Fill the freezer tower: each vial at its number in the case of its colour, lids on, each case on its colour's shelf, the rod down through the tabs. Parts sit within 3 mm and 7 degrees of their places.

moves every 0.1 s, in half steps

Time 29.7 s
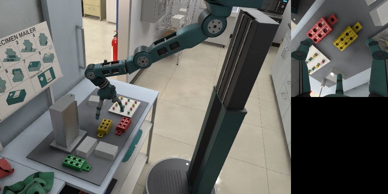C535 R466703501500600500400500497148t500416653i573542653m427542653e510620501

hold
R501502503500498500500t500506500i495497500m505497500
R500504504500496500500t500512500i490494500m510494500
R503508508500490500500t500511500i490494500m510494500
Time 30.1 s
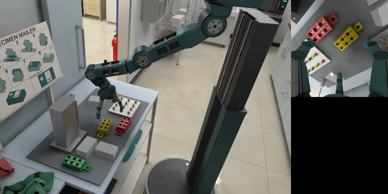C535 R466703502500600500400500495133t500425653i565538653m435538653e510620501

R504510512500486500500t500509500i491495500m509495500
R505512515498484499500t500506500i491495500m509495500
R505512515498482499500t500505500i491495500m509495500
R507512516500482500500t500505500i491495500m509495500
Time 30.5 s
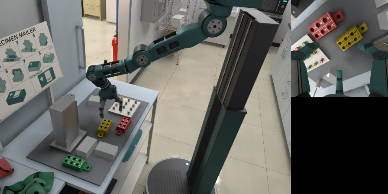C535 R468706505500600499401500483111t500433653i554531653m446531653e509619501

R507512516499482502500t500507500i491495500m509495500
R507510516499484502500t500508500i490494500m510494500
R508510518500482500500t500508500i490494500m510494500
R508510518500482500500t500508500i490494500m510494500
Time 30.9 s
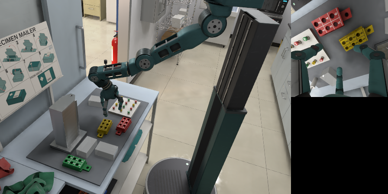C535 R469708508500600498404499471087t500443653i543525653m457525653e512624502

R507512516500482500500t500508500i490494500m510494500
R507512516499482502500t500508500i489494500m511494500
R509508516499482502500t500509500i489494500m511494500
R510508517500484500500t500512500i489493500m511493500
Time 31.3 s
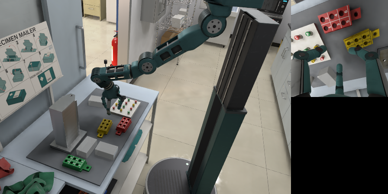C535 R471710511499600498409498459061t500454653i530517653m470517653e516628503

R511508515500484500500t500512500i489493500m511493500
R510508517500482500500t500513499i488493499m512493499
R512508518499482502500t500513499i493496499m507496499
R513506516501482503500t500513500i495497500m505497500
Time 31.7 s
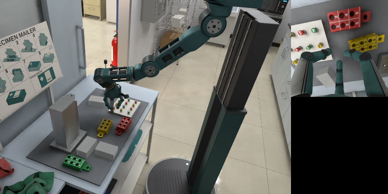C535 R473712515499600497415498448032t500470652i519511652m481511652e520633504

R515506517502482501500t500512500i497498500m503498500
R515504517502482501500t500503500i498499500m502499500
R515504517499482502500t500507496i487493494m513493494
R517504517499482502500t500503500i499499500m501499500
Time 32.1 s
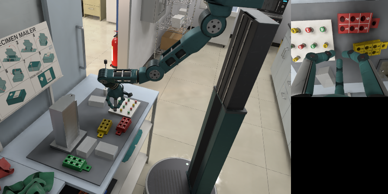C535 R476713518498600497422497437014t500480651i511506650m489506650e526638504

R516502519502482501500t500505499i495497498m505497498
R517500517502482501500t500512495i487492492m513492492
R517500517500482500500t500500501i504502502m496502502
R517500517500484500500t500497503
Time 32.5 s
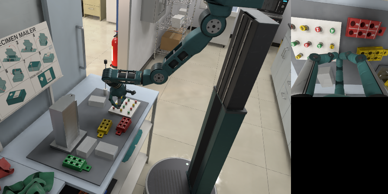C535 R479713522498600498431497428007t500486650i509505650m491505650e532643505

R517498517503484499500
R517496517503482499500
R516496515503482499500
R514496514503486499500
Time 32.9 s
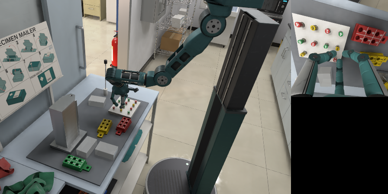C535 R483712526499600499440499420019t500482653i515509653m485509653e537646505

R511498511503490499500
hold
R502500501
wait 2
R500502500
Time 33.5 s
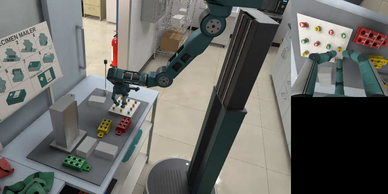C535 R484712527500600500443500418019t500482653i515509653m485509653e539647505

R502510501500498500500
R503520499
R503536499
R501544498t500504500i497498500m503498500
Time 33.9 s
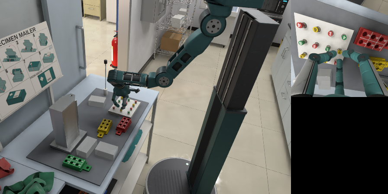C535 R484716527500600500444500417019t500482653i515509653m485509653e539647505

R500536500t500506500i495497500m505497500
R498522499t500506500
R498510499t500506500i495497500m505497500
Rt500503498i496498497m504498497
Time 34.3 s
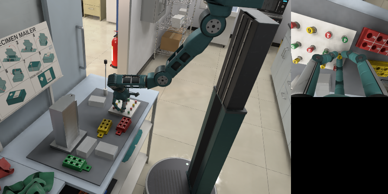C535 R484721527500600500443500418010t500487653i512507654m488507653e538646505

Rt500508495i490494493m510494493
Rt500512492i484491489m516491489
R500498500t500513493i483490490m517491490
R500490500i484491490
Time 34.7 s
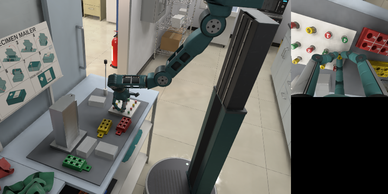C535 R484722526500600500444500417008t500488652i511506652m489506652e538646505

R500480500
R497464497500496500500
R491452490500492500500
R480452475501482498500
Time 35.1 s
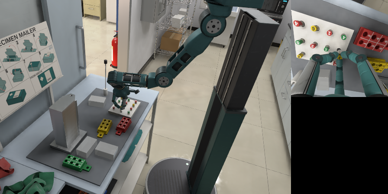C535 R483715526499600500446500416008t500488652i511506652m489506652e539647504

R473462461501472498500
R466474452500466500500
R461482448500462500500
R461490448500460500500
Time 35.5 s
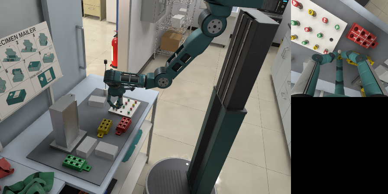C535 R477709517500600500466500406008t500488652i511506652m489506652e537646500

R463496448500462500500
R463500448498462499500
R463500448498462499500
R463502448499462502500
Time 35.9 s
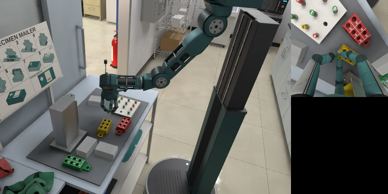C535 R469708506501600500494500400008t500488652i511506652m489506652e532643495

R464504449499464502500
R469510455499466502500
R476516464499474502500
R487522480499484502500
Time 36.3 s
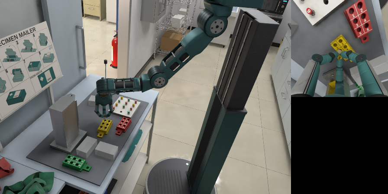C535 R462710497500600500517500401008t500488652i511506652m489506652e529640491

R493520491
R498514499500498500500
R500504500
hold
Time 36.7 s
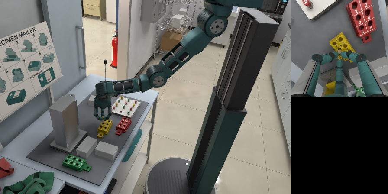C535 R461713495500600500520500402008t500488652i511506652m489506652e528639490

hold
R500504500
R499510502
R499518502
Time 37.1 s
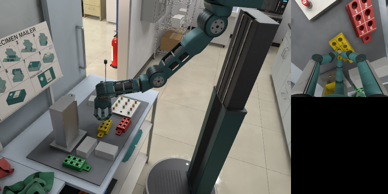C535 R462714495500600500520500402008t500488652i511506652m489506652e528638490

R499522502499502502500t500509495i488493493m512493493
R500524500t500503499i496498498m504498498
R500520500t500499500i501500500m499500500
R501512498t500499500
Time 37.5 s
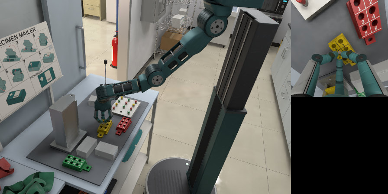C535 R462719496499600500519500402010t500487652i512507652m488507652e526637490

Rt500498500i501501500m499501500
Rt500498500i502501500m498501500
Rt500497500i502501500m498501500
hold
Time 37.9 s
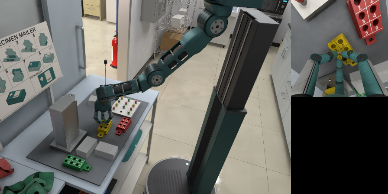C535 R462719495499600500519500402015t500485652i514508652m486508652e526637490

Ri501501500m499501500
R499498502t500499500m499501500
R499490502
R501480507500502500500
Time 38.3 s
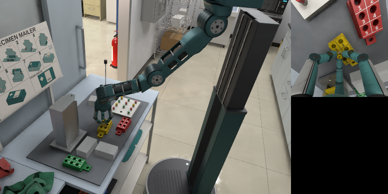C535 R461718495499600500519500402017t500483652i515508652m485509652e526637490

R506470528500508500500
R512464556501516498500i501500500
R519468585501524498500
R526478606501530498500
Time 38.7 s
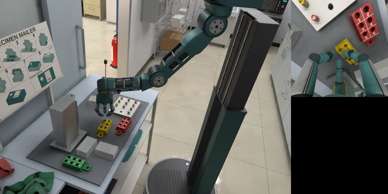C535 R464712506500600500509500400018t500483652i515509652m485509652e530641495

R532492614501532496500
R535498616501532496500
R538502614501532498500
R541506613500530500500
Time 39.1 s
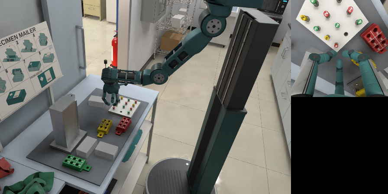C535 R471711530501600500486500401018t500483652i515509652m485509652e533643505

R542510614502530501500
R543512612502528501500
R538520599501524503500
R532528582501520503500
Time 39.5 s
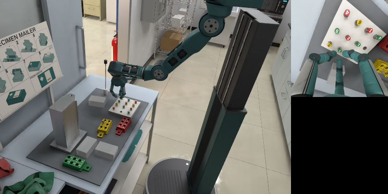C535 R480714552500600500467500406018t500483652i515509652m485509652e535643515

R519536549501512503500
R509536521t500503500i498499500m502499500
R502528505t500505500i496498500m504498500
R499516502t500505500i496498500m504498500
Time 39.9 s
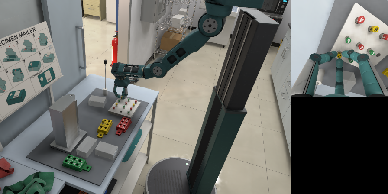C535 R483721559499600500462500408014t500485652i514508653m486508653e534641519

Rt500505500i496497500m504497500
Rt500501499i499499499m501499499
Rt500505497i493496496m507496496
R501502498t500510495i487492492m513493492
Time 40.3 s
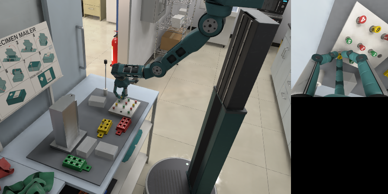C535 R482721559499600500462500408010t500487652i512507652m488507652e534641519

Rt500513494i483490490m516491490
Rt500512494
R500494500i485491491
R500486500
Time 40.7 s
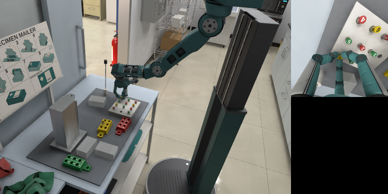C535 R483721559499600500462500407008t500489652i511506652m489506652e534641519

R498470495
R495454485
R489446463500498500500
R484450433499496497500
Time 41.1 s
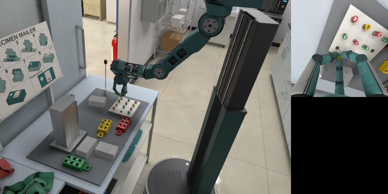C535 R481713556499600500462500407008t500489652i511506652m489506652e536644517

R478462405499492497500
R474478388501490498500
R474492384500490500500
R472498381498490499500
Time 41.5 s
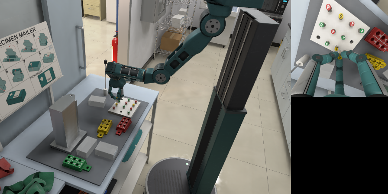C535 R476708534500600501468501405008t500489652i511506652m489506652e536645507

R474502382498490499500
R474504382500490500500
R478510390499490502500
R480516406497492501500
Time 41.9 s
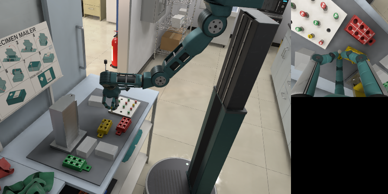C535 R471708510500600501475501403008t500489652i511506652m489506652e532643497

R488522435497494501500
R492522467
R498518488
hold
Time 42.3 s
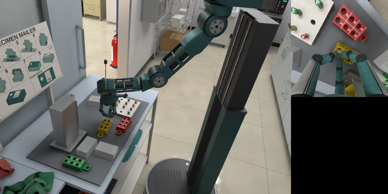C535 R469713501499600500478500403008t500489652i511506652m489506652e529640493

hold
hold
R502504501
R499508502500498500500
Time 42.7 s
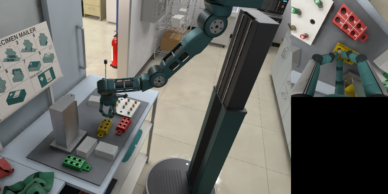C535 R469713501499600500478500403008t500489652i511506652m489506652e529640493

R501512503
R499514502
R502518501
R500520500t500509495i488494493m512493493
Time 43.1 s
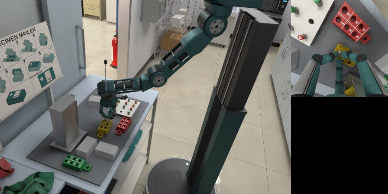C535 R469716501499600500479500402008t500489652i511506652m489506652e529640493

R500520500t500503499i496498498m504498498
R500514500t500499500i501500500m499500500
Rt500499500m499501500
R500502500t500498500i501501500m499501500
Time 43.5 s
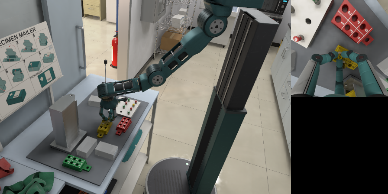C535 R469719501499600500479500402011t500487652i513507652m488507652e527639493

Rt500498500i502501500m498501500
Rt500497500i502501500m498501500
R500498500
R499490502t500498500
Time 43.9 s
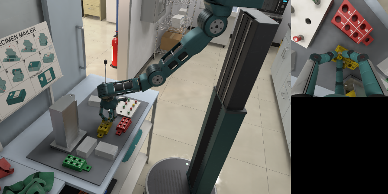C535 R469719501499600500479500402016t500484652i514508652m486508652e527639493

R501482507499502497500
R504472527499508497500t500499500
R510468551501514498500i501500500
R514474583501522498500m499500500
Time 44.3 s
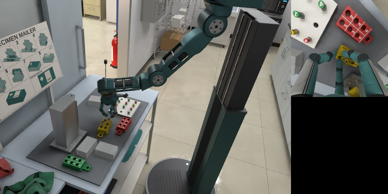C535 R470714506500600500474500404017t500483652i515509652m485508652e529640496

R516484604501530498500
R516496614501534498500
R516506614502532501500
R516520599501528503500
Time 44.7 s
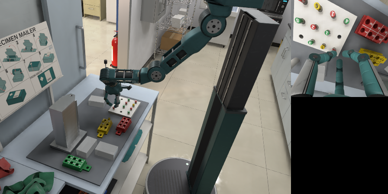C535 R474713529501600500453500412018t500483652i515509652m485509652e529640506

R514530579501522503500
R509536547500514500500
R503536520t500503500i498499500m502499500
R500528504t500505500i496498500m504498500
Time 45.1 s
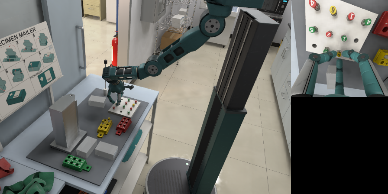C535 R476720540500600499444499417018t500483652i515509652m485509652e525636513

R500516500t500505500i496498500
Rt500505500i496497500m504498500
Rt500500499i499500500m502499500
Rt500504498i494496497m506497497
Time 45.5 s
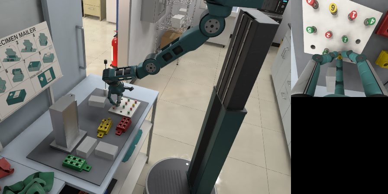C535 R476721540500600499444500417011t500487653i512507653m488507653e523634513

Rt500509495i487493492m512493492
Rt500513493i483490489m516491489
R500492500i484491490m515491491
R498478499m514492492
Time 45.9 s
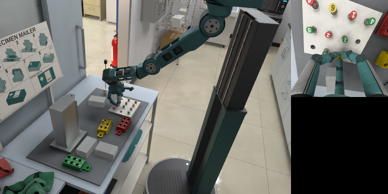C535 R476721540500600499444500417008t500488652i511506652m489506651e524635513

R497460492500496500500t500512494
R495448481500492500500
R489450459500480500500
R481460441498470499500
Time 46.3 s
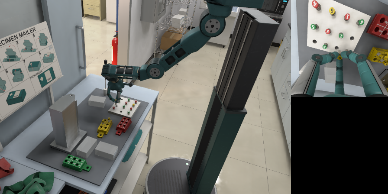C535 R474712536500600500450500414008t500488652i511506652m489506652e529640510

R476470426499462497500
R474478420501460498500
R475484419500458500500
R476488421497458501500
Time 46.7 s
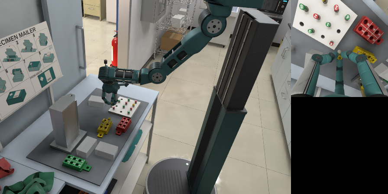C535 R469707520501600500476500403008t500488652i511506652m489506652e530641502

R478492422497460501500
R478494422499460502500
R477496424499460502500
R478500426497458501500
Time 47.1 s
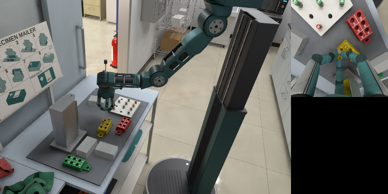C535 R464705504501600499505499400008t500488652i511506652m489506652e530641494

R480506432497458501500
R484512438499460502500
R486520449501466503500
R490530461502472501500
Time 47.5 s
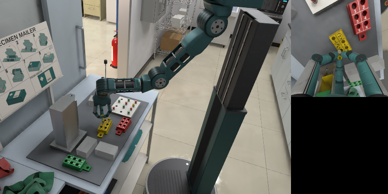C535 R461708491500600499532499405008t500488652i511506652m489506652e530640489

R494532478500482500500
R497526490
R499514497499498502500
R500504500
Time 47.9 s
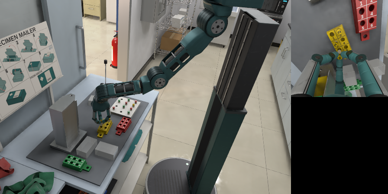C535 R460713488500600500540500408008t500488652i511506652m489506652e529639488

hold
hold
R500504500
R500508500
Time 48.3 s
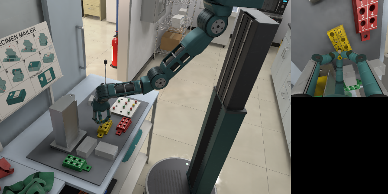C535 R460713488500600500540500408008t500488652i511506652m489506652e529639488

R500512500
R502514501
R502518501
R502520501t500509496i489492493m511493494
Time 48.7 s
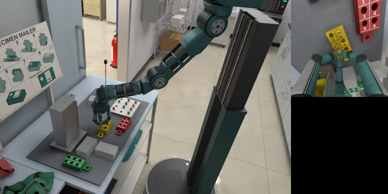C535 R460716488500600500540500408008t500488652i511506652m489506652e528639487

R500520500t500503499i496497498m504498498
R497516501t500499500i501500500m499500500
Ri501501500m499501500
R500502500t500498500i501501500m499501500
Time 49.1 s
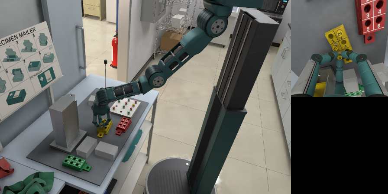C535 R460719489500600500540500408011t500487652i512507652m488507652e527637487

Rt500498500i502501500m498501500
Rt500498500
hold
R500498500t500498500i501501500m499501500
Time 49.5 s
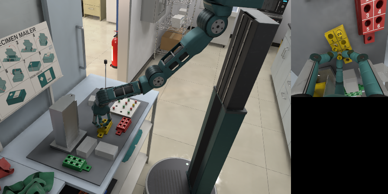C535 R460720488500600500540500408015t500484652i514508652m486508652e527637487

R501490503500502500500
R504478506500504500500t500498500m499501500
R513466520500512500500
R527460539501522498500
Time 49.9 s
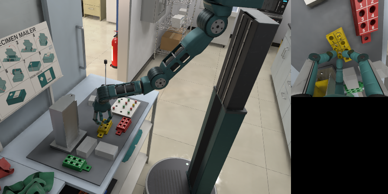C535 R462714491500600500535500406018t500482652i515509652m485509652e530640488

R543464558501532498500
R553474571501540498500
R559488578501544498500i501500500
R561496579501544498500
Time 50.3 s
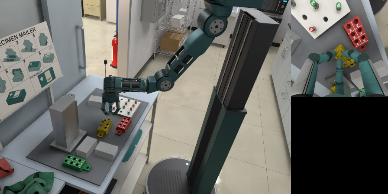C535 R473710506501600500507500400018t500482652i515509652m485509652e538646495

R563504579500542500500
R564506577502542501500
R566508578503542499500
R565508580501542498500
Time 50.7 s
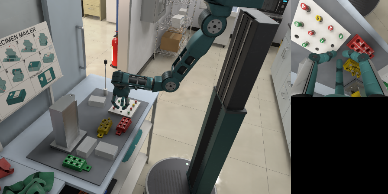C535 R486711522500600500477500403019t500482652i515509652m485509652e547651501

R565512580500542500500
R564514577500542500500
R560520571500540500500
R553526562500534500500
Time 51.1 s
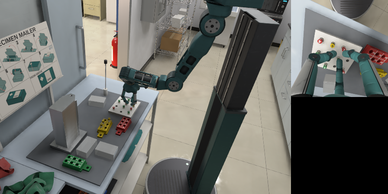C535 R499714537499600499450499414019t500482652i515509652m485509652e554653506

R533536541502522501500
R518538520503510499500t500502500i498499500m502499500
R506530507t500504500i496498500m504498500
R500518500t500504500i496498500
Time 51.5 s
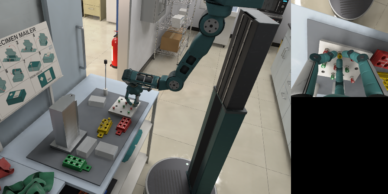C535 R503721541500600500444500417014t500485652i513508653m487507652e556654508

R498508499t500504500i496497500m504498500
R500502500500500500500t500504500i495497500m504498500
R500500500t500502499i497498498m503499499
Rt500506497i491495494m509495495
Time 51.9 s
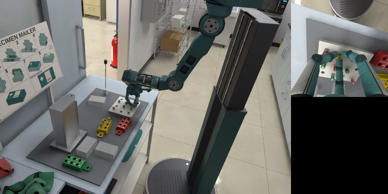C535 R503722541500600500443500418010t500487653i511507653m488507653e555654508

R498498499t500511494i485492490m515492490
R500490500t500512493i485491490m516491490
R499476497t500512493m515491490
R492458488500496500500m514492491
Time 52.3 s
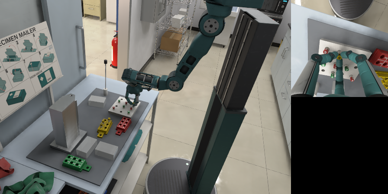C535 R502718541500600500444500417008t500488652i510506652m490506652e556654508

R478444474500490500500
R457446446500480500500
R440458420500470500500
R431472399500462500500
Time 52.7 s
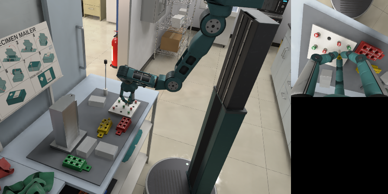C535 R493708529499600500458500409008t500488652i510506652m490506652e552653505

R429484394500460500500
R432494391498458499500
R436498392498458499500
R435502394498458499500
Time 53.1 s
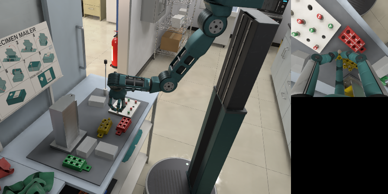C535 R479707506500600500487501401008t500488652i510506652m490506652e543649497

R435506398498460499500
R440514407497464501500
R447522423499470504500
R467526452499480502500
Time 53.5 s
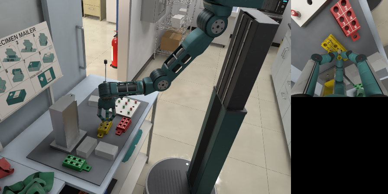C535 R467711488500600500511500401008t500488651i510506652m490506652e533642488

R485524479
R497516497
hold
R502500501499500502500
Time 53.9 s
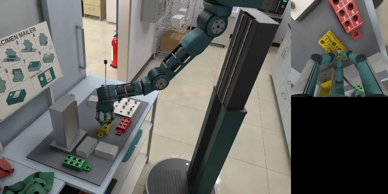C535 R466713487500600500513500401008t500488651i510506652m490506652e530640486

hold
R500500500i486491491m514491490
hold
R500502500
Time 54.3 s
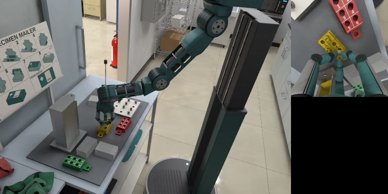C535 R466713487500600500513500401008t500488651i510506652m490506651e530640487

R500506500
R501512498
R501514498
R501518498m514491491
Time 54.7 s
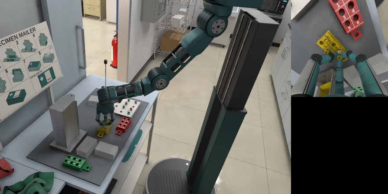C535 R466716487500600500513500401008t500488651i510506652m490506651e530639486

R500520500t500509496i489493494m511493494
R500518500t500503499i496498498m504498498
R500514500t500499500i501500500m499500500
R500508500t500499500
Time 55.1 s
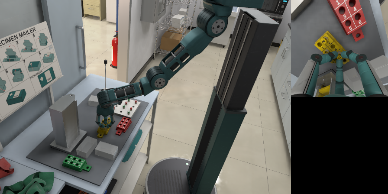C535 R466719487500600500513500401011t500486652i512507652m488507652e528638486

Rt500498499i501501499m499501499
Ri501501499m499501499
Ri501501500
hold
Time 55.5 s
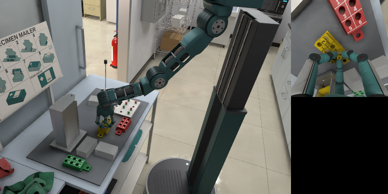C535 R466719487499600500513500401013t500485651i513507652m487507651e528638486

Rt500499501i502501501m499501501
Rt500498501m498501501
R501492503m498501501
R501480507i501501500
R503468525501504498500
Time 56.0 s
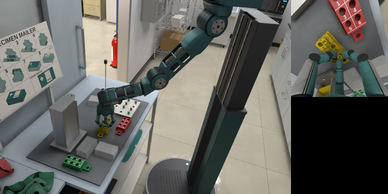C535 R466718487500600500513500401017t500483652i514508652m485508652e529639486

R506462550501510498500
R512466582501516496500
R516478604500518494500
R518490615502518494500
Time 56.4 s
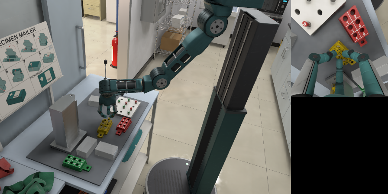C535 R469711502502600500503500400018t500483652i515509652m485509652e532642494

R520498616501518496500
R522504617502518501500
R525508616501516503500
R527510614501514503500
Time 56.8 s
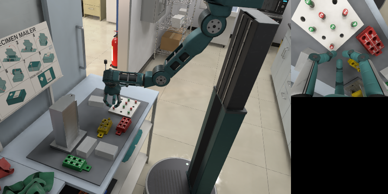C535 R473711526503600500491500400018t500483652i515509652m485509652e535645504

R526512612501512503500
R523520598500512504500
R520530579500510504500
R514536546
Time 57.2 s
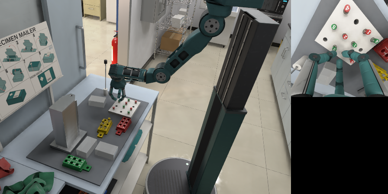C535 R478716547500600499482499402018t500483652i515509652m485509652e538645512

R504534521501502503500t500502500i498499500m501499500
R500526504t500504500i496498500m503498500
R500516500t500504500
Rt500504500i496498500m503498500
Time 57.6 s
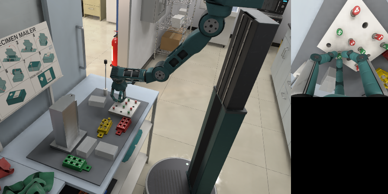C535 R479721549499600500482500402012t500486652i512507652m487507652e537644514

Rt500504500i496498500m503498500
Rt500502499i497499499m502499499
Rt500506496i491495494m508495495
Rt500510494i485492490m514492491
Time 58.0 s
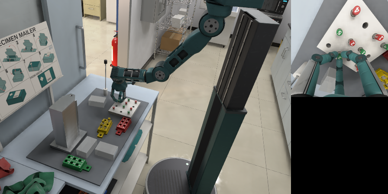C535 R479721549499600500482500402009t500487652i511506652m488507652e537644514

R500492500t500512493i485491490m516491490
R500480500t500512494
R503460508500502500500
R510444519500506500500
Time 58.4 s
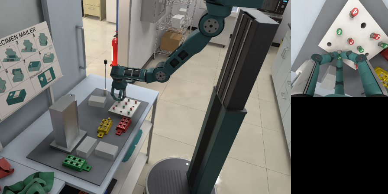C535 R479717550499600500481500402008t500488651i510506651m489506651e538645514

R520434542500514500500m514491491
R531434567499522497500
R539434585499526497500t500509495i488493493m512493493
R543436591499528497500t500511495i487492492m514492492
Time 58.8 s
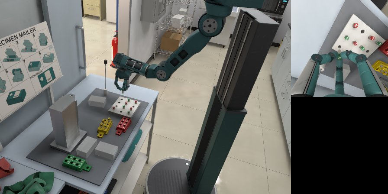C535 R485704562500600500468500405008t500488651i510506651m489506651e540645519

R545436591501528498500t500511494i486492491m514491491
R545434591500528500500t500509495i488493493m512493493
R547434592500530500500t500507497i491495495m510494495
R546434590501528498500
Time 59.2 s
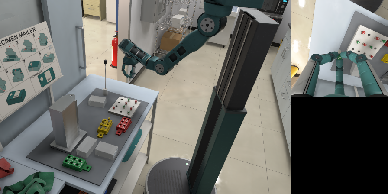C535 R495690581500600499449499414008t500488652i510506652m489506651e540642529

R546436590501528498500
R546436590500528500500t500508496m510494494
R546436590502528501500
R544438584502526501500
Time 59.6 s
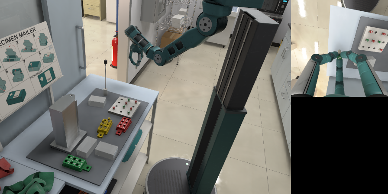C535 R504677600499600499433499426008t500488652i511506652m489506652e539634542

R534452565502520501500
R523468544500514500500
R511484520
hold
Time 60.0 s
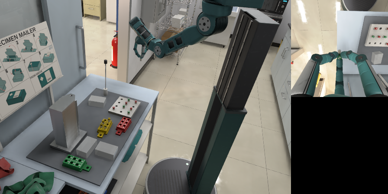C535 R510669610499600499425499434008t500488652i511506652m489506652e539628550

hold
hold
hold
hold
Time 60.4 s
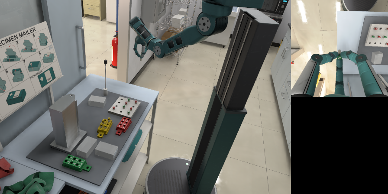C535 R510669610499600500425499433008t500488652i511506652m489506652e539628550

B498500503
B490500511
R500500500 B480500523
B468499537
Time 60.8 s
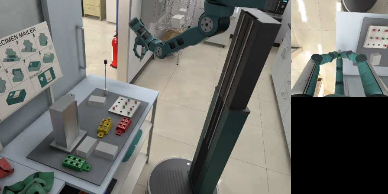C535 R510670606500600500428500430008t500488652i511506652m489506652e541628548

R507496499 B458498549
B449497558
B442497565
B436496572
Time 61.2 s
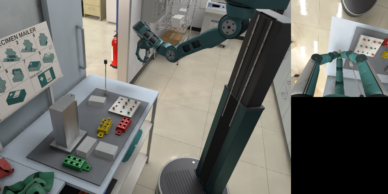C535 R515669591499600500441499419008t500488652i511506652m489506652e554628540

R500500500 B432495577
B430495580
B429495579
B430495578
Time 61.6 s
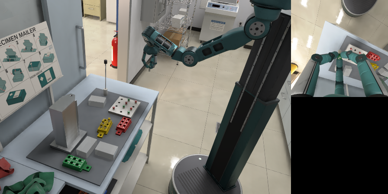C535 R526669573499600500461499408008t500488652i511506652m489506652e575628532

B435495574
B439496569
B446496560
B453497552
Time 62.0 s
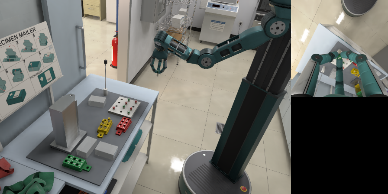C535 R538669560499600499480499402008t500488652i511506652m489506652e595628529

B463498541
R497502501m509493494 B474498528
Rm509493494 B485499516
R496502500m509493494
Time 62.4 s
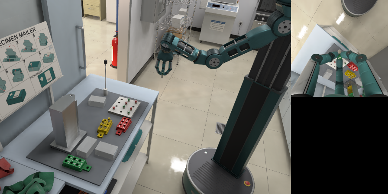C535 R544669557499600499487499401008t500488652i511506652m489506651e604628530

Rm509493494 B504499501
Rm509493494 B513499502
Rm509493494 B520499505
Rm509493495 B526499508
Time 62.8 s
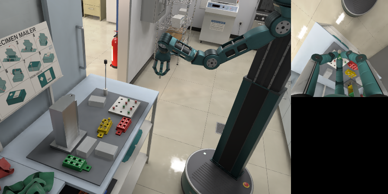C535 R539669554499600499487499401008t500488652i511506652m489506651e601628527

Rm509493495 B532500510
Rm509493495 B539500511
Rm510493494 B546500510
R497502497m510493494 B551500509
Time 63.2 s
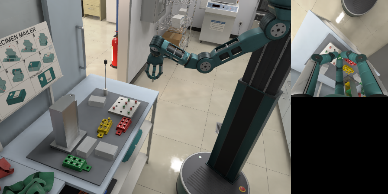C535 R527669540499600499488499401008t500488652i510506652m489506651e590628516

Rm509493494 B556500511
Rm509493494 B561501511
Rm509493494 B565501512
Rm509493495 B568501511
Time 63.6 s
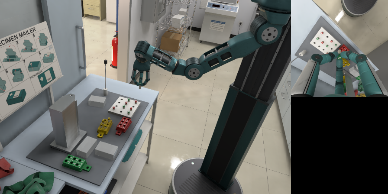C535 R507669519500600499491499400008t500488652i511506652m489506651e572628497

Rm509493495 B571501510
Rm509493495 B574501510
Rm509493494 B576502510
Rm509493494 B577502510
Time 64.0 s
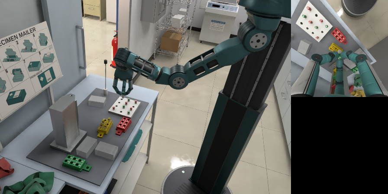C535 R485669493500600499494499400008t500488652i511506652m489506651e551628474

Rm509493494 B577502509
Rm509493495 B576501507
Rm509493495 B575501507
Rm509493495 B573501507
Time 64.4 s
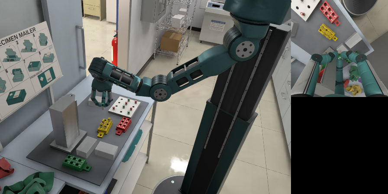C535 R463670467500600499496499400008t500488652i510506652m489507651e529628449

Rm509492494 B571501507
Rm509492494 B569501506
Rm509492494 B565501506
Rm509492495 B560501506
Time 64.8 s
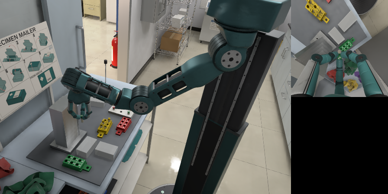C535 R444670443500600499498499400008t500488652i511506652m489506651e510628426

Rm509492495 B555501505
Rm509492495 B550501504
Rm509492494 B545501503
Rm509492494 B539500502
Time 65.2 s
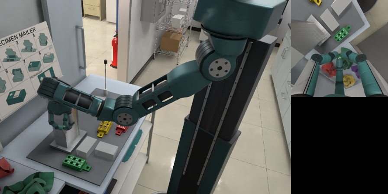C535 R431670426500600499500499400008t500488652i511506652m489506652e496628409

Rm509492494 B532500502
Rm509492494 B525500502
Rm509492494 B518500503
Rm509492494 B511500502
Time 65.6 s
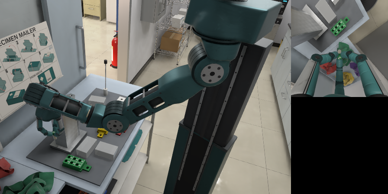C535 R424670418500600499500499400008t500488652i511506652m489506651e489628400

Rm509492494
Rm509492494
Rm509492494
Rm509492494
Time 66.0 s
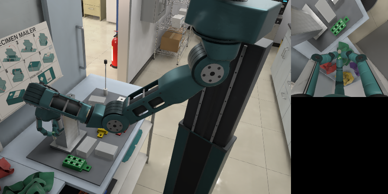C535 R425669418500600499500499400008t500488652i511506652m489506651e489628399

Rm509492494
Rm509492494
Rm509492494
Rm509492494
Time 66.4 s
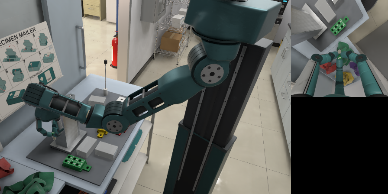C535 R424670417500600499500499400008t500488652i511506652m489506651e489628399

Rm509492494
Rm509492494
Rm509492494
R500504500m509492494
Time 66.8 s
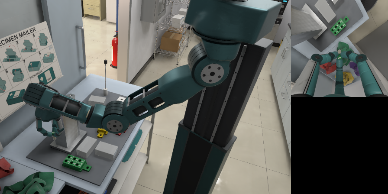C535 R424669417500600499500499400008t500488652i511506652m489506651e489628399

R500514500m509492494e500514500
R500526500i491494495m509492494e500528500
R500540500i491494495m509492494e500540500
R500548500i491494495m509492494e500544500
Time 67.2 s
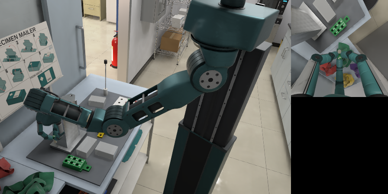C535 R424676417500600499500499400008t500488652i511506652m489506651e489633399

R501554498i491494495m509492494e503548499
R501552498i491494495m509492494e502546501
R500542500i491494495m509492494e500542500
R500540500i491494495m509492494e500542500
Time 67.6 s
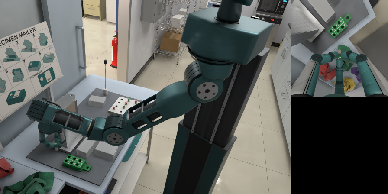C535 R424686417500600499500499400008t500488652i511506652m489506651e489643399

R500540500i491494495m509492494e500542500
R500542500i491494495m509492494e500542500
R500542500i491494495m509492494e500542500
R500540500i491494495m509492494e500542500
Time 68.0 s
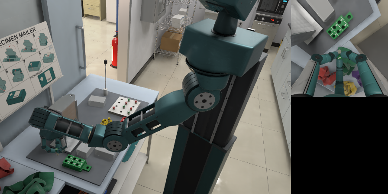C535 R424695417500600499500499400008t500488652i511506652m489506651e489651399

R500542500i491494495m509492494e500544500
R500542500i491494495m509492494e500544500
R500546500i491494495m509492494e500546500
R500540500i491494495m509492494e500544500
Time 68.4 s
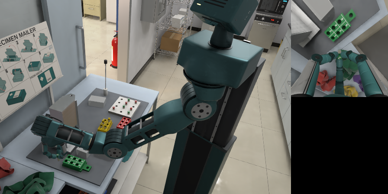C535 R424704417500600499500499400008t500488652i511506652m489506651e489660399

R500530500i491494495m509492494e498540499
R500514500i491494495m509492494e498524499
Ri491494495m509492494
Ri491494495m509492494
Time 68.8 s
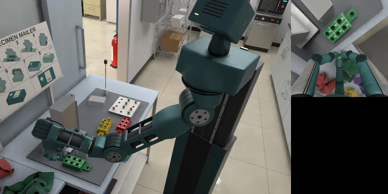C535 R424707417500600499500499400008t500488652i511506652m489506651e488666399

Ri491494495m509492494
Ri491494495m509492494
Ri491494495m509492494
R510504506i491494495m509492494
R526506517i491494495m509492494
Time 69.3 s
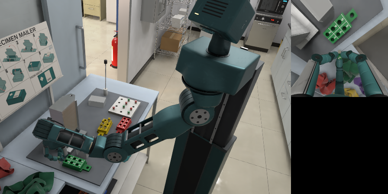C535 R426707418500600499500499400008t500488652i511506652m489506651e489666399

R542514530i491494495m509492494
R552522538503500499500i491494495m509492494
R545528533i491494495m509492494
R525526519i491494495m509492494
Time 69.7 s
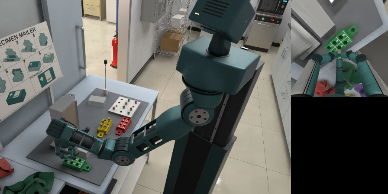C535 R435712425500600500500500400008t500488652i511506652m489506651e497674402

R507518505i491494495m509492494
R500508500i491494495m509492494
Ri491494495m509492494
Ri491494495m509492494
Ri491494495m508492494
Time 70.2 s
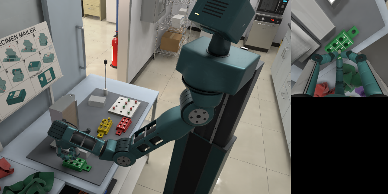C535 R435713425500600500500500400008t500488652i511506652m489506651e498675402

R500502500i491494495m508492494
R499508497i491494495m508492495
R501516498i491494495m508492495
R501522498i492494495m508492495
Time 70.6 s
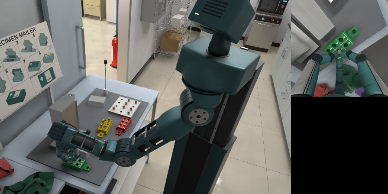C535 R435715425500600500500500400008t500488652i511506652m489506651e498675402

R500524500t500504498i496497498m504496498
R500522500499500502500t500499500i500500501m500500499
R500516500i501500500m499500500
Rt500498500i501501500m499501500
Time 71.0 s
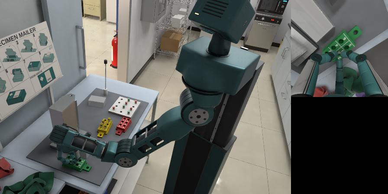C535 R435719425500600500500500400011t500486652i512507653m488507652e499676402

Rt500498500i502501499m498501500
hold
Rt500499500i502501500
Rt500499500
R502492501t500498500i502501500
R503482503m499501501
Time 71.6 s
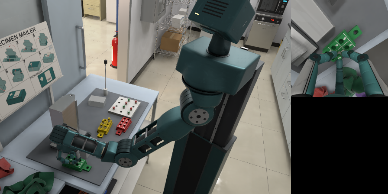C535 R435719425500600500500500400016t500483652i514508652m486508651e499676402

R511470522500504500500
R524460548500512500500
R540460577497520501500
R555468598498524499500
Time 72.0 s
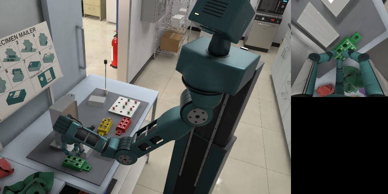C535 R439712434499600500493500400018t500482652i515509652m485509652e500676406

R564482610500526500500
R565490612501528498500
R567498611501528498500
R568500609501526498500
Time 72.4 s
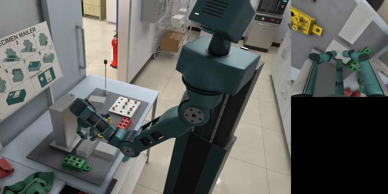C535 R453709456499600499474499404019t500482652i515509652m485509652e505678417

R570504610501526498500
R568506609501528498500
R569506612501528498500
R570506610501526498500
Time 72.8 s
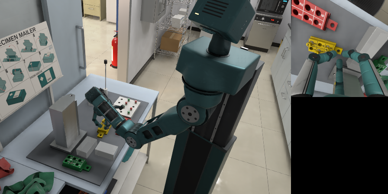C535 R467710479500600499456499410019t500482652i515509652m485509652e510677429

R570508610501526498500
R568508609503524499500
R569508607503524499500
R571510606502526501500
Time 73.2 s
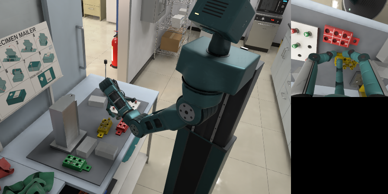C535 R482712502501600499440500420019t500482652i515509652m485509652e514672441

R567516600502524501500
R561522594502522501500
R546530568502516501500
R527536539
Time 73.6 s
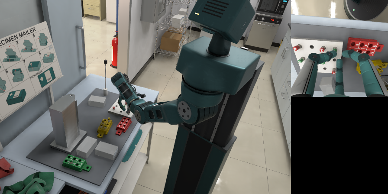C535 R495716521500600499428499430019t500482652i515509652m485509652e518664453

R510534513502502501500t500504500i497498500m504498500
R501522503
R498512499t500504500i497498500m504497500
Rt500504500i496498500m504497500
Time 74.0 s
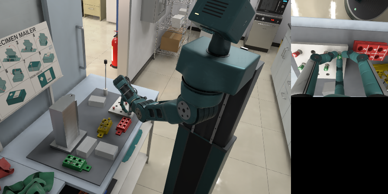C535 R496722522500600500428499431012t500486652i513507652m488507653e518664454

Rt500499500i499499500m501500500
Rt500504498i495497497m506496496
Rt500509495i489493493m512493492
R500494500i490494494
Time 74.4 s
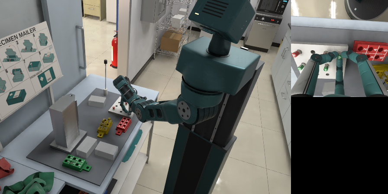C535 R496722522500600500428499431009t500487652i511507652m490506652e518664454

R500486500m510494494
R498470495
R493452486500498500500
R477446465501492498500
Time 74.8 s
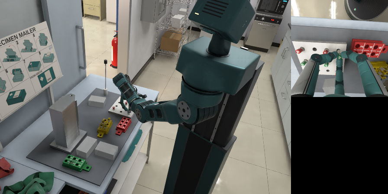C535 R495716521499600500428500430008t500487652i511507652m490506652e518665453

R457452440499486497500
R443466417498482499500i489493493m511493493
R437476406498480499500t500510495i487492492m513492492
R435486398498478499500t500511494i486491491m515491491
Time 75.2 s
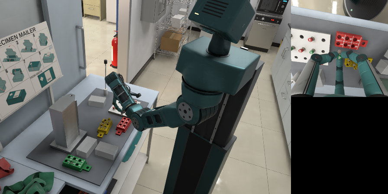C535 R485708506500600500437500423008t500487652i511506651m490506652e514670444

R433490398498476499500
R435494398498476499500m514491491
R435496398498478499500
R435500398498478499500t500510495i488492492m513492492
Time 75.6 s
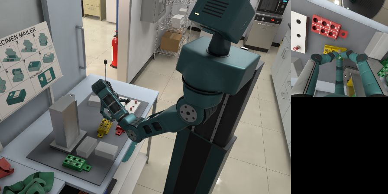C535 R471707485501600500451500413008t500488651i511506651m490506652e510675432

R435500398500476500500t500507497i491494495m510494495
R436500397499476502500i491494495
R435500398497476501500i491494495
R436500397497476501500i491494495m510494494
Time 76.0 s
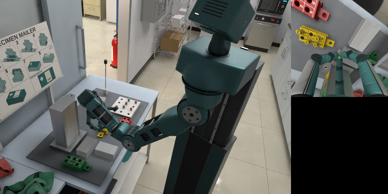C535 R458707464501600500466500406008t500487652i511506651m490506652e505677421

R436502397500476500500i491494495
R437506399499476502500i491494495
R435506398499474502500i491494495
R443512406499476502500
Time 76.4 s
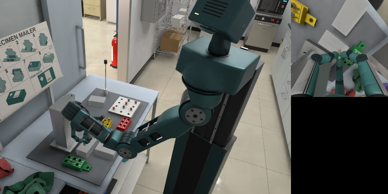C535 R444708443501600500483500401008t500487652i511507651m490506652e500676411

R452522420499480502500
R468526446499486502500t500508496i490493494m510493494
R483524474i490493494m510493494
R495516491i490493494m510493494
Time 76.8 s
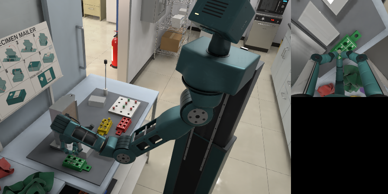C535 R437712431500600500494500400008t500487652i511506651m490506652e498675405

R500508500i491494495m509494494
Ri491493495m509494494
Ri491493494m509494494
Ri491493494m509494494
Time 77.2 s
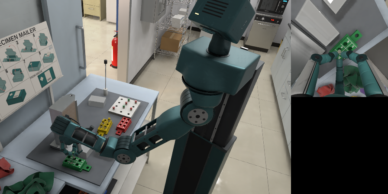C535 R437713431500600500494500400008t500487652i511507651m490506652e498675405

R502502501i491493495m509494495
R502508501i491493495m510494495
R501514503i491493495
R502522501t500507497i492494495m509494495
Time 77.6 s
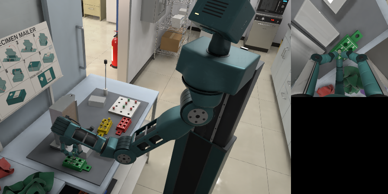C535 R437715431500600500494500400008t500487652i511507651m490506652e499675405

R500524500t500503499i496497498m504497498
R500522500t500499500i499500500m500500499
R500514500i501500500m499501500
Rt500499500i501501500m499501500
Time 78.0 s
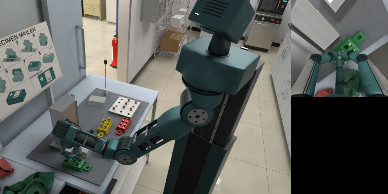C535 R437719431500600500493500400011t500486652i512507652m488507652e500676405

R500502500t500498500i502501500m498501500
hold
hold
R500498500t500499500m498501500
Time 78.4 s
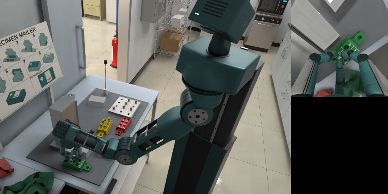C535 R437719431500600500493500400015t500484652i514508652m487508652e500676405

R500490500t500499500i501501500
R501480507m498501500
R508470529500502500500t500499500
R514464555498504499500
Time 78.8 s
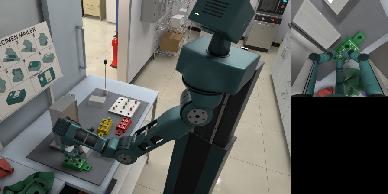C535 R438716433500600500493500400018t500483652i515509652m485509652e499676406

R524468585497506497500
R534478604497508497500
R541490613497508497500
R543496612499506497500
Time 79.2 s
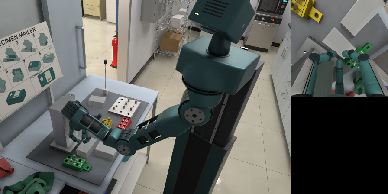C535 R444711453502600497488498401018t500482652i515509652m485509652e500674416

R545500613499506497500
R548502612500506496500
R545502613498506495500
R543502612499506493500
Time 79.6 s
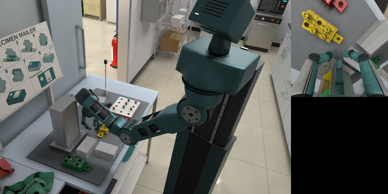C535 R454711476504600496484496401018t500482652i515509652m485509652e502671428

R545502613498506495500
R546502611498504495500
R548500610499504497500
R554502608502502501500
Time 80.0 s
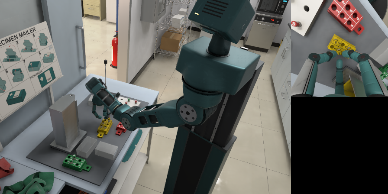C535 R463712499508599493480495402018t500482652i515509652m485509652e504664442

R559504606503500503500
R561504605505500504500
R567504602508500507500
R569510597509498510500
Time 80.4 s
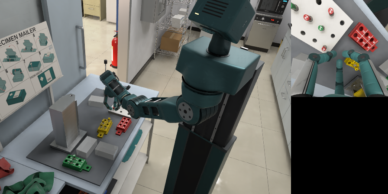C535 R476713521505600496480497402018t500482652i515509652m485509652e510658454

R563518584507498509500
R554526569506498507500
R532532543505498504500
R516536519t500502500i498499500m502499500
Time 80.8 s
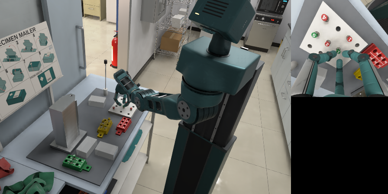C535 R487718535500600499482499402018t500482652i515509652m485509652e517654462

R502526505t500504500i496498500m504498500
R500516500502500501500
R498506499t500504500i496498500m504498500
Rt500504500i498499500m504498500
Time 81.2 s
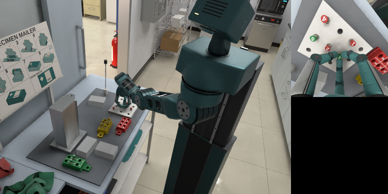C535 R487722536500600500482500402011t500486652i512507653m488507652e517653462

Rt500502499i497498498m503498498
Rt500506496i490494494m509495494
Rt500510494i484491490m514492490
R500492500t500512494i484491490m515492491
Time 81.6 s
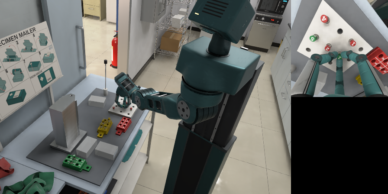C535 R487722536500600500482500402008t500487652i511506652m490506651e517653462

R499480497
R495460491
R485448479499502497500
R467446452496506494500
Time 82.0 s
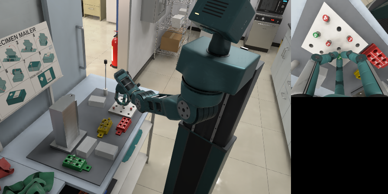C535 R486715534500600500481500402008t500488652i511506652m490506651e516656460

R452456427495510491500
R440468409494510493500
R437478399494510493500
R437486395496508494500
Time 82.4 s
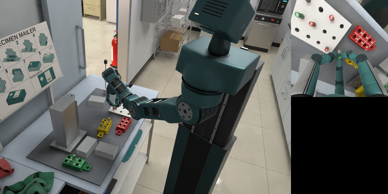C535 R475707517504600497475498403008t500488652i511506652m490506651e509660452

R440492392498508495500
R443496391499506497500
R443498389498504499500
R445500390500502500500
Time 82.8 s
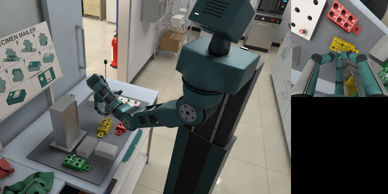C535 R463706495506600496471498404008t500488652i511506652m490506651e503665439

R450500389502502501500
R451502387503502503500
R451502385504500506500
R453502386504498506500
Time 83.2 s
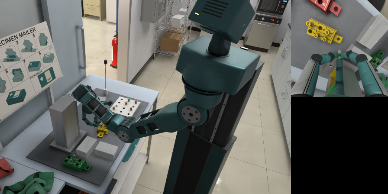C535 R452706472504600499470500405008t500488652i511506652m490506651e500670426

R453504386502498505500
R448504388502500505500
R445504391502500505500
R439506394501502503500
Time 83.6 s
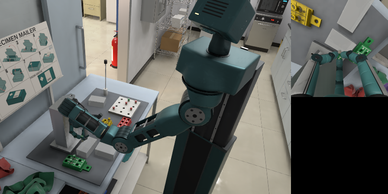C535 R441707448500600502470502405008t500488652i511506652m490506651e496671414

R438508397499504502500
R443514410497506501500
R456522428
R474524457498504499500
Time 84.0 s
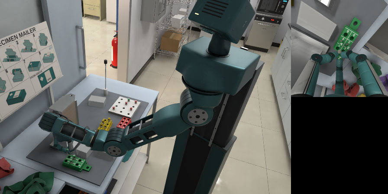C535 R430710430500600501467501406008t500488652i511506652m490506651e488665405

R489522480
hold
hold
R500500500
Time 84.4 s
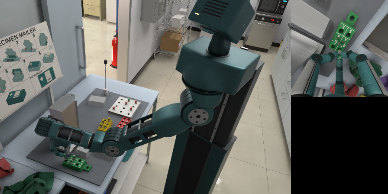C535 R428713427500600501466501406008t500488652i511506652m490506651e487664404

hold
hold
R502502501
R501506503498500499500
R501512503
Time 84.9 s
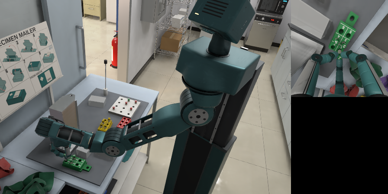C535 R428714427500600500466500406008t500488652i511506652m490506651e487664404

R500514500
R501520498
R501522498t500508495i489493493m510494494
R500518500t500503498i496498498m504498498
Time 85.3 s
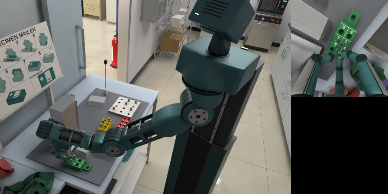C535 R428718427500600500466500406008t500488651i511506652m489506651e488664404

R500514500t500499500i501500500m499500500
Rt500499500m499501500
Rt500498500i501501500m499501500
Rt500498500i501501500m498501500
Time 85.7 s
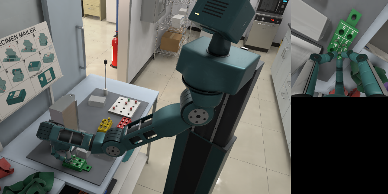C535 R428719427500600500466500406012t500485652i513507652m488507652e488664404

hold
Ri501501500
Rt500499500i502501500m499501500
hold
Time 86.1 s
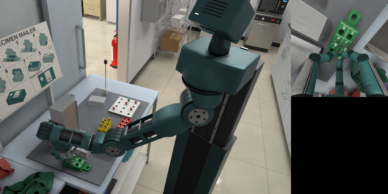C535 R428719427500600500466500406016t500484652i514508652m486508652e488664404

R500492500t500498501m499501501
R503482499499498502500
R506472496499490502500
R514468493500482500500
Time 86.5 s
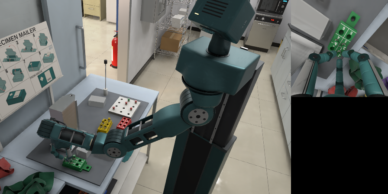C535 R429715427499600500470499404018t500482653i515509652m485509653e489666404

R520470487500474500500
R530478484500468500500
R535482484500464500500
R536484484501464498500
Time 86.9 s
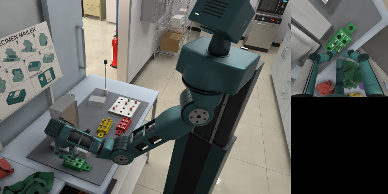C535 R435710424499600500493500400018t500482653i515509652m485509653e496673402

R536486486501464498500
R533488487500466500500
R526490489498474499500
R518494492498482499500
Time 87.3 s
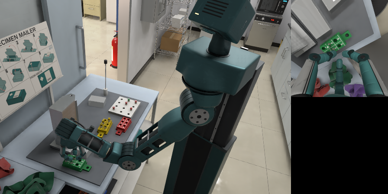C535 R441708421500600499514499401018t500482653i515509652m485509653e503679401

R509498495
hold
hold
hold
B500500498
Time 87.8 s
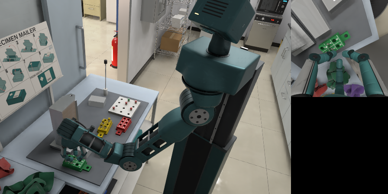C535 R442708421500600499517499401018t500482653i515509652m485509653e504680400

B500500491
B500500479
R501500503 B500500467
B500500457
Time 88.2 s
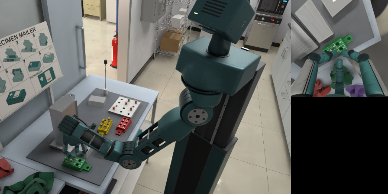C535 R442708427500600499512499401018t500482653i515509652m485509653e503680404

B500500448
R499498502 B500500440
B501500432
B501500426
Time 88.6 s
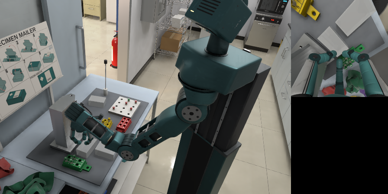C535 R446708448500600499495499400018t500482653i515509652m485509653e502680414

B500500421
B500500418
R501500503 B500500416
B500500416
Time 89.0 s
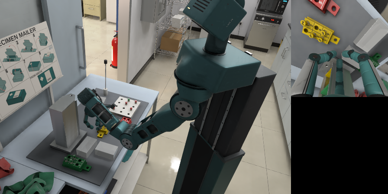C535 R457708474500600499472499404018t500482653i515509652m485509653e504680429

B500500417
R501500498 B501500420
B501500424
B500500430
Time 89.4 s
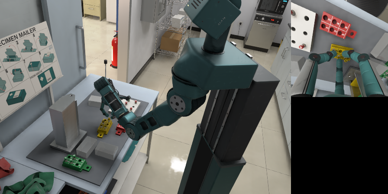C535 R474708498499600499451499413018t500482653i515509652m485509653e510680443

B500500436
B500500444
B500500454
R498500499501500498500 B500500464
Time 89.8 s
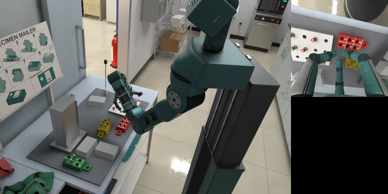C535 R490708512499600499437499422018t500482653i515509652m485509653e515680452

B500500475
B500500486
R497500497
hold
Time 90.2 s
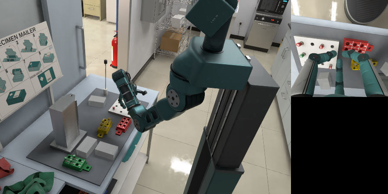C535 R495708515500600500433500426018t500482653i515509652m485509653e517680454

hold
hold
hold
R501502520500496500500
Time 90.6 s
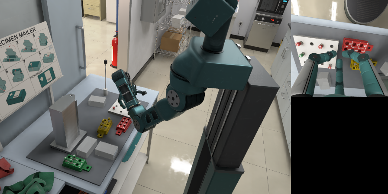C535 R494708515500600500433500426018t500482653i515509652m485509653e517680454

R499506545500490500500
R498510579500482500500
R499514603500476500500
R500516618500472500500
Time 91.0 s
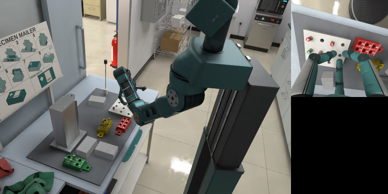C535 R494710529500600499442499418018t500482653i515509652m485509653e516674462

R499518620502472501500
R498524607502474501500
R499530588504476501500
R498536558504484501500
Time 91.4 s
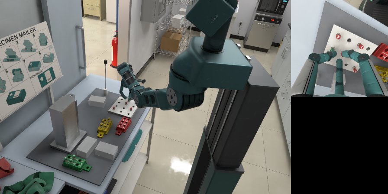C535 R494715551501600499459499409018t500482653i515509652m485509653e515659476

R500538528504492501500t500502500i499499501m502499500
R501532509t500505500i497498501m505497500
R499520502t500505500i496498500
Rt500505500i495497500m505497500
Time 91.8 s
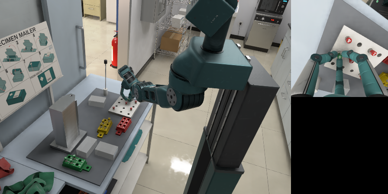C535 R494721555500600500462500408012t500486653i513508653m488507653e515655479

Rt500501499i498499499m501499499
R500502500t500505497i493496496m507496496
Rt500510495i487492492m513493492
Rt500513493i483490489m517490489
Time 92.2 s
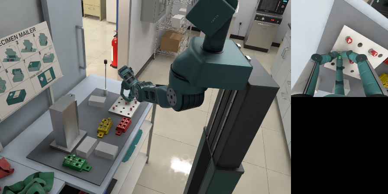C535 R494722555500600500462500408009t500487652i512507652m490506652e515655479

hold
R500492500m516491490
R499480497i484491490
R496460490
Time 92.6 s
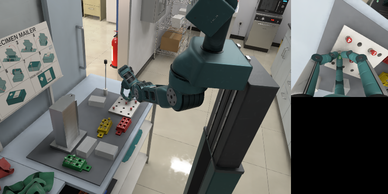C535 R494720555500600500462500408008t500488652i511506652m490506652e515656479

R488446476498498499500
R475444449499494497500
R464452419497490497500
R456466394497486497500
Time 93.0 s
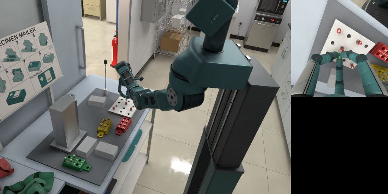C535 R489709545501600500465500406008t500488652i511506652m490506652e514664472

R452476384497486497500
R453486382497486497500
R453492382496484499500
R455496383498484499500
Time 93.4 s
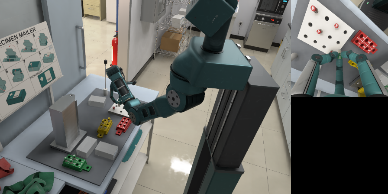C535 R480705522502600499475500403008t500488652i511506652m490506652e511675458

R453498380498484499500
R455500381498484499500
R455502381498482499500
R455502381498482499500
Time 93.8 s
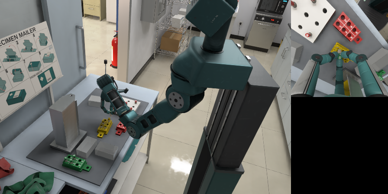C535 R470705497503600500487500401008t500488652i511506652m490506652e510681443

R453502380497482501500
R455504381497484501500
R455504381497482501500
R455504381499482502500
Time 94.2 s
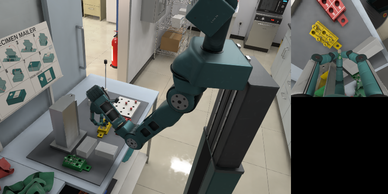C535 R461706472502600499500499400008t500488652i511506652m490506652e509685431

R456504383499482502500
R457506381497482501500
R455506383497480501500
R455508381499480502500
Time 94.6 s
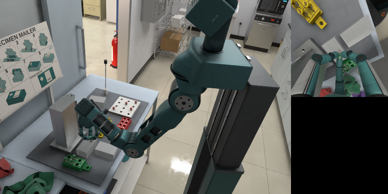C535 R452707448502600499513499401008t500488652i511506652m490506652e507686421

R455508383499480502500
R461514394499482502500
R466520413501484503500
R479524446499490502500
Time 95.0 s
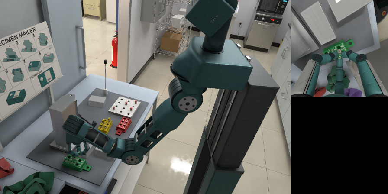C535 R443710426501600501526500403008t500488652i511506652m490506652e505685411

R491524475499494502500
R498516495
hold
hold
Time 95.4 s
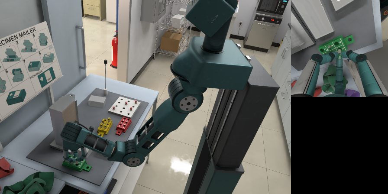C535 R442713423500600500528500404008t500488652i511506652m490506652e506685410

hold
R500504500
R501510498498500499500
R501518498
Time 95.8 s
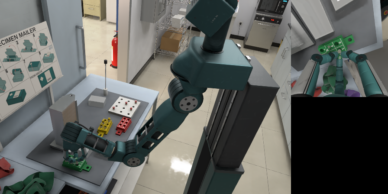C535 R442714423500600500528500404008t500488652i511506652m490506652e506686410

R500522500t500509496i488493493m512493493
R500524500t500503499i496497498m504497498
R500520500t500499500i501500500m499500500
R500512500t500499500m499501500
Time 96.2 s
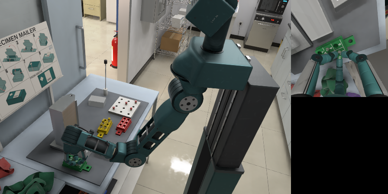C535 R442719422500600500528499404010t500487652i512507653m489506653e507686410

Rt500498499i501501499m499501499
Rt500498499i502501499m498501499
Rt500498500i502501500m498501500
Rt500499500m498501500
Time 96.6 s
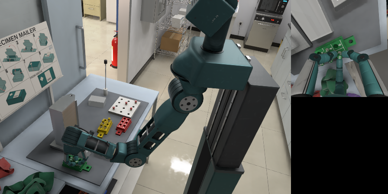C535 R442719422500600500528500404014t500484652i514508652m487507652e508686410

R499498502t500499501m498501501
R501488503500502500500t500499500
R503478510t500499500
R514464534500508500500t500499500m499501500
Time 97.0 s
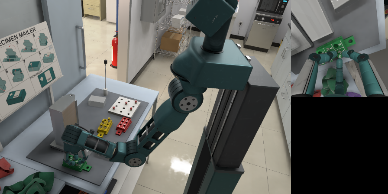C535 R442717423500600500528500404017t500483652i515508652m486508653e507686411

R527456562497514501500
R540458589497520501500
R550470606498522499500
R556482617499524497500
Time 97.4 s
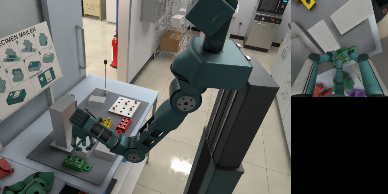C535 R450709440499600498515498401018t500483652i515508652m485509653e508687418

R555490619501526498500
R556496617501526496500
R556500617501524496500
R556502617503524499500
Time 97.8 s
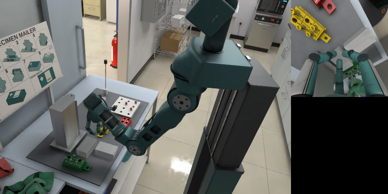C535 R461708464501600498497498400018t500483652i515508652m485509653e511687428

R556504617503524499500
R556506617503524499500
R556508617501524498500
R557508616503522499500
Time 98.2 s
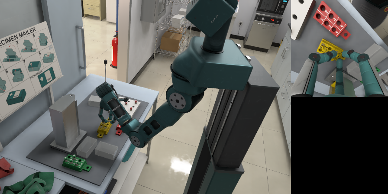C535 R473709489501600498480498402018t500483652i515508652m485509653e514685438

R559506616503522499500
R559506616503522499500
R558508618503522499500
R559510616503522499500
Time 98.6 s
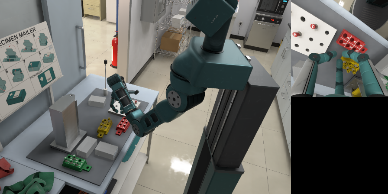C535 R486711513501600498465499406018t500483652i515508652m485509653e516681451

R559510616502522501500
R559510616502522501500
R560510615504522501500
R554516606504520501500
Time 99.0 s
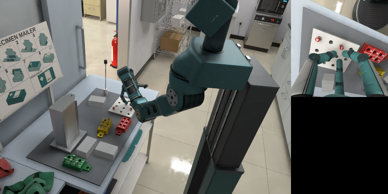C535 R498713537501600498451499413018t500483652i515508652m485509653e519672466

R547524592504516501500
R531532562504510501500
R514538529502506501500t500502500i498499500m503499500
R503532510t500504500i496498500m504497500
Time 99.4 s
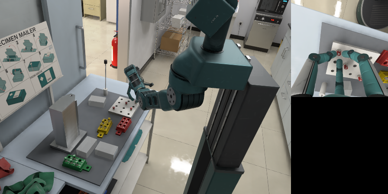C535 R506719551500600499443499418017t500483652i514508652m485509653e521663475

R499520502
Rt500504500i496498500m505497500
Rt500499500i501500500m505497500
Rt500504498i494497497m506497497
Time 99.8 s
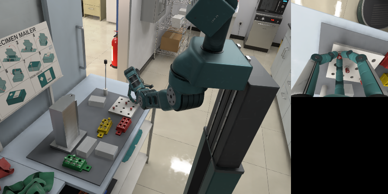C535 R506721551500600499443499418011t500486653i512507653m489506654e521663476

Rt500509495i488493492m511494492
R498500499
R498490499i489493494
R499476497
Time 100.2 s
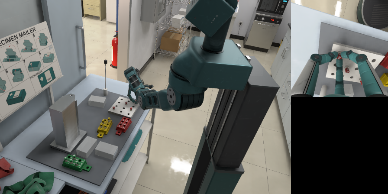C535 R506721551500600499443499418008t500487652i511506652m490506652e521663475

R496458488500498500500
R492446471500496500500i489493494m510494494
R484448438500492500500
R478458405501488498500t500510495i487492492m512493493
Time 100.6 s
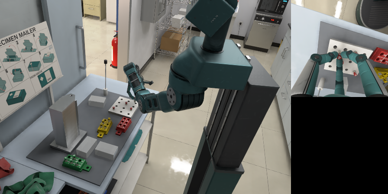C535 R504711545500600500445500416008t500487651i511506652m490506652e521668471

R474476384499484497500t500511495i485491491m514492492
R472490377498482499500i485490490m514492491
R471500374497482501500t500511494
R473506375497482501500
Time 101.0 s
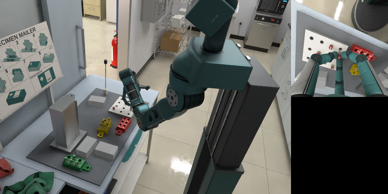C535 R498708520500600501456501410008t500487652i511506652m490506652e521681454

R477512385498484499500
R482518406498486499500
R487524441497490501500i485490491
R493524474i485490491
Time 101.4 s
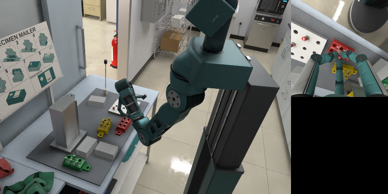C535 R494711501500600500465500406008t500487651i511506652m490506652e524688441

Ri485490491
R500506500498500499500i485490491m514492492
Ri485490491
Ri485490491
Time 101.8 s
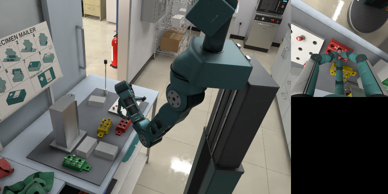C535 R494713500500600499465499406008t500487651i511506652m490506652e524688440

Ri485490490
R501504498i485490490
R503510499i485490490
R503518499501500498500i486490490
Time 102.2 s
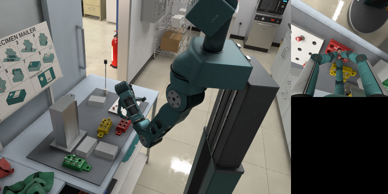C535 R494714500500600499465499406008t500487651i511506652m490506652e525689439

R503522499t500509496i489492493m511494494
R501522498t500503499i496497498m504498498
R501520498t500499500i501500500m499500500
R500512500t500499500m499501500
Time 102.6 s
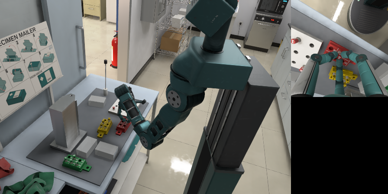C535 R495718500501600500465500406010t500486652i512507652m489506652e526690438

Rt500498500i501501500m499501500
Ri501501500m499501500
R500500500t500499499
hold
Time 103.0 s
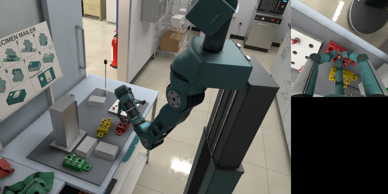C535 R495719500500600500465500406013t500484652i513508652m488507652e526690437

Rt500499500i502501500m498501500
R500498500t500499501m497502500
R499490502t500499501
R501480507t500499501
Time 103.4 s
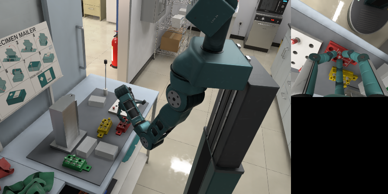C535 R495718500501600500465500406017t500483652i515509652m485509652e526689438

R506470533500502500500
R512468561501504498500
R516476593501504498500
R517492613500504500500
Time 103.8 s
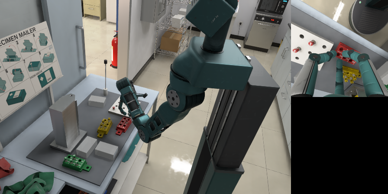C535 R497713511501600500463500407018t500482653i515509652m485509652e523685447

R515510612502504501500
R511526595
R506536561501502503500
R504538527t500503500i498499500m502499500
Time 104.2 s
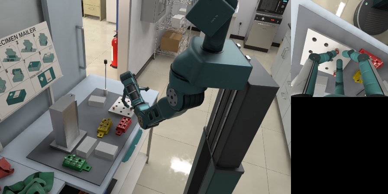C535 R499717531501600499462500408019t500482653i515509652m485509652e522678459

R501532507t500505500i496498500m504498500
R500520500t500505500
Rt500505500i496498500m504498500
Rt500501500i498499500m502499500
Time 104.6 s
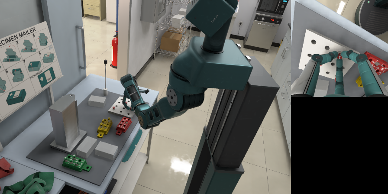C535 R499721532500600500461500408011t500487653i512507653m487507653e522679459

R500502500t500505497i494496496m506496496
Rt500510494i488493492m512493492
R500500500t500513493i484491490m516491490
R500490500
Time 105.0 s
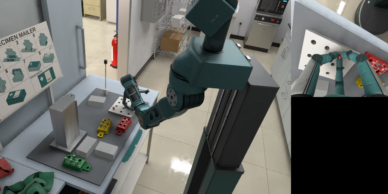C535 R499722532500600500461500408008t500488652i511506652m489506652e522679458

R499476497
R496458488
R489446474500498500500
R478448442500496500500
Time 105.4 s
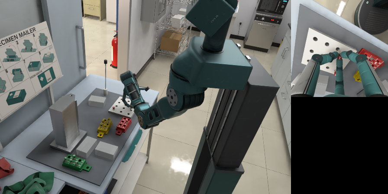C535 R498714529500600500462500408008t500488652i511506652m489506652e522679458

R468462414500496500500
R467486405498496499500
R471506417498496499500
R480520447
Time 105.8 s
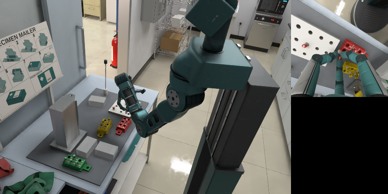C535 R492710512500600500464500407008t500488652i511506652m489506652e520684448

R490522477
R498516495
hold
R500500500
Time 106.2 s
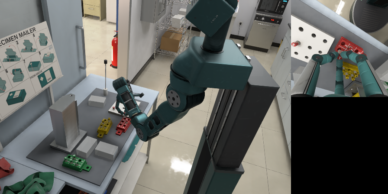C535 R491713509500600500465500406008t500488652i511506652m489506652e521685446

hold
hold
hold
R500504500500498500500
R502510501
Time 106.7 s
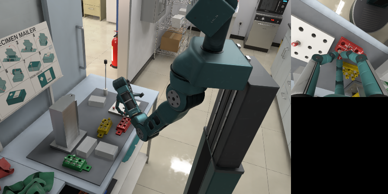C535 R491713509500600500465500406008t500488652i511506652m489506652e521685446

R502518501
R502522501t500509496i489493494m511494494
R500522500t500503498i496498498m504498498
R500520500t500499500i501500500m499500500
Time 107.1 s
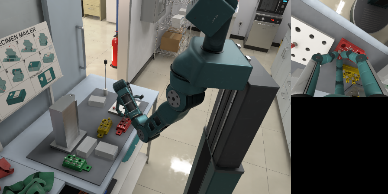C535 R491717509500600500466500406009t500488652i511506652m489507652e522686445

R500512500t500499500
Rt500498500i501501500m499501500
Rt500498500i502501500m498501500
Rt500498500
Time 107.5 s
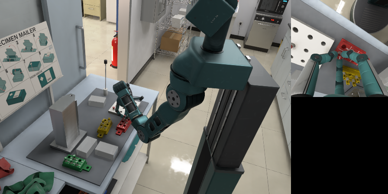C535 R491719509500600500466500406013t500485652i513507652m487508652e522686444

Rt500498500
R500492500t500498500i501501500
R500482504m499501500
R501472524501500498500t500499500
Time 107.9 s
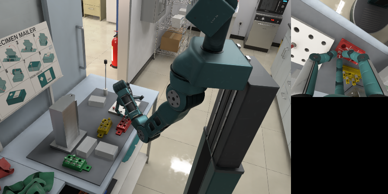C535 R491717509500600500466500406017t500483652i514508652m486508652e522686445

R502466548499502497500t500499500
R503472579499504497500
R501484600499504497500i501500500
R498496611500504500500
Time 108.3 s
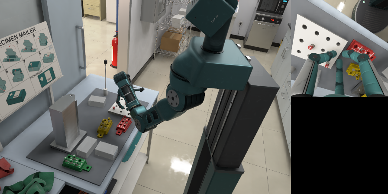C535 R492712524502600499464500407018t500482652i515509652m485509652e518678456

R495506608502504501500
R495520593503502503500
R496530569
R498536542
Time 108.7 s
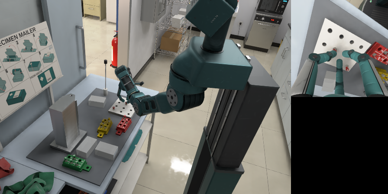C535 R491715543501600499462499407019t500482652i515509652m485509652e515667470

R497536518504500501500t500503500i498499500m502499500
R499528504t500505500i496498500m504498500
R498516499
Rt500505500i496498500m504498500
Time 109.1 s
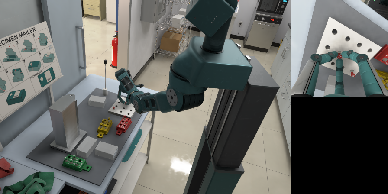C535 R491721545500600500462500407012t500486652i513507652m487507652e515666471

Rt500501500i499500500m501500500
Rt500505498i494496497m506497497
R501502498t500509495i488493493m512493493
Rt500513493i484491490m516491490
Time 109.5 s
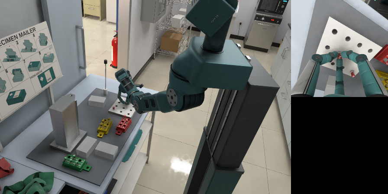C535 R491721545500600500462501407009t500488652i511507652m489506652e515666471

R500498500t500512493
R500490500t500509495i487493493m512493493
R501478498t500507496i490494494m510495494
R503458486500498500500
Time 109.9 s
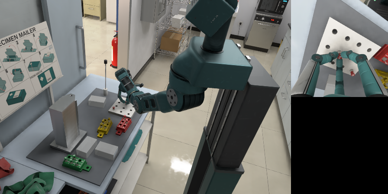C535 R491719545500600501462501407008t500488652i511506652m489506652e515666471

R506444468500494500500
R515448437498486499500
R521460409498478499500t500510495i488493492m512493493
R525474385499474497500t500511494i486492491m514492492
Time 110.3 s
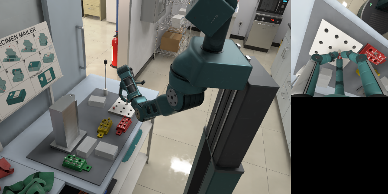C535 R493709534500600501471501404008t500488652i511506652m489506651e518674463

R524486376499472497500i485491491m514492491
R518506385498472499500t500511494i486492491
R509520402497474501500
R502528436497484501500
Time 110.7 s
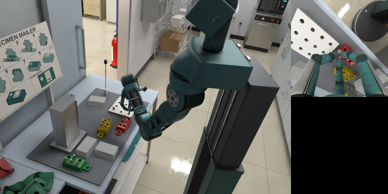C535 R497709511500600501490501401008t500488651i511506651m489506651e525687445

R499526471497492501500
R499518493t500509495i488493493m512493493
Rt500507497i490494495m509495495
R500502500
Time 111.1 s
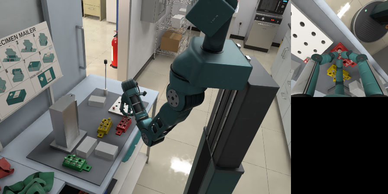C535 R497713507500600500493500400008t500488652i511506651m489506651e527689442

hold
Rt500508496
R500504500
R502510501
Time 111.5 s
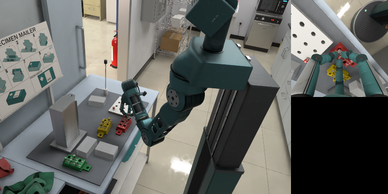C535 R497713507500600500493500400008t500488652i511506652m489506651e527689442

R502518501500502500500
R500522500t500506497i492495495m507496496
R500522500t500502499i497498499m503498499
R500520500t500499500i501500500m499500500
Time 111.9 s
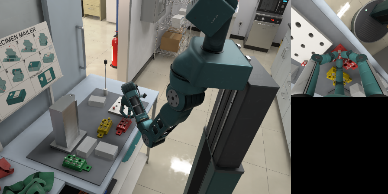C535 R497717507500600500492500400009t500488652i511507652m489507652e528689440

R501514498t500499500
Rt500498500i501501500m499501500
R500500500t500498500i502501500m498501500
hold
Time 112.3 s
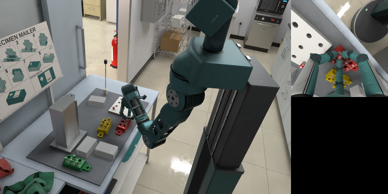C535 R497719507500600500492500400015t500485652i514508652m486508652e529690439

Rt500498500
hold
R500494500i501501500m499501500
R497484501t500499500
R486472514500494500500
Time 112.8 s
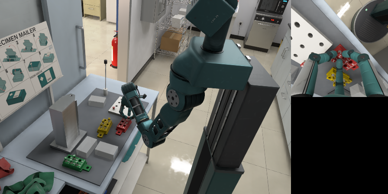C535 R497717507500600500492500400018t500483652i515509652m485509652e528689440

R467462534501486498500
R445466557499478497500
R424484577500472500500
R415504582499470502500
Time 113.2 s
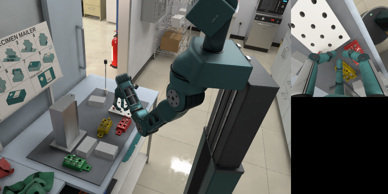C535 R485712520501600500509500400018t500483652i515509652m485509652e521683451

R417520577501472503500
R433532559501478503500
R458542535501486503500
R481540514t500504500i496498500m503498500
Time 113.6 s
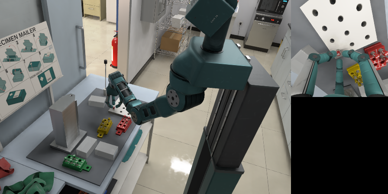C535 R473718530500600499523499403018t500483652i515509652m485509652e514674460

R494530504
R500516500502500501500t500504500i496498500
Rt500504500i496498500m503498500
Rt500499500i499500500m504498500
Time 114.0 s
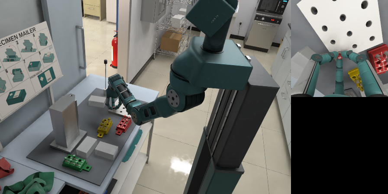C535 R472721531500600500523500403011t500487653i512507653m488507653e514674460

Rt500502499i496498498m503498499
Rt500507496i490494494m508495495
R500498500t500510495i488493492m510494493
R500490500i489493494
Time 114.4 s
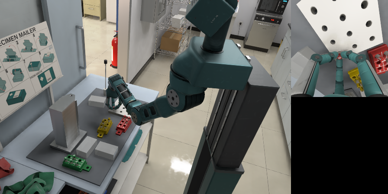C535 R472721531500600500523500403008t500487652i511506652m489506652e514674460

R501474496t500508496
R504456491
R510448474500498500500i489493493
R524452447
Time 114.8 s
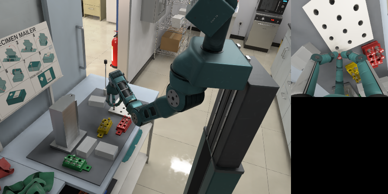C535 R474712527500600500523500403008t500488652i511506652m489506651e514675459

R536460422500498500500t500509496i488493493m511494494
R544472406500498500500t500510495i487492492m512493493
R550486397498496499500t500512494i485491490m514492491
R553498396
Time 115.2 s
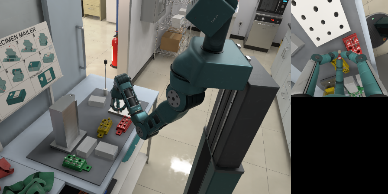C535 R483707508499600501525501403008t500488652i510506652m489506651e520684447

R551506406498498499500i485491491
R546518424498498499500
R536526448
R520526471498498499500
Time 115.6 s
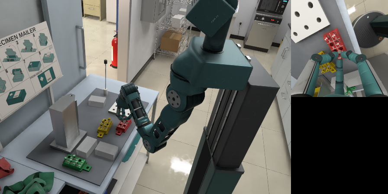C535 R492711494499600501526501404008t500488652i510506652m489506651e529691435

R506520491
R500510500
hold
hold
R502502501
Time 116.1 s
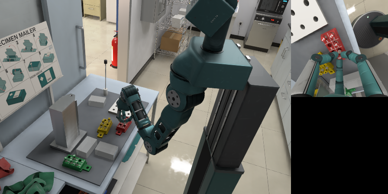C535 R492713493499600500527500404008t500488652i510506652m489506651e531692433

R502506501499500497500
R502512501
R500516500
R500520500
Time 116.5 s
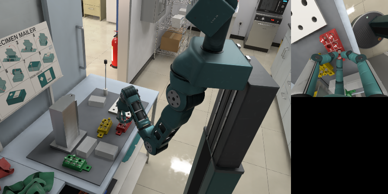C535 R492715493501600500527499404008t500488652i510506652m489506651e531692432

R500520500t500509496i489493493m510494494
R500518500t500503499i496497498m504498498
R500514500t500499500i501500500m499500500
R500508500t500499500
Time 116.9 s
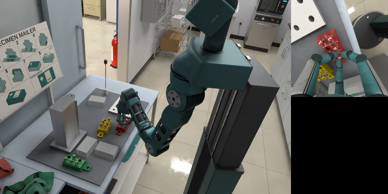C535 R492719493501600500527499404010t500487652i511507652m488507652e532693431

Rt500498500i501501500m499501500
Ri502501500m498501500
Rt500498499
hold
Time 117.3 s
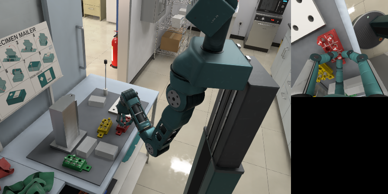C535 R492719493501600500527500404014t500485652i513508652m487508652e532693431

R498492499t500499500i502501500
R496480500500502500500t500496501i503502500m497502501
R481466505500510500500t500491501i508505500m492505501
R464456509500518500500t500486500i512507500m488507500
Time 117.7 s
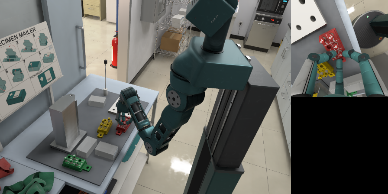C535 R491715494500600500524500403023t500480652i517510652m483510652e530692433

R444456512498528499500t500483500i515509500m485509500
R430460513498536499500t500482500i516509500m484509500
R425464515501538498500t500483500i516509500m484509500
R425468515501538498500t500489500
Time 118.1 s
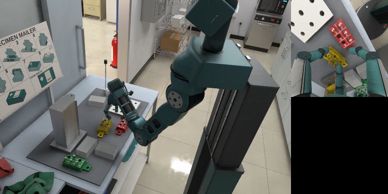C535 R478707496501600499501499400065t500458652i535520652m465520652e517686441

R425470515500538500500
R425472515500538500500
R424472517500540500500
R423472514500540500500
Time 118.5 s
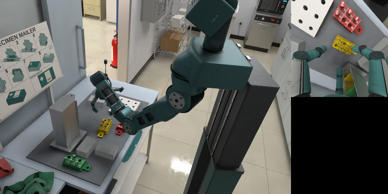C535 R462701500501600499474499404077t500453652i541524652m459523652e502675448

R423472514500538500500
R425474515502538501500
R425474515502538501500
R430476513502536501500
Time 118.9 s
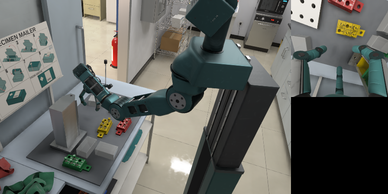C535 R446696503501600499448499415078t500453652i541524652m459524652e488659453

R447480509502528501500
R465486505502518501500
R481494503501510503500
hold
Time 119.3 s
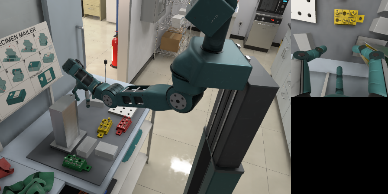C535 R438692505500600500436500423078t500453652i541524652m459524652e481646456

R500500500500500500500
hold
hold
B499500499
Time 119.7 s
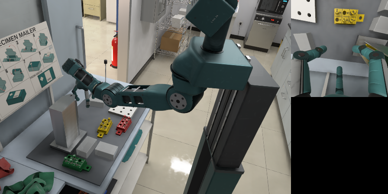C535 R438692505500600500436500423078t500453652i541524652m459524652e481646456

B494500495
B484500486
B471501476
R510496502 B459501466
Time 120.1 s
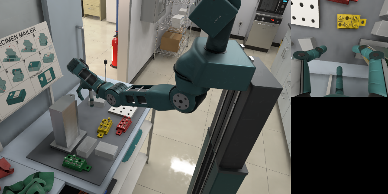C535 R446693509501600500433500426078t500453652i541524652m459524652e488646458

B449502459
B442502453
B436503447
R500500500 B432504444
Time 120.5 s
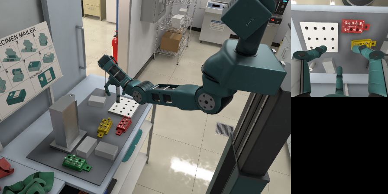C535 R484693521500600500424500435078t500453652i541524652m459524652e518646466

R502498501 B431504443
B432504446
B435503449
B442503453
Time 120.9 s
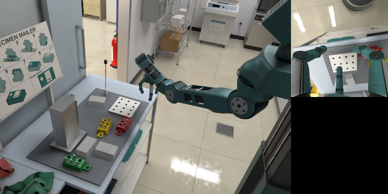C535 R531692531500600500415500448078t500453652i541524652m459524652e555646470

R494502498 B449502459
B459502467
B469501477
R496502500 B482501486
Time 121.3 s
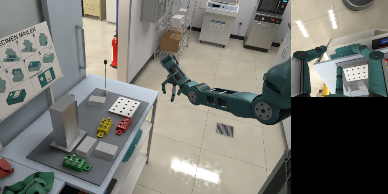C535 R561692532500600500410499457078t500453652i541524652m459524652e579646470

R492502499 B494501494
B507500494
B519500487
B531500476
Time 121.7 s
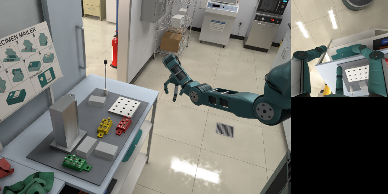C535 R562692533500600500409500459078t500453652i541524652m459524652e579646471

R499504504 B542499467
B551498460
R500502504 B558498457
B564497455
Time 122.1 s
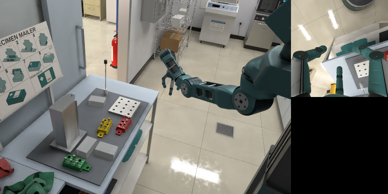C535 R559692550500600500405500468078t500453652i541524652m459524652e570647486

B568497451
B570497450
B569497452
B566497453
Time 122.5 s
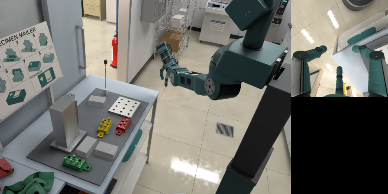C535 R556693575500600500402500481078t500453652i541524652m459524652e559646510

B562497456
B555497462
B546498469
B536499477
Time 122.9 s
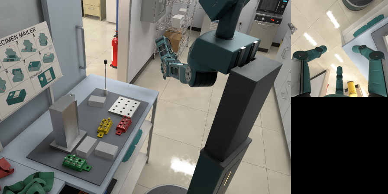C535 R558693595500600499400500493078t500453652i541524652m459524652e552646530

R501498496 B525499484
R500498496 B513499491
hold
hold
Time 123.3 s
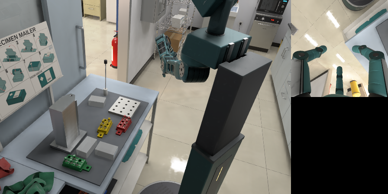C535 R557693601500600499400500496078t500453652i541524652m459524652e550646536

hold
hold
hold
hold
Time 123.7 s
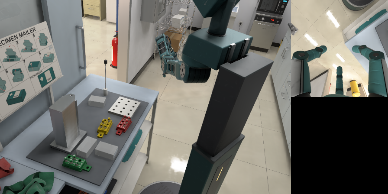C535 R558693600500600500400500496078t500453652i541524652m459524652e550646536

hold
R501498498
hold
hold
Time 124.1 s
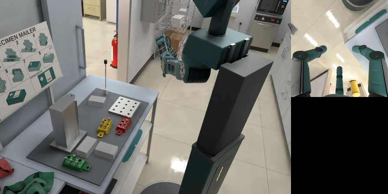C535 R558692600500600500400500496078t500453652i541524652m459524652e550646536

R480508501503512503500 B500500500
R457516500505528509500
R425528498507548514500
R402536497510564517500
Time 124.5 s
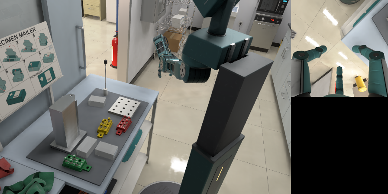C535 R549696600495600504401494514078t500453652i541524652m459524652e548643536

R391538493511574520500
R390538490511578520500
R391534486510578519500
R395530483510578519500
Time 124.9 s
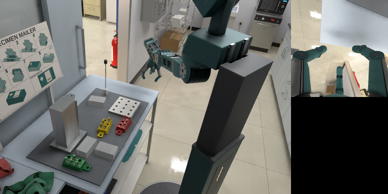C535 R526704599487598517424479561078t500453652i541524652m459524652e539635537

R396524480510580519500
R398522474507580520500
R401518469503580520500
R402516460501578520500
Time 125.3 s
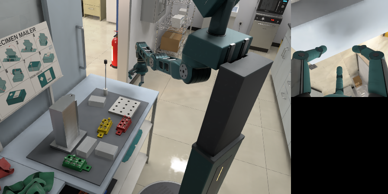C535 R505708594487595529472469591078t500453652i541524652m459524652e532641533

R406512449498578521500
R408508433495578522500
R416504419495576522500
R421502408494576521500
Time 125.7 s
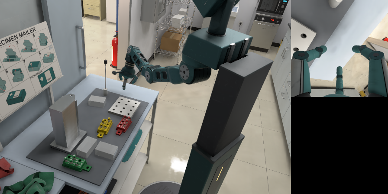C535 R486710581491594533528471591078t500453652i541524652m459524652e528657521

R425504407490578520500
R426502416486578518500
R426502427483578515500
R425502435480578511500
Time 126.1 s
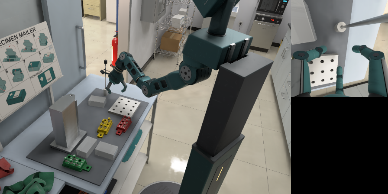C535 R470710564497596528575484564078t500453652i541524652m459524652e524668508

R419502444478578511500
R414500450477576510500
R406500456475576509500
R407500463475572509500
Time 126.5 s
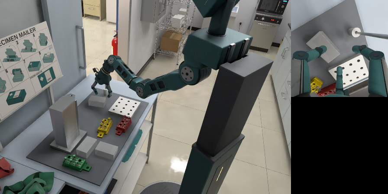C535 R452711553502599512598496517078t500453652i541524652m459524652e516665504

R422500473480556507500
R444500484485538505500
R471500493492520503500
R492498499497508501500
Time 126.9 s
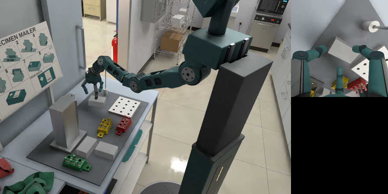C535 R440711548500600500599500487078t500453652i541524652m459524652e508658504

R502500501
hold
hold
R502506501
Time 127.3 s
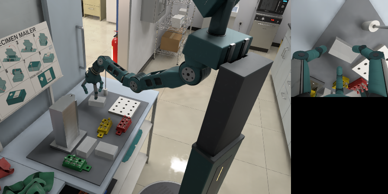C535 R440711548500600500599500486078t500453652i541524652m459524652e508658504

R502514501
R504528501
R502538501t500503500i498499500m502499500
R503540499t500505500i496498500m504498500
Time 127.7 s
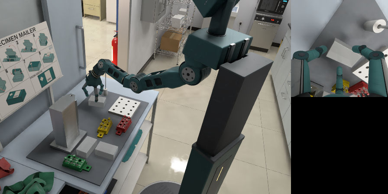C535 R440717548500600500599500486076t500454652i540523652m460523652e509658504

R500536500t500505500
R500526500t500505500i496498500m504498500
R500514500t500505500i496498500m504498500
R500506500t500505500i496498500m504498500
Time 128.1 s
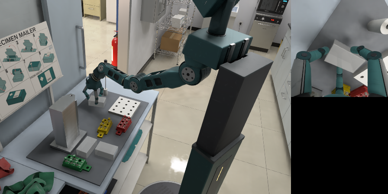C535 R440722548500600500599500486066t500460652i536521652m464521652e509658504

Rt500501500i500500501m500500501
Rt500505499i492495499m508496499
Rt500511497i484491495m516491495
R500500500t500516495i477487492m523487492
R500494500
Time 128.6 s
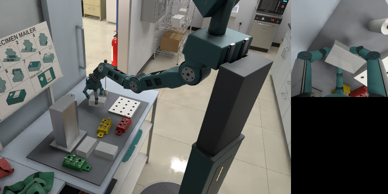C535 R440722548500600500599500486061t500464652i535520652m466520652e508658504

R500484500
R500464500
R500450500
R500450500i479488492m521488492
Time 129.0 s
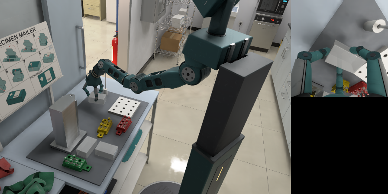C535 R440714548500600500599500486061t500464651i535520652m466520652e509659504

R500462500
R500480500
hold
hold
R500498500
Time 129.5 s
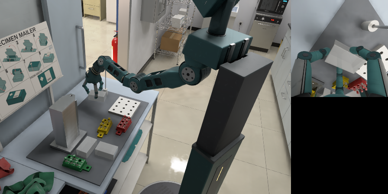C535 R440711548500600500599500486060t500464651i534520652m466520652e509658504

R500490500i479489493m521489493e499490502
R500476500i478489493m521489493e499476502
R500460500i478489493m522489493e499460502
R502448501i478489493m522489493e499454502
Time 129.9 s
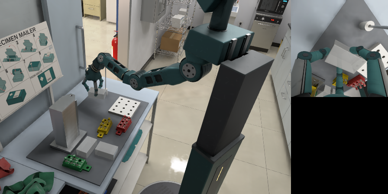C535 R440705548500600500599500486060t500464651i534520652m466520652e508654504

R502442501i478489493m522489493e499452502
R500448500i478489493m522489493e499454502
R500456500i478490493m522489493e500454500
R501458498i478490493m522490493e500454500
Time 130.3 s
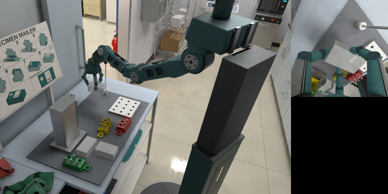C535 R440694549500600500599500486060t500464651i534520652m466520652e508644504

R501454498i478490493m522490493e500452500
R500454500i478490493m522490493e500452500
R500464500i478490493m522490493e500454500
R500480500i478490493m522490493e500468500
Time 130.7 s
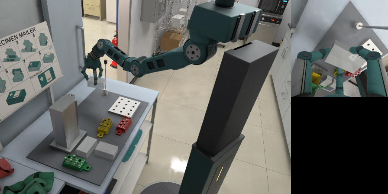C535 R440686548500600500599500486060t500464651i534520652m466520652e508635504

Ri478490493m522490493e500488500
Ri478490493m522490493
Ri478490493m522490493
Rt500513496i478490492m522490492
Ri478490492m522490492
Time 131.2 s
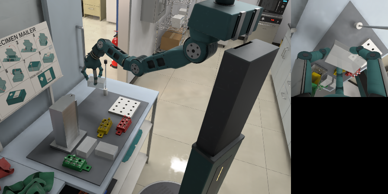C535 R440686548500600500599500486060t500464651i534520652m466520652e509633504

R503500497500492500500i478490493m522490493
R505502493501480498500i478491493m522490493
R507508488503460497500i478491493m522490493
R508512480503440497500i477491493m522491493
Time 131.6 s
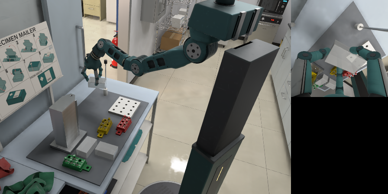C535 R441686547501600501600499501060t500464651i534520652m466520652e509633504

R510516474505426498500i477491493m523491493
R511516472505422498500i477491493m523491493
R513518473504420500500i477491493m523491493
R511516472504420500500i477491492m523491492
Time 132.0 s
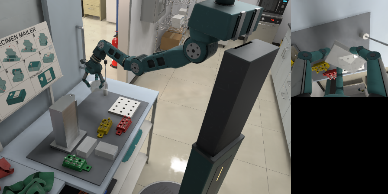C535 R443690542501600506585496552060t500464651i534520652m466520652e509632505

R513516473504422500500i477491492m523491492
R511516472505422498500t500513497i477491493m523491493
R512518475505420498500i477491493m523491493
R510516474504420500500i477491492m523491492
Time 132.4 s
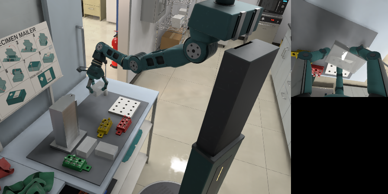C535 R446694536497600509544493589060t500464652i534520652m466520652e506629505

R511518472504420500500i477491492m523491492
R510516474506422500500t500513496i477491492m523491492
R510518474506422500500i477492492m523491492
R510518474505420498500i477492492m523491492
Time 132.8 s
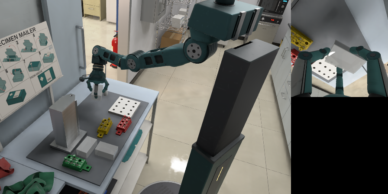C535 R448697531491599510490489599060t500464652i534520652m466520652e503627504

R510518474505420498500i477492492m523492492
R508516475505420498500i477492492m523492492
R508518475503420497500i477492492m523492492
R508516475503420497500i477492492m523492492
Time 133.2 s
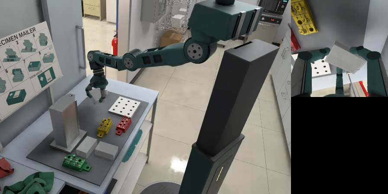C535 R450701526488599508437486577060t500464652i534520652m466520652e499624500

R507516477503422497500i477492492m523492492
R508518475501422496500i477492493m523492493
R505516476501420496500i477492493m523492493
R506518474501420496500i477492493m523492493
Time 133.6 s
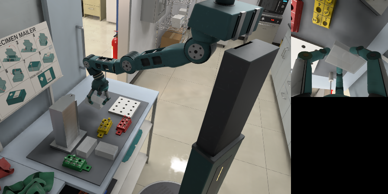C535 R451705521487599502406487531060t500464652i534520652m466520652e497626495

R506516474502422494500i476492492m524492492
R507512473502422494500i476492492m524492492
R509508471502422494500i476492492m524492492
R515506469502420494500i476492492m524492492
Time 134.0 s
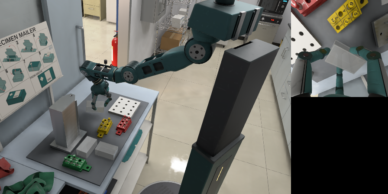C535 R452708515491600497403491476060t500464652i534520652m466520652e500636487

R519500464502420494500i476492492m524492492
R525492460504420495500i476492492m524492492
R531486454504420495500i476492492m524492492
R537480450506422496500t500512496i476492492m524492492
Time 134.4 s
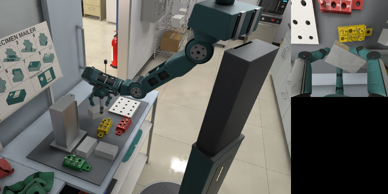C535 R457706507497600496432495427060t500464652i534520652m466520652e510650476

R537480450505426498500i476492492m524492492
R535484456505432498500i476492492m524492492
R528494468503448497500t500512497i476492493m524492493
R516504481503470499500i476492493m524492493
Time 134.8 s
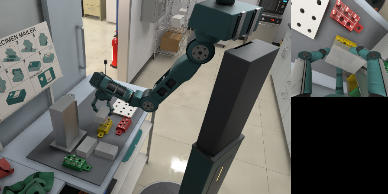C535 R465703498500600500473500404060t500464652i534520652m466520652e523660468

R506508491500488500500i476492492m524492492
Ri476492492m524492492
R500502500i476492492m524492492
R500500500500500500500i476492492m524492492
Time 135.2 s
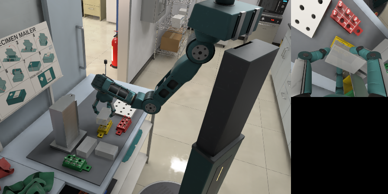C535 R465705497500600500478500402061t500464652i534520652m466520652e525661467

Ri476492492m524492492
R500504500i476492492m524492492
R499512502i476492492m524492492
R499526504499498497500i476493492m524492492
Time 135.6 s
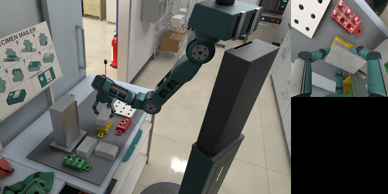C535 R465706498500600500478500402061t500464652i534520652m466520652e525661467

R499538504i476493492m525492492
R499542502i476493492m525492492
R500540500i475493492m525492492
R500536500i475493492m525492492
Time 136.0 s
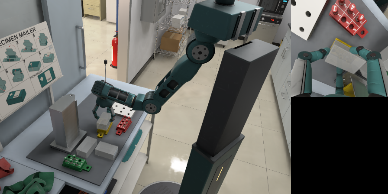C535 R465715498502600499479500402061t500464652i534520652m466520652e525661467

R500530500i475493492m525492492
R500524500i475493492m525492492
R500518500i475493492m525492492
R500512500i475493492m525492492
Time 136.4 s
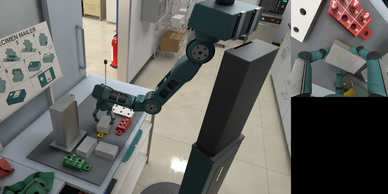C535 R465719498501600500479500402060t500464652i534520652m466520652e525661467

Rt500511497i475493492m525492492
Ri475493492m525492492
Ri475493492m525492492
Ri475493492m525492492
R498502499500494500500i475493492m525492492
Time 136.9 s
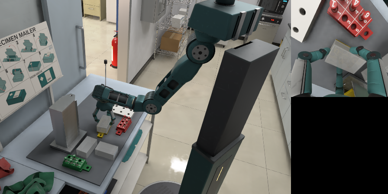C535 R465720498501600500479500402061t500464652i534520652m466520652e525661467

R497502501500488500500i475493492m525492492
R493502501498478499500i475493492m525493492
R491502501498468499500i475493492m525493492
R487502499500462500500i475493492m525493492
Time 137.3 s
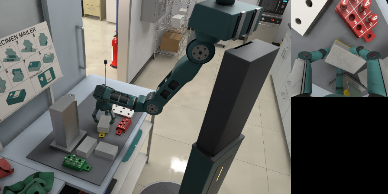C535 R464720498501600500497500400061t500464652i534520652m466520652e527662467

R487502499500460500500i475493492m525493492
R488502497500458500500i475493492m525493492
R488502497500458500500i475493492m525493492
R487502495500458500500i475493492m525493492
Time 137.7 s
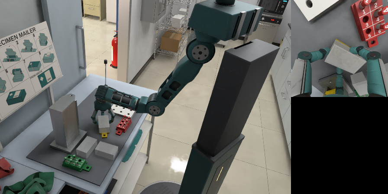C535 R461719498501600501526500403061t500464652i534520652m466520652e529663466

R490502494498458499500i475493492m525493492
R492502488498458499500i475493492m524493492
R492502482500458500500i475493492m524493492
R495502474500458500500i475493492m525493492
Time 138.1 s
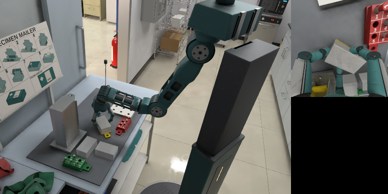C535 R459719495501600501553500415060t500464652i534520652m466520652e532664466

R498502467500458500500i475493492m524493492
R500502461500460500500i475494492m524494492
R502502458498458499500i475494492m524494492
R506502457498458499500i475493492m524494492
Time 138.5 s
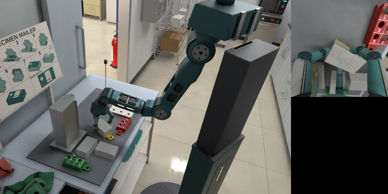C535 R459719487501600501575500434061t500464652i534520652m466520652e536666464

R510502454500458500500i475493492m525493492
R512502453500460500500i475494492m525493492
R514502454499460497500i475494492m524494492
R519502454499462497500t500510497i475494492m524494492
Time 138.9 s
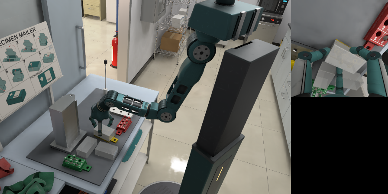C535 R462719478501600502591500459061t500464652i534520652m466520651e542668462

R525502454500464500500i475494492m525494492
R534502458500472500500i475494492m525494492
R545502462498482499500i475494492m524494493
R554502468498492499500i475494492m524494493
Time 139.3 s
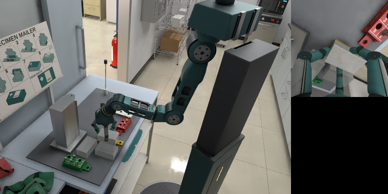C535 R469720469500600501597501475061t500463652i534520652m466520651e550670460

R558502474i475494492m524494493
R559502481i475494492m524494493
R562502484499500497500i475494492m524494493
R554502489i475494492m524494493
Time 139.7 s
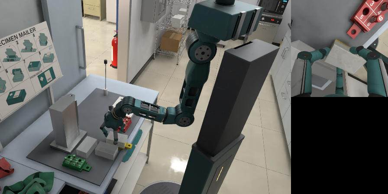C535 R481720465500600501597500476061t500463652i534520652m466520651e562670459

R542500493i475494492m524494493
R525500497i475494492m524494493
Ri475494492m525494493
Ri475494492m525494493
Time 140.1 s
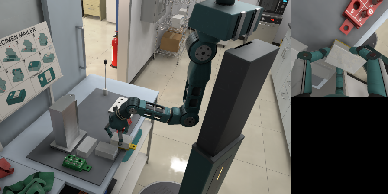C535 R485720465500600501597500476061t500463652i534520652m466520651e568670459

Ri475494492m525494493
Rt500509498i476492493m523492493
Rt500504499i488497497m512497497
R500502500t500499500i500500501m500500501
Ri501500500m499500500
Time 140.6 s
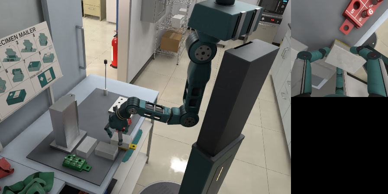C535 R485720465500600501597500476064t500462652i536521652m464521652e568670459

Rt500498500i501501500m499501500
Rt500498500i501501500m499501500
Rt500497500i502501500m498501500
Rt500493500i505503500m494503500
Rt500493500
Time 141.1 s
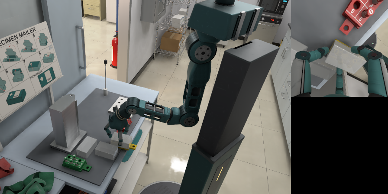C535 R485720465501600501597500476070t500458652i538522652m462522652e568670459

Ri503501500m497502500
hold
Rt500499501
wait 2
Rm500500501
R500494500
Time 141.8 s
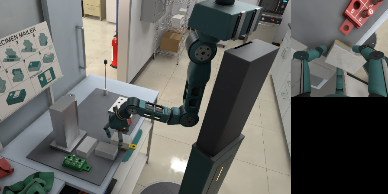C535 R485720465501600501597500476078t500453653i541524652m458524652e568670459

R500486500
R500472500500504500500
R503458499500510500500t500499500
R507456499499520502500
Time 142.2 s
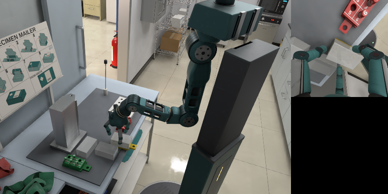C535 R486714465500600501596500473078t500453653i541524652m459524653e567670459

R513466499499530502500
R520480497500538500500
R523488496500542500500
R524494494500544500500
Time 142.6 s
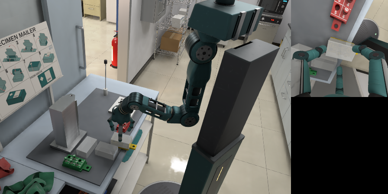C535 R489709464500600501586501450079t500452653i541524652m459524653e568670459

R526498495498546499500
R526500493499544497500
R526502493501544498500
R526502493500544500500
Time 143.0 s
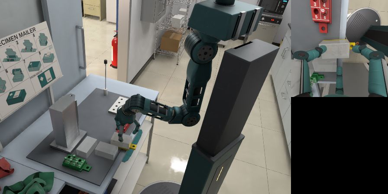C535 R495709463500600500566500425079t500452653i541524652m459524653e569670460

R527506492500544500500
R527510492500544500500
R525514491498542499500
R522514494498536499500
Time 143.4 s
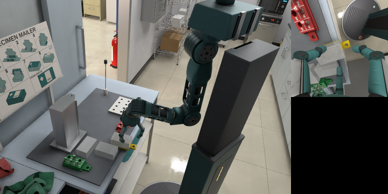C535 R500711461499600500540500408079t500452653i541524652m459524653e569670461

R515512495500528500500
R508508497500516500500
R503502499
hold
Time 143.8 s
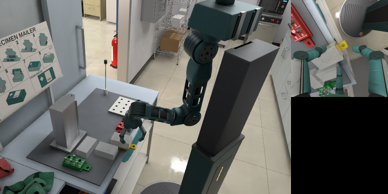C535 R502713460499600500527500404079t500452653i541524652m459524653e569670461

hold
R500502500
R500510500
R501524498
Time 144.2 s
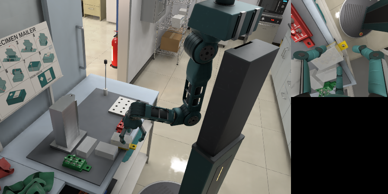C535 R502714460500600499527500404079t500452653i541524652m459524653e570670461

R501542498
R500558500
R500560500
R500552500500500500500
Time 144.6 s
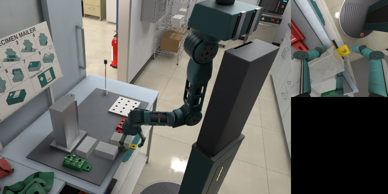C535 R502725460500600499527499404079t500452653i541524652m459524653e571670461

R500534500
R500520500
R500508500
hold
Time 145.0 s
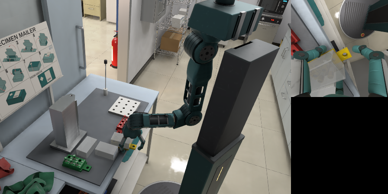C535 R502729460500600499527499404079t500452653i541524652m459524653e571670461

hold
Rt500506500i495497500m505497500
Rt500511500i490494500m510494500
Rt500512500i490494500m511494500
Rt500502500i499499500m502499500
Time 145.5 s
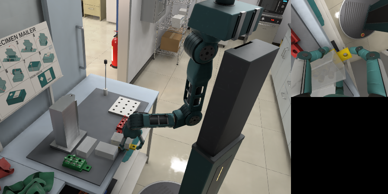C535 R502729460500600499527500404064t500460653i533519653m464521653e571670461

Rt500508497i492495497m511493496
Rt500517494i481489493m522487491
Rt500523492i475485489m528484488
Ri477486491
R500496500
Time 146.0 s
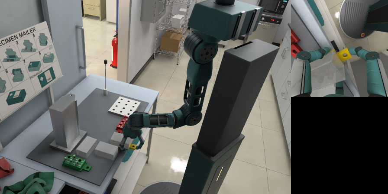C535 R502729460500600499527500404060t500461652i531518651m465520652e571670461

R500492500m527484489
R500486500m527484489
R500484500
R500488500
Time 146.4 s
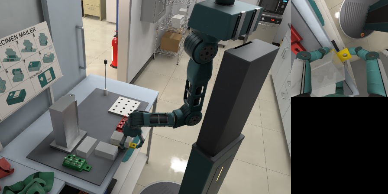C535 R502726460500600499527499404060t500461652i531518651m465520652e571670461

R500492500
hold
hold
hold
R500488500
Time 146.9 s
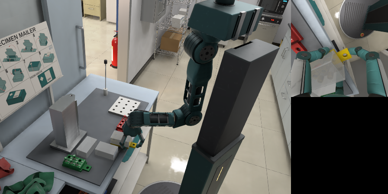C535 R502726460500600499527499404060t500461652i531518651m465520652e571670461

R497476501500502500500
R489460506500506500500m527483488
R479454515500514500500m527483488
R459458531499528502500m527483488
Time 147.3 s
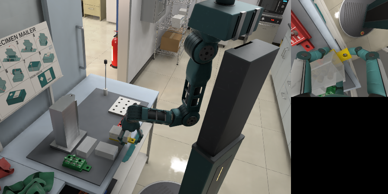C535 R500718462500600499520499402060t500461652i531518651m466520652e568670460

R442470543499540502500m527483488
R430480551499544502500m526483488
R424488554499546502500m526483489
R424492554499546502500m526483489
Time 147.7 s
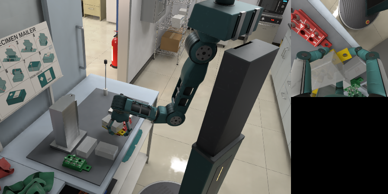C535 R485714473498600498488498401060t500461652i531518651m466520652e551670458

R424494554499546504500m526483489
R426496554500546504500m526482489
R426498554500548506500m526482489
R426498554500548506500m526482489
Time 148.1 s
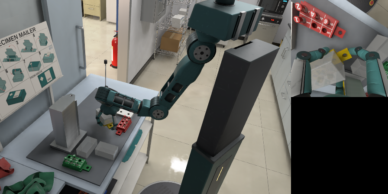C535 R470714484495600498456496410060t500461652i531518651m466520652e532665462

R426498554499550508500m526482489
R429498553497554507500i478488492m526482489
R436500547497556507500m526482489
R444498542497558507500m526482489
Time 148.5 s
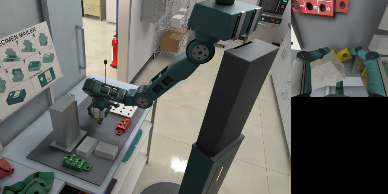C535 R455714495489599499426491434060t500461652i531518651m466520652e515655469

R453498535497556507500m526482489
R465496529496558505500m526482489
R474496522494558504500m526482489
R483494517495558502500m526482489
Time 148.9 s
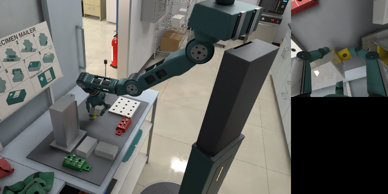C535 R448713501486599500406487469060t500461652i531518651m466520652e503644476

R487494512495558502500m526482489
R489494511496558500500m526481489
R493494508496558500500m526481489
R495494507496558500500m526481489
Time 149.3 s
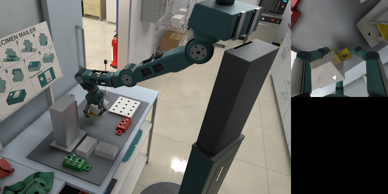C535 R446712503486599503402486511060t500461652i531518651m466520652e497635481

R499494504494558500500m525481489
R499494504494558500500m525481489
R499496504494558500500m525481489
R497496503496558500500m525481489
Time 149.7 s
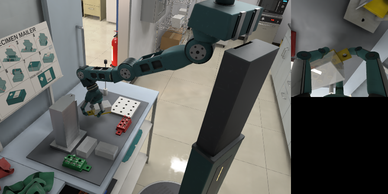C535 R446711503488599504415488551060t500461652i531518651m466520652e495630486

R499496504496558499500m525481489
R499496504494556498500m525481489
R497496503494556498500m525481489
R497498503494558498500m525481489
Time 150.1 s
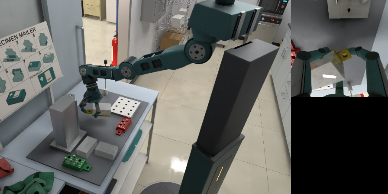C535 R445711504491599505442491581060t500461652i531518651m466520652e496629489

R495500502494558498500m525480489
R494500504494558498500m525480489
R494498504494558498500i479488492m525480489
R494498504494558498500m525480489
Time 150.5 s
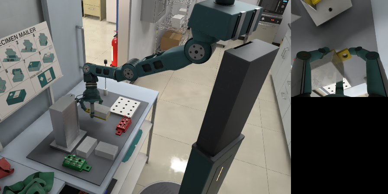C535 R444711504495600504480495598060t500461652i531518651m466520652e499632491

R492500503496556499500m525480488
R491502505496558499500m525480488
R491502505496558499500m525480488
R491502505496558499500m525480488
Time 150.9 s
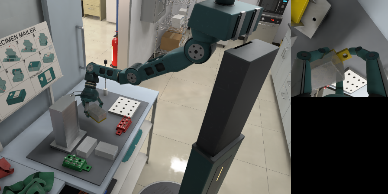C535 R442711505497600503521498598060t500461652i531518651m466520652e504638491

R490502504496558499500m525480488
R490504504496558500500m525480488
R490502504496558500500m525480488
R491504505498558499500m525480488
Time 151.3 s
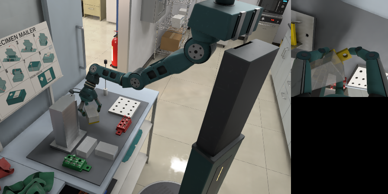C535 R440712506498600500559501581060t500461652i531518651m466520652e508643489

R489504506498558499500m525480488
R490506504497558501500m525480488
R490508504497558501500m525480488
R490508504497558501500m525480488
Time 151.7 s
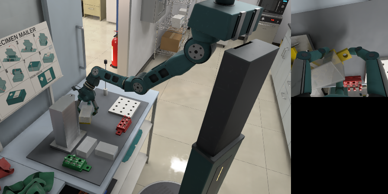C535 R438713508499600500587501550060t500461652i531518651m466520652e512648486

R490508503497556501500i480488493m525480488
R489508496497548501500m525479488
R486508486499536502500m525479488
R488504482499520502500m525479488
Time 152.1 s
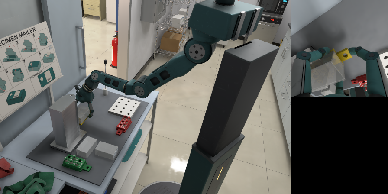C535 R435715506497600499598503521060t500461652i531518651m466520652e513650483

R493502480500508500500m525479488
R496500488t500522493m525479488
Rm525479488
Rm525479488
Rm525479488
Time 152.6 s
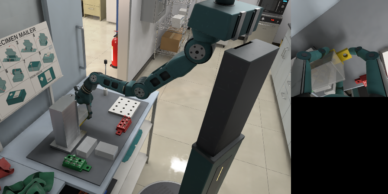C535 R434715504498600499598503519060t500461652i531518651m466520652e513651481

Rm525479488
R500498496m525479488
R497498490500498500500m525479488
R495500481498496499500i480489493m525479488
R493500474m525479488
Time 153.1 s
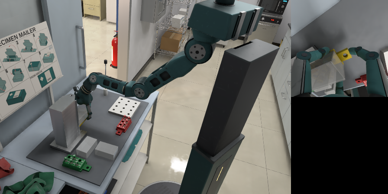C535 R434715502498600499598502520060t500461652i531518651m466520652e513651481

R489500468498498499500m525479488
R488502465496500500500m525479488
R488502465m525479488
R490502466496500500500m525479488
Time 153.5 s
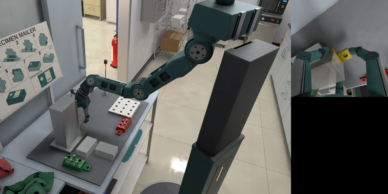C535 R431716495498600497598503521060t500461652i531518651m466520652e511651478

R490502466496500500500m525479488
R489502468495500502500t500523492i481489493m525479488
R490502470m525478487
R493502475m525478487
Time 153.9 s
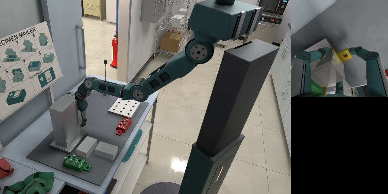C535 R429717488497600494598504521060t500461652i531518651m466520652e510650476

R496500483497500501500m525478487
R496500490m525478488
Rm525478488
Rm525478488
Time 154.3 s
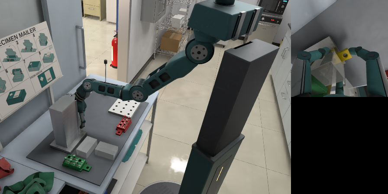C535 R428717486497600493598505521060t500461652i531518651m466520652e510650475

Rm525478488
Rm525478488
Rt500517495i486492496m520485492
Rt500506499i495497499m507494498
Rt500499500i501500500m499500500
Rt500499500
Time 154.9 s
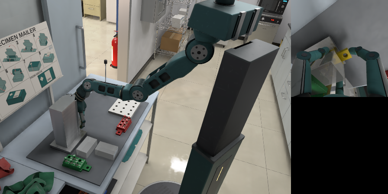C535 R428717486497600493598505521062t500459652i532518652m464521652e510650475

Rt500499500i501501500m499501500
Rt500498500i502501500m499501500
Rt500495500i507504500m496502500
Rt500492500i508505500m494503500
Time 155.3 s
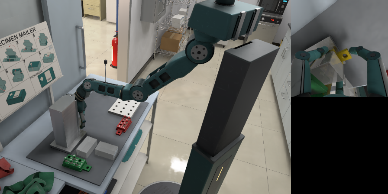C535 R428717486497600493598505521068t500456652i535520652m462522652e510650475

Rt500495500m496502500
Rt500498500i504502501
hold
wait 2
R501500503
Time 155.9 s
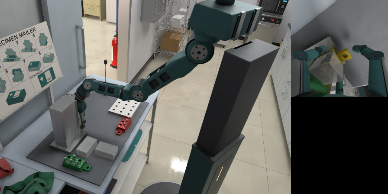C535 R428717486497600493598505521080t500451652i542524653m459524652e510650475

R503500508
R507500520
R513500533
R517500548
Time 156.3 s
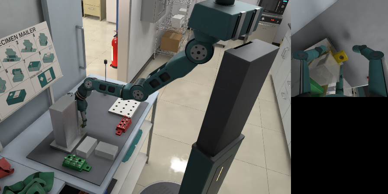C535 R429717490496600493598505521080t500451652i542524653m459524652e511650477

R520500553t500503500i497499500m502499500
R516500545t500508500i493496500m507496500
R513500533t500512500i489494500m510494500
R506500517497500501500t500512500i489494500m510494500
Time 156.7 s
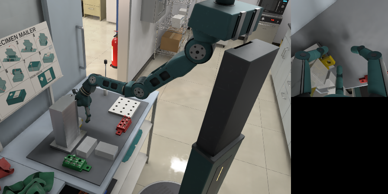C535 R433717499497600493598505521066t500459652i536521653m464521652e512650481

R502500505496500500500t500512500i489494500m510494500
R500502500496502500500t500512500i489494500m510494500
R500502500496502500500t500512500i489494500m510494500
R500500500495502502500t500512500i489493500m510494500
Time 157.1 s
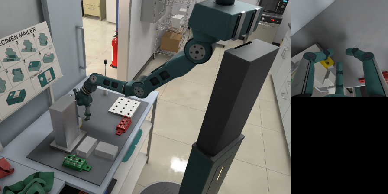C535 R433717499496599490598506520036t500474652i523513653m476514652e512650482

R500500500495500502500t500512500i489493499m510494500
R501500498496500500500t500505500i494497499m510494500
R500500500496500500500t500505500i495497500m505497500
R500500500495502502500t500501500i499499500m501499500
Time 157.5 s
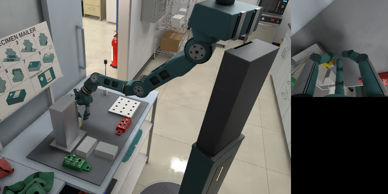C535 R433717499495599486598508519014t500485652i513508652m487508653e512649483

R500502500495502502500t500507497i492495496m506496496
R503502499496502500500t500502500i499499500m502499500
R502500501496500500500t500505498i493496497m507496497
R500500500496500500500t500508496i489493493m512493493
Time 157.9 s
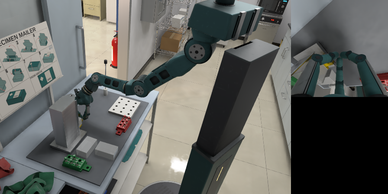C535 R433717499494598483598509518005t500489651i509505651m490506651e512649484

R500500500495500502500t500498501i502501501m499501501
hold
R501502498
hold
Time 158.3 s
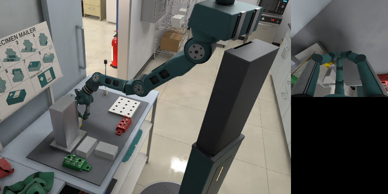C535 R433717499493598481598510518007t500488652i510506652m490506652e512649484

R500500500498502499500
R500500500
R500500500500500500500
hold
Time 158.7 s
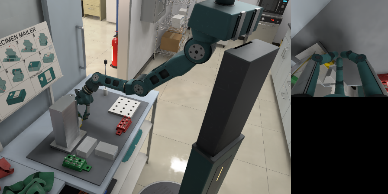C535 R433717499493598480598510517008t500487652i511506652m490506652e512649484

R499498497
R496496494500498500500
R494496489
R493496484500498500500
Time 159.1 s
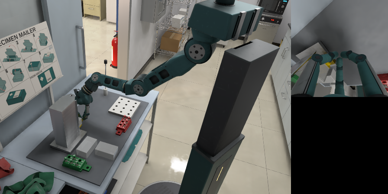C535 R433717498493598480598510518008t500487652i511506652m490506652e512649484

R494498483
R493498480
R494498478
R493498475500502500500
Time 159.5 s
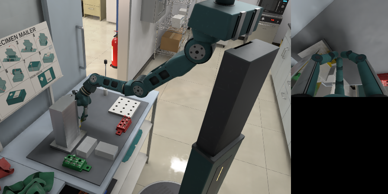C535 R431717494493598480598510518008t500487652i511506652m490506652e511649482

R491498475
R492498473
R493500475
R494500478500502500500
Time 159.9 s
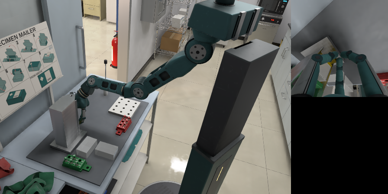C535 R429716488493598480598510518008t500487652i511506652m490506652e511650479

R494500487
R497500492
hold
R501500498
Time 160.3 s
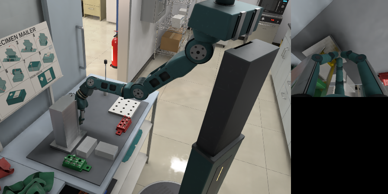C535 R429716486493598480598510517008t500487652i511506652m490506652e511650478

hold
Rm499501500
hold
R502500505m499501501
R506500513
R507500525
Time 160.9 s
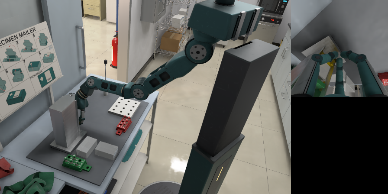C535 R429716487493598480598510517009t500487652i511506652m488507653e511650479

R510500530t500497500i503502500m498501499
R510500528t500491500i508505500m493504499
R508500518t500486500i512507500m489507500
R503500508t500484500i515509500m485508500
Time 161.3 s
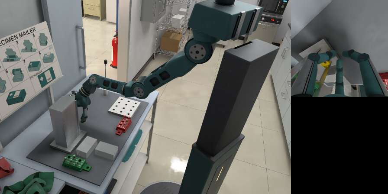C535 R431716493493598480598510517024t500479652i517510652m483510652e512650481

Rt500483500i516509500m484509500
Rt500483500i516509500m484509500
Rt500485500i514508500m485508500
Rt500490500
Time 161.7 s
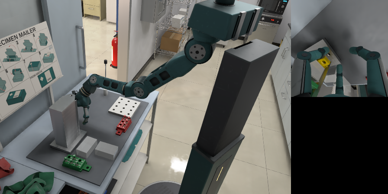C535 R431716493493598480598510517067t500457653i536521652m464521652e512650481

hold
R499498502
R500488500e499490502
R500472500e500474500
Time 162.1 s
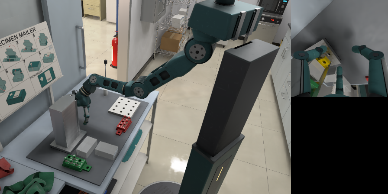C535 R431716493493598480598510517077t500453653i540523652m459524652e512649481

R500458500e500460500
R502452501e500456500
R502454501e500454500
R501466498e497456501
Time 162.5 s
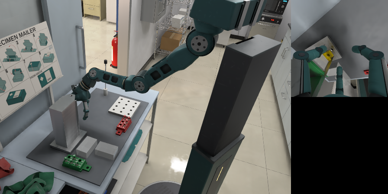C535 R431706493493598480598510517077t500453652i540523652m459524652e512641481

R500482500e497472501
R500494500
hold
hold
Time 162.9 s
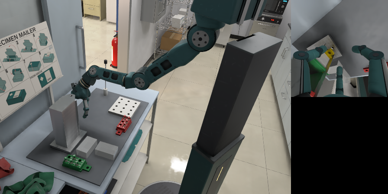C535 R431704493493598480598510517077t500453652i540523652m459524652e512637481

hold
R516500491498500499500
R535502482494498498500
R564508470491498494500
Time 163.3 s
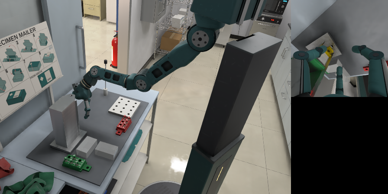C535 R434704491494598479598510517077t500453652i540523652m459524652e515640480

R582508457491498496500
R594510443491502496500
R587510434492504499500
R564516420494504498500
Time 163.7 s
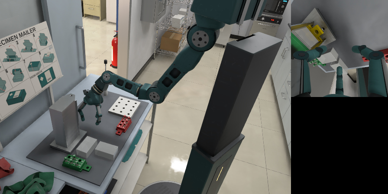C535 R452706480495596473598509516077t500453652i540523652m459524652e532651472

R536520411498504495500
R499524407500502489500
R470526413500500485500
R460522434499500487500
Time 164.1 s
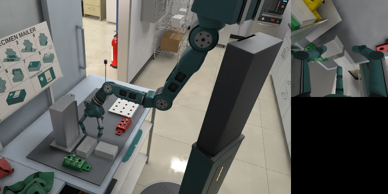C535 R454711462501596472599503514077t500453652i540523652m459524652e535653465

R467514459499500491500
R482506480500500496500
hold
hold
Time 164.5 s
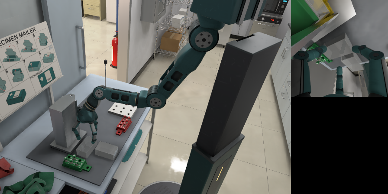C535 R450713456506596472599498514077t500453652i540523652m459524652e529651464

hold
R500508500
R499516502
R499528502
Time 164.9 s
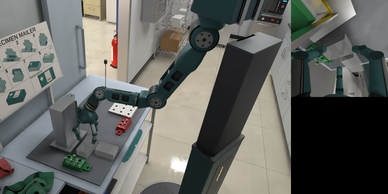C535 R450714456506596472599498514077t500453653i540523652m459524652e529651464

R501538503t500503500i498499500m502499500
R502542501499500502500t500505500i496498500m504498500
R502536501t500505500
R499524502t500505500i496498500m504498500
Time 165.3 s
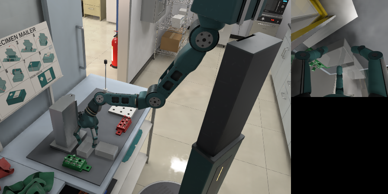C535 R450722456505596472599499514070t500457653i537522652m462522652e528650465

R500514500t500505500i496498500m504498500
R500506500t500501500i496498500m500500501
Rt500499500i496498500
Ri496498501
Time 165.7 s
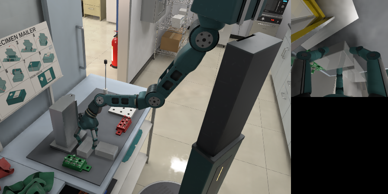C535 R450724456505596472599499514066t500458653i533519652m462522653e527650465

R500502500
Ri496498500m501500499
Ri495497500
R498498499i495497500
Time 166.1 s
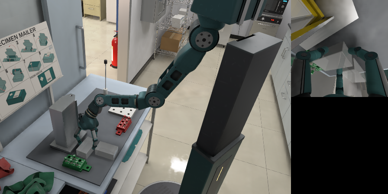C535 R450724456505596472599499514064t500458653i530517653m462522653e527650465

R500490500t500503499i496498498m504498499
R500480500t500510498i490494496m512493498
R504462501500498500500t500516496i483490493m520489495
R509444504501492503500t500517495i482489492m521488493
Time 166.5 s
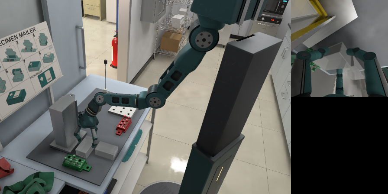C535 R450720456505596472599499514057t500460652i525515651m464521652e528650465

R532438513504478512500
R553444517507462520500
R563456515514444525500
R558466506519432523500
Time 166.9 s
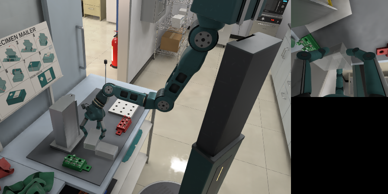C535 R459709459499598478592510538056t500461652i525514651m465520652e540655464

R543478496524424516500
R522484487527424507500
R507488481531424504500
R502488479532426502500
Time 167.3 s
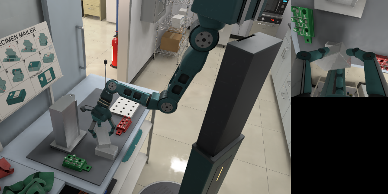C535 R465705458498600497558504582056t500461652i525514651m465520652e541655463

R499490476532426500500
R497490475532426500500
R495492474532426500500
R491494475532426500500
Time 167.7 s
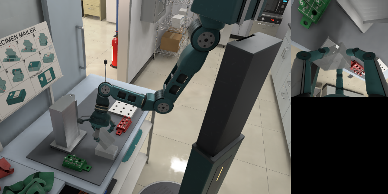C535 R464703454493598518508482598056t500461652i525514651m465520652e535653459

R489496474532426500500
R487496473532426500500
R489496474530426501500
R489498474530426501500i484491493m520488493
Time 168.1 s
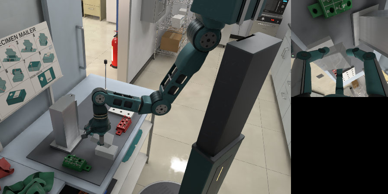C535 R461702449478592533459460582056t500461652i525514651m465520652e531652454

R488500476530426501500
R484502476530424501500
R484504476528424500500
R484506476526424500500
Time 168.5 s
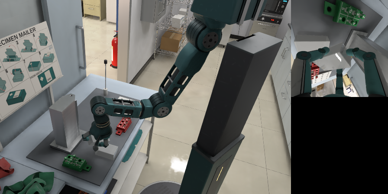C535 R458702444458584535426447540056t500461652i525514651m465520652e531651450

R483506478526424495500
R483504478525422493500
R483504478523422490500
R483504478525424486500
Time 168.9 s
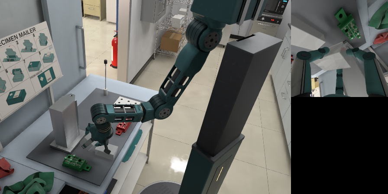C535 R454703439446581522416448486056t500461652i525514651m465520652e532651447

R481502477526424484500
R481500477525424482500
R483500478523424481500
R480500479523424481500
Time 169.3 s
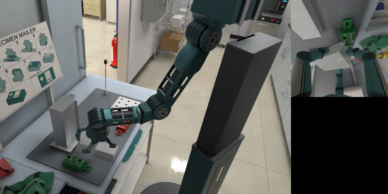C535 R450703434448585508432465435056t500461652i525514651m465520652e529649444

R482502480525424482500
R480500479525424482500
R480500479523424481500
R480500479522426483500
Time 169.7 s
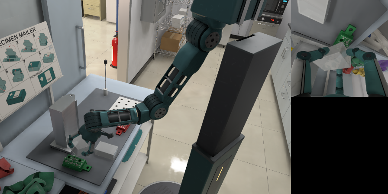C535 R446704429459591497474485405056t500461652i525514651m465520652e525647442

R482504480521430485500
R485508483519438486500
R489512491513458490500i485491493m520487493
R495516496507478494500
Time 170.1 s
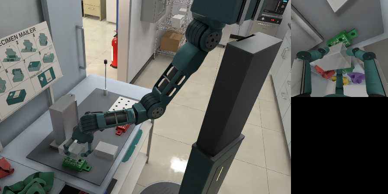C535 R443705426471595494515498401056t500461652i525514651m465520652e522645440

hold
R500504500500498500500
R500500500
hold
Ri485491494m520487493
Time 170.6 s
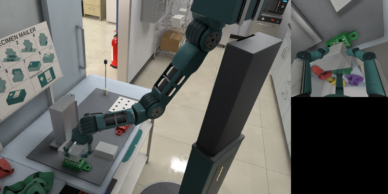C535 R443707426472596493519499402056t500461652i525514651m465520652e522645440

R502508501502498501500
R503518499502496501500
R505530498504494501500
R503538499503494503500i485490494m520487493
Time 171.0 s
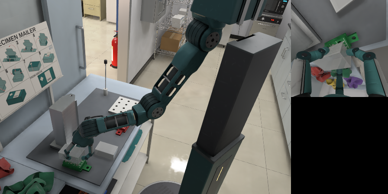C535 R443711426471596495522501402056t500461652i525514651m465520652e522645440

R503542499i485490494m520487493
R500540500i486490494m520487493
R500532500i486490494m520487493
R500528500i486490494m520487493
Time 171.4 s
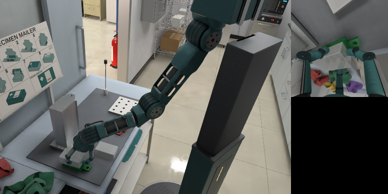C535 R443718426470595495523502403056t500461652i525514652m465520652e521644439

R502526501i486490494m520487493
R504530501i486491494m520487493
Rt500516496i485491493m520488494
hold
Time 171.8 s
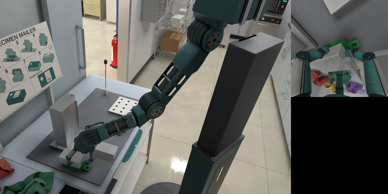C535 R443720425469595495523502403053t500460651i521512649m465520652e520643438

hold
Ri489494497
hold
hold
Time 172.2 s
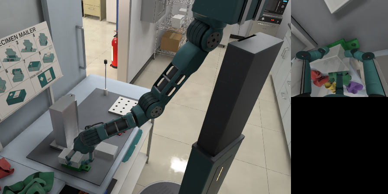C535 R443720425469595495523502403052t500460651i520511648m465520652e520644438

hold
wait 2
R503510503
R503500503
R501482503
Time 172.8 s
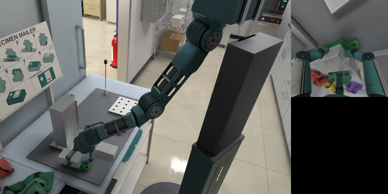C535 R443720425470595495523502403052t500460652i520511649m465520652e521644439

R501464503
R502450501i488493495
R504450501
R502460501
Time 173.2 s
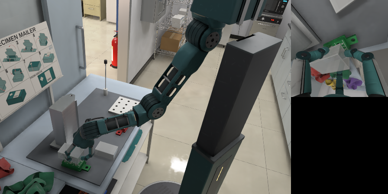C535 R443711426471595494523501403052t500460652i520511650m465520652e523646440

R500474500
hold
hold
hold
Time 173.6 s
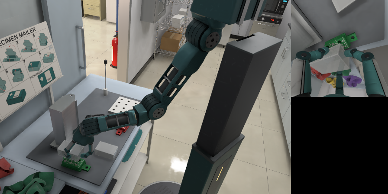C535 R443708426471596494523501403052t500460652i520511650m465520652e524646440

R500498500
hold
Ri488493494
R498502499501500498500
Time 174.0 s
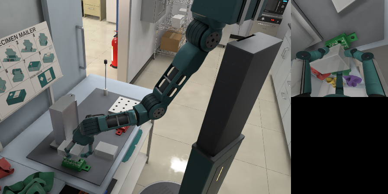C535 R444708426471595494523501403052t500460652i520511650m465520652e524646440

R496508500500500496500
R494516500500498494500
R493526501502498490500
R491532501501500492500
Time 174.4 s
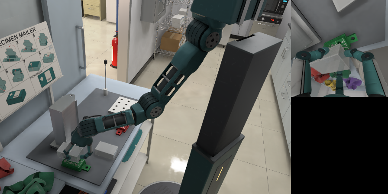C535 R442711426475597495524501403052t500460652i520511649m465520652e520644439

R494538500500500494500
R498538499
R500532500i488492493m519488494
R502526501
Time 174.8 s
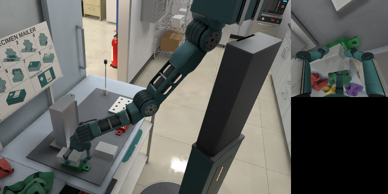C535 R442719426478597495524500403052t500460652i520511649m465520652e515640437

R502524501
R502522501
R502524501
R502524501
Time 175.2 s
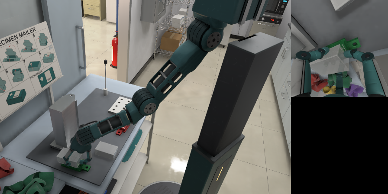C535 R442720426477597495524501403050t500460652i518510647m465520652e513638436

Ri491495497
hold
hold
hold
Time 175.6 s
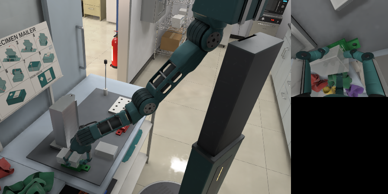C535 R441721425476597495524501403050t500460652i517510647m466520652e513638436

R501512503
R501502503
R501484503
R501466503
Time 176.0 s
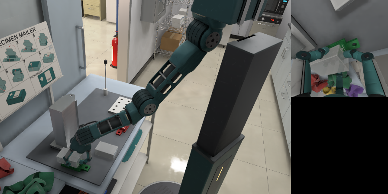C535 R442720426478597495524501403050t500460652i518510648m466520652e515639437

R502450501
R504450500
R502460501
R500474500
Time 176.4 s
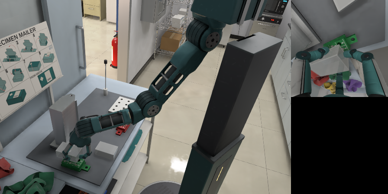C535 R442710426478597495524500403050t500460652i518510648m466520652e518642438

R498488499
hold
R500500500
hold
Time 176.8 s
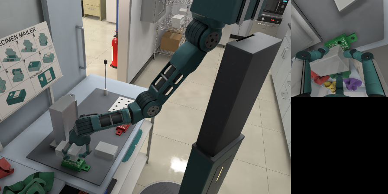C535 R442709426478597495524500403050t500460652i518510648m466520652e518642439

hold
R500504500502504501500
R497512501502506501500
R496524500502508501500i490494496
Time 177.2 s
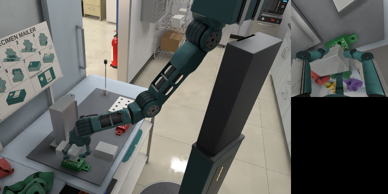C535 R442710426478597496522501402050t500460652i518510648m466520652e517642438

R496532500504510501500
R498536499504508501500
R498538499
R500534500
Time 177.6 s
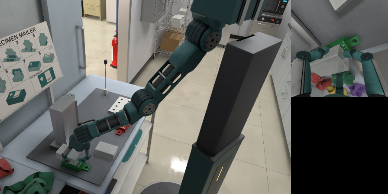C535 R441717426477597499517503401050t500460652i518510649m466520652e513637435

R500528500
R500524500
R500524500
R504524501
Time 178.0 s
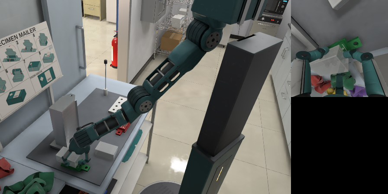C535 R440721426476597499517503401049t500460652i516510647m466520652e508633433

R504526501i493496498
R504524501500500496500
hold
hold
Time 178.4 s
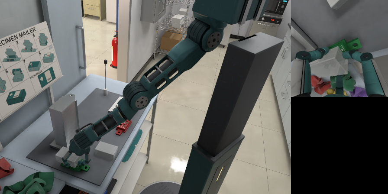C535 R440722425476597500517504401048t500460652i515509646m466520651e504627431

hold
R503510503499500497500e515522510
R503500503e536544519
R503484503e544554524
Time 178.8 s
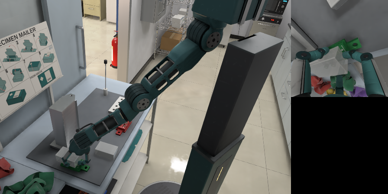C535 R441722425477597499516503401048t500460652i515509647m466520652e507632432

R503464503
R502450501i493496497
R504448501
R502460501
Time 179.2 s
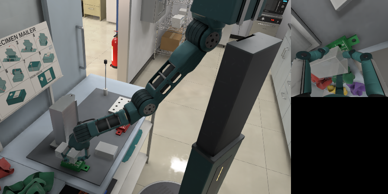C535 R441713426477597499517503401048t500460652i515509648m466520652e514639436

R500474500
R500490500
R500498500
hold
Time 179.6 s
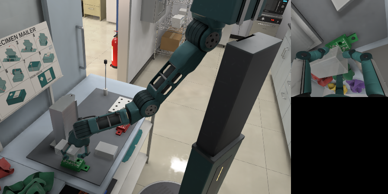C535 R441710426477597499517503401048t500460652i515509648m466520652e515640437

hold
R504502500501500498500
R508506497501498498500
R513510494501496496500
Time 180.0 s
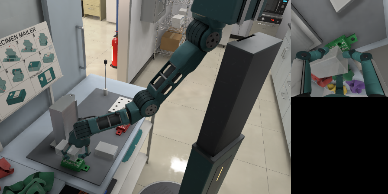C535 R442710426478598499517503402048t500460652i515509648m466520652e515640436

R517512494500496494500
R516510493500496496500i492496496
R510508496499496497500
R505504498501498498500
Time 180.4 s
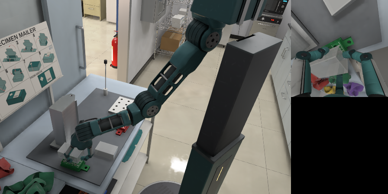C535 R445713424481598499520503402048t500460652i515509647m466520652e517641436

hold
hold
hold
R500506500
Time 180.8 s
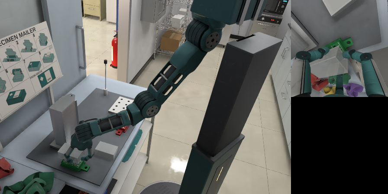C535 R445713424482598499520503402048t500460652i515509647m466520652e516640436

R500514500
R500526500499498502500
R500534500
R500536500
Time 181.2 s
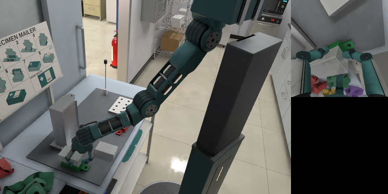C535 R445719424481598499521503402048t500460652i515509647m466520652e515639435

R500532500
R500526500
R500524500
R500518500
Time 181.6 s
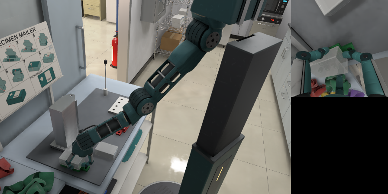C535 R445724424481598499521503402048t500460652i515509647m466520652e511636433

R502512501
R500506500t500516496i492496495
hold
hold
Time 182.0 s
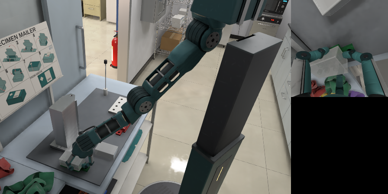C535 R445725424481598499521503402048t500460652i515509647m466520652e509633432

R502500501
hold
hold
R508500497
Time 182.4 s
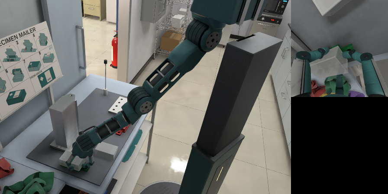C535 R445725424481598499521503402048t500460652i515509647m466520652e510634433

R519500495
R536502491501498498500
R546500488
R553500487500498500500
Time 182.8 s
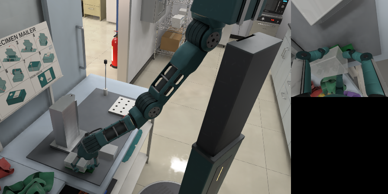C535 R452725422481598499522503402048t500460652i515509647m466520652e518641434

R555500486500498500500
R557500486500496500500
R555500486
R555500486
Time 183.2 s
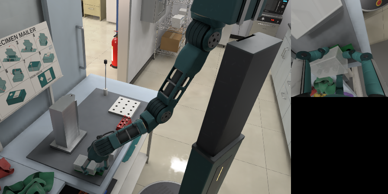C535 R464725419481598499524503403048t500460652i515509647m466520652e530648437

R554500485498498499500
R554500485
R555500486500496500500
R554500485
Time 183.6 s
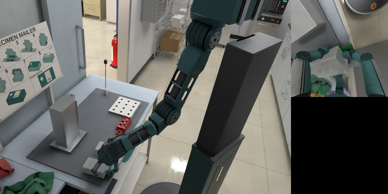C535 R475725416481598498526503403048t500460652i515509647m466520652e539652440

R550500488501498498500
R539500490
R526502493
R512502496498498499500
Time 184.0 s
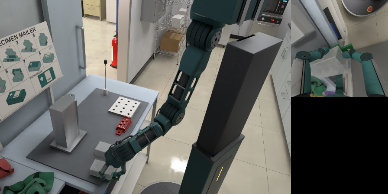C535 R482725414481598498526503404048t500460652i515509647m466520652e545654442

R504500500
hold
hold
R500500500501500498500t500512497i493496496m515492496
R500500500500500496500t500504499i498499499m505497499
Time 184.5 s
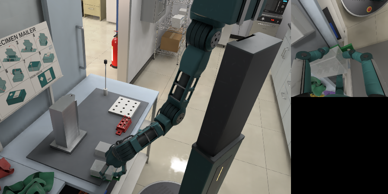C535 R483725414482598497527502404048t500460652i515509647m466520652e545654442

R500498500497500490500t500499500i501500500m499500500
R497498501496500488500t500499500i501501500
R497498501497500486500t500499500i502501500m499501500
R497496501496500488500t500498500i502501500m498501500
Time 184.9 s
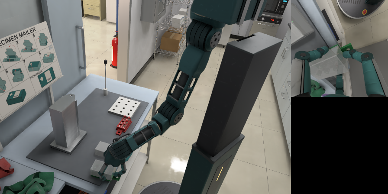C535 R483725414489599495527498404052t500457652i517510647m464521652e543654442

R498496499498500488500t500495500i507504502m495503500
R498498499497500490500t500492500i517510504m493504500
R498498499497500490500t500495500i520511504m495503500
R500498500499500493500t500499500i516509503m499501500
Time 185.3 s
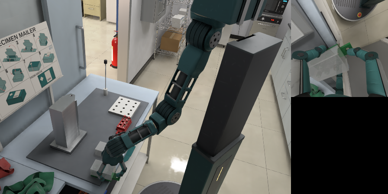C535 R483725414497600493527494404072t500451652i531518651m458524652e540653441

R500498500499500493500t500502501i509505502
R500500500499500493500i505503501m501499501
R499498502499500493500t500501500
R497498501499500493500
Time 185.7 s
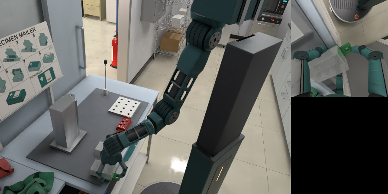C535 R483724414502600492526492404078t500452653i540523652m458524653e538652440

R498496499
R500494500499500497500
R502490501499500497500
R502488501
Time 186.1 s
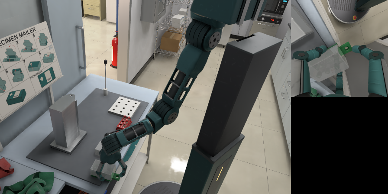C535 R483723414505600491526490404078t500453652i541523652m459524653e537652440

R500484500
R500480500
R500476500
R500474500
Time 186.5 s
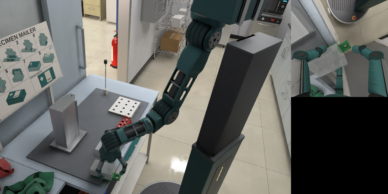C535 R483719414505599491526490404078t500453652i541523652m459524653e537652440

R502474501502500501500
R504474500504500501500
R510478497507500505500
R513484494510500506500
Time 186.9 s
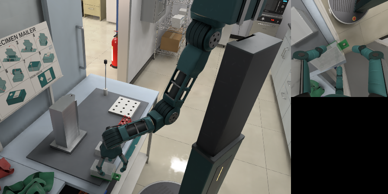C535 R483714414503600494526493404078t500453652i541523652m459524653e539652440

R514488493510500506500
R510492496509498506500
hold
R503500499
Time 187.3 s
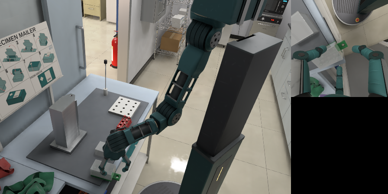C535 R486712413500600500527500404078t500453652i541523652m459524653e540653439

hold
hold
R499510502
R499524502500502500500
R499544502
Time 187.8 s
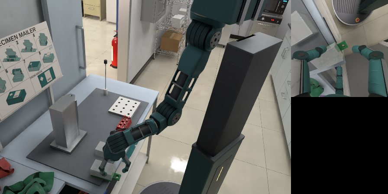C535 R486714413500600500527500404078t500453652i541523652m459524653e540653439

R498558499
R498560499
R500552500
R500536500
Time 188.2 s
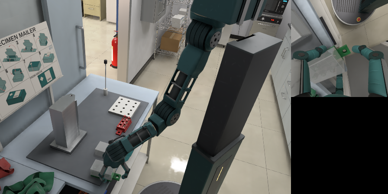C535 R485726413500600500526500403078t500453652i541523652m459524653e538652438

R500520500
R500508500
hold
hold
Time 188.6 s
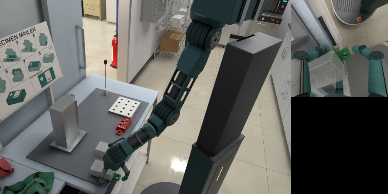C535 R485729413500600500526500403078t500453652i541523652m459524653e538651437

Rt500503500i498499500m503499500
Rt500508500i493496500m507496500
Rt500512500i490494500m511494500
Rt500512500i490494500m511494500
Rt500505499i494497498m507496498
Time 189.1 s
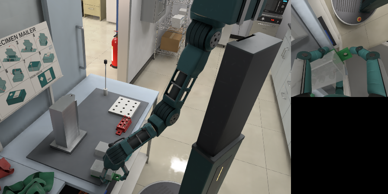C535 R485729413500600500526500403064t500460653i534519653m464521654e538651437

Rt500513496i485491494m518489493
Rt500521492i475486489m528484487
Rt500522493m528484488
Rt500521493
R500494500
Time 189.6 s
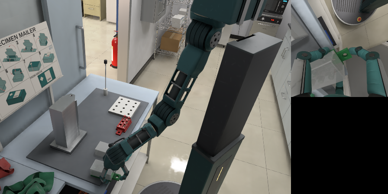C535 R485729413500600500526500403060t500461652i531518651m465520652e538651437

R500488500
R500484500m527484489
R500486500
R500490500
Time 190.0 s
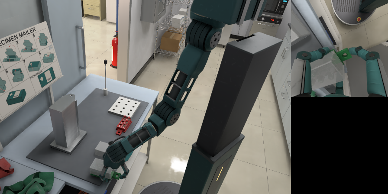C535 R485726413500600500526500403060t500461652i531518651m465520652e538652438

hold
Ri478487491m527483488
Rm527483488
R500498500m527483488
R500488500m527483489
R499474502500502500500m527483489
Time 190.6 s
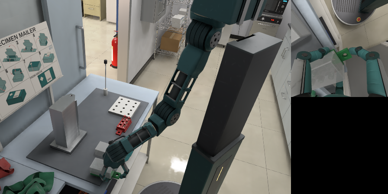C535 R485725413500600500526500403060t500461652i531518651m466520652e539652438

R491460507500508500500m527483489
R479454515499516502500m527482489
R458460530499530502500m526482489
R441472545499546502500m526482489
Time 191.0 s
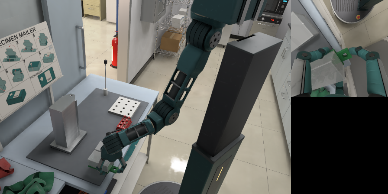C535 R481717416499600499515499401060t500461652i531518651m465520652e536651439

R432480552497554503500m526482489
R431484554496556505500m526482489
R432488557498558506500m526482489
R436490556499558504500m526482489
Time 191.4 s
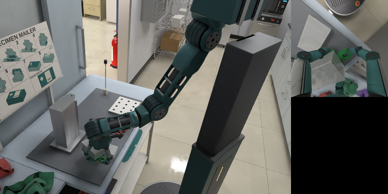C535 R467714427496600498475497403060t500461652i531518651m465520652e524646440

R442492552499558504500m526482489
R449494551498558506500m526481489
R457496547498558506500m526481489
R464498546496558505500t500521493m526481489
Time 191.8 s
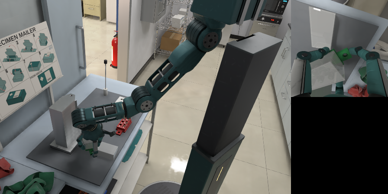C535 R456713438492600498438494422060t500461652i531518651m466520652e511639444

R471496544496558505500m526481489
R479498541499558504500i478488492m526481489
R484498539499556504500m526481489
R487498538497556503500m526481489
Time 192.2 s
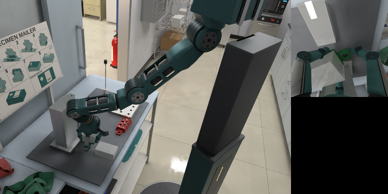C535 R451712447489599500412490454060t500461652i531518651m466520652e504634449

R490500537497558503500m526481489
R492500536497558503500m525481489
R497500535497558503500m525480489
R500500537497558503500m525480489
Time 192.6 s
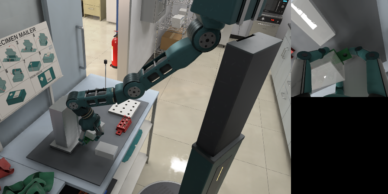C535 R449713454487599502401487494060t500461652i531518651m466520652e502632456

R503500536497558503500m525480489
R505500536497558503500m525480488
R507498537495558502500m525480488
R510498539493558501500m525480488
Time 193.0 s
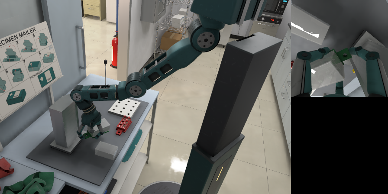C535 R450713462487599505407486535060t500461652i531518651m466520652e505635462

R512498539491556501500m525480488
R516498541491556501500t500522492m525480488
R518494542489556500500i479488492m525480488
R521494543488558502500m525480488
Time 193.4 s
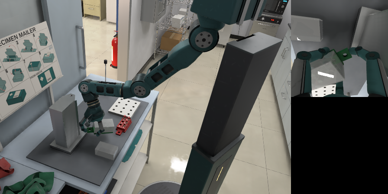C535 R453712470488599503429489570060t500461652i531518651m465520652e511640469

R521492545488558504500m526480488
R519492544490556504500m526479488
R515490543490556504500m526479488
R511490541488556504500i479488493m526479488
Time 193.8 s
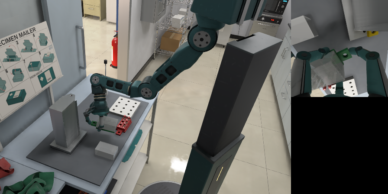C535 R457710479486599500464495593060t500461652i531518651m466520652e521645474

R507488542488556502500m526479488
R502488542491558501500m526479488
R495486539492558499500m526479488
R490488537492558499500m526479488
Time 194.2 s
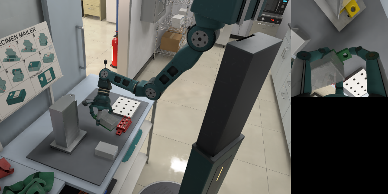C535 R457708488485599499504502600060t500461652i532518652m466520652e526648477

R482486534494556498500m526479488
R477486532496556494500m526479488
R470484531497556492500i479489493m526479488
R468484532495558491500m526479488
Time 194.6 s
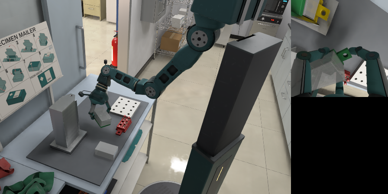C535 R453705495488599501544504590060t500461652i532518652m466520652e526647479

R467486530496558494500m526479488
R464486531496558494500m526479488
R463486528496558494500m526479488
R460484529496558494500i480489493m526478488
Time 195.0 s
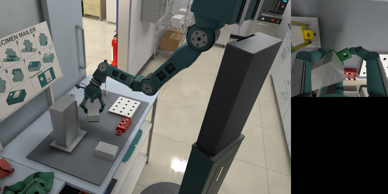C535 R446702501494600501577504564060t500461652i532518652m466520652e521644481

R460486529496558494500m526478488
R461488527495556496500m526478488
R464490516496548499500m526478488
R469492503498536499500m526478487
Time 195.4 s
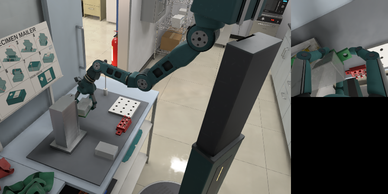C535 R438700506497600500595503530060t500461652i532518652m466520652e515640483

R478494489498522499500i480489493m526478487
R487496484i480489493m526478487
Ri480489493m526478487
R500500496i480489493m526478487
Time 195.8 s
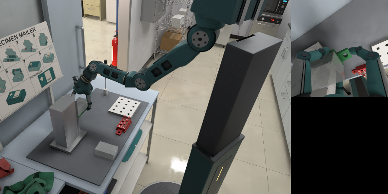C535 R434700504498600499598502520060t500461652i532518652m466520652e513638481

R500500500i480489493m526478487
Rm526478487
R500498500i481489493m526478487
R501498498m526478487
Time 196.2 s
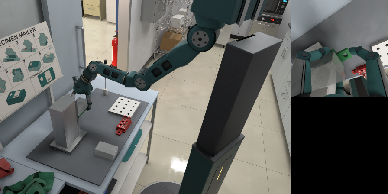C535 R434700504498600499598503520060t500461652i532518652m466520652e513638481

R500498494m526478487
R498496488500502500500m526478487
R495498481m525478487
R491498475498502499500m525478487
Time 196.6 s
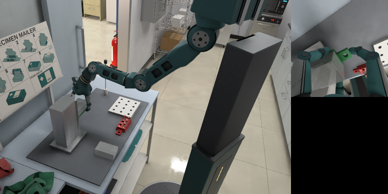C535 R434699501498600499598502519060t500461652i532518652m466520652e513639480

R489502468494500500500t499523492m525478487
R488504465490500503500m525478487
R490508466488500504500i481490494m525478488
R491510468487500506500t499522493m525478488
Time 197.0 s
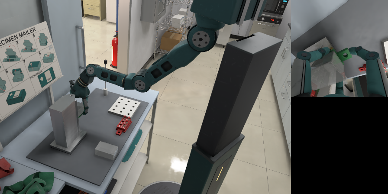C535 R431701494496600492598505519060t500461652i532518652m466520652e512639478

R490506472490500504500m525478488
R493504475492500503500m525478488
R494500483495500502500t499522492m525478487
R497500490495500502500m525477487
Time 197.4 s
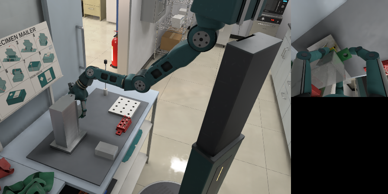C535 R430702489494599488598508519060t500461652i532518652m466520652e512639478

R498500495497500501500i481490494m525477488
Rm525477488
R500498500i482490494m524478488
Rm524478488
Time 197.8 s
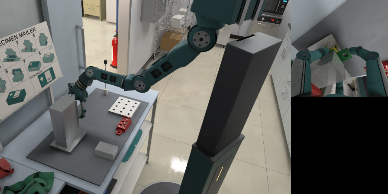C535 R429702489494599487598508519060t500461652i532518652m466520652e512639477

Rt499517495i486492496m520485492
Rt500506499i495497499m507494498
Rt500499500i501500500m499500500
Rt500499500
Rt500499500i501501500m499501500
Rt500498500i502501500m499501500
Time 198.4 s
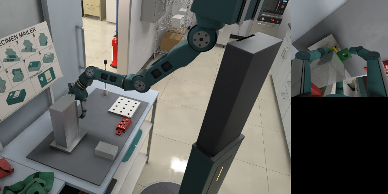C535 R429702489494599487598509519066t500458652i534519652m463521652e512639478

Rt500495500i507504500m496502500
Rt500492500i508504500m494503500
Rt500495500m496502500
hold
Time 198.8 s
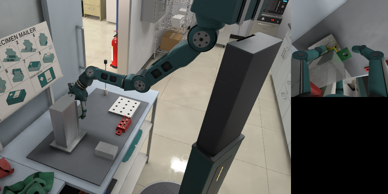C535 R429702489494599487598509519079t500452652i541524652m458524652e512639478

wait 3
R501500503
R502500505
R505500515
R509500525
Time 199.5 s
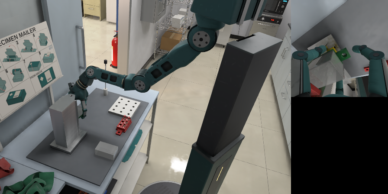C535 R430702490494599487598509519079t500452652i541524652m458524652e512639478

R513500538
R515500547
R517500550
R517500543498500499500t500503500i498499500m502499500
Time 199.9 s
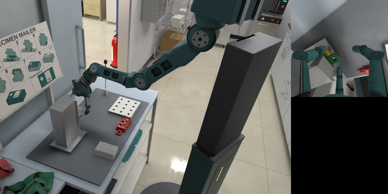C535 R433702499494599487598509519079t500452652i541524652m458524652e513638482

R510500528497500501500t500508500i493496500m507496500
R505500515496500500500t500512500i490494500m510494500
R501502503495500502500t500511500i490494500m510494500
R500502500493500501500t500511500i490494500m510494500
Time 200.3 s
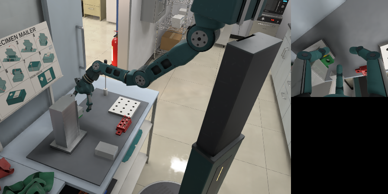C535 R434702503493598484598510518059t500463652i533519652m467519652e513637485

R500502500493500501500t500511500i490494500m510494500
R499500502493500501500t500511500i490494500m510494500
R500502500495502502500t500511500i490494500m511494500
R500502500495502502500t500511500i490494500m511494500
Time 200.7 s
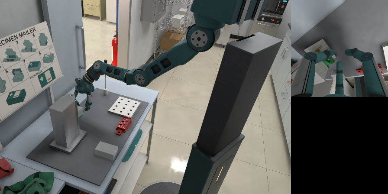C535 R434702503492598479598512518031t500477652i521512652m479512653e513636487

R503504499493500501500t500511500i490494500m510494500
R500502500493500501500t500505498i493496497m507496497
R501502498493500501500t500501500i499499500m502499500
R500502500495500502500t500501500i498499499m503498499
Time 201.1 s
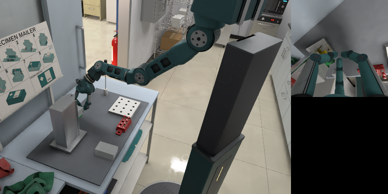C535 R434703503491596475598514517011t500485651i512507651m488507651e513636488

R500502500495500502500t500509496i489494494m512493494
R500502500493500501500t500500501i500500501m501500501
R500502500493500501500t500501500i498499500m502499499
R500500500495500502500t500507497i490494495m510494494
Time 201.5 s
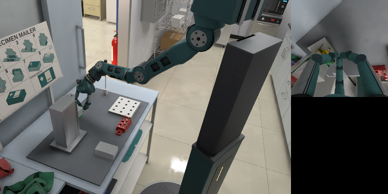C535 R434703502489595471597516516005t500488651i509505651m492505651e512634489

R501502498495500502500t500501500i499500500m501500500
R503502499t500497502i504502503m495503503
Ri504502502
hold
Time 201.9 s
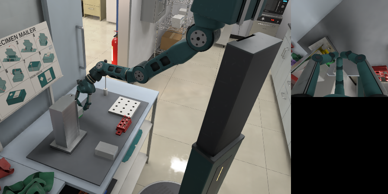C535 R434703502488594468597517516006t500488652i510506652m490506652e512634490

hold
R497500497
R495500491498500499500
R493498486498498499500
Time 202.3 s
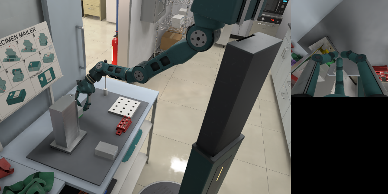C535 R434703502489594468597517516008t500487652i511506652m489506653e512634490

R493496484
R494492483
R495488481
R494486478
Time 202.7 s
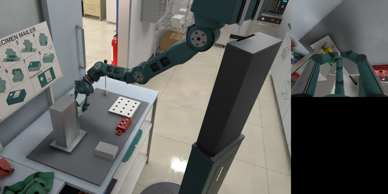C535 R433702498489594468597517516008t500487652i511506652m489506652e512635488

R494488478500502500500
R492492473
R490496470
R489498468
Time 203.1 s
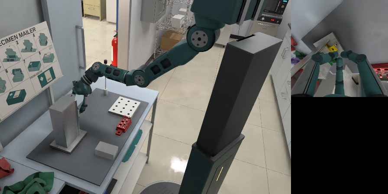C535 R431700493489594468597517516008t500487652i511506652m489506653e512637485

R490498470
R492500473
R495500481
R496500488
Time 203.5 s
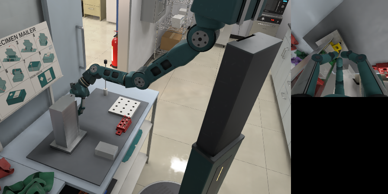C535 R429700487489594468597517516008t500487652i511506652m489506653e512637482

hold
R499500497
hold
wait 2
R501500507
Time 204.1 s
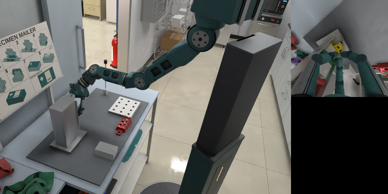C535 R429700486489594468597517516008t500487652i511506652m489506653e512637482

R505500515
R511500526
R520500532501496503500t500497500i503502500m497502500
R538500528504486506500t500491500i508504500m493504500
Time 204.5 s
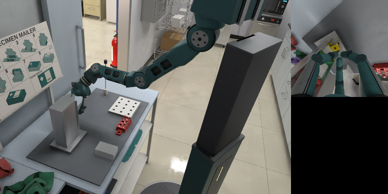C535 R431700491489594468597518517010t500487652i511507652m489507653e513638484

R555502518508476507500t500487500i512507500m488507500
R569506504509468510500t500484500i515508500m485508500
R571506490511462511500t500483500i516509501m484509500
R568508476511458511500t500482500i516509501m484509500
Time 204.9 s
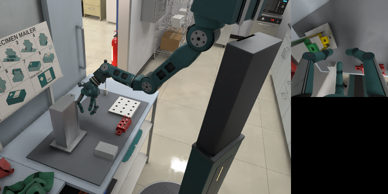C535 R444701493488595472590522538045t500468652i527515652m474515653e523645482

R561508466511458511500t500484500i514508500m485508500
R554510462511458509500
R548510457511458509500
R545512453511456509500
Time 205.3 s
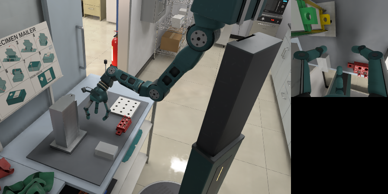C535 R455703485489597477572524565076t500453652i540523652m460523653e532650477

R542512450511456509500i501501500
R538512448511458509500
R532512446512458507500
R526512446511458504500
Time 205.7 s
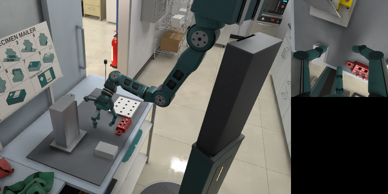C535 R463705474489598482548521585078t500453652i541523652m459524652e538653471

R522510446510456502500
R517512447512456498500
R512512444514456497500
R507510445514458497500
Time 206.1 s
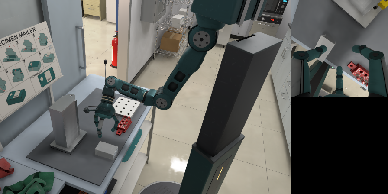C535 R467708463493599488519513597078t500453652i541523652m459524652e537654467

R507510445512458496500
R505510444513458494500
R504510448513460494500
R504508458510468497500
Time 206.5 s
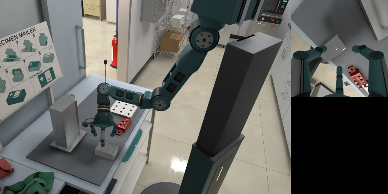C535 R468710452499600497489503599078t500453652i541523652m459524652e533652463

R503504471505478498500
R502500486503488499500
R500500496
hold
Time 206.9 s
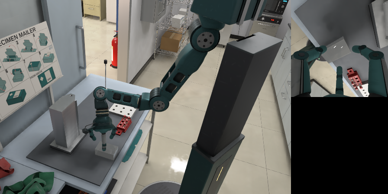C535 R469711448500600500478500598078t500453652i541523652m459524652e531652461

hold
R499506502
R499516502
R499528502
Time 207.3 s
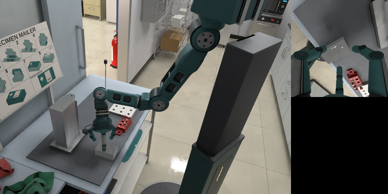C535 R469712449500600500479500598078t500453652i541523652m459524652e531652461

R499538502501500498500t500503500i498499500m502499500
R500542500t500505500i496498500m504497500
R500538500t500505500
R500526500t500505500i496498500m504497500
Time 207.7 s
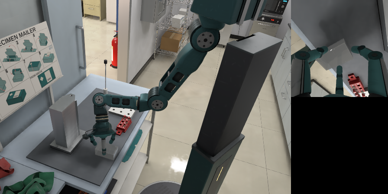C535 R469720449501600500478500598070t500457653i538522652m462522653e529651461

R500514500t500505500i496498500m504497500
R500506500t500502500i496498500m501500500
Rt500499500i496498500
Ri496497500
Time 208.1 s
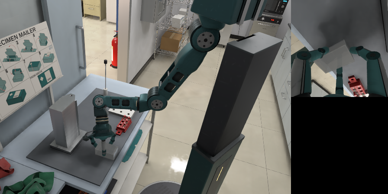C535 R469722449501600500478500598066t500459653i534520652m463521653e529651461

Rt500501500i499500500m501499500
Rt500508498i492495498m509495498
R500494500t500515497i485491495m517490495
R500482500t500518495i479488492m522487492
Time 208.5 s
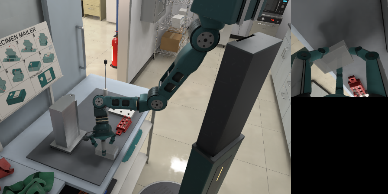C535 R468722449501600500479500598061t500460652i531518652m465520652e529651461

R501462503500502500500
R503446508500506500500i482489493m521488493
R509444525500520500500
R519452544500538500500
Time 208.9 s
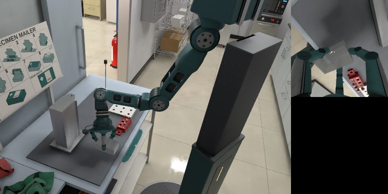C535 R469712451500600500485500599060t500461652i530517652m465520652e532652462

R528464565498554499500
R532476575498562499500
R534484581501566498500
R534488581503568499500
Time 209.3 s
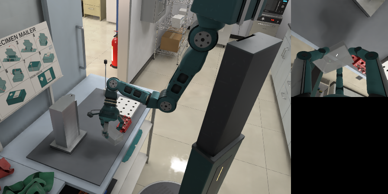C535 R476706466501600499527501596060t500461652i530517652m465520652e543655465

R532490580503568499500
R534492581502568501500
R534492581502566501500
R535492579502566501500
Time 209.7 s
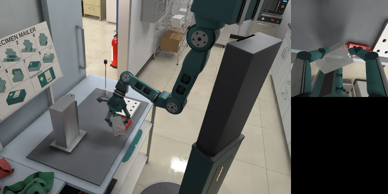C535 R483704482500600499569501573060t500461652i530517652m465520652e552657465

R533492578501566498500
R533492578501566498500
R531496573502562501500
R528502563502554501500
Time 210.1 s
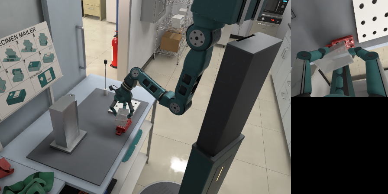C535 R490703498500600499594501534060t500461652i530517652m465520652e557658464

R520510542503536499500
R508512523503518499500
R501510507
R499504502502502501500
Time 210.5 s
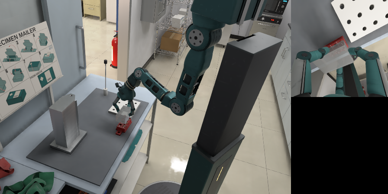C535 R492705504500600499599500517060t500461652i530517652m465520652e558658464

hold
R501500498500500500500
hold
hold
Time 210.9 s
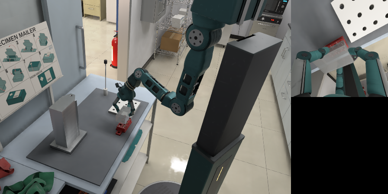C535 R492705504500600500599500516060t500461652i530517652m465520652e558658463

R502506501
R502516501499498502500
R502530501
R504540501499498504500
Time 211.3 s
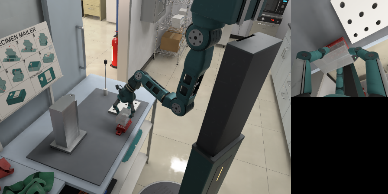C535 R493709504499600499598501517060t500461652i530517652m465520652e559658463

R502540501
R502536501
R500532500
R500528500
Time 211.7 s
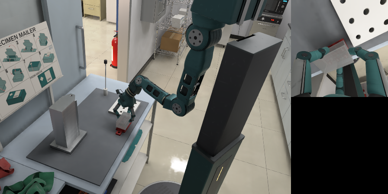C535 R493717504498600499598502518060t500461652i530517652m465520652e559658463

R500520500
R500514500
R500508500
hold
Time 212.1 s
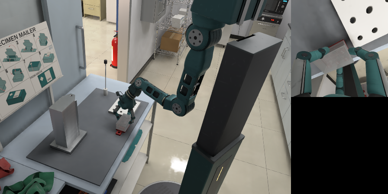C535 R493720504498600499598502518060t500461652i530517652m465520652e559658463

hold
R499500493500494500500
R495500485500486500500
R491500475500476500500
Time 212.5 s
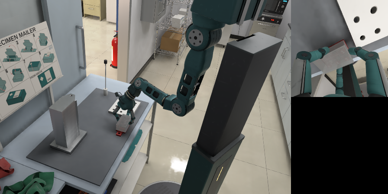C535 R492720502498600499597502524060t500461652i530517652m465520652e559658462

R490500466498468499500
R489500459498462499500
R487500458500462500500
R486500455500462500500
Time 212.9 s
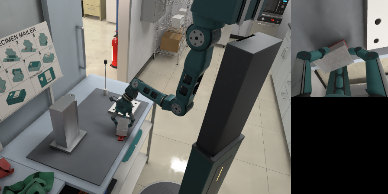C535 R490720494499600499587502548060t500461652i530517652m465520652e558658463

R487500456500462500500
R487500456500460500500
R487500456498460499500
R488500454497462501500
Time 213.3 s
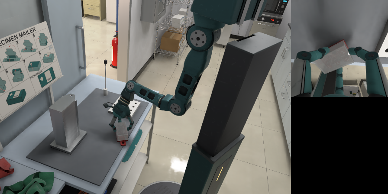C535 R487720485500600498570501571060t500461652i530517652m465520652e556658463

R489498452497462501500t500517495i482491493
R489500452500462500500i482491493
R487500452500462500500i482491493
R488500450500462500500i482491493
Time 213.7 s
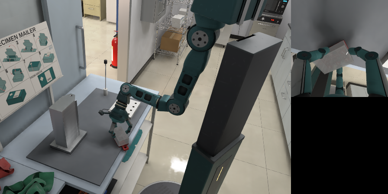C535 R485720475500600498549502587060t500461652i530517652m465520652e554657464

R489500448498462499500i482491493
R490500449498462499500i482491493
R490498449498462499500i482491493
R490498449500460500500i482491493
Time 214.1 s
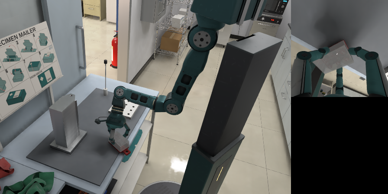C535 R482719464501600498523502597060t500461652i530517652m465520652e550657463

R491500447500460500500i482491493
R493500448497462501500i482491493
R494500450497464501500i482491493
R496500462498472499500i482491493
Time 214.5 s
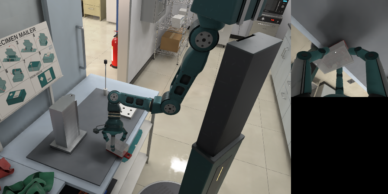C535 R481720453501600498496502600060t500461652i530517652m465520652e545656462

R498500473500480500500i482491494
R499500487i482491494
Ri482491493
Ri482491493
Ri482491493
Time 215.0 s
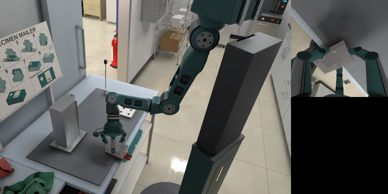C535 R481720451501600498490502599060t500461652i530517652m465520652e544656461

Rt500513497i486493496m516491496
Rt500504499i495498499m506497499
Rt500499500i501500500m499500500
R500500500t500499500
Rt500499500i501501500m499501500
Rt500498500i502501500m498501500
Rt500495500i507504500m495503500
Rt500494500i508505500m495503500
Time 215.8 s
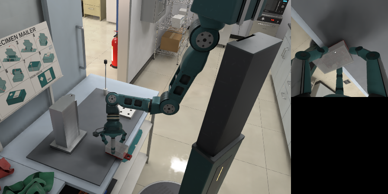C535 R481720451501600498490502599068t500456652i534520652m461522652e544656461

Rt500496500m497502500
hold
hold
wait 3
R500498500
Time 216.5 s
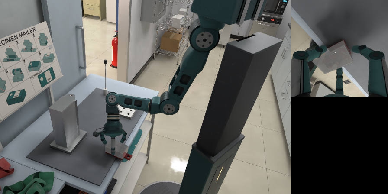C535 R481720451501600498490502599078t500453652i540523652m459524652e544656461

R500490500
R500480500500498500500
R501466498503490503500
R502454494507480509500i501501500
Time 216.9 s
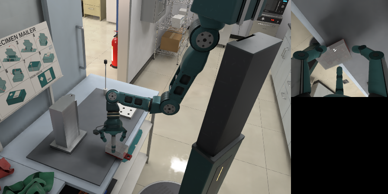C535 R481714451499600499485500599078t500453652i540523652m459524652e544656461

R504454489511462520500
R507462483517446528500
R509472482521436532500
R511478483525432534500
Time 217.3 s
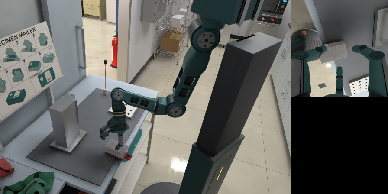C535 R482707448477597508451482585078t500453652i541524652m459524652e550657459

R512484487525432534500
R513488490523430533500
R512490492523428529500
R512490492524428525500
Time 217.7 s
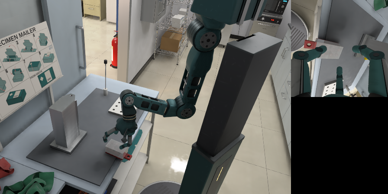C535 R483704446452588506424455547078t500453652i541524652m459524652e561658459

R513492494526428521500
R512494496525426519500
R511496500525426512500
R513498501527424509500
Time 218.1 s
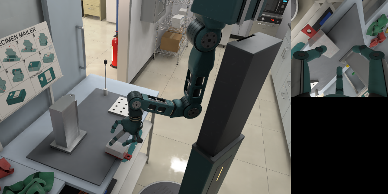C535 R485703445442581493419442494078t500452652i541524652m459524652e568658460

R514500502529424503500
R514504503530424499500
R514506503530426495500
R514508502530426489500
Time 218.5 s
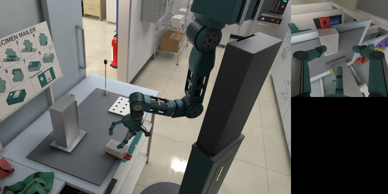C535 R489704445451585481435450442078t500452652i541524652m459524652e569658460

R515510500532426485500
R515514500533428481500
R518516499533430477500
R519518497535432473500
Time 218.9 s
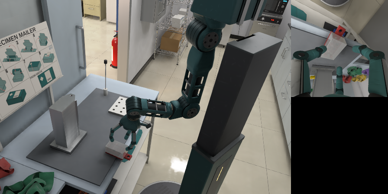C535 R493707445474595483469475408078t500452652i541524652m459524652e565658460

R518522492533434470500
R517526490532438470500
R515522491526452474500
R509516493517468483500
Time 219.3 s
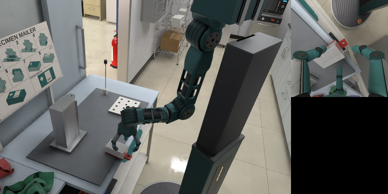C535 R497711444498600498505498400079t500452652i541524652m459524652e559658457

R504508495508484490500
R503502499503494497500
hold
hold
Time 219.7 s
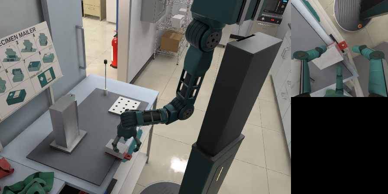C535 R497712444500600500510500400079t500452652i541524652m459524652e558658456

R500510500
R501524498
R501544498499498502500
R500558500
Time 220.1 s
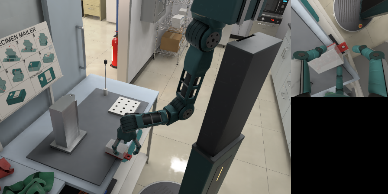C535 R497719444499600500511500401079t500452652i541524652m459524652e558658456

R500562500
R500554500
R500536500
R500520500
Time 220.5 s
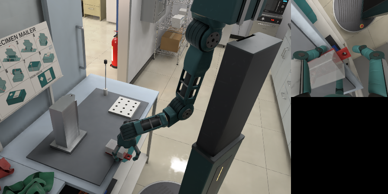C535 R497728444499600500511500401079t500452652i541524652m459524652e557658456

R498508499
hold
R500500500
Rt500503500i498499500m502499500
Rt500508500i493496500m507496500
Rt500512500i490494500m510494500
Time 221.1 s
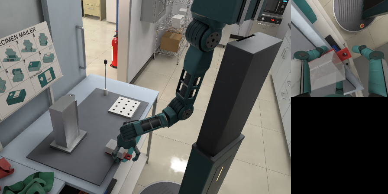C535 R497729444499600500511500401073t500456652i539523652m461523652e557658456

Rt500512500i490494500m510494500
Rt500503499i497498499m504498499
Rt500510496i489494496m515491495
Rt500519493i479488491m526485490
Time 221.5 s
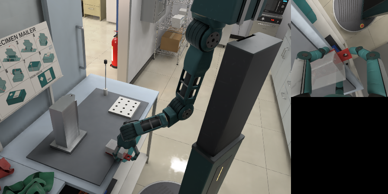C535 R497729444499600500511500401062t500460652i533519652m464521652e557658456

Rt500522493i476487491m528484489
R500498500
R500494500i479488492
R500488500
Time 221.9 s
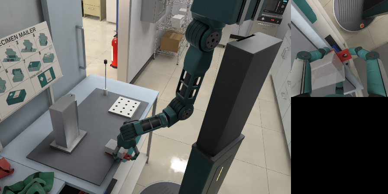C535 R497729444499600500511500401060t500461652i531518651m465520652e557658456

R500486500m527484489
R500486500
R500490500
hold
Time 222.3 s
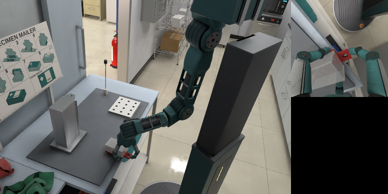C535 R497726443499600500511500401060t500461652i531518651m465520652e557658456

hold
hold
R500486500m527483489
R499472502500502500500m527483489
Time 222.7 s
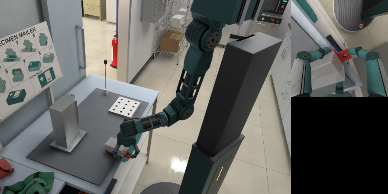C535 R497724444499600500511500401060t500461652i531518651m465520652e557658456

R490458504499508502500m526483489
R474454511499516502500m526483489
R451458521498532506500m526483489
R430468530495546507500m526482489
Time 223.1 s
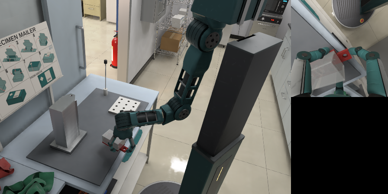C535 R490716447496600498494498400060t500461652i531518651m465520652e554657455

R419478536494552509500m526482489
R416486537494554510500m526482489
R418492538495556513500m526482489
R420494537495556513500m526482489
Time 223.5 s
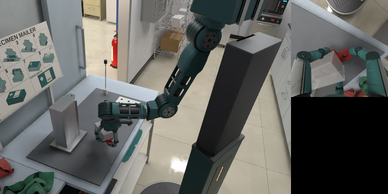C535 R473713454488599497456492410060t500461652i531518651m465520652e539654454

R426496535492558514500i479489492m526482489
R432496531492558514500m526482489
R439496529495558513500m526482489
R446496526495556513500m526482489
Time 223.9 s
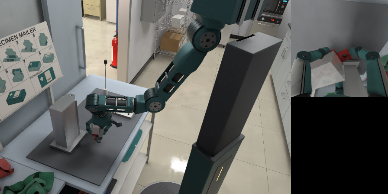C535 R459713461478598499425482436060t500461652i531518651m465520652e525649455

R454496523494558510500m526481489
R461496521494558510500m526481489
R468494520494558509500m526481489
R476494516494558509500m525481489
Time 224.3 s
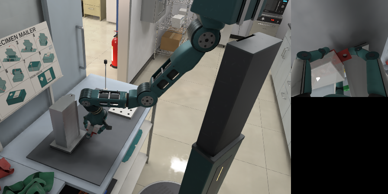C535 R451712465472596505407474472060t500461652i531518651m465520652e517644458

R481492516493558508500i479489493m525481489
R488494514493558508500i479489493m525481489
R494494515491560507500i479489493m525481489
R500494515491558505500i479489492m525481489
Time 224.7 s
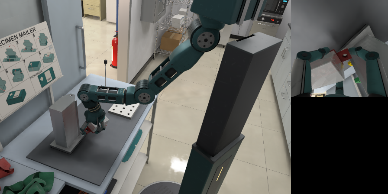C535 R448711469471595511406469514060t500461652i531518651m465520652e514643461

R505492515489558506500i479489492m525481489
R507490514487556506500i479489492m525480489
R513488516485556505500i479489492m525480488
R514484519483556506500i479489492m525480488
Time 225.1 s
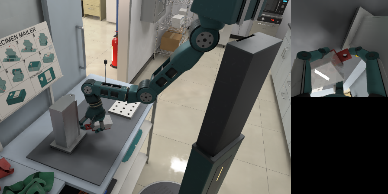C535 R450709472472595514421469553060t500461652i531518651m465520652e517644464

R516482519481556505500i479489492m525480488
R514476523481556503500i480489493m525480489
R516472526480556501500m525480489
R513468527478556500500i480489493m525480489
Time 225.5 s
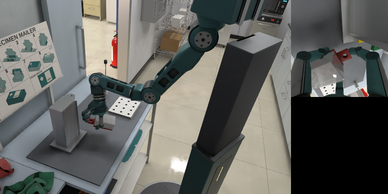C535 R453704476475596511450477584060t500461652i531518651m465520652e522647468

R511466530478554500500i480489493m525480489
R508462533478554500500i480489493m525480489
R505460536477556497500i480489493m525480489
R500460537478556495500i480489493m525480489
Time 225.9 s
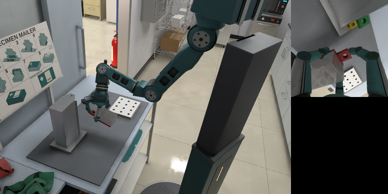C535 R455696483479598504487493599060t500461652i531518651m465520652e525648473

R496462537483556495500i480489493m525480488
R491466537485556494500i480490493m525480488
R485472537488556493500i480490493m525479488
R479476537489558491500i480490493m525479488
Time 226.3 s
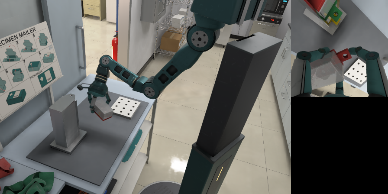C535 R453690491485599501527503596060t500461652i531518651m465520652e525647478

R475482535491558490500i480490493m525479488
R472484536494558489500i481490493m525479488
R471488536496558490500t499522493i481490493m525479488
R469486535497558492500i481490493m525479488
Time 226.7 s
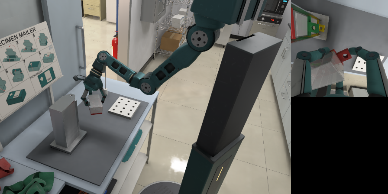C535 R447687498493600501564504577060t500461652i531518651m465520652e521643481

R468488532497558492500i481490493m525479488
R466488531496560494500i481490493m525479488
R464486531496560494500i481490493m526479488
R465486529495558496500m526479488
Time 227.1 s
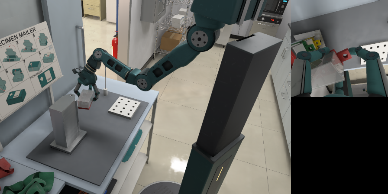C535 R440684505498600500590502544060t500461652i531518651m465520652e516640483

R465486516496550499500i481490494m526479488
R471490503496538499500i481490494m526479488
R480494490498522499500i481490494m526478488
R489496485m526478488
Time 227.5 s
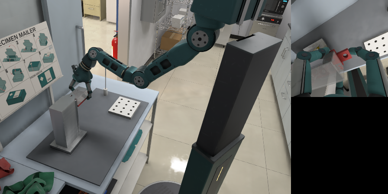C535 R435683505499600498598501521060t500461652i531518652m465520652e512637483

R494498487m526478488
Ri481490494m526478488
Ri481490494m526478488
Rt499522493i481490494m526478488
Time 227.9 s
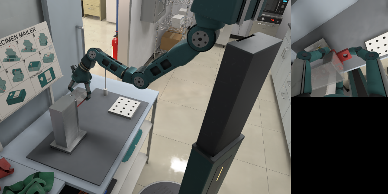C535 R434683504499600498598501521060t500461652i531518652m465520652e511637482

Ri481490493m526478487
R500500494i482490493m526478487
R498500488m526478487
R496498479501498498500t499522493m525478488
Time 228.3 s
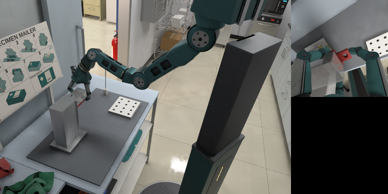C535 R434683503499600499598501521060t500461652i531518652m465520652e512637482

R493498474t499522493m525478488
R490498466t499522493i482491494m526478488
R489500463t499522493m526478488
R488500465i482491494m526478488
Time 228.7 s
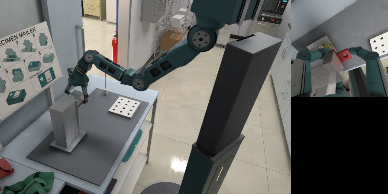C535 R432683496500600499598500522060t500461652i531518652m465520652e510637479

R488500465i482491494m525478488
R488500465i482491494m525478488
R488500465i482491494m525477488
R490500470i482491494m526477488
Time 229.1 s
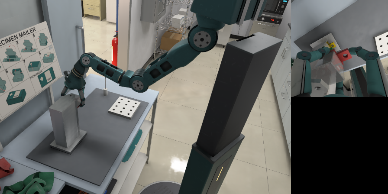C535 R429683489500600499598500522060t500461652i531518652m465520652e509637475

R493500475i482491494m525477488
R495500485i483491494m525477488
R497500490i483491494m525477488
R498500495i483491494m525477488
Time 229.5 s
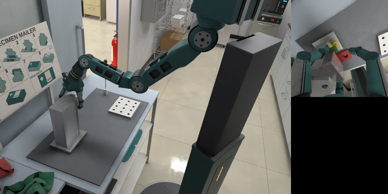C535 R428683486500600499598500522060t500461652i531518652m465520652e509637473

Ri483491494m525477488
Ri483491494m525477488
Rt499523492i483491494m525477487
Rt499517495i487493496m521484492
Rt500506499i495498499m507494498
Rt500499500i501500500m499500500
Rt500499500
Rt500499500i501501500m499500500
Rt500498500i502501500m499501500
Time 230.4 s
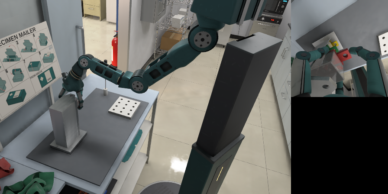C535 R428683485500600499598501522065t500458652i533519652m463521652e508637473

Rt500495500i507504500m496502500
Rt500492500i508505500m494504500
Rt500495500m496503500
Rm498501500
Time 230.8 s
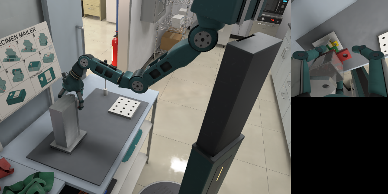C535 R428683485500600499598501522079t500452652i541523652m458524652e509637473

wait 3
R501500503
R503500508
R509500521
R512500535
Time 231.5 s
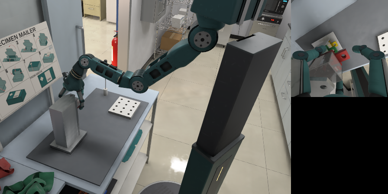C535 R429683487500600499598501522079t500452652i541524652m458524652e509637474

R515500547
R517500554t500503500i498499500m502499500
R517500548498500499500t500508500i493496500m507496500
R513500533496500500500t500512500i490494500m510494500
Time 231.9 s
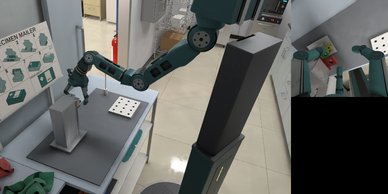C535 R432683497500600498598501522074t500455652i539523652m460523652e510637479

R507500516495500502500t500512500i490494500m510494500
R502500505495502502500t500512500i490494500m510494500
R500500500495502502500t500512500i490495500m510494500
R500500500495502502500t500512500i491495500m510494500
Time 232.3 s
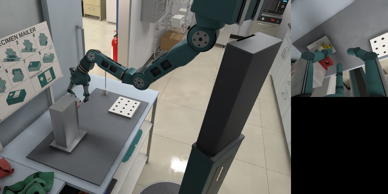C535 R433683499498600494598503521045t500471652i527515652m472516652e511637481

R500500500493500501500t500512500i491495500m510494500
R502502501493502501500t500512500i491495500m510494500
R500500500493502501500t500505500i490494500m510494500
R501500498493502501500t500505500i495497500m504498500
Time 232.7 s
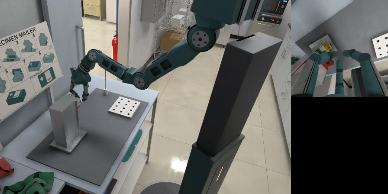C535 R433684499497599490598505520018t500485652i516509652m484509653e512637482

R501500498494500504500i496498500m504497500
R501502498494500504500t500503499i497499499m503498499
R502502501493502501500t500509496i489494494m512493494
R502500501493502501500t500501499i499499499m501499499
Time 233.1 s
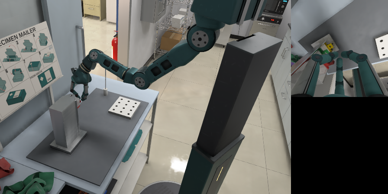C535 R433684499495599485598508519006t500489651i510506651m490506651e513637483

R502500501493502501500t500505498i494497497m506496497
R500500500495502502500t500496502i503502503m496502503
R500500500495502502500t500499501i501500501m500500501
Rt500496502i503502503m497502502
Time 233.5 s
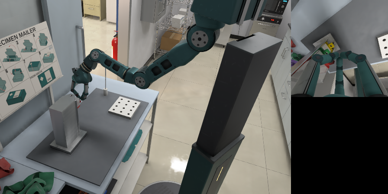C535 R433684499493598481598510517005t500489652i509505651m491505651e513638484

Rt500498501
hold
hold
R499500497
R497500492
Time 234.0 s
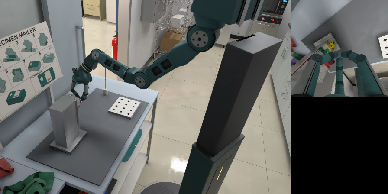C535 R433684498493598480598510517009t500487652i511507653m489506652e513638484

R494500487500498500500
R494500483
R494498483
R495498481
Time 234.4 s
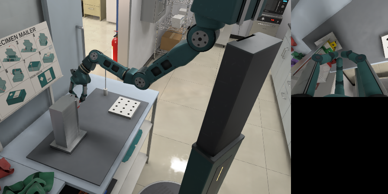C535 R432684495493598480598510518009t500487652i511507653m489506652e513638482

R493498480
R492500477
R491500475
R492500473
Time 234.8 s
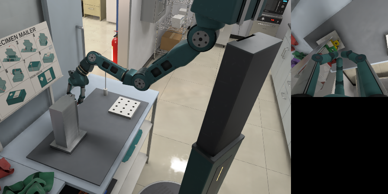C535 R430683490493598480598510518009t500487652i511507653m489506652e512638480

R493500475
R493500480
R494500487
R497500492
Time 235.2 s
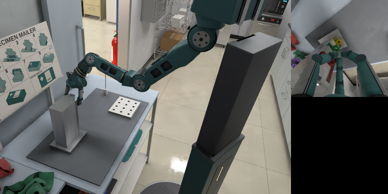C535 R429683487493598480598510518009t500487652i511507653m489506652e511638478

hold
hold
hold
hold
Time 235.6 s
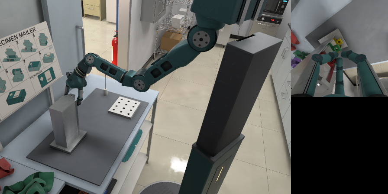C535 R429683486493598480598510518009t500487652i511507653m489506652e511638478

hold
R504500510
R509498525
R517490550500504500500
R520480573501508498500t500497500i502501499m497502500
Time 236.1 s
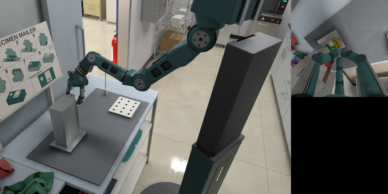C535 R431683491493598481598510517009t500487652i511507653m489506652e512638480

R527466595503512497500t500492500i507504499m493504500
R528454606506516496500t500490500i509505500m491505500
R530446613507518494500
R530446613507518494500
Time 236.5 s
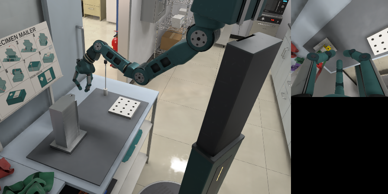C535 R437674512494599484599507507027t500478653i519511652m482511652e513635490

R530446613509520495500
R531448611509520495500
R532448612509520493500
R534452615509520495500
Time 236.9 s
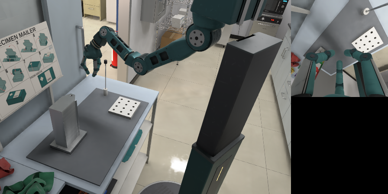C535 R443663536496599490600504493030t500477653i520512653m480512652e512627501

R534456615510522496500
R535462617510522496500
R534476615510522497500
R534490613507522499500
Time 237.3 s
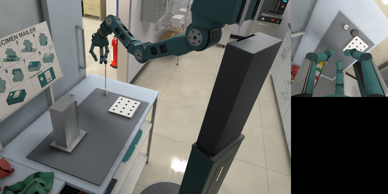C535 R450656560498600497597502478030t500477653i520512653m480512652e513617512

R529506589504518500500
R520510562504514500500
R510510530
R503502510
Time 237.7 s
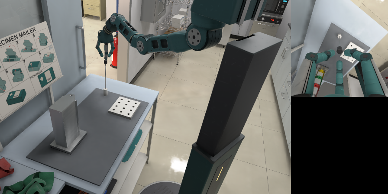C535 R455657574498600500595502468030t500477653i520512653m480512652e514611518

hold
hold
R498508499502500501500
R498518499
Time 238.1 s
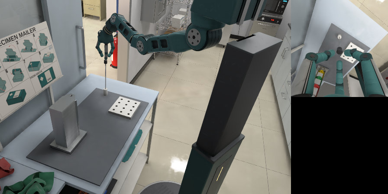C535 R455658574498600500595502468030t500477653i520512653m480512652e514611518

R499530497
R499536497t500503500i497498500m502499500
R498530499t500505500i495497500m504498500
R498518499t500505500
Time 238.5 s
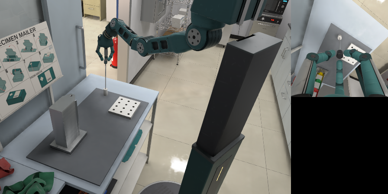C535 R455664574498600501595502468025t500479653i518510653m481511652e515613517

R500506500t500505500i495497500m504498500
Rt500505500i495497500m504498500
Rt500505500i495497500m504498500
Rt500503498i495497497m504498498
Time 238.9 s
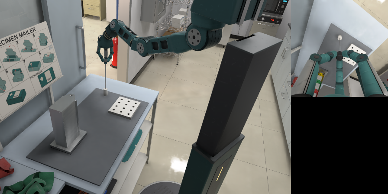C535 R455665574498600501595503468017t500484653i514508654m484509653e515613517

Rt500509495i488493492m512493493
R500496500t500514492i481489487m519489488
R500488500t500516492i480489487m520489488
R500470500t500515492
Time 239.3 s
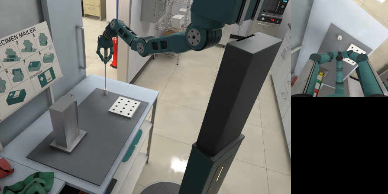C535 R455664574498600501595502468014t500485652i513507652m485508652e515613517

R500454500
R501440498
R499436491m519489488
R494442472
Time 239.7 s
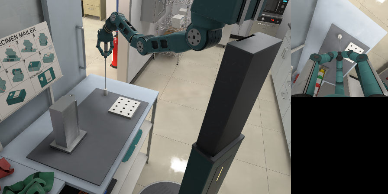C535 R455653573497600501595503468014t500485652i513507652m485508652e514611518

R488452450500498500500
R482462426
R479466414
R476470409
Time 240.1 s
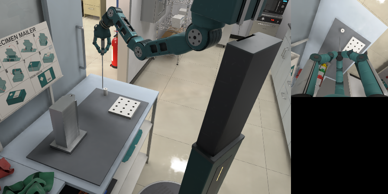C535 R451644560497600501595503469014t500485652i513507652m486508652e511616511

R479472414
R483478431
R489484452
R496492477
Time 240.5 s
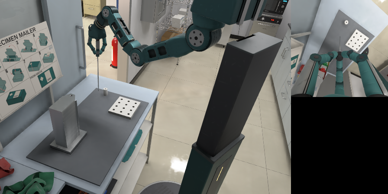C535 R448640545497600501595503469014t500485652i513507652m486508652e508620505

hold
hold
R500500500
B500500499
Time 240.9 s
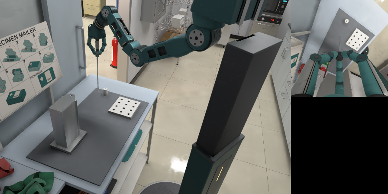C535 R448640545497600501595503469014t500485652i513507652m486508652e508620504

B499500491
B496500477
R503500503500502500500 B493500459
B491500445
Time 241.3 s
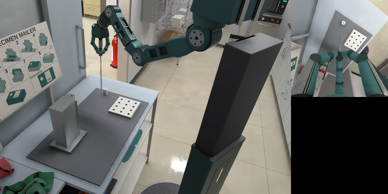C535 R454640551498600501593502463014t500485652i513507652m486508652e512620507

B489501434
R506498502 B488501428
B488501426
Ri481490489m519488488 B489501431
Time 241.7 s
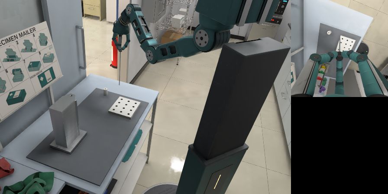C535 R482640569498600501583503445014t500485652i513507652m486508652e529620515

B490501439
R496500499 B492500451
B494500465
R496500499 B497500483
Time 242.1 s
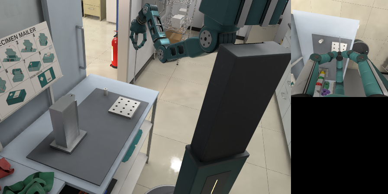C535 R503640579498600502574503433014t500485652i513507652m486508652e542620518

R496500499
R494500498
R496500500501500498500
hold
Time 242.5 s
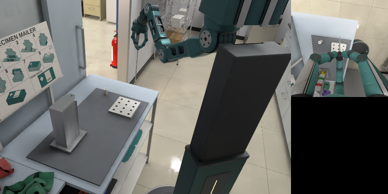C535 R504640579498600502574502433014t500485652i513507652m486508652e542620518

Ri481490488
hold
Ri481490488
Ri481490488
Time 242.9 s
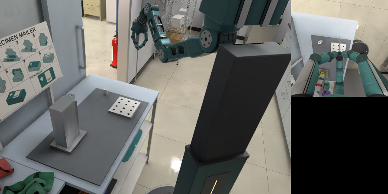C535 R504639579499600502574502433014t500485652i513507652m486508652e542620518

Ri481491488
Ri481491488
R497498497i481491489
R489492485500496500500i481491489
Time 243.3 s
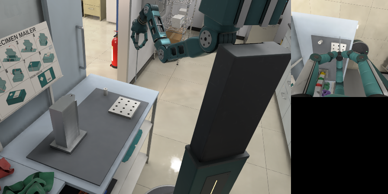C535 R503640579499600502574502433014t500485652i513507652m486508652e542620518

R475484471500490500500i481491489m519488488
R459474451500482500500i481491489m519488488
R447468438500478500500i481491489m519488488
R441464431498476499500i481491489m519488488
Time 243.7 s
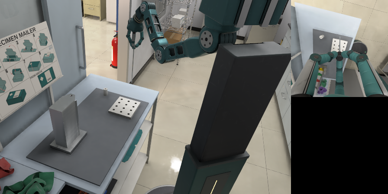C535 R496635570498600502581503441014t500485652i513507652m486508652e538620515

R440464430498476499500i481491488m520488487
R441464431498478499500i481491488
R442464429500478500500i481491489
R444464430500476500500i481491489
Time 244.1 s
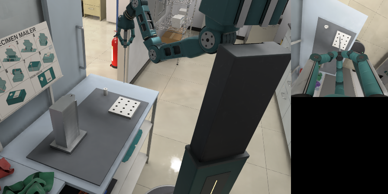C535 R484628556499600501589502455014t500485652i513507652m486508652e529618511

R444464430498476499500i481491489
R441464431498478499500i481491489
R441464431500478500500i481491489
R442466429501478498500i481491489
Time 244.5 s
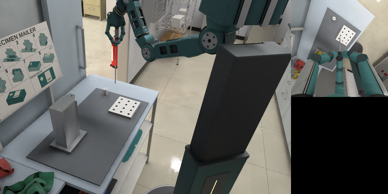C535 R472620542499600501596501470014t500485652i513507652m486508652e520613506

R444464430501476498500i481491489
R444466430501476498500i481491489
R444466430500478500500i481491489
R443466427501478498500i481491489
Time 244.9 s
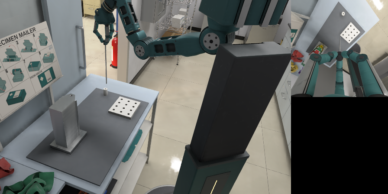C535 R460613527500600502599500487014t500485652i513507652m486508652e511607500

R443466427501478498500i481491489
R443466427503478499500i481491489
R445466428503478499500i481491489
R445468428503478497500i481491489
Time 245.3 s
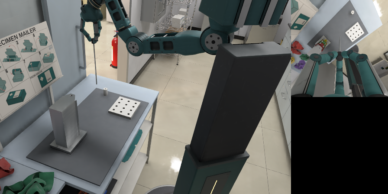C535 R448607512501600504600499503014t500485652i513507652m486508652e502599491

R445470428503478497500i481491489
R444472426503478499500i481491489
R444474426502478501500i481491489
R444476424497478501500i481491489
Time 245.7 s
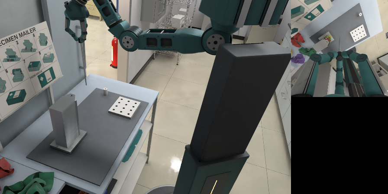C535 R436601497502600506598497518014t500485652i513507652m486508652e496590482

R446480424495480502500i481491489
R452488431492482503500i481491489
R462498444491484505500i481491489
R476504464492490503500i481491489
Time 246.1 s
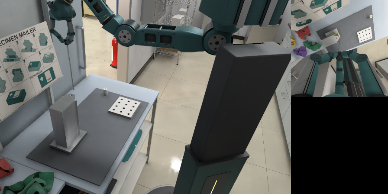C535 R426598483501600502595499531014t500485652i513507652m486508652e492582475

R489508485t499514493i481492489
Rt499514493i481492489m519488487
Rt499514492i481492489m519488487
Rt499514492i481492489m519488487
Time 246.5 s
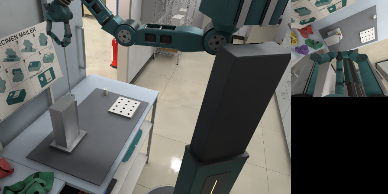C535 R424599481500600500594500533014t500485652i513507652m486508652e492582474

Rt499514493i481492489m519488488
R501500498t499514493i481492489m519488488
R501502496t499514493i481492489m519488488
R504504495t499514493i481492489m519488488
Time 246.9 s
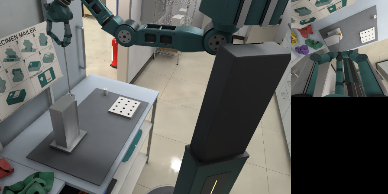C535 R424600480500600500594500533014t500485652i513507652m486508651e492582474

R507508492t499514493i481492489m519488488
R506512491t499514493i481492489m519488488
R505514493t499514493i481492489m519487488
R503514499t499514493i481492489m519487488
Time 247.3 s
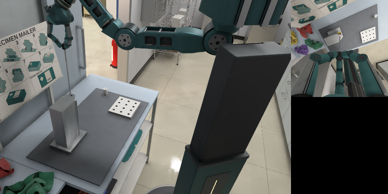C535 R425602479500600500594500533014t500485652i513507652m486508652e492586473

R500512500t499514493i481492489m519487488
R499506502t499514493i481492489m519487488
Rt499514493i481492489m519487488
R502500501t499514493i481492489m519487488
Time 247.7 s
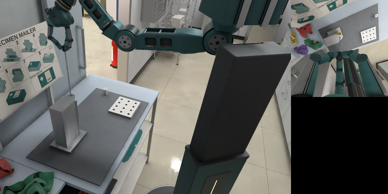C535 R425604479500600500594500533014t500485652i513507652m486508652e493587473

Rt499514493i481492489m519487488
Rt499514493i481492489m519487488
R500502500t499514493i481492489m519487488
R502508501t499514493i481492489m519487488
R502518501t499514493i481492489m519487488
R504528501t499514493i481492489m519487488
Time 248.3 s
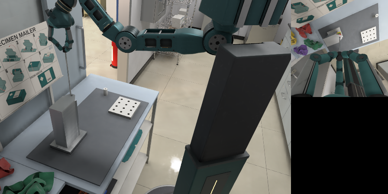C535 R426606479500600500594500533014t500485652i513507652m486508652e493589473

R504536501499500502500t499514493i481492489m519487487
R504542501t499514493i481492489m519487487
R503544503t499514492i481492489m519487487
R502546501t499514493i481492489m519487488
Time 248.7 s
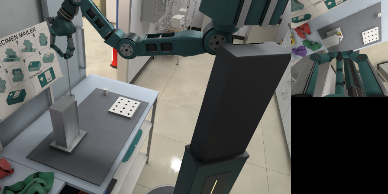C535 R426614479499600500594501533014t500485652i513507652m486508651e495596473

R502546501t499514493i481492489m519487488
R500546500t499514493i481492489m519487487
R500548500t499514493i481492489m519487487
R500548500t499514493i481492489m519487487
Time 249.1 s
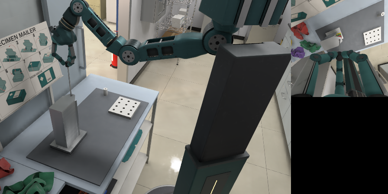C535 R426624480499600500594501533014t500485652i513507652m486508652e497603473

R500546500t499514493i481492489m519487487
R502546501t499514493i481492489m519487487
R502548501t499514493i481492489m519487487
R500546500t499514493i481492489m519487487
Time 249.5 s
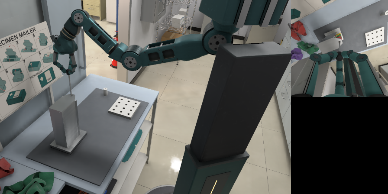C535 R426634480499600500594501533014t500485652i513507652m486508651e499609472

R501548498t499514493i481492489m519487487
R501546498t499514493i481492489m519487487
R502548501t499514493i481492489m519487487
R500546500t499514493i481492489m519487487
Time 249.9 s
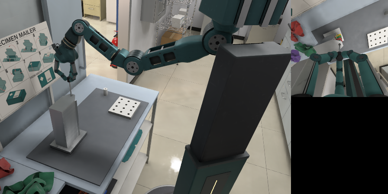C535 R426644479499600500594501533014t500485652i513507652m486508651e502614472

R500548500t499514493i481492489m519487487
R500546500t499514493i481492489m519487487
R502546501t499514493i481492489m519487487
R500540500501500503500t499514493i481492489m519487487
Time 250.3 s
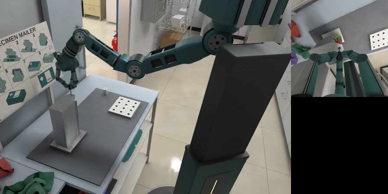C535 R426653479499600499594501533014t500485652i513507652m486508651e504618471

R500536500t499514493i481492489m519487487
R500530500t499514493i481492489m519487487
R502524501t499514493i481492489m519487487
R502522501t499514493i481492489m519487487
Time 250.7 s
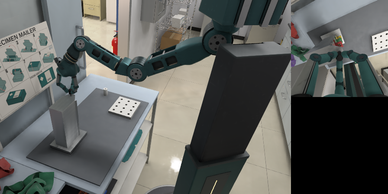C535 R426660479498600500594501533014t500485652i513507652m486508651e506620471

R500518500t499514493i481492489m519487487
R500512500t499514493i481492489m519487487
R501508498t499514492i481492489m519487487
Rt499514492i481492489m519487487
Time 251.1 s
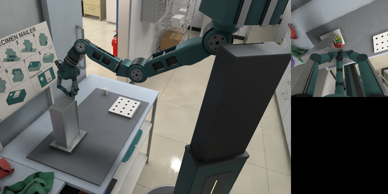C535 R426663479498600500594502533014t500485652i513507652m486508651e506621471

Rt499514492i481492489m519487487
Rt499514493i481492489m519487488
Rt499514493i481492489m519487488
Rt499509496i487495494m513491493
Rt500502499i497499499m503498499
Rt500499500i501500500m499500500
Rt500499500i501501500m499501500
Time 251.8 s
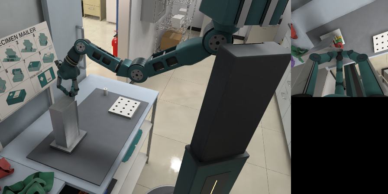C535 R426663479498600500594502533017t500484652i514508653m485509652e506621471

Rt500498500i501501500m499501500
Rt500498499i502501499m498501499
Rt500494500i507504500m495503500
Rt500494500m495503500
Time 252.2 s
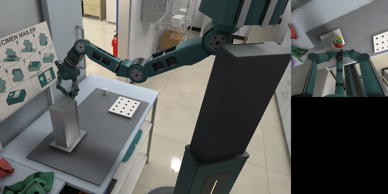C535 R426663479498600500594502533023t500481651i516510652m482510651e506621471

Rt500495501m497502501
hold
hold
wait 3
R500494500
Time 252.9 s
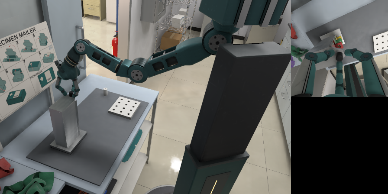C535 R426663479498600500594502533032t500476652i521512653m479512652e506621471

R500484500
R502472501
R509458499
R520448497
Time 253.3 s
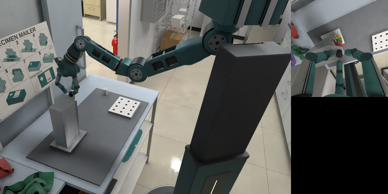C535 R427658479498600500594502533032t500476652i521512653m479512652e506620471

R541450495
R561458492
R574466489
R572472488
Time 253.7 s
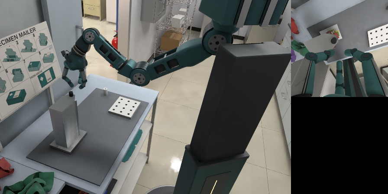C535 R438649478498600500594502533032t500476652i521512653m479512652e510626470

R556480490
R535488495
R514496497
hold
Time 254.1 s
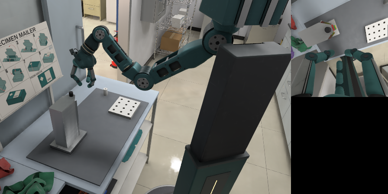C535 R446646476498600500594502533032t500476652i521512653m479512652e513630470

hold
hold
hold
hold
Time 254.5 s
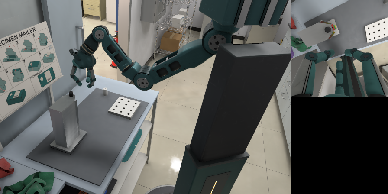C535 R446646476498600500594502533032t500476652i521512653m479512652e513630470

hold
hold
hold
hold
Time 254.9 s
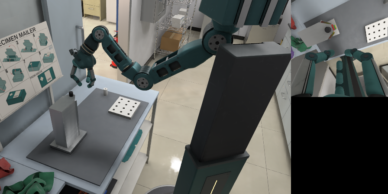C535 R446646476498600500594502533032t500476652i521512653m479512652e513630470

hold
hold
hold
hold
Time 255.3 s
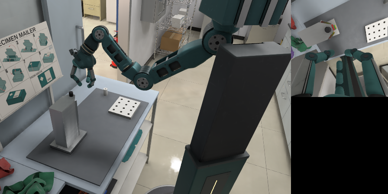C535 R446646476498600500594502533032t500476652i521512653m479512652e513630470

done
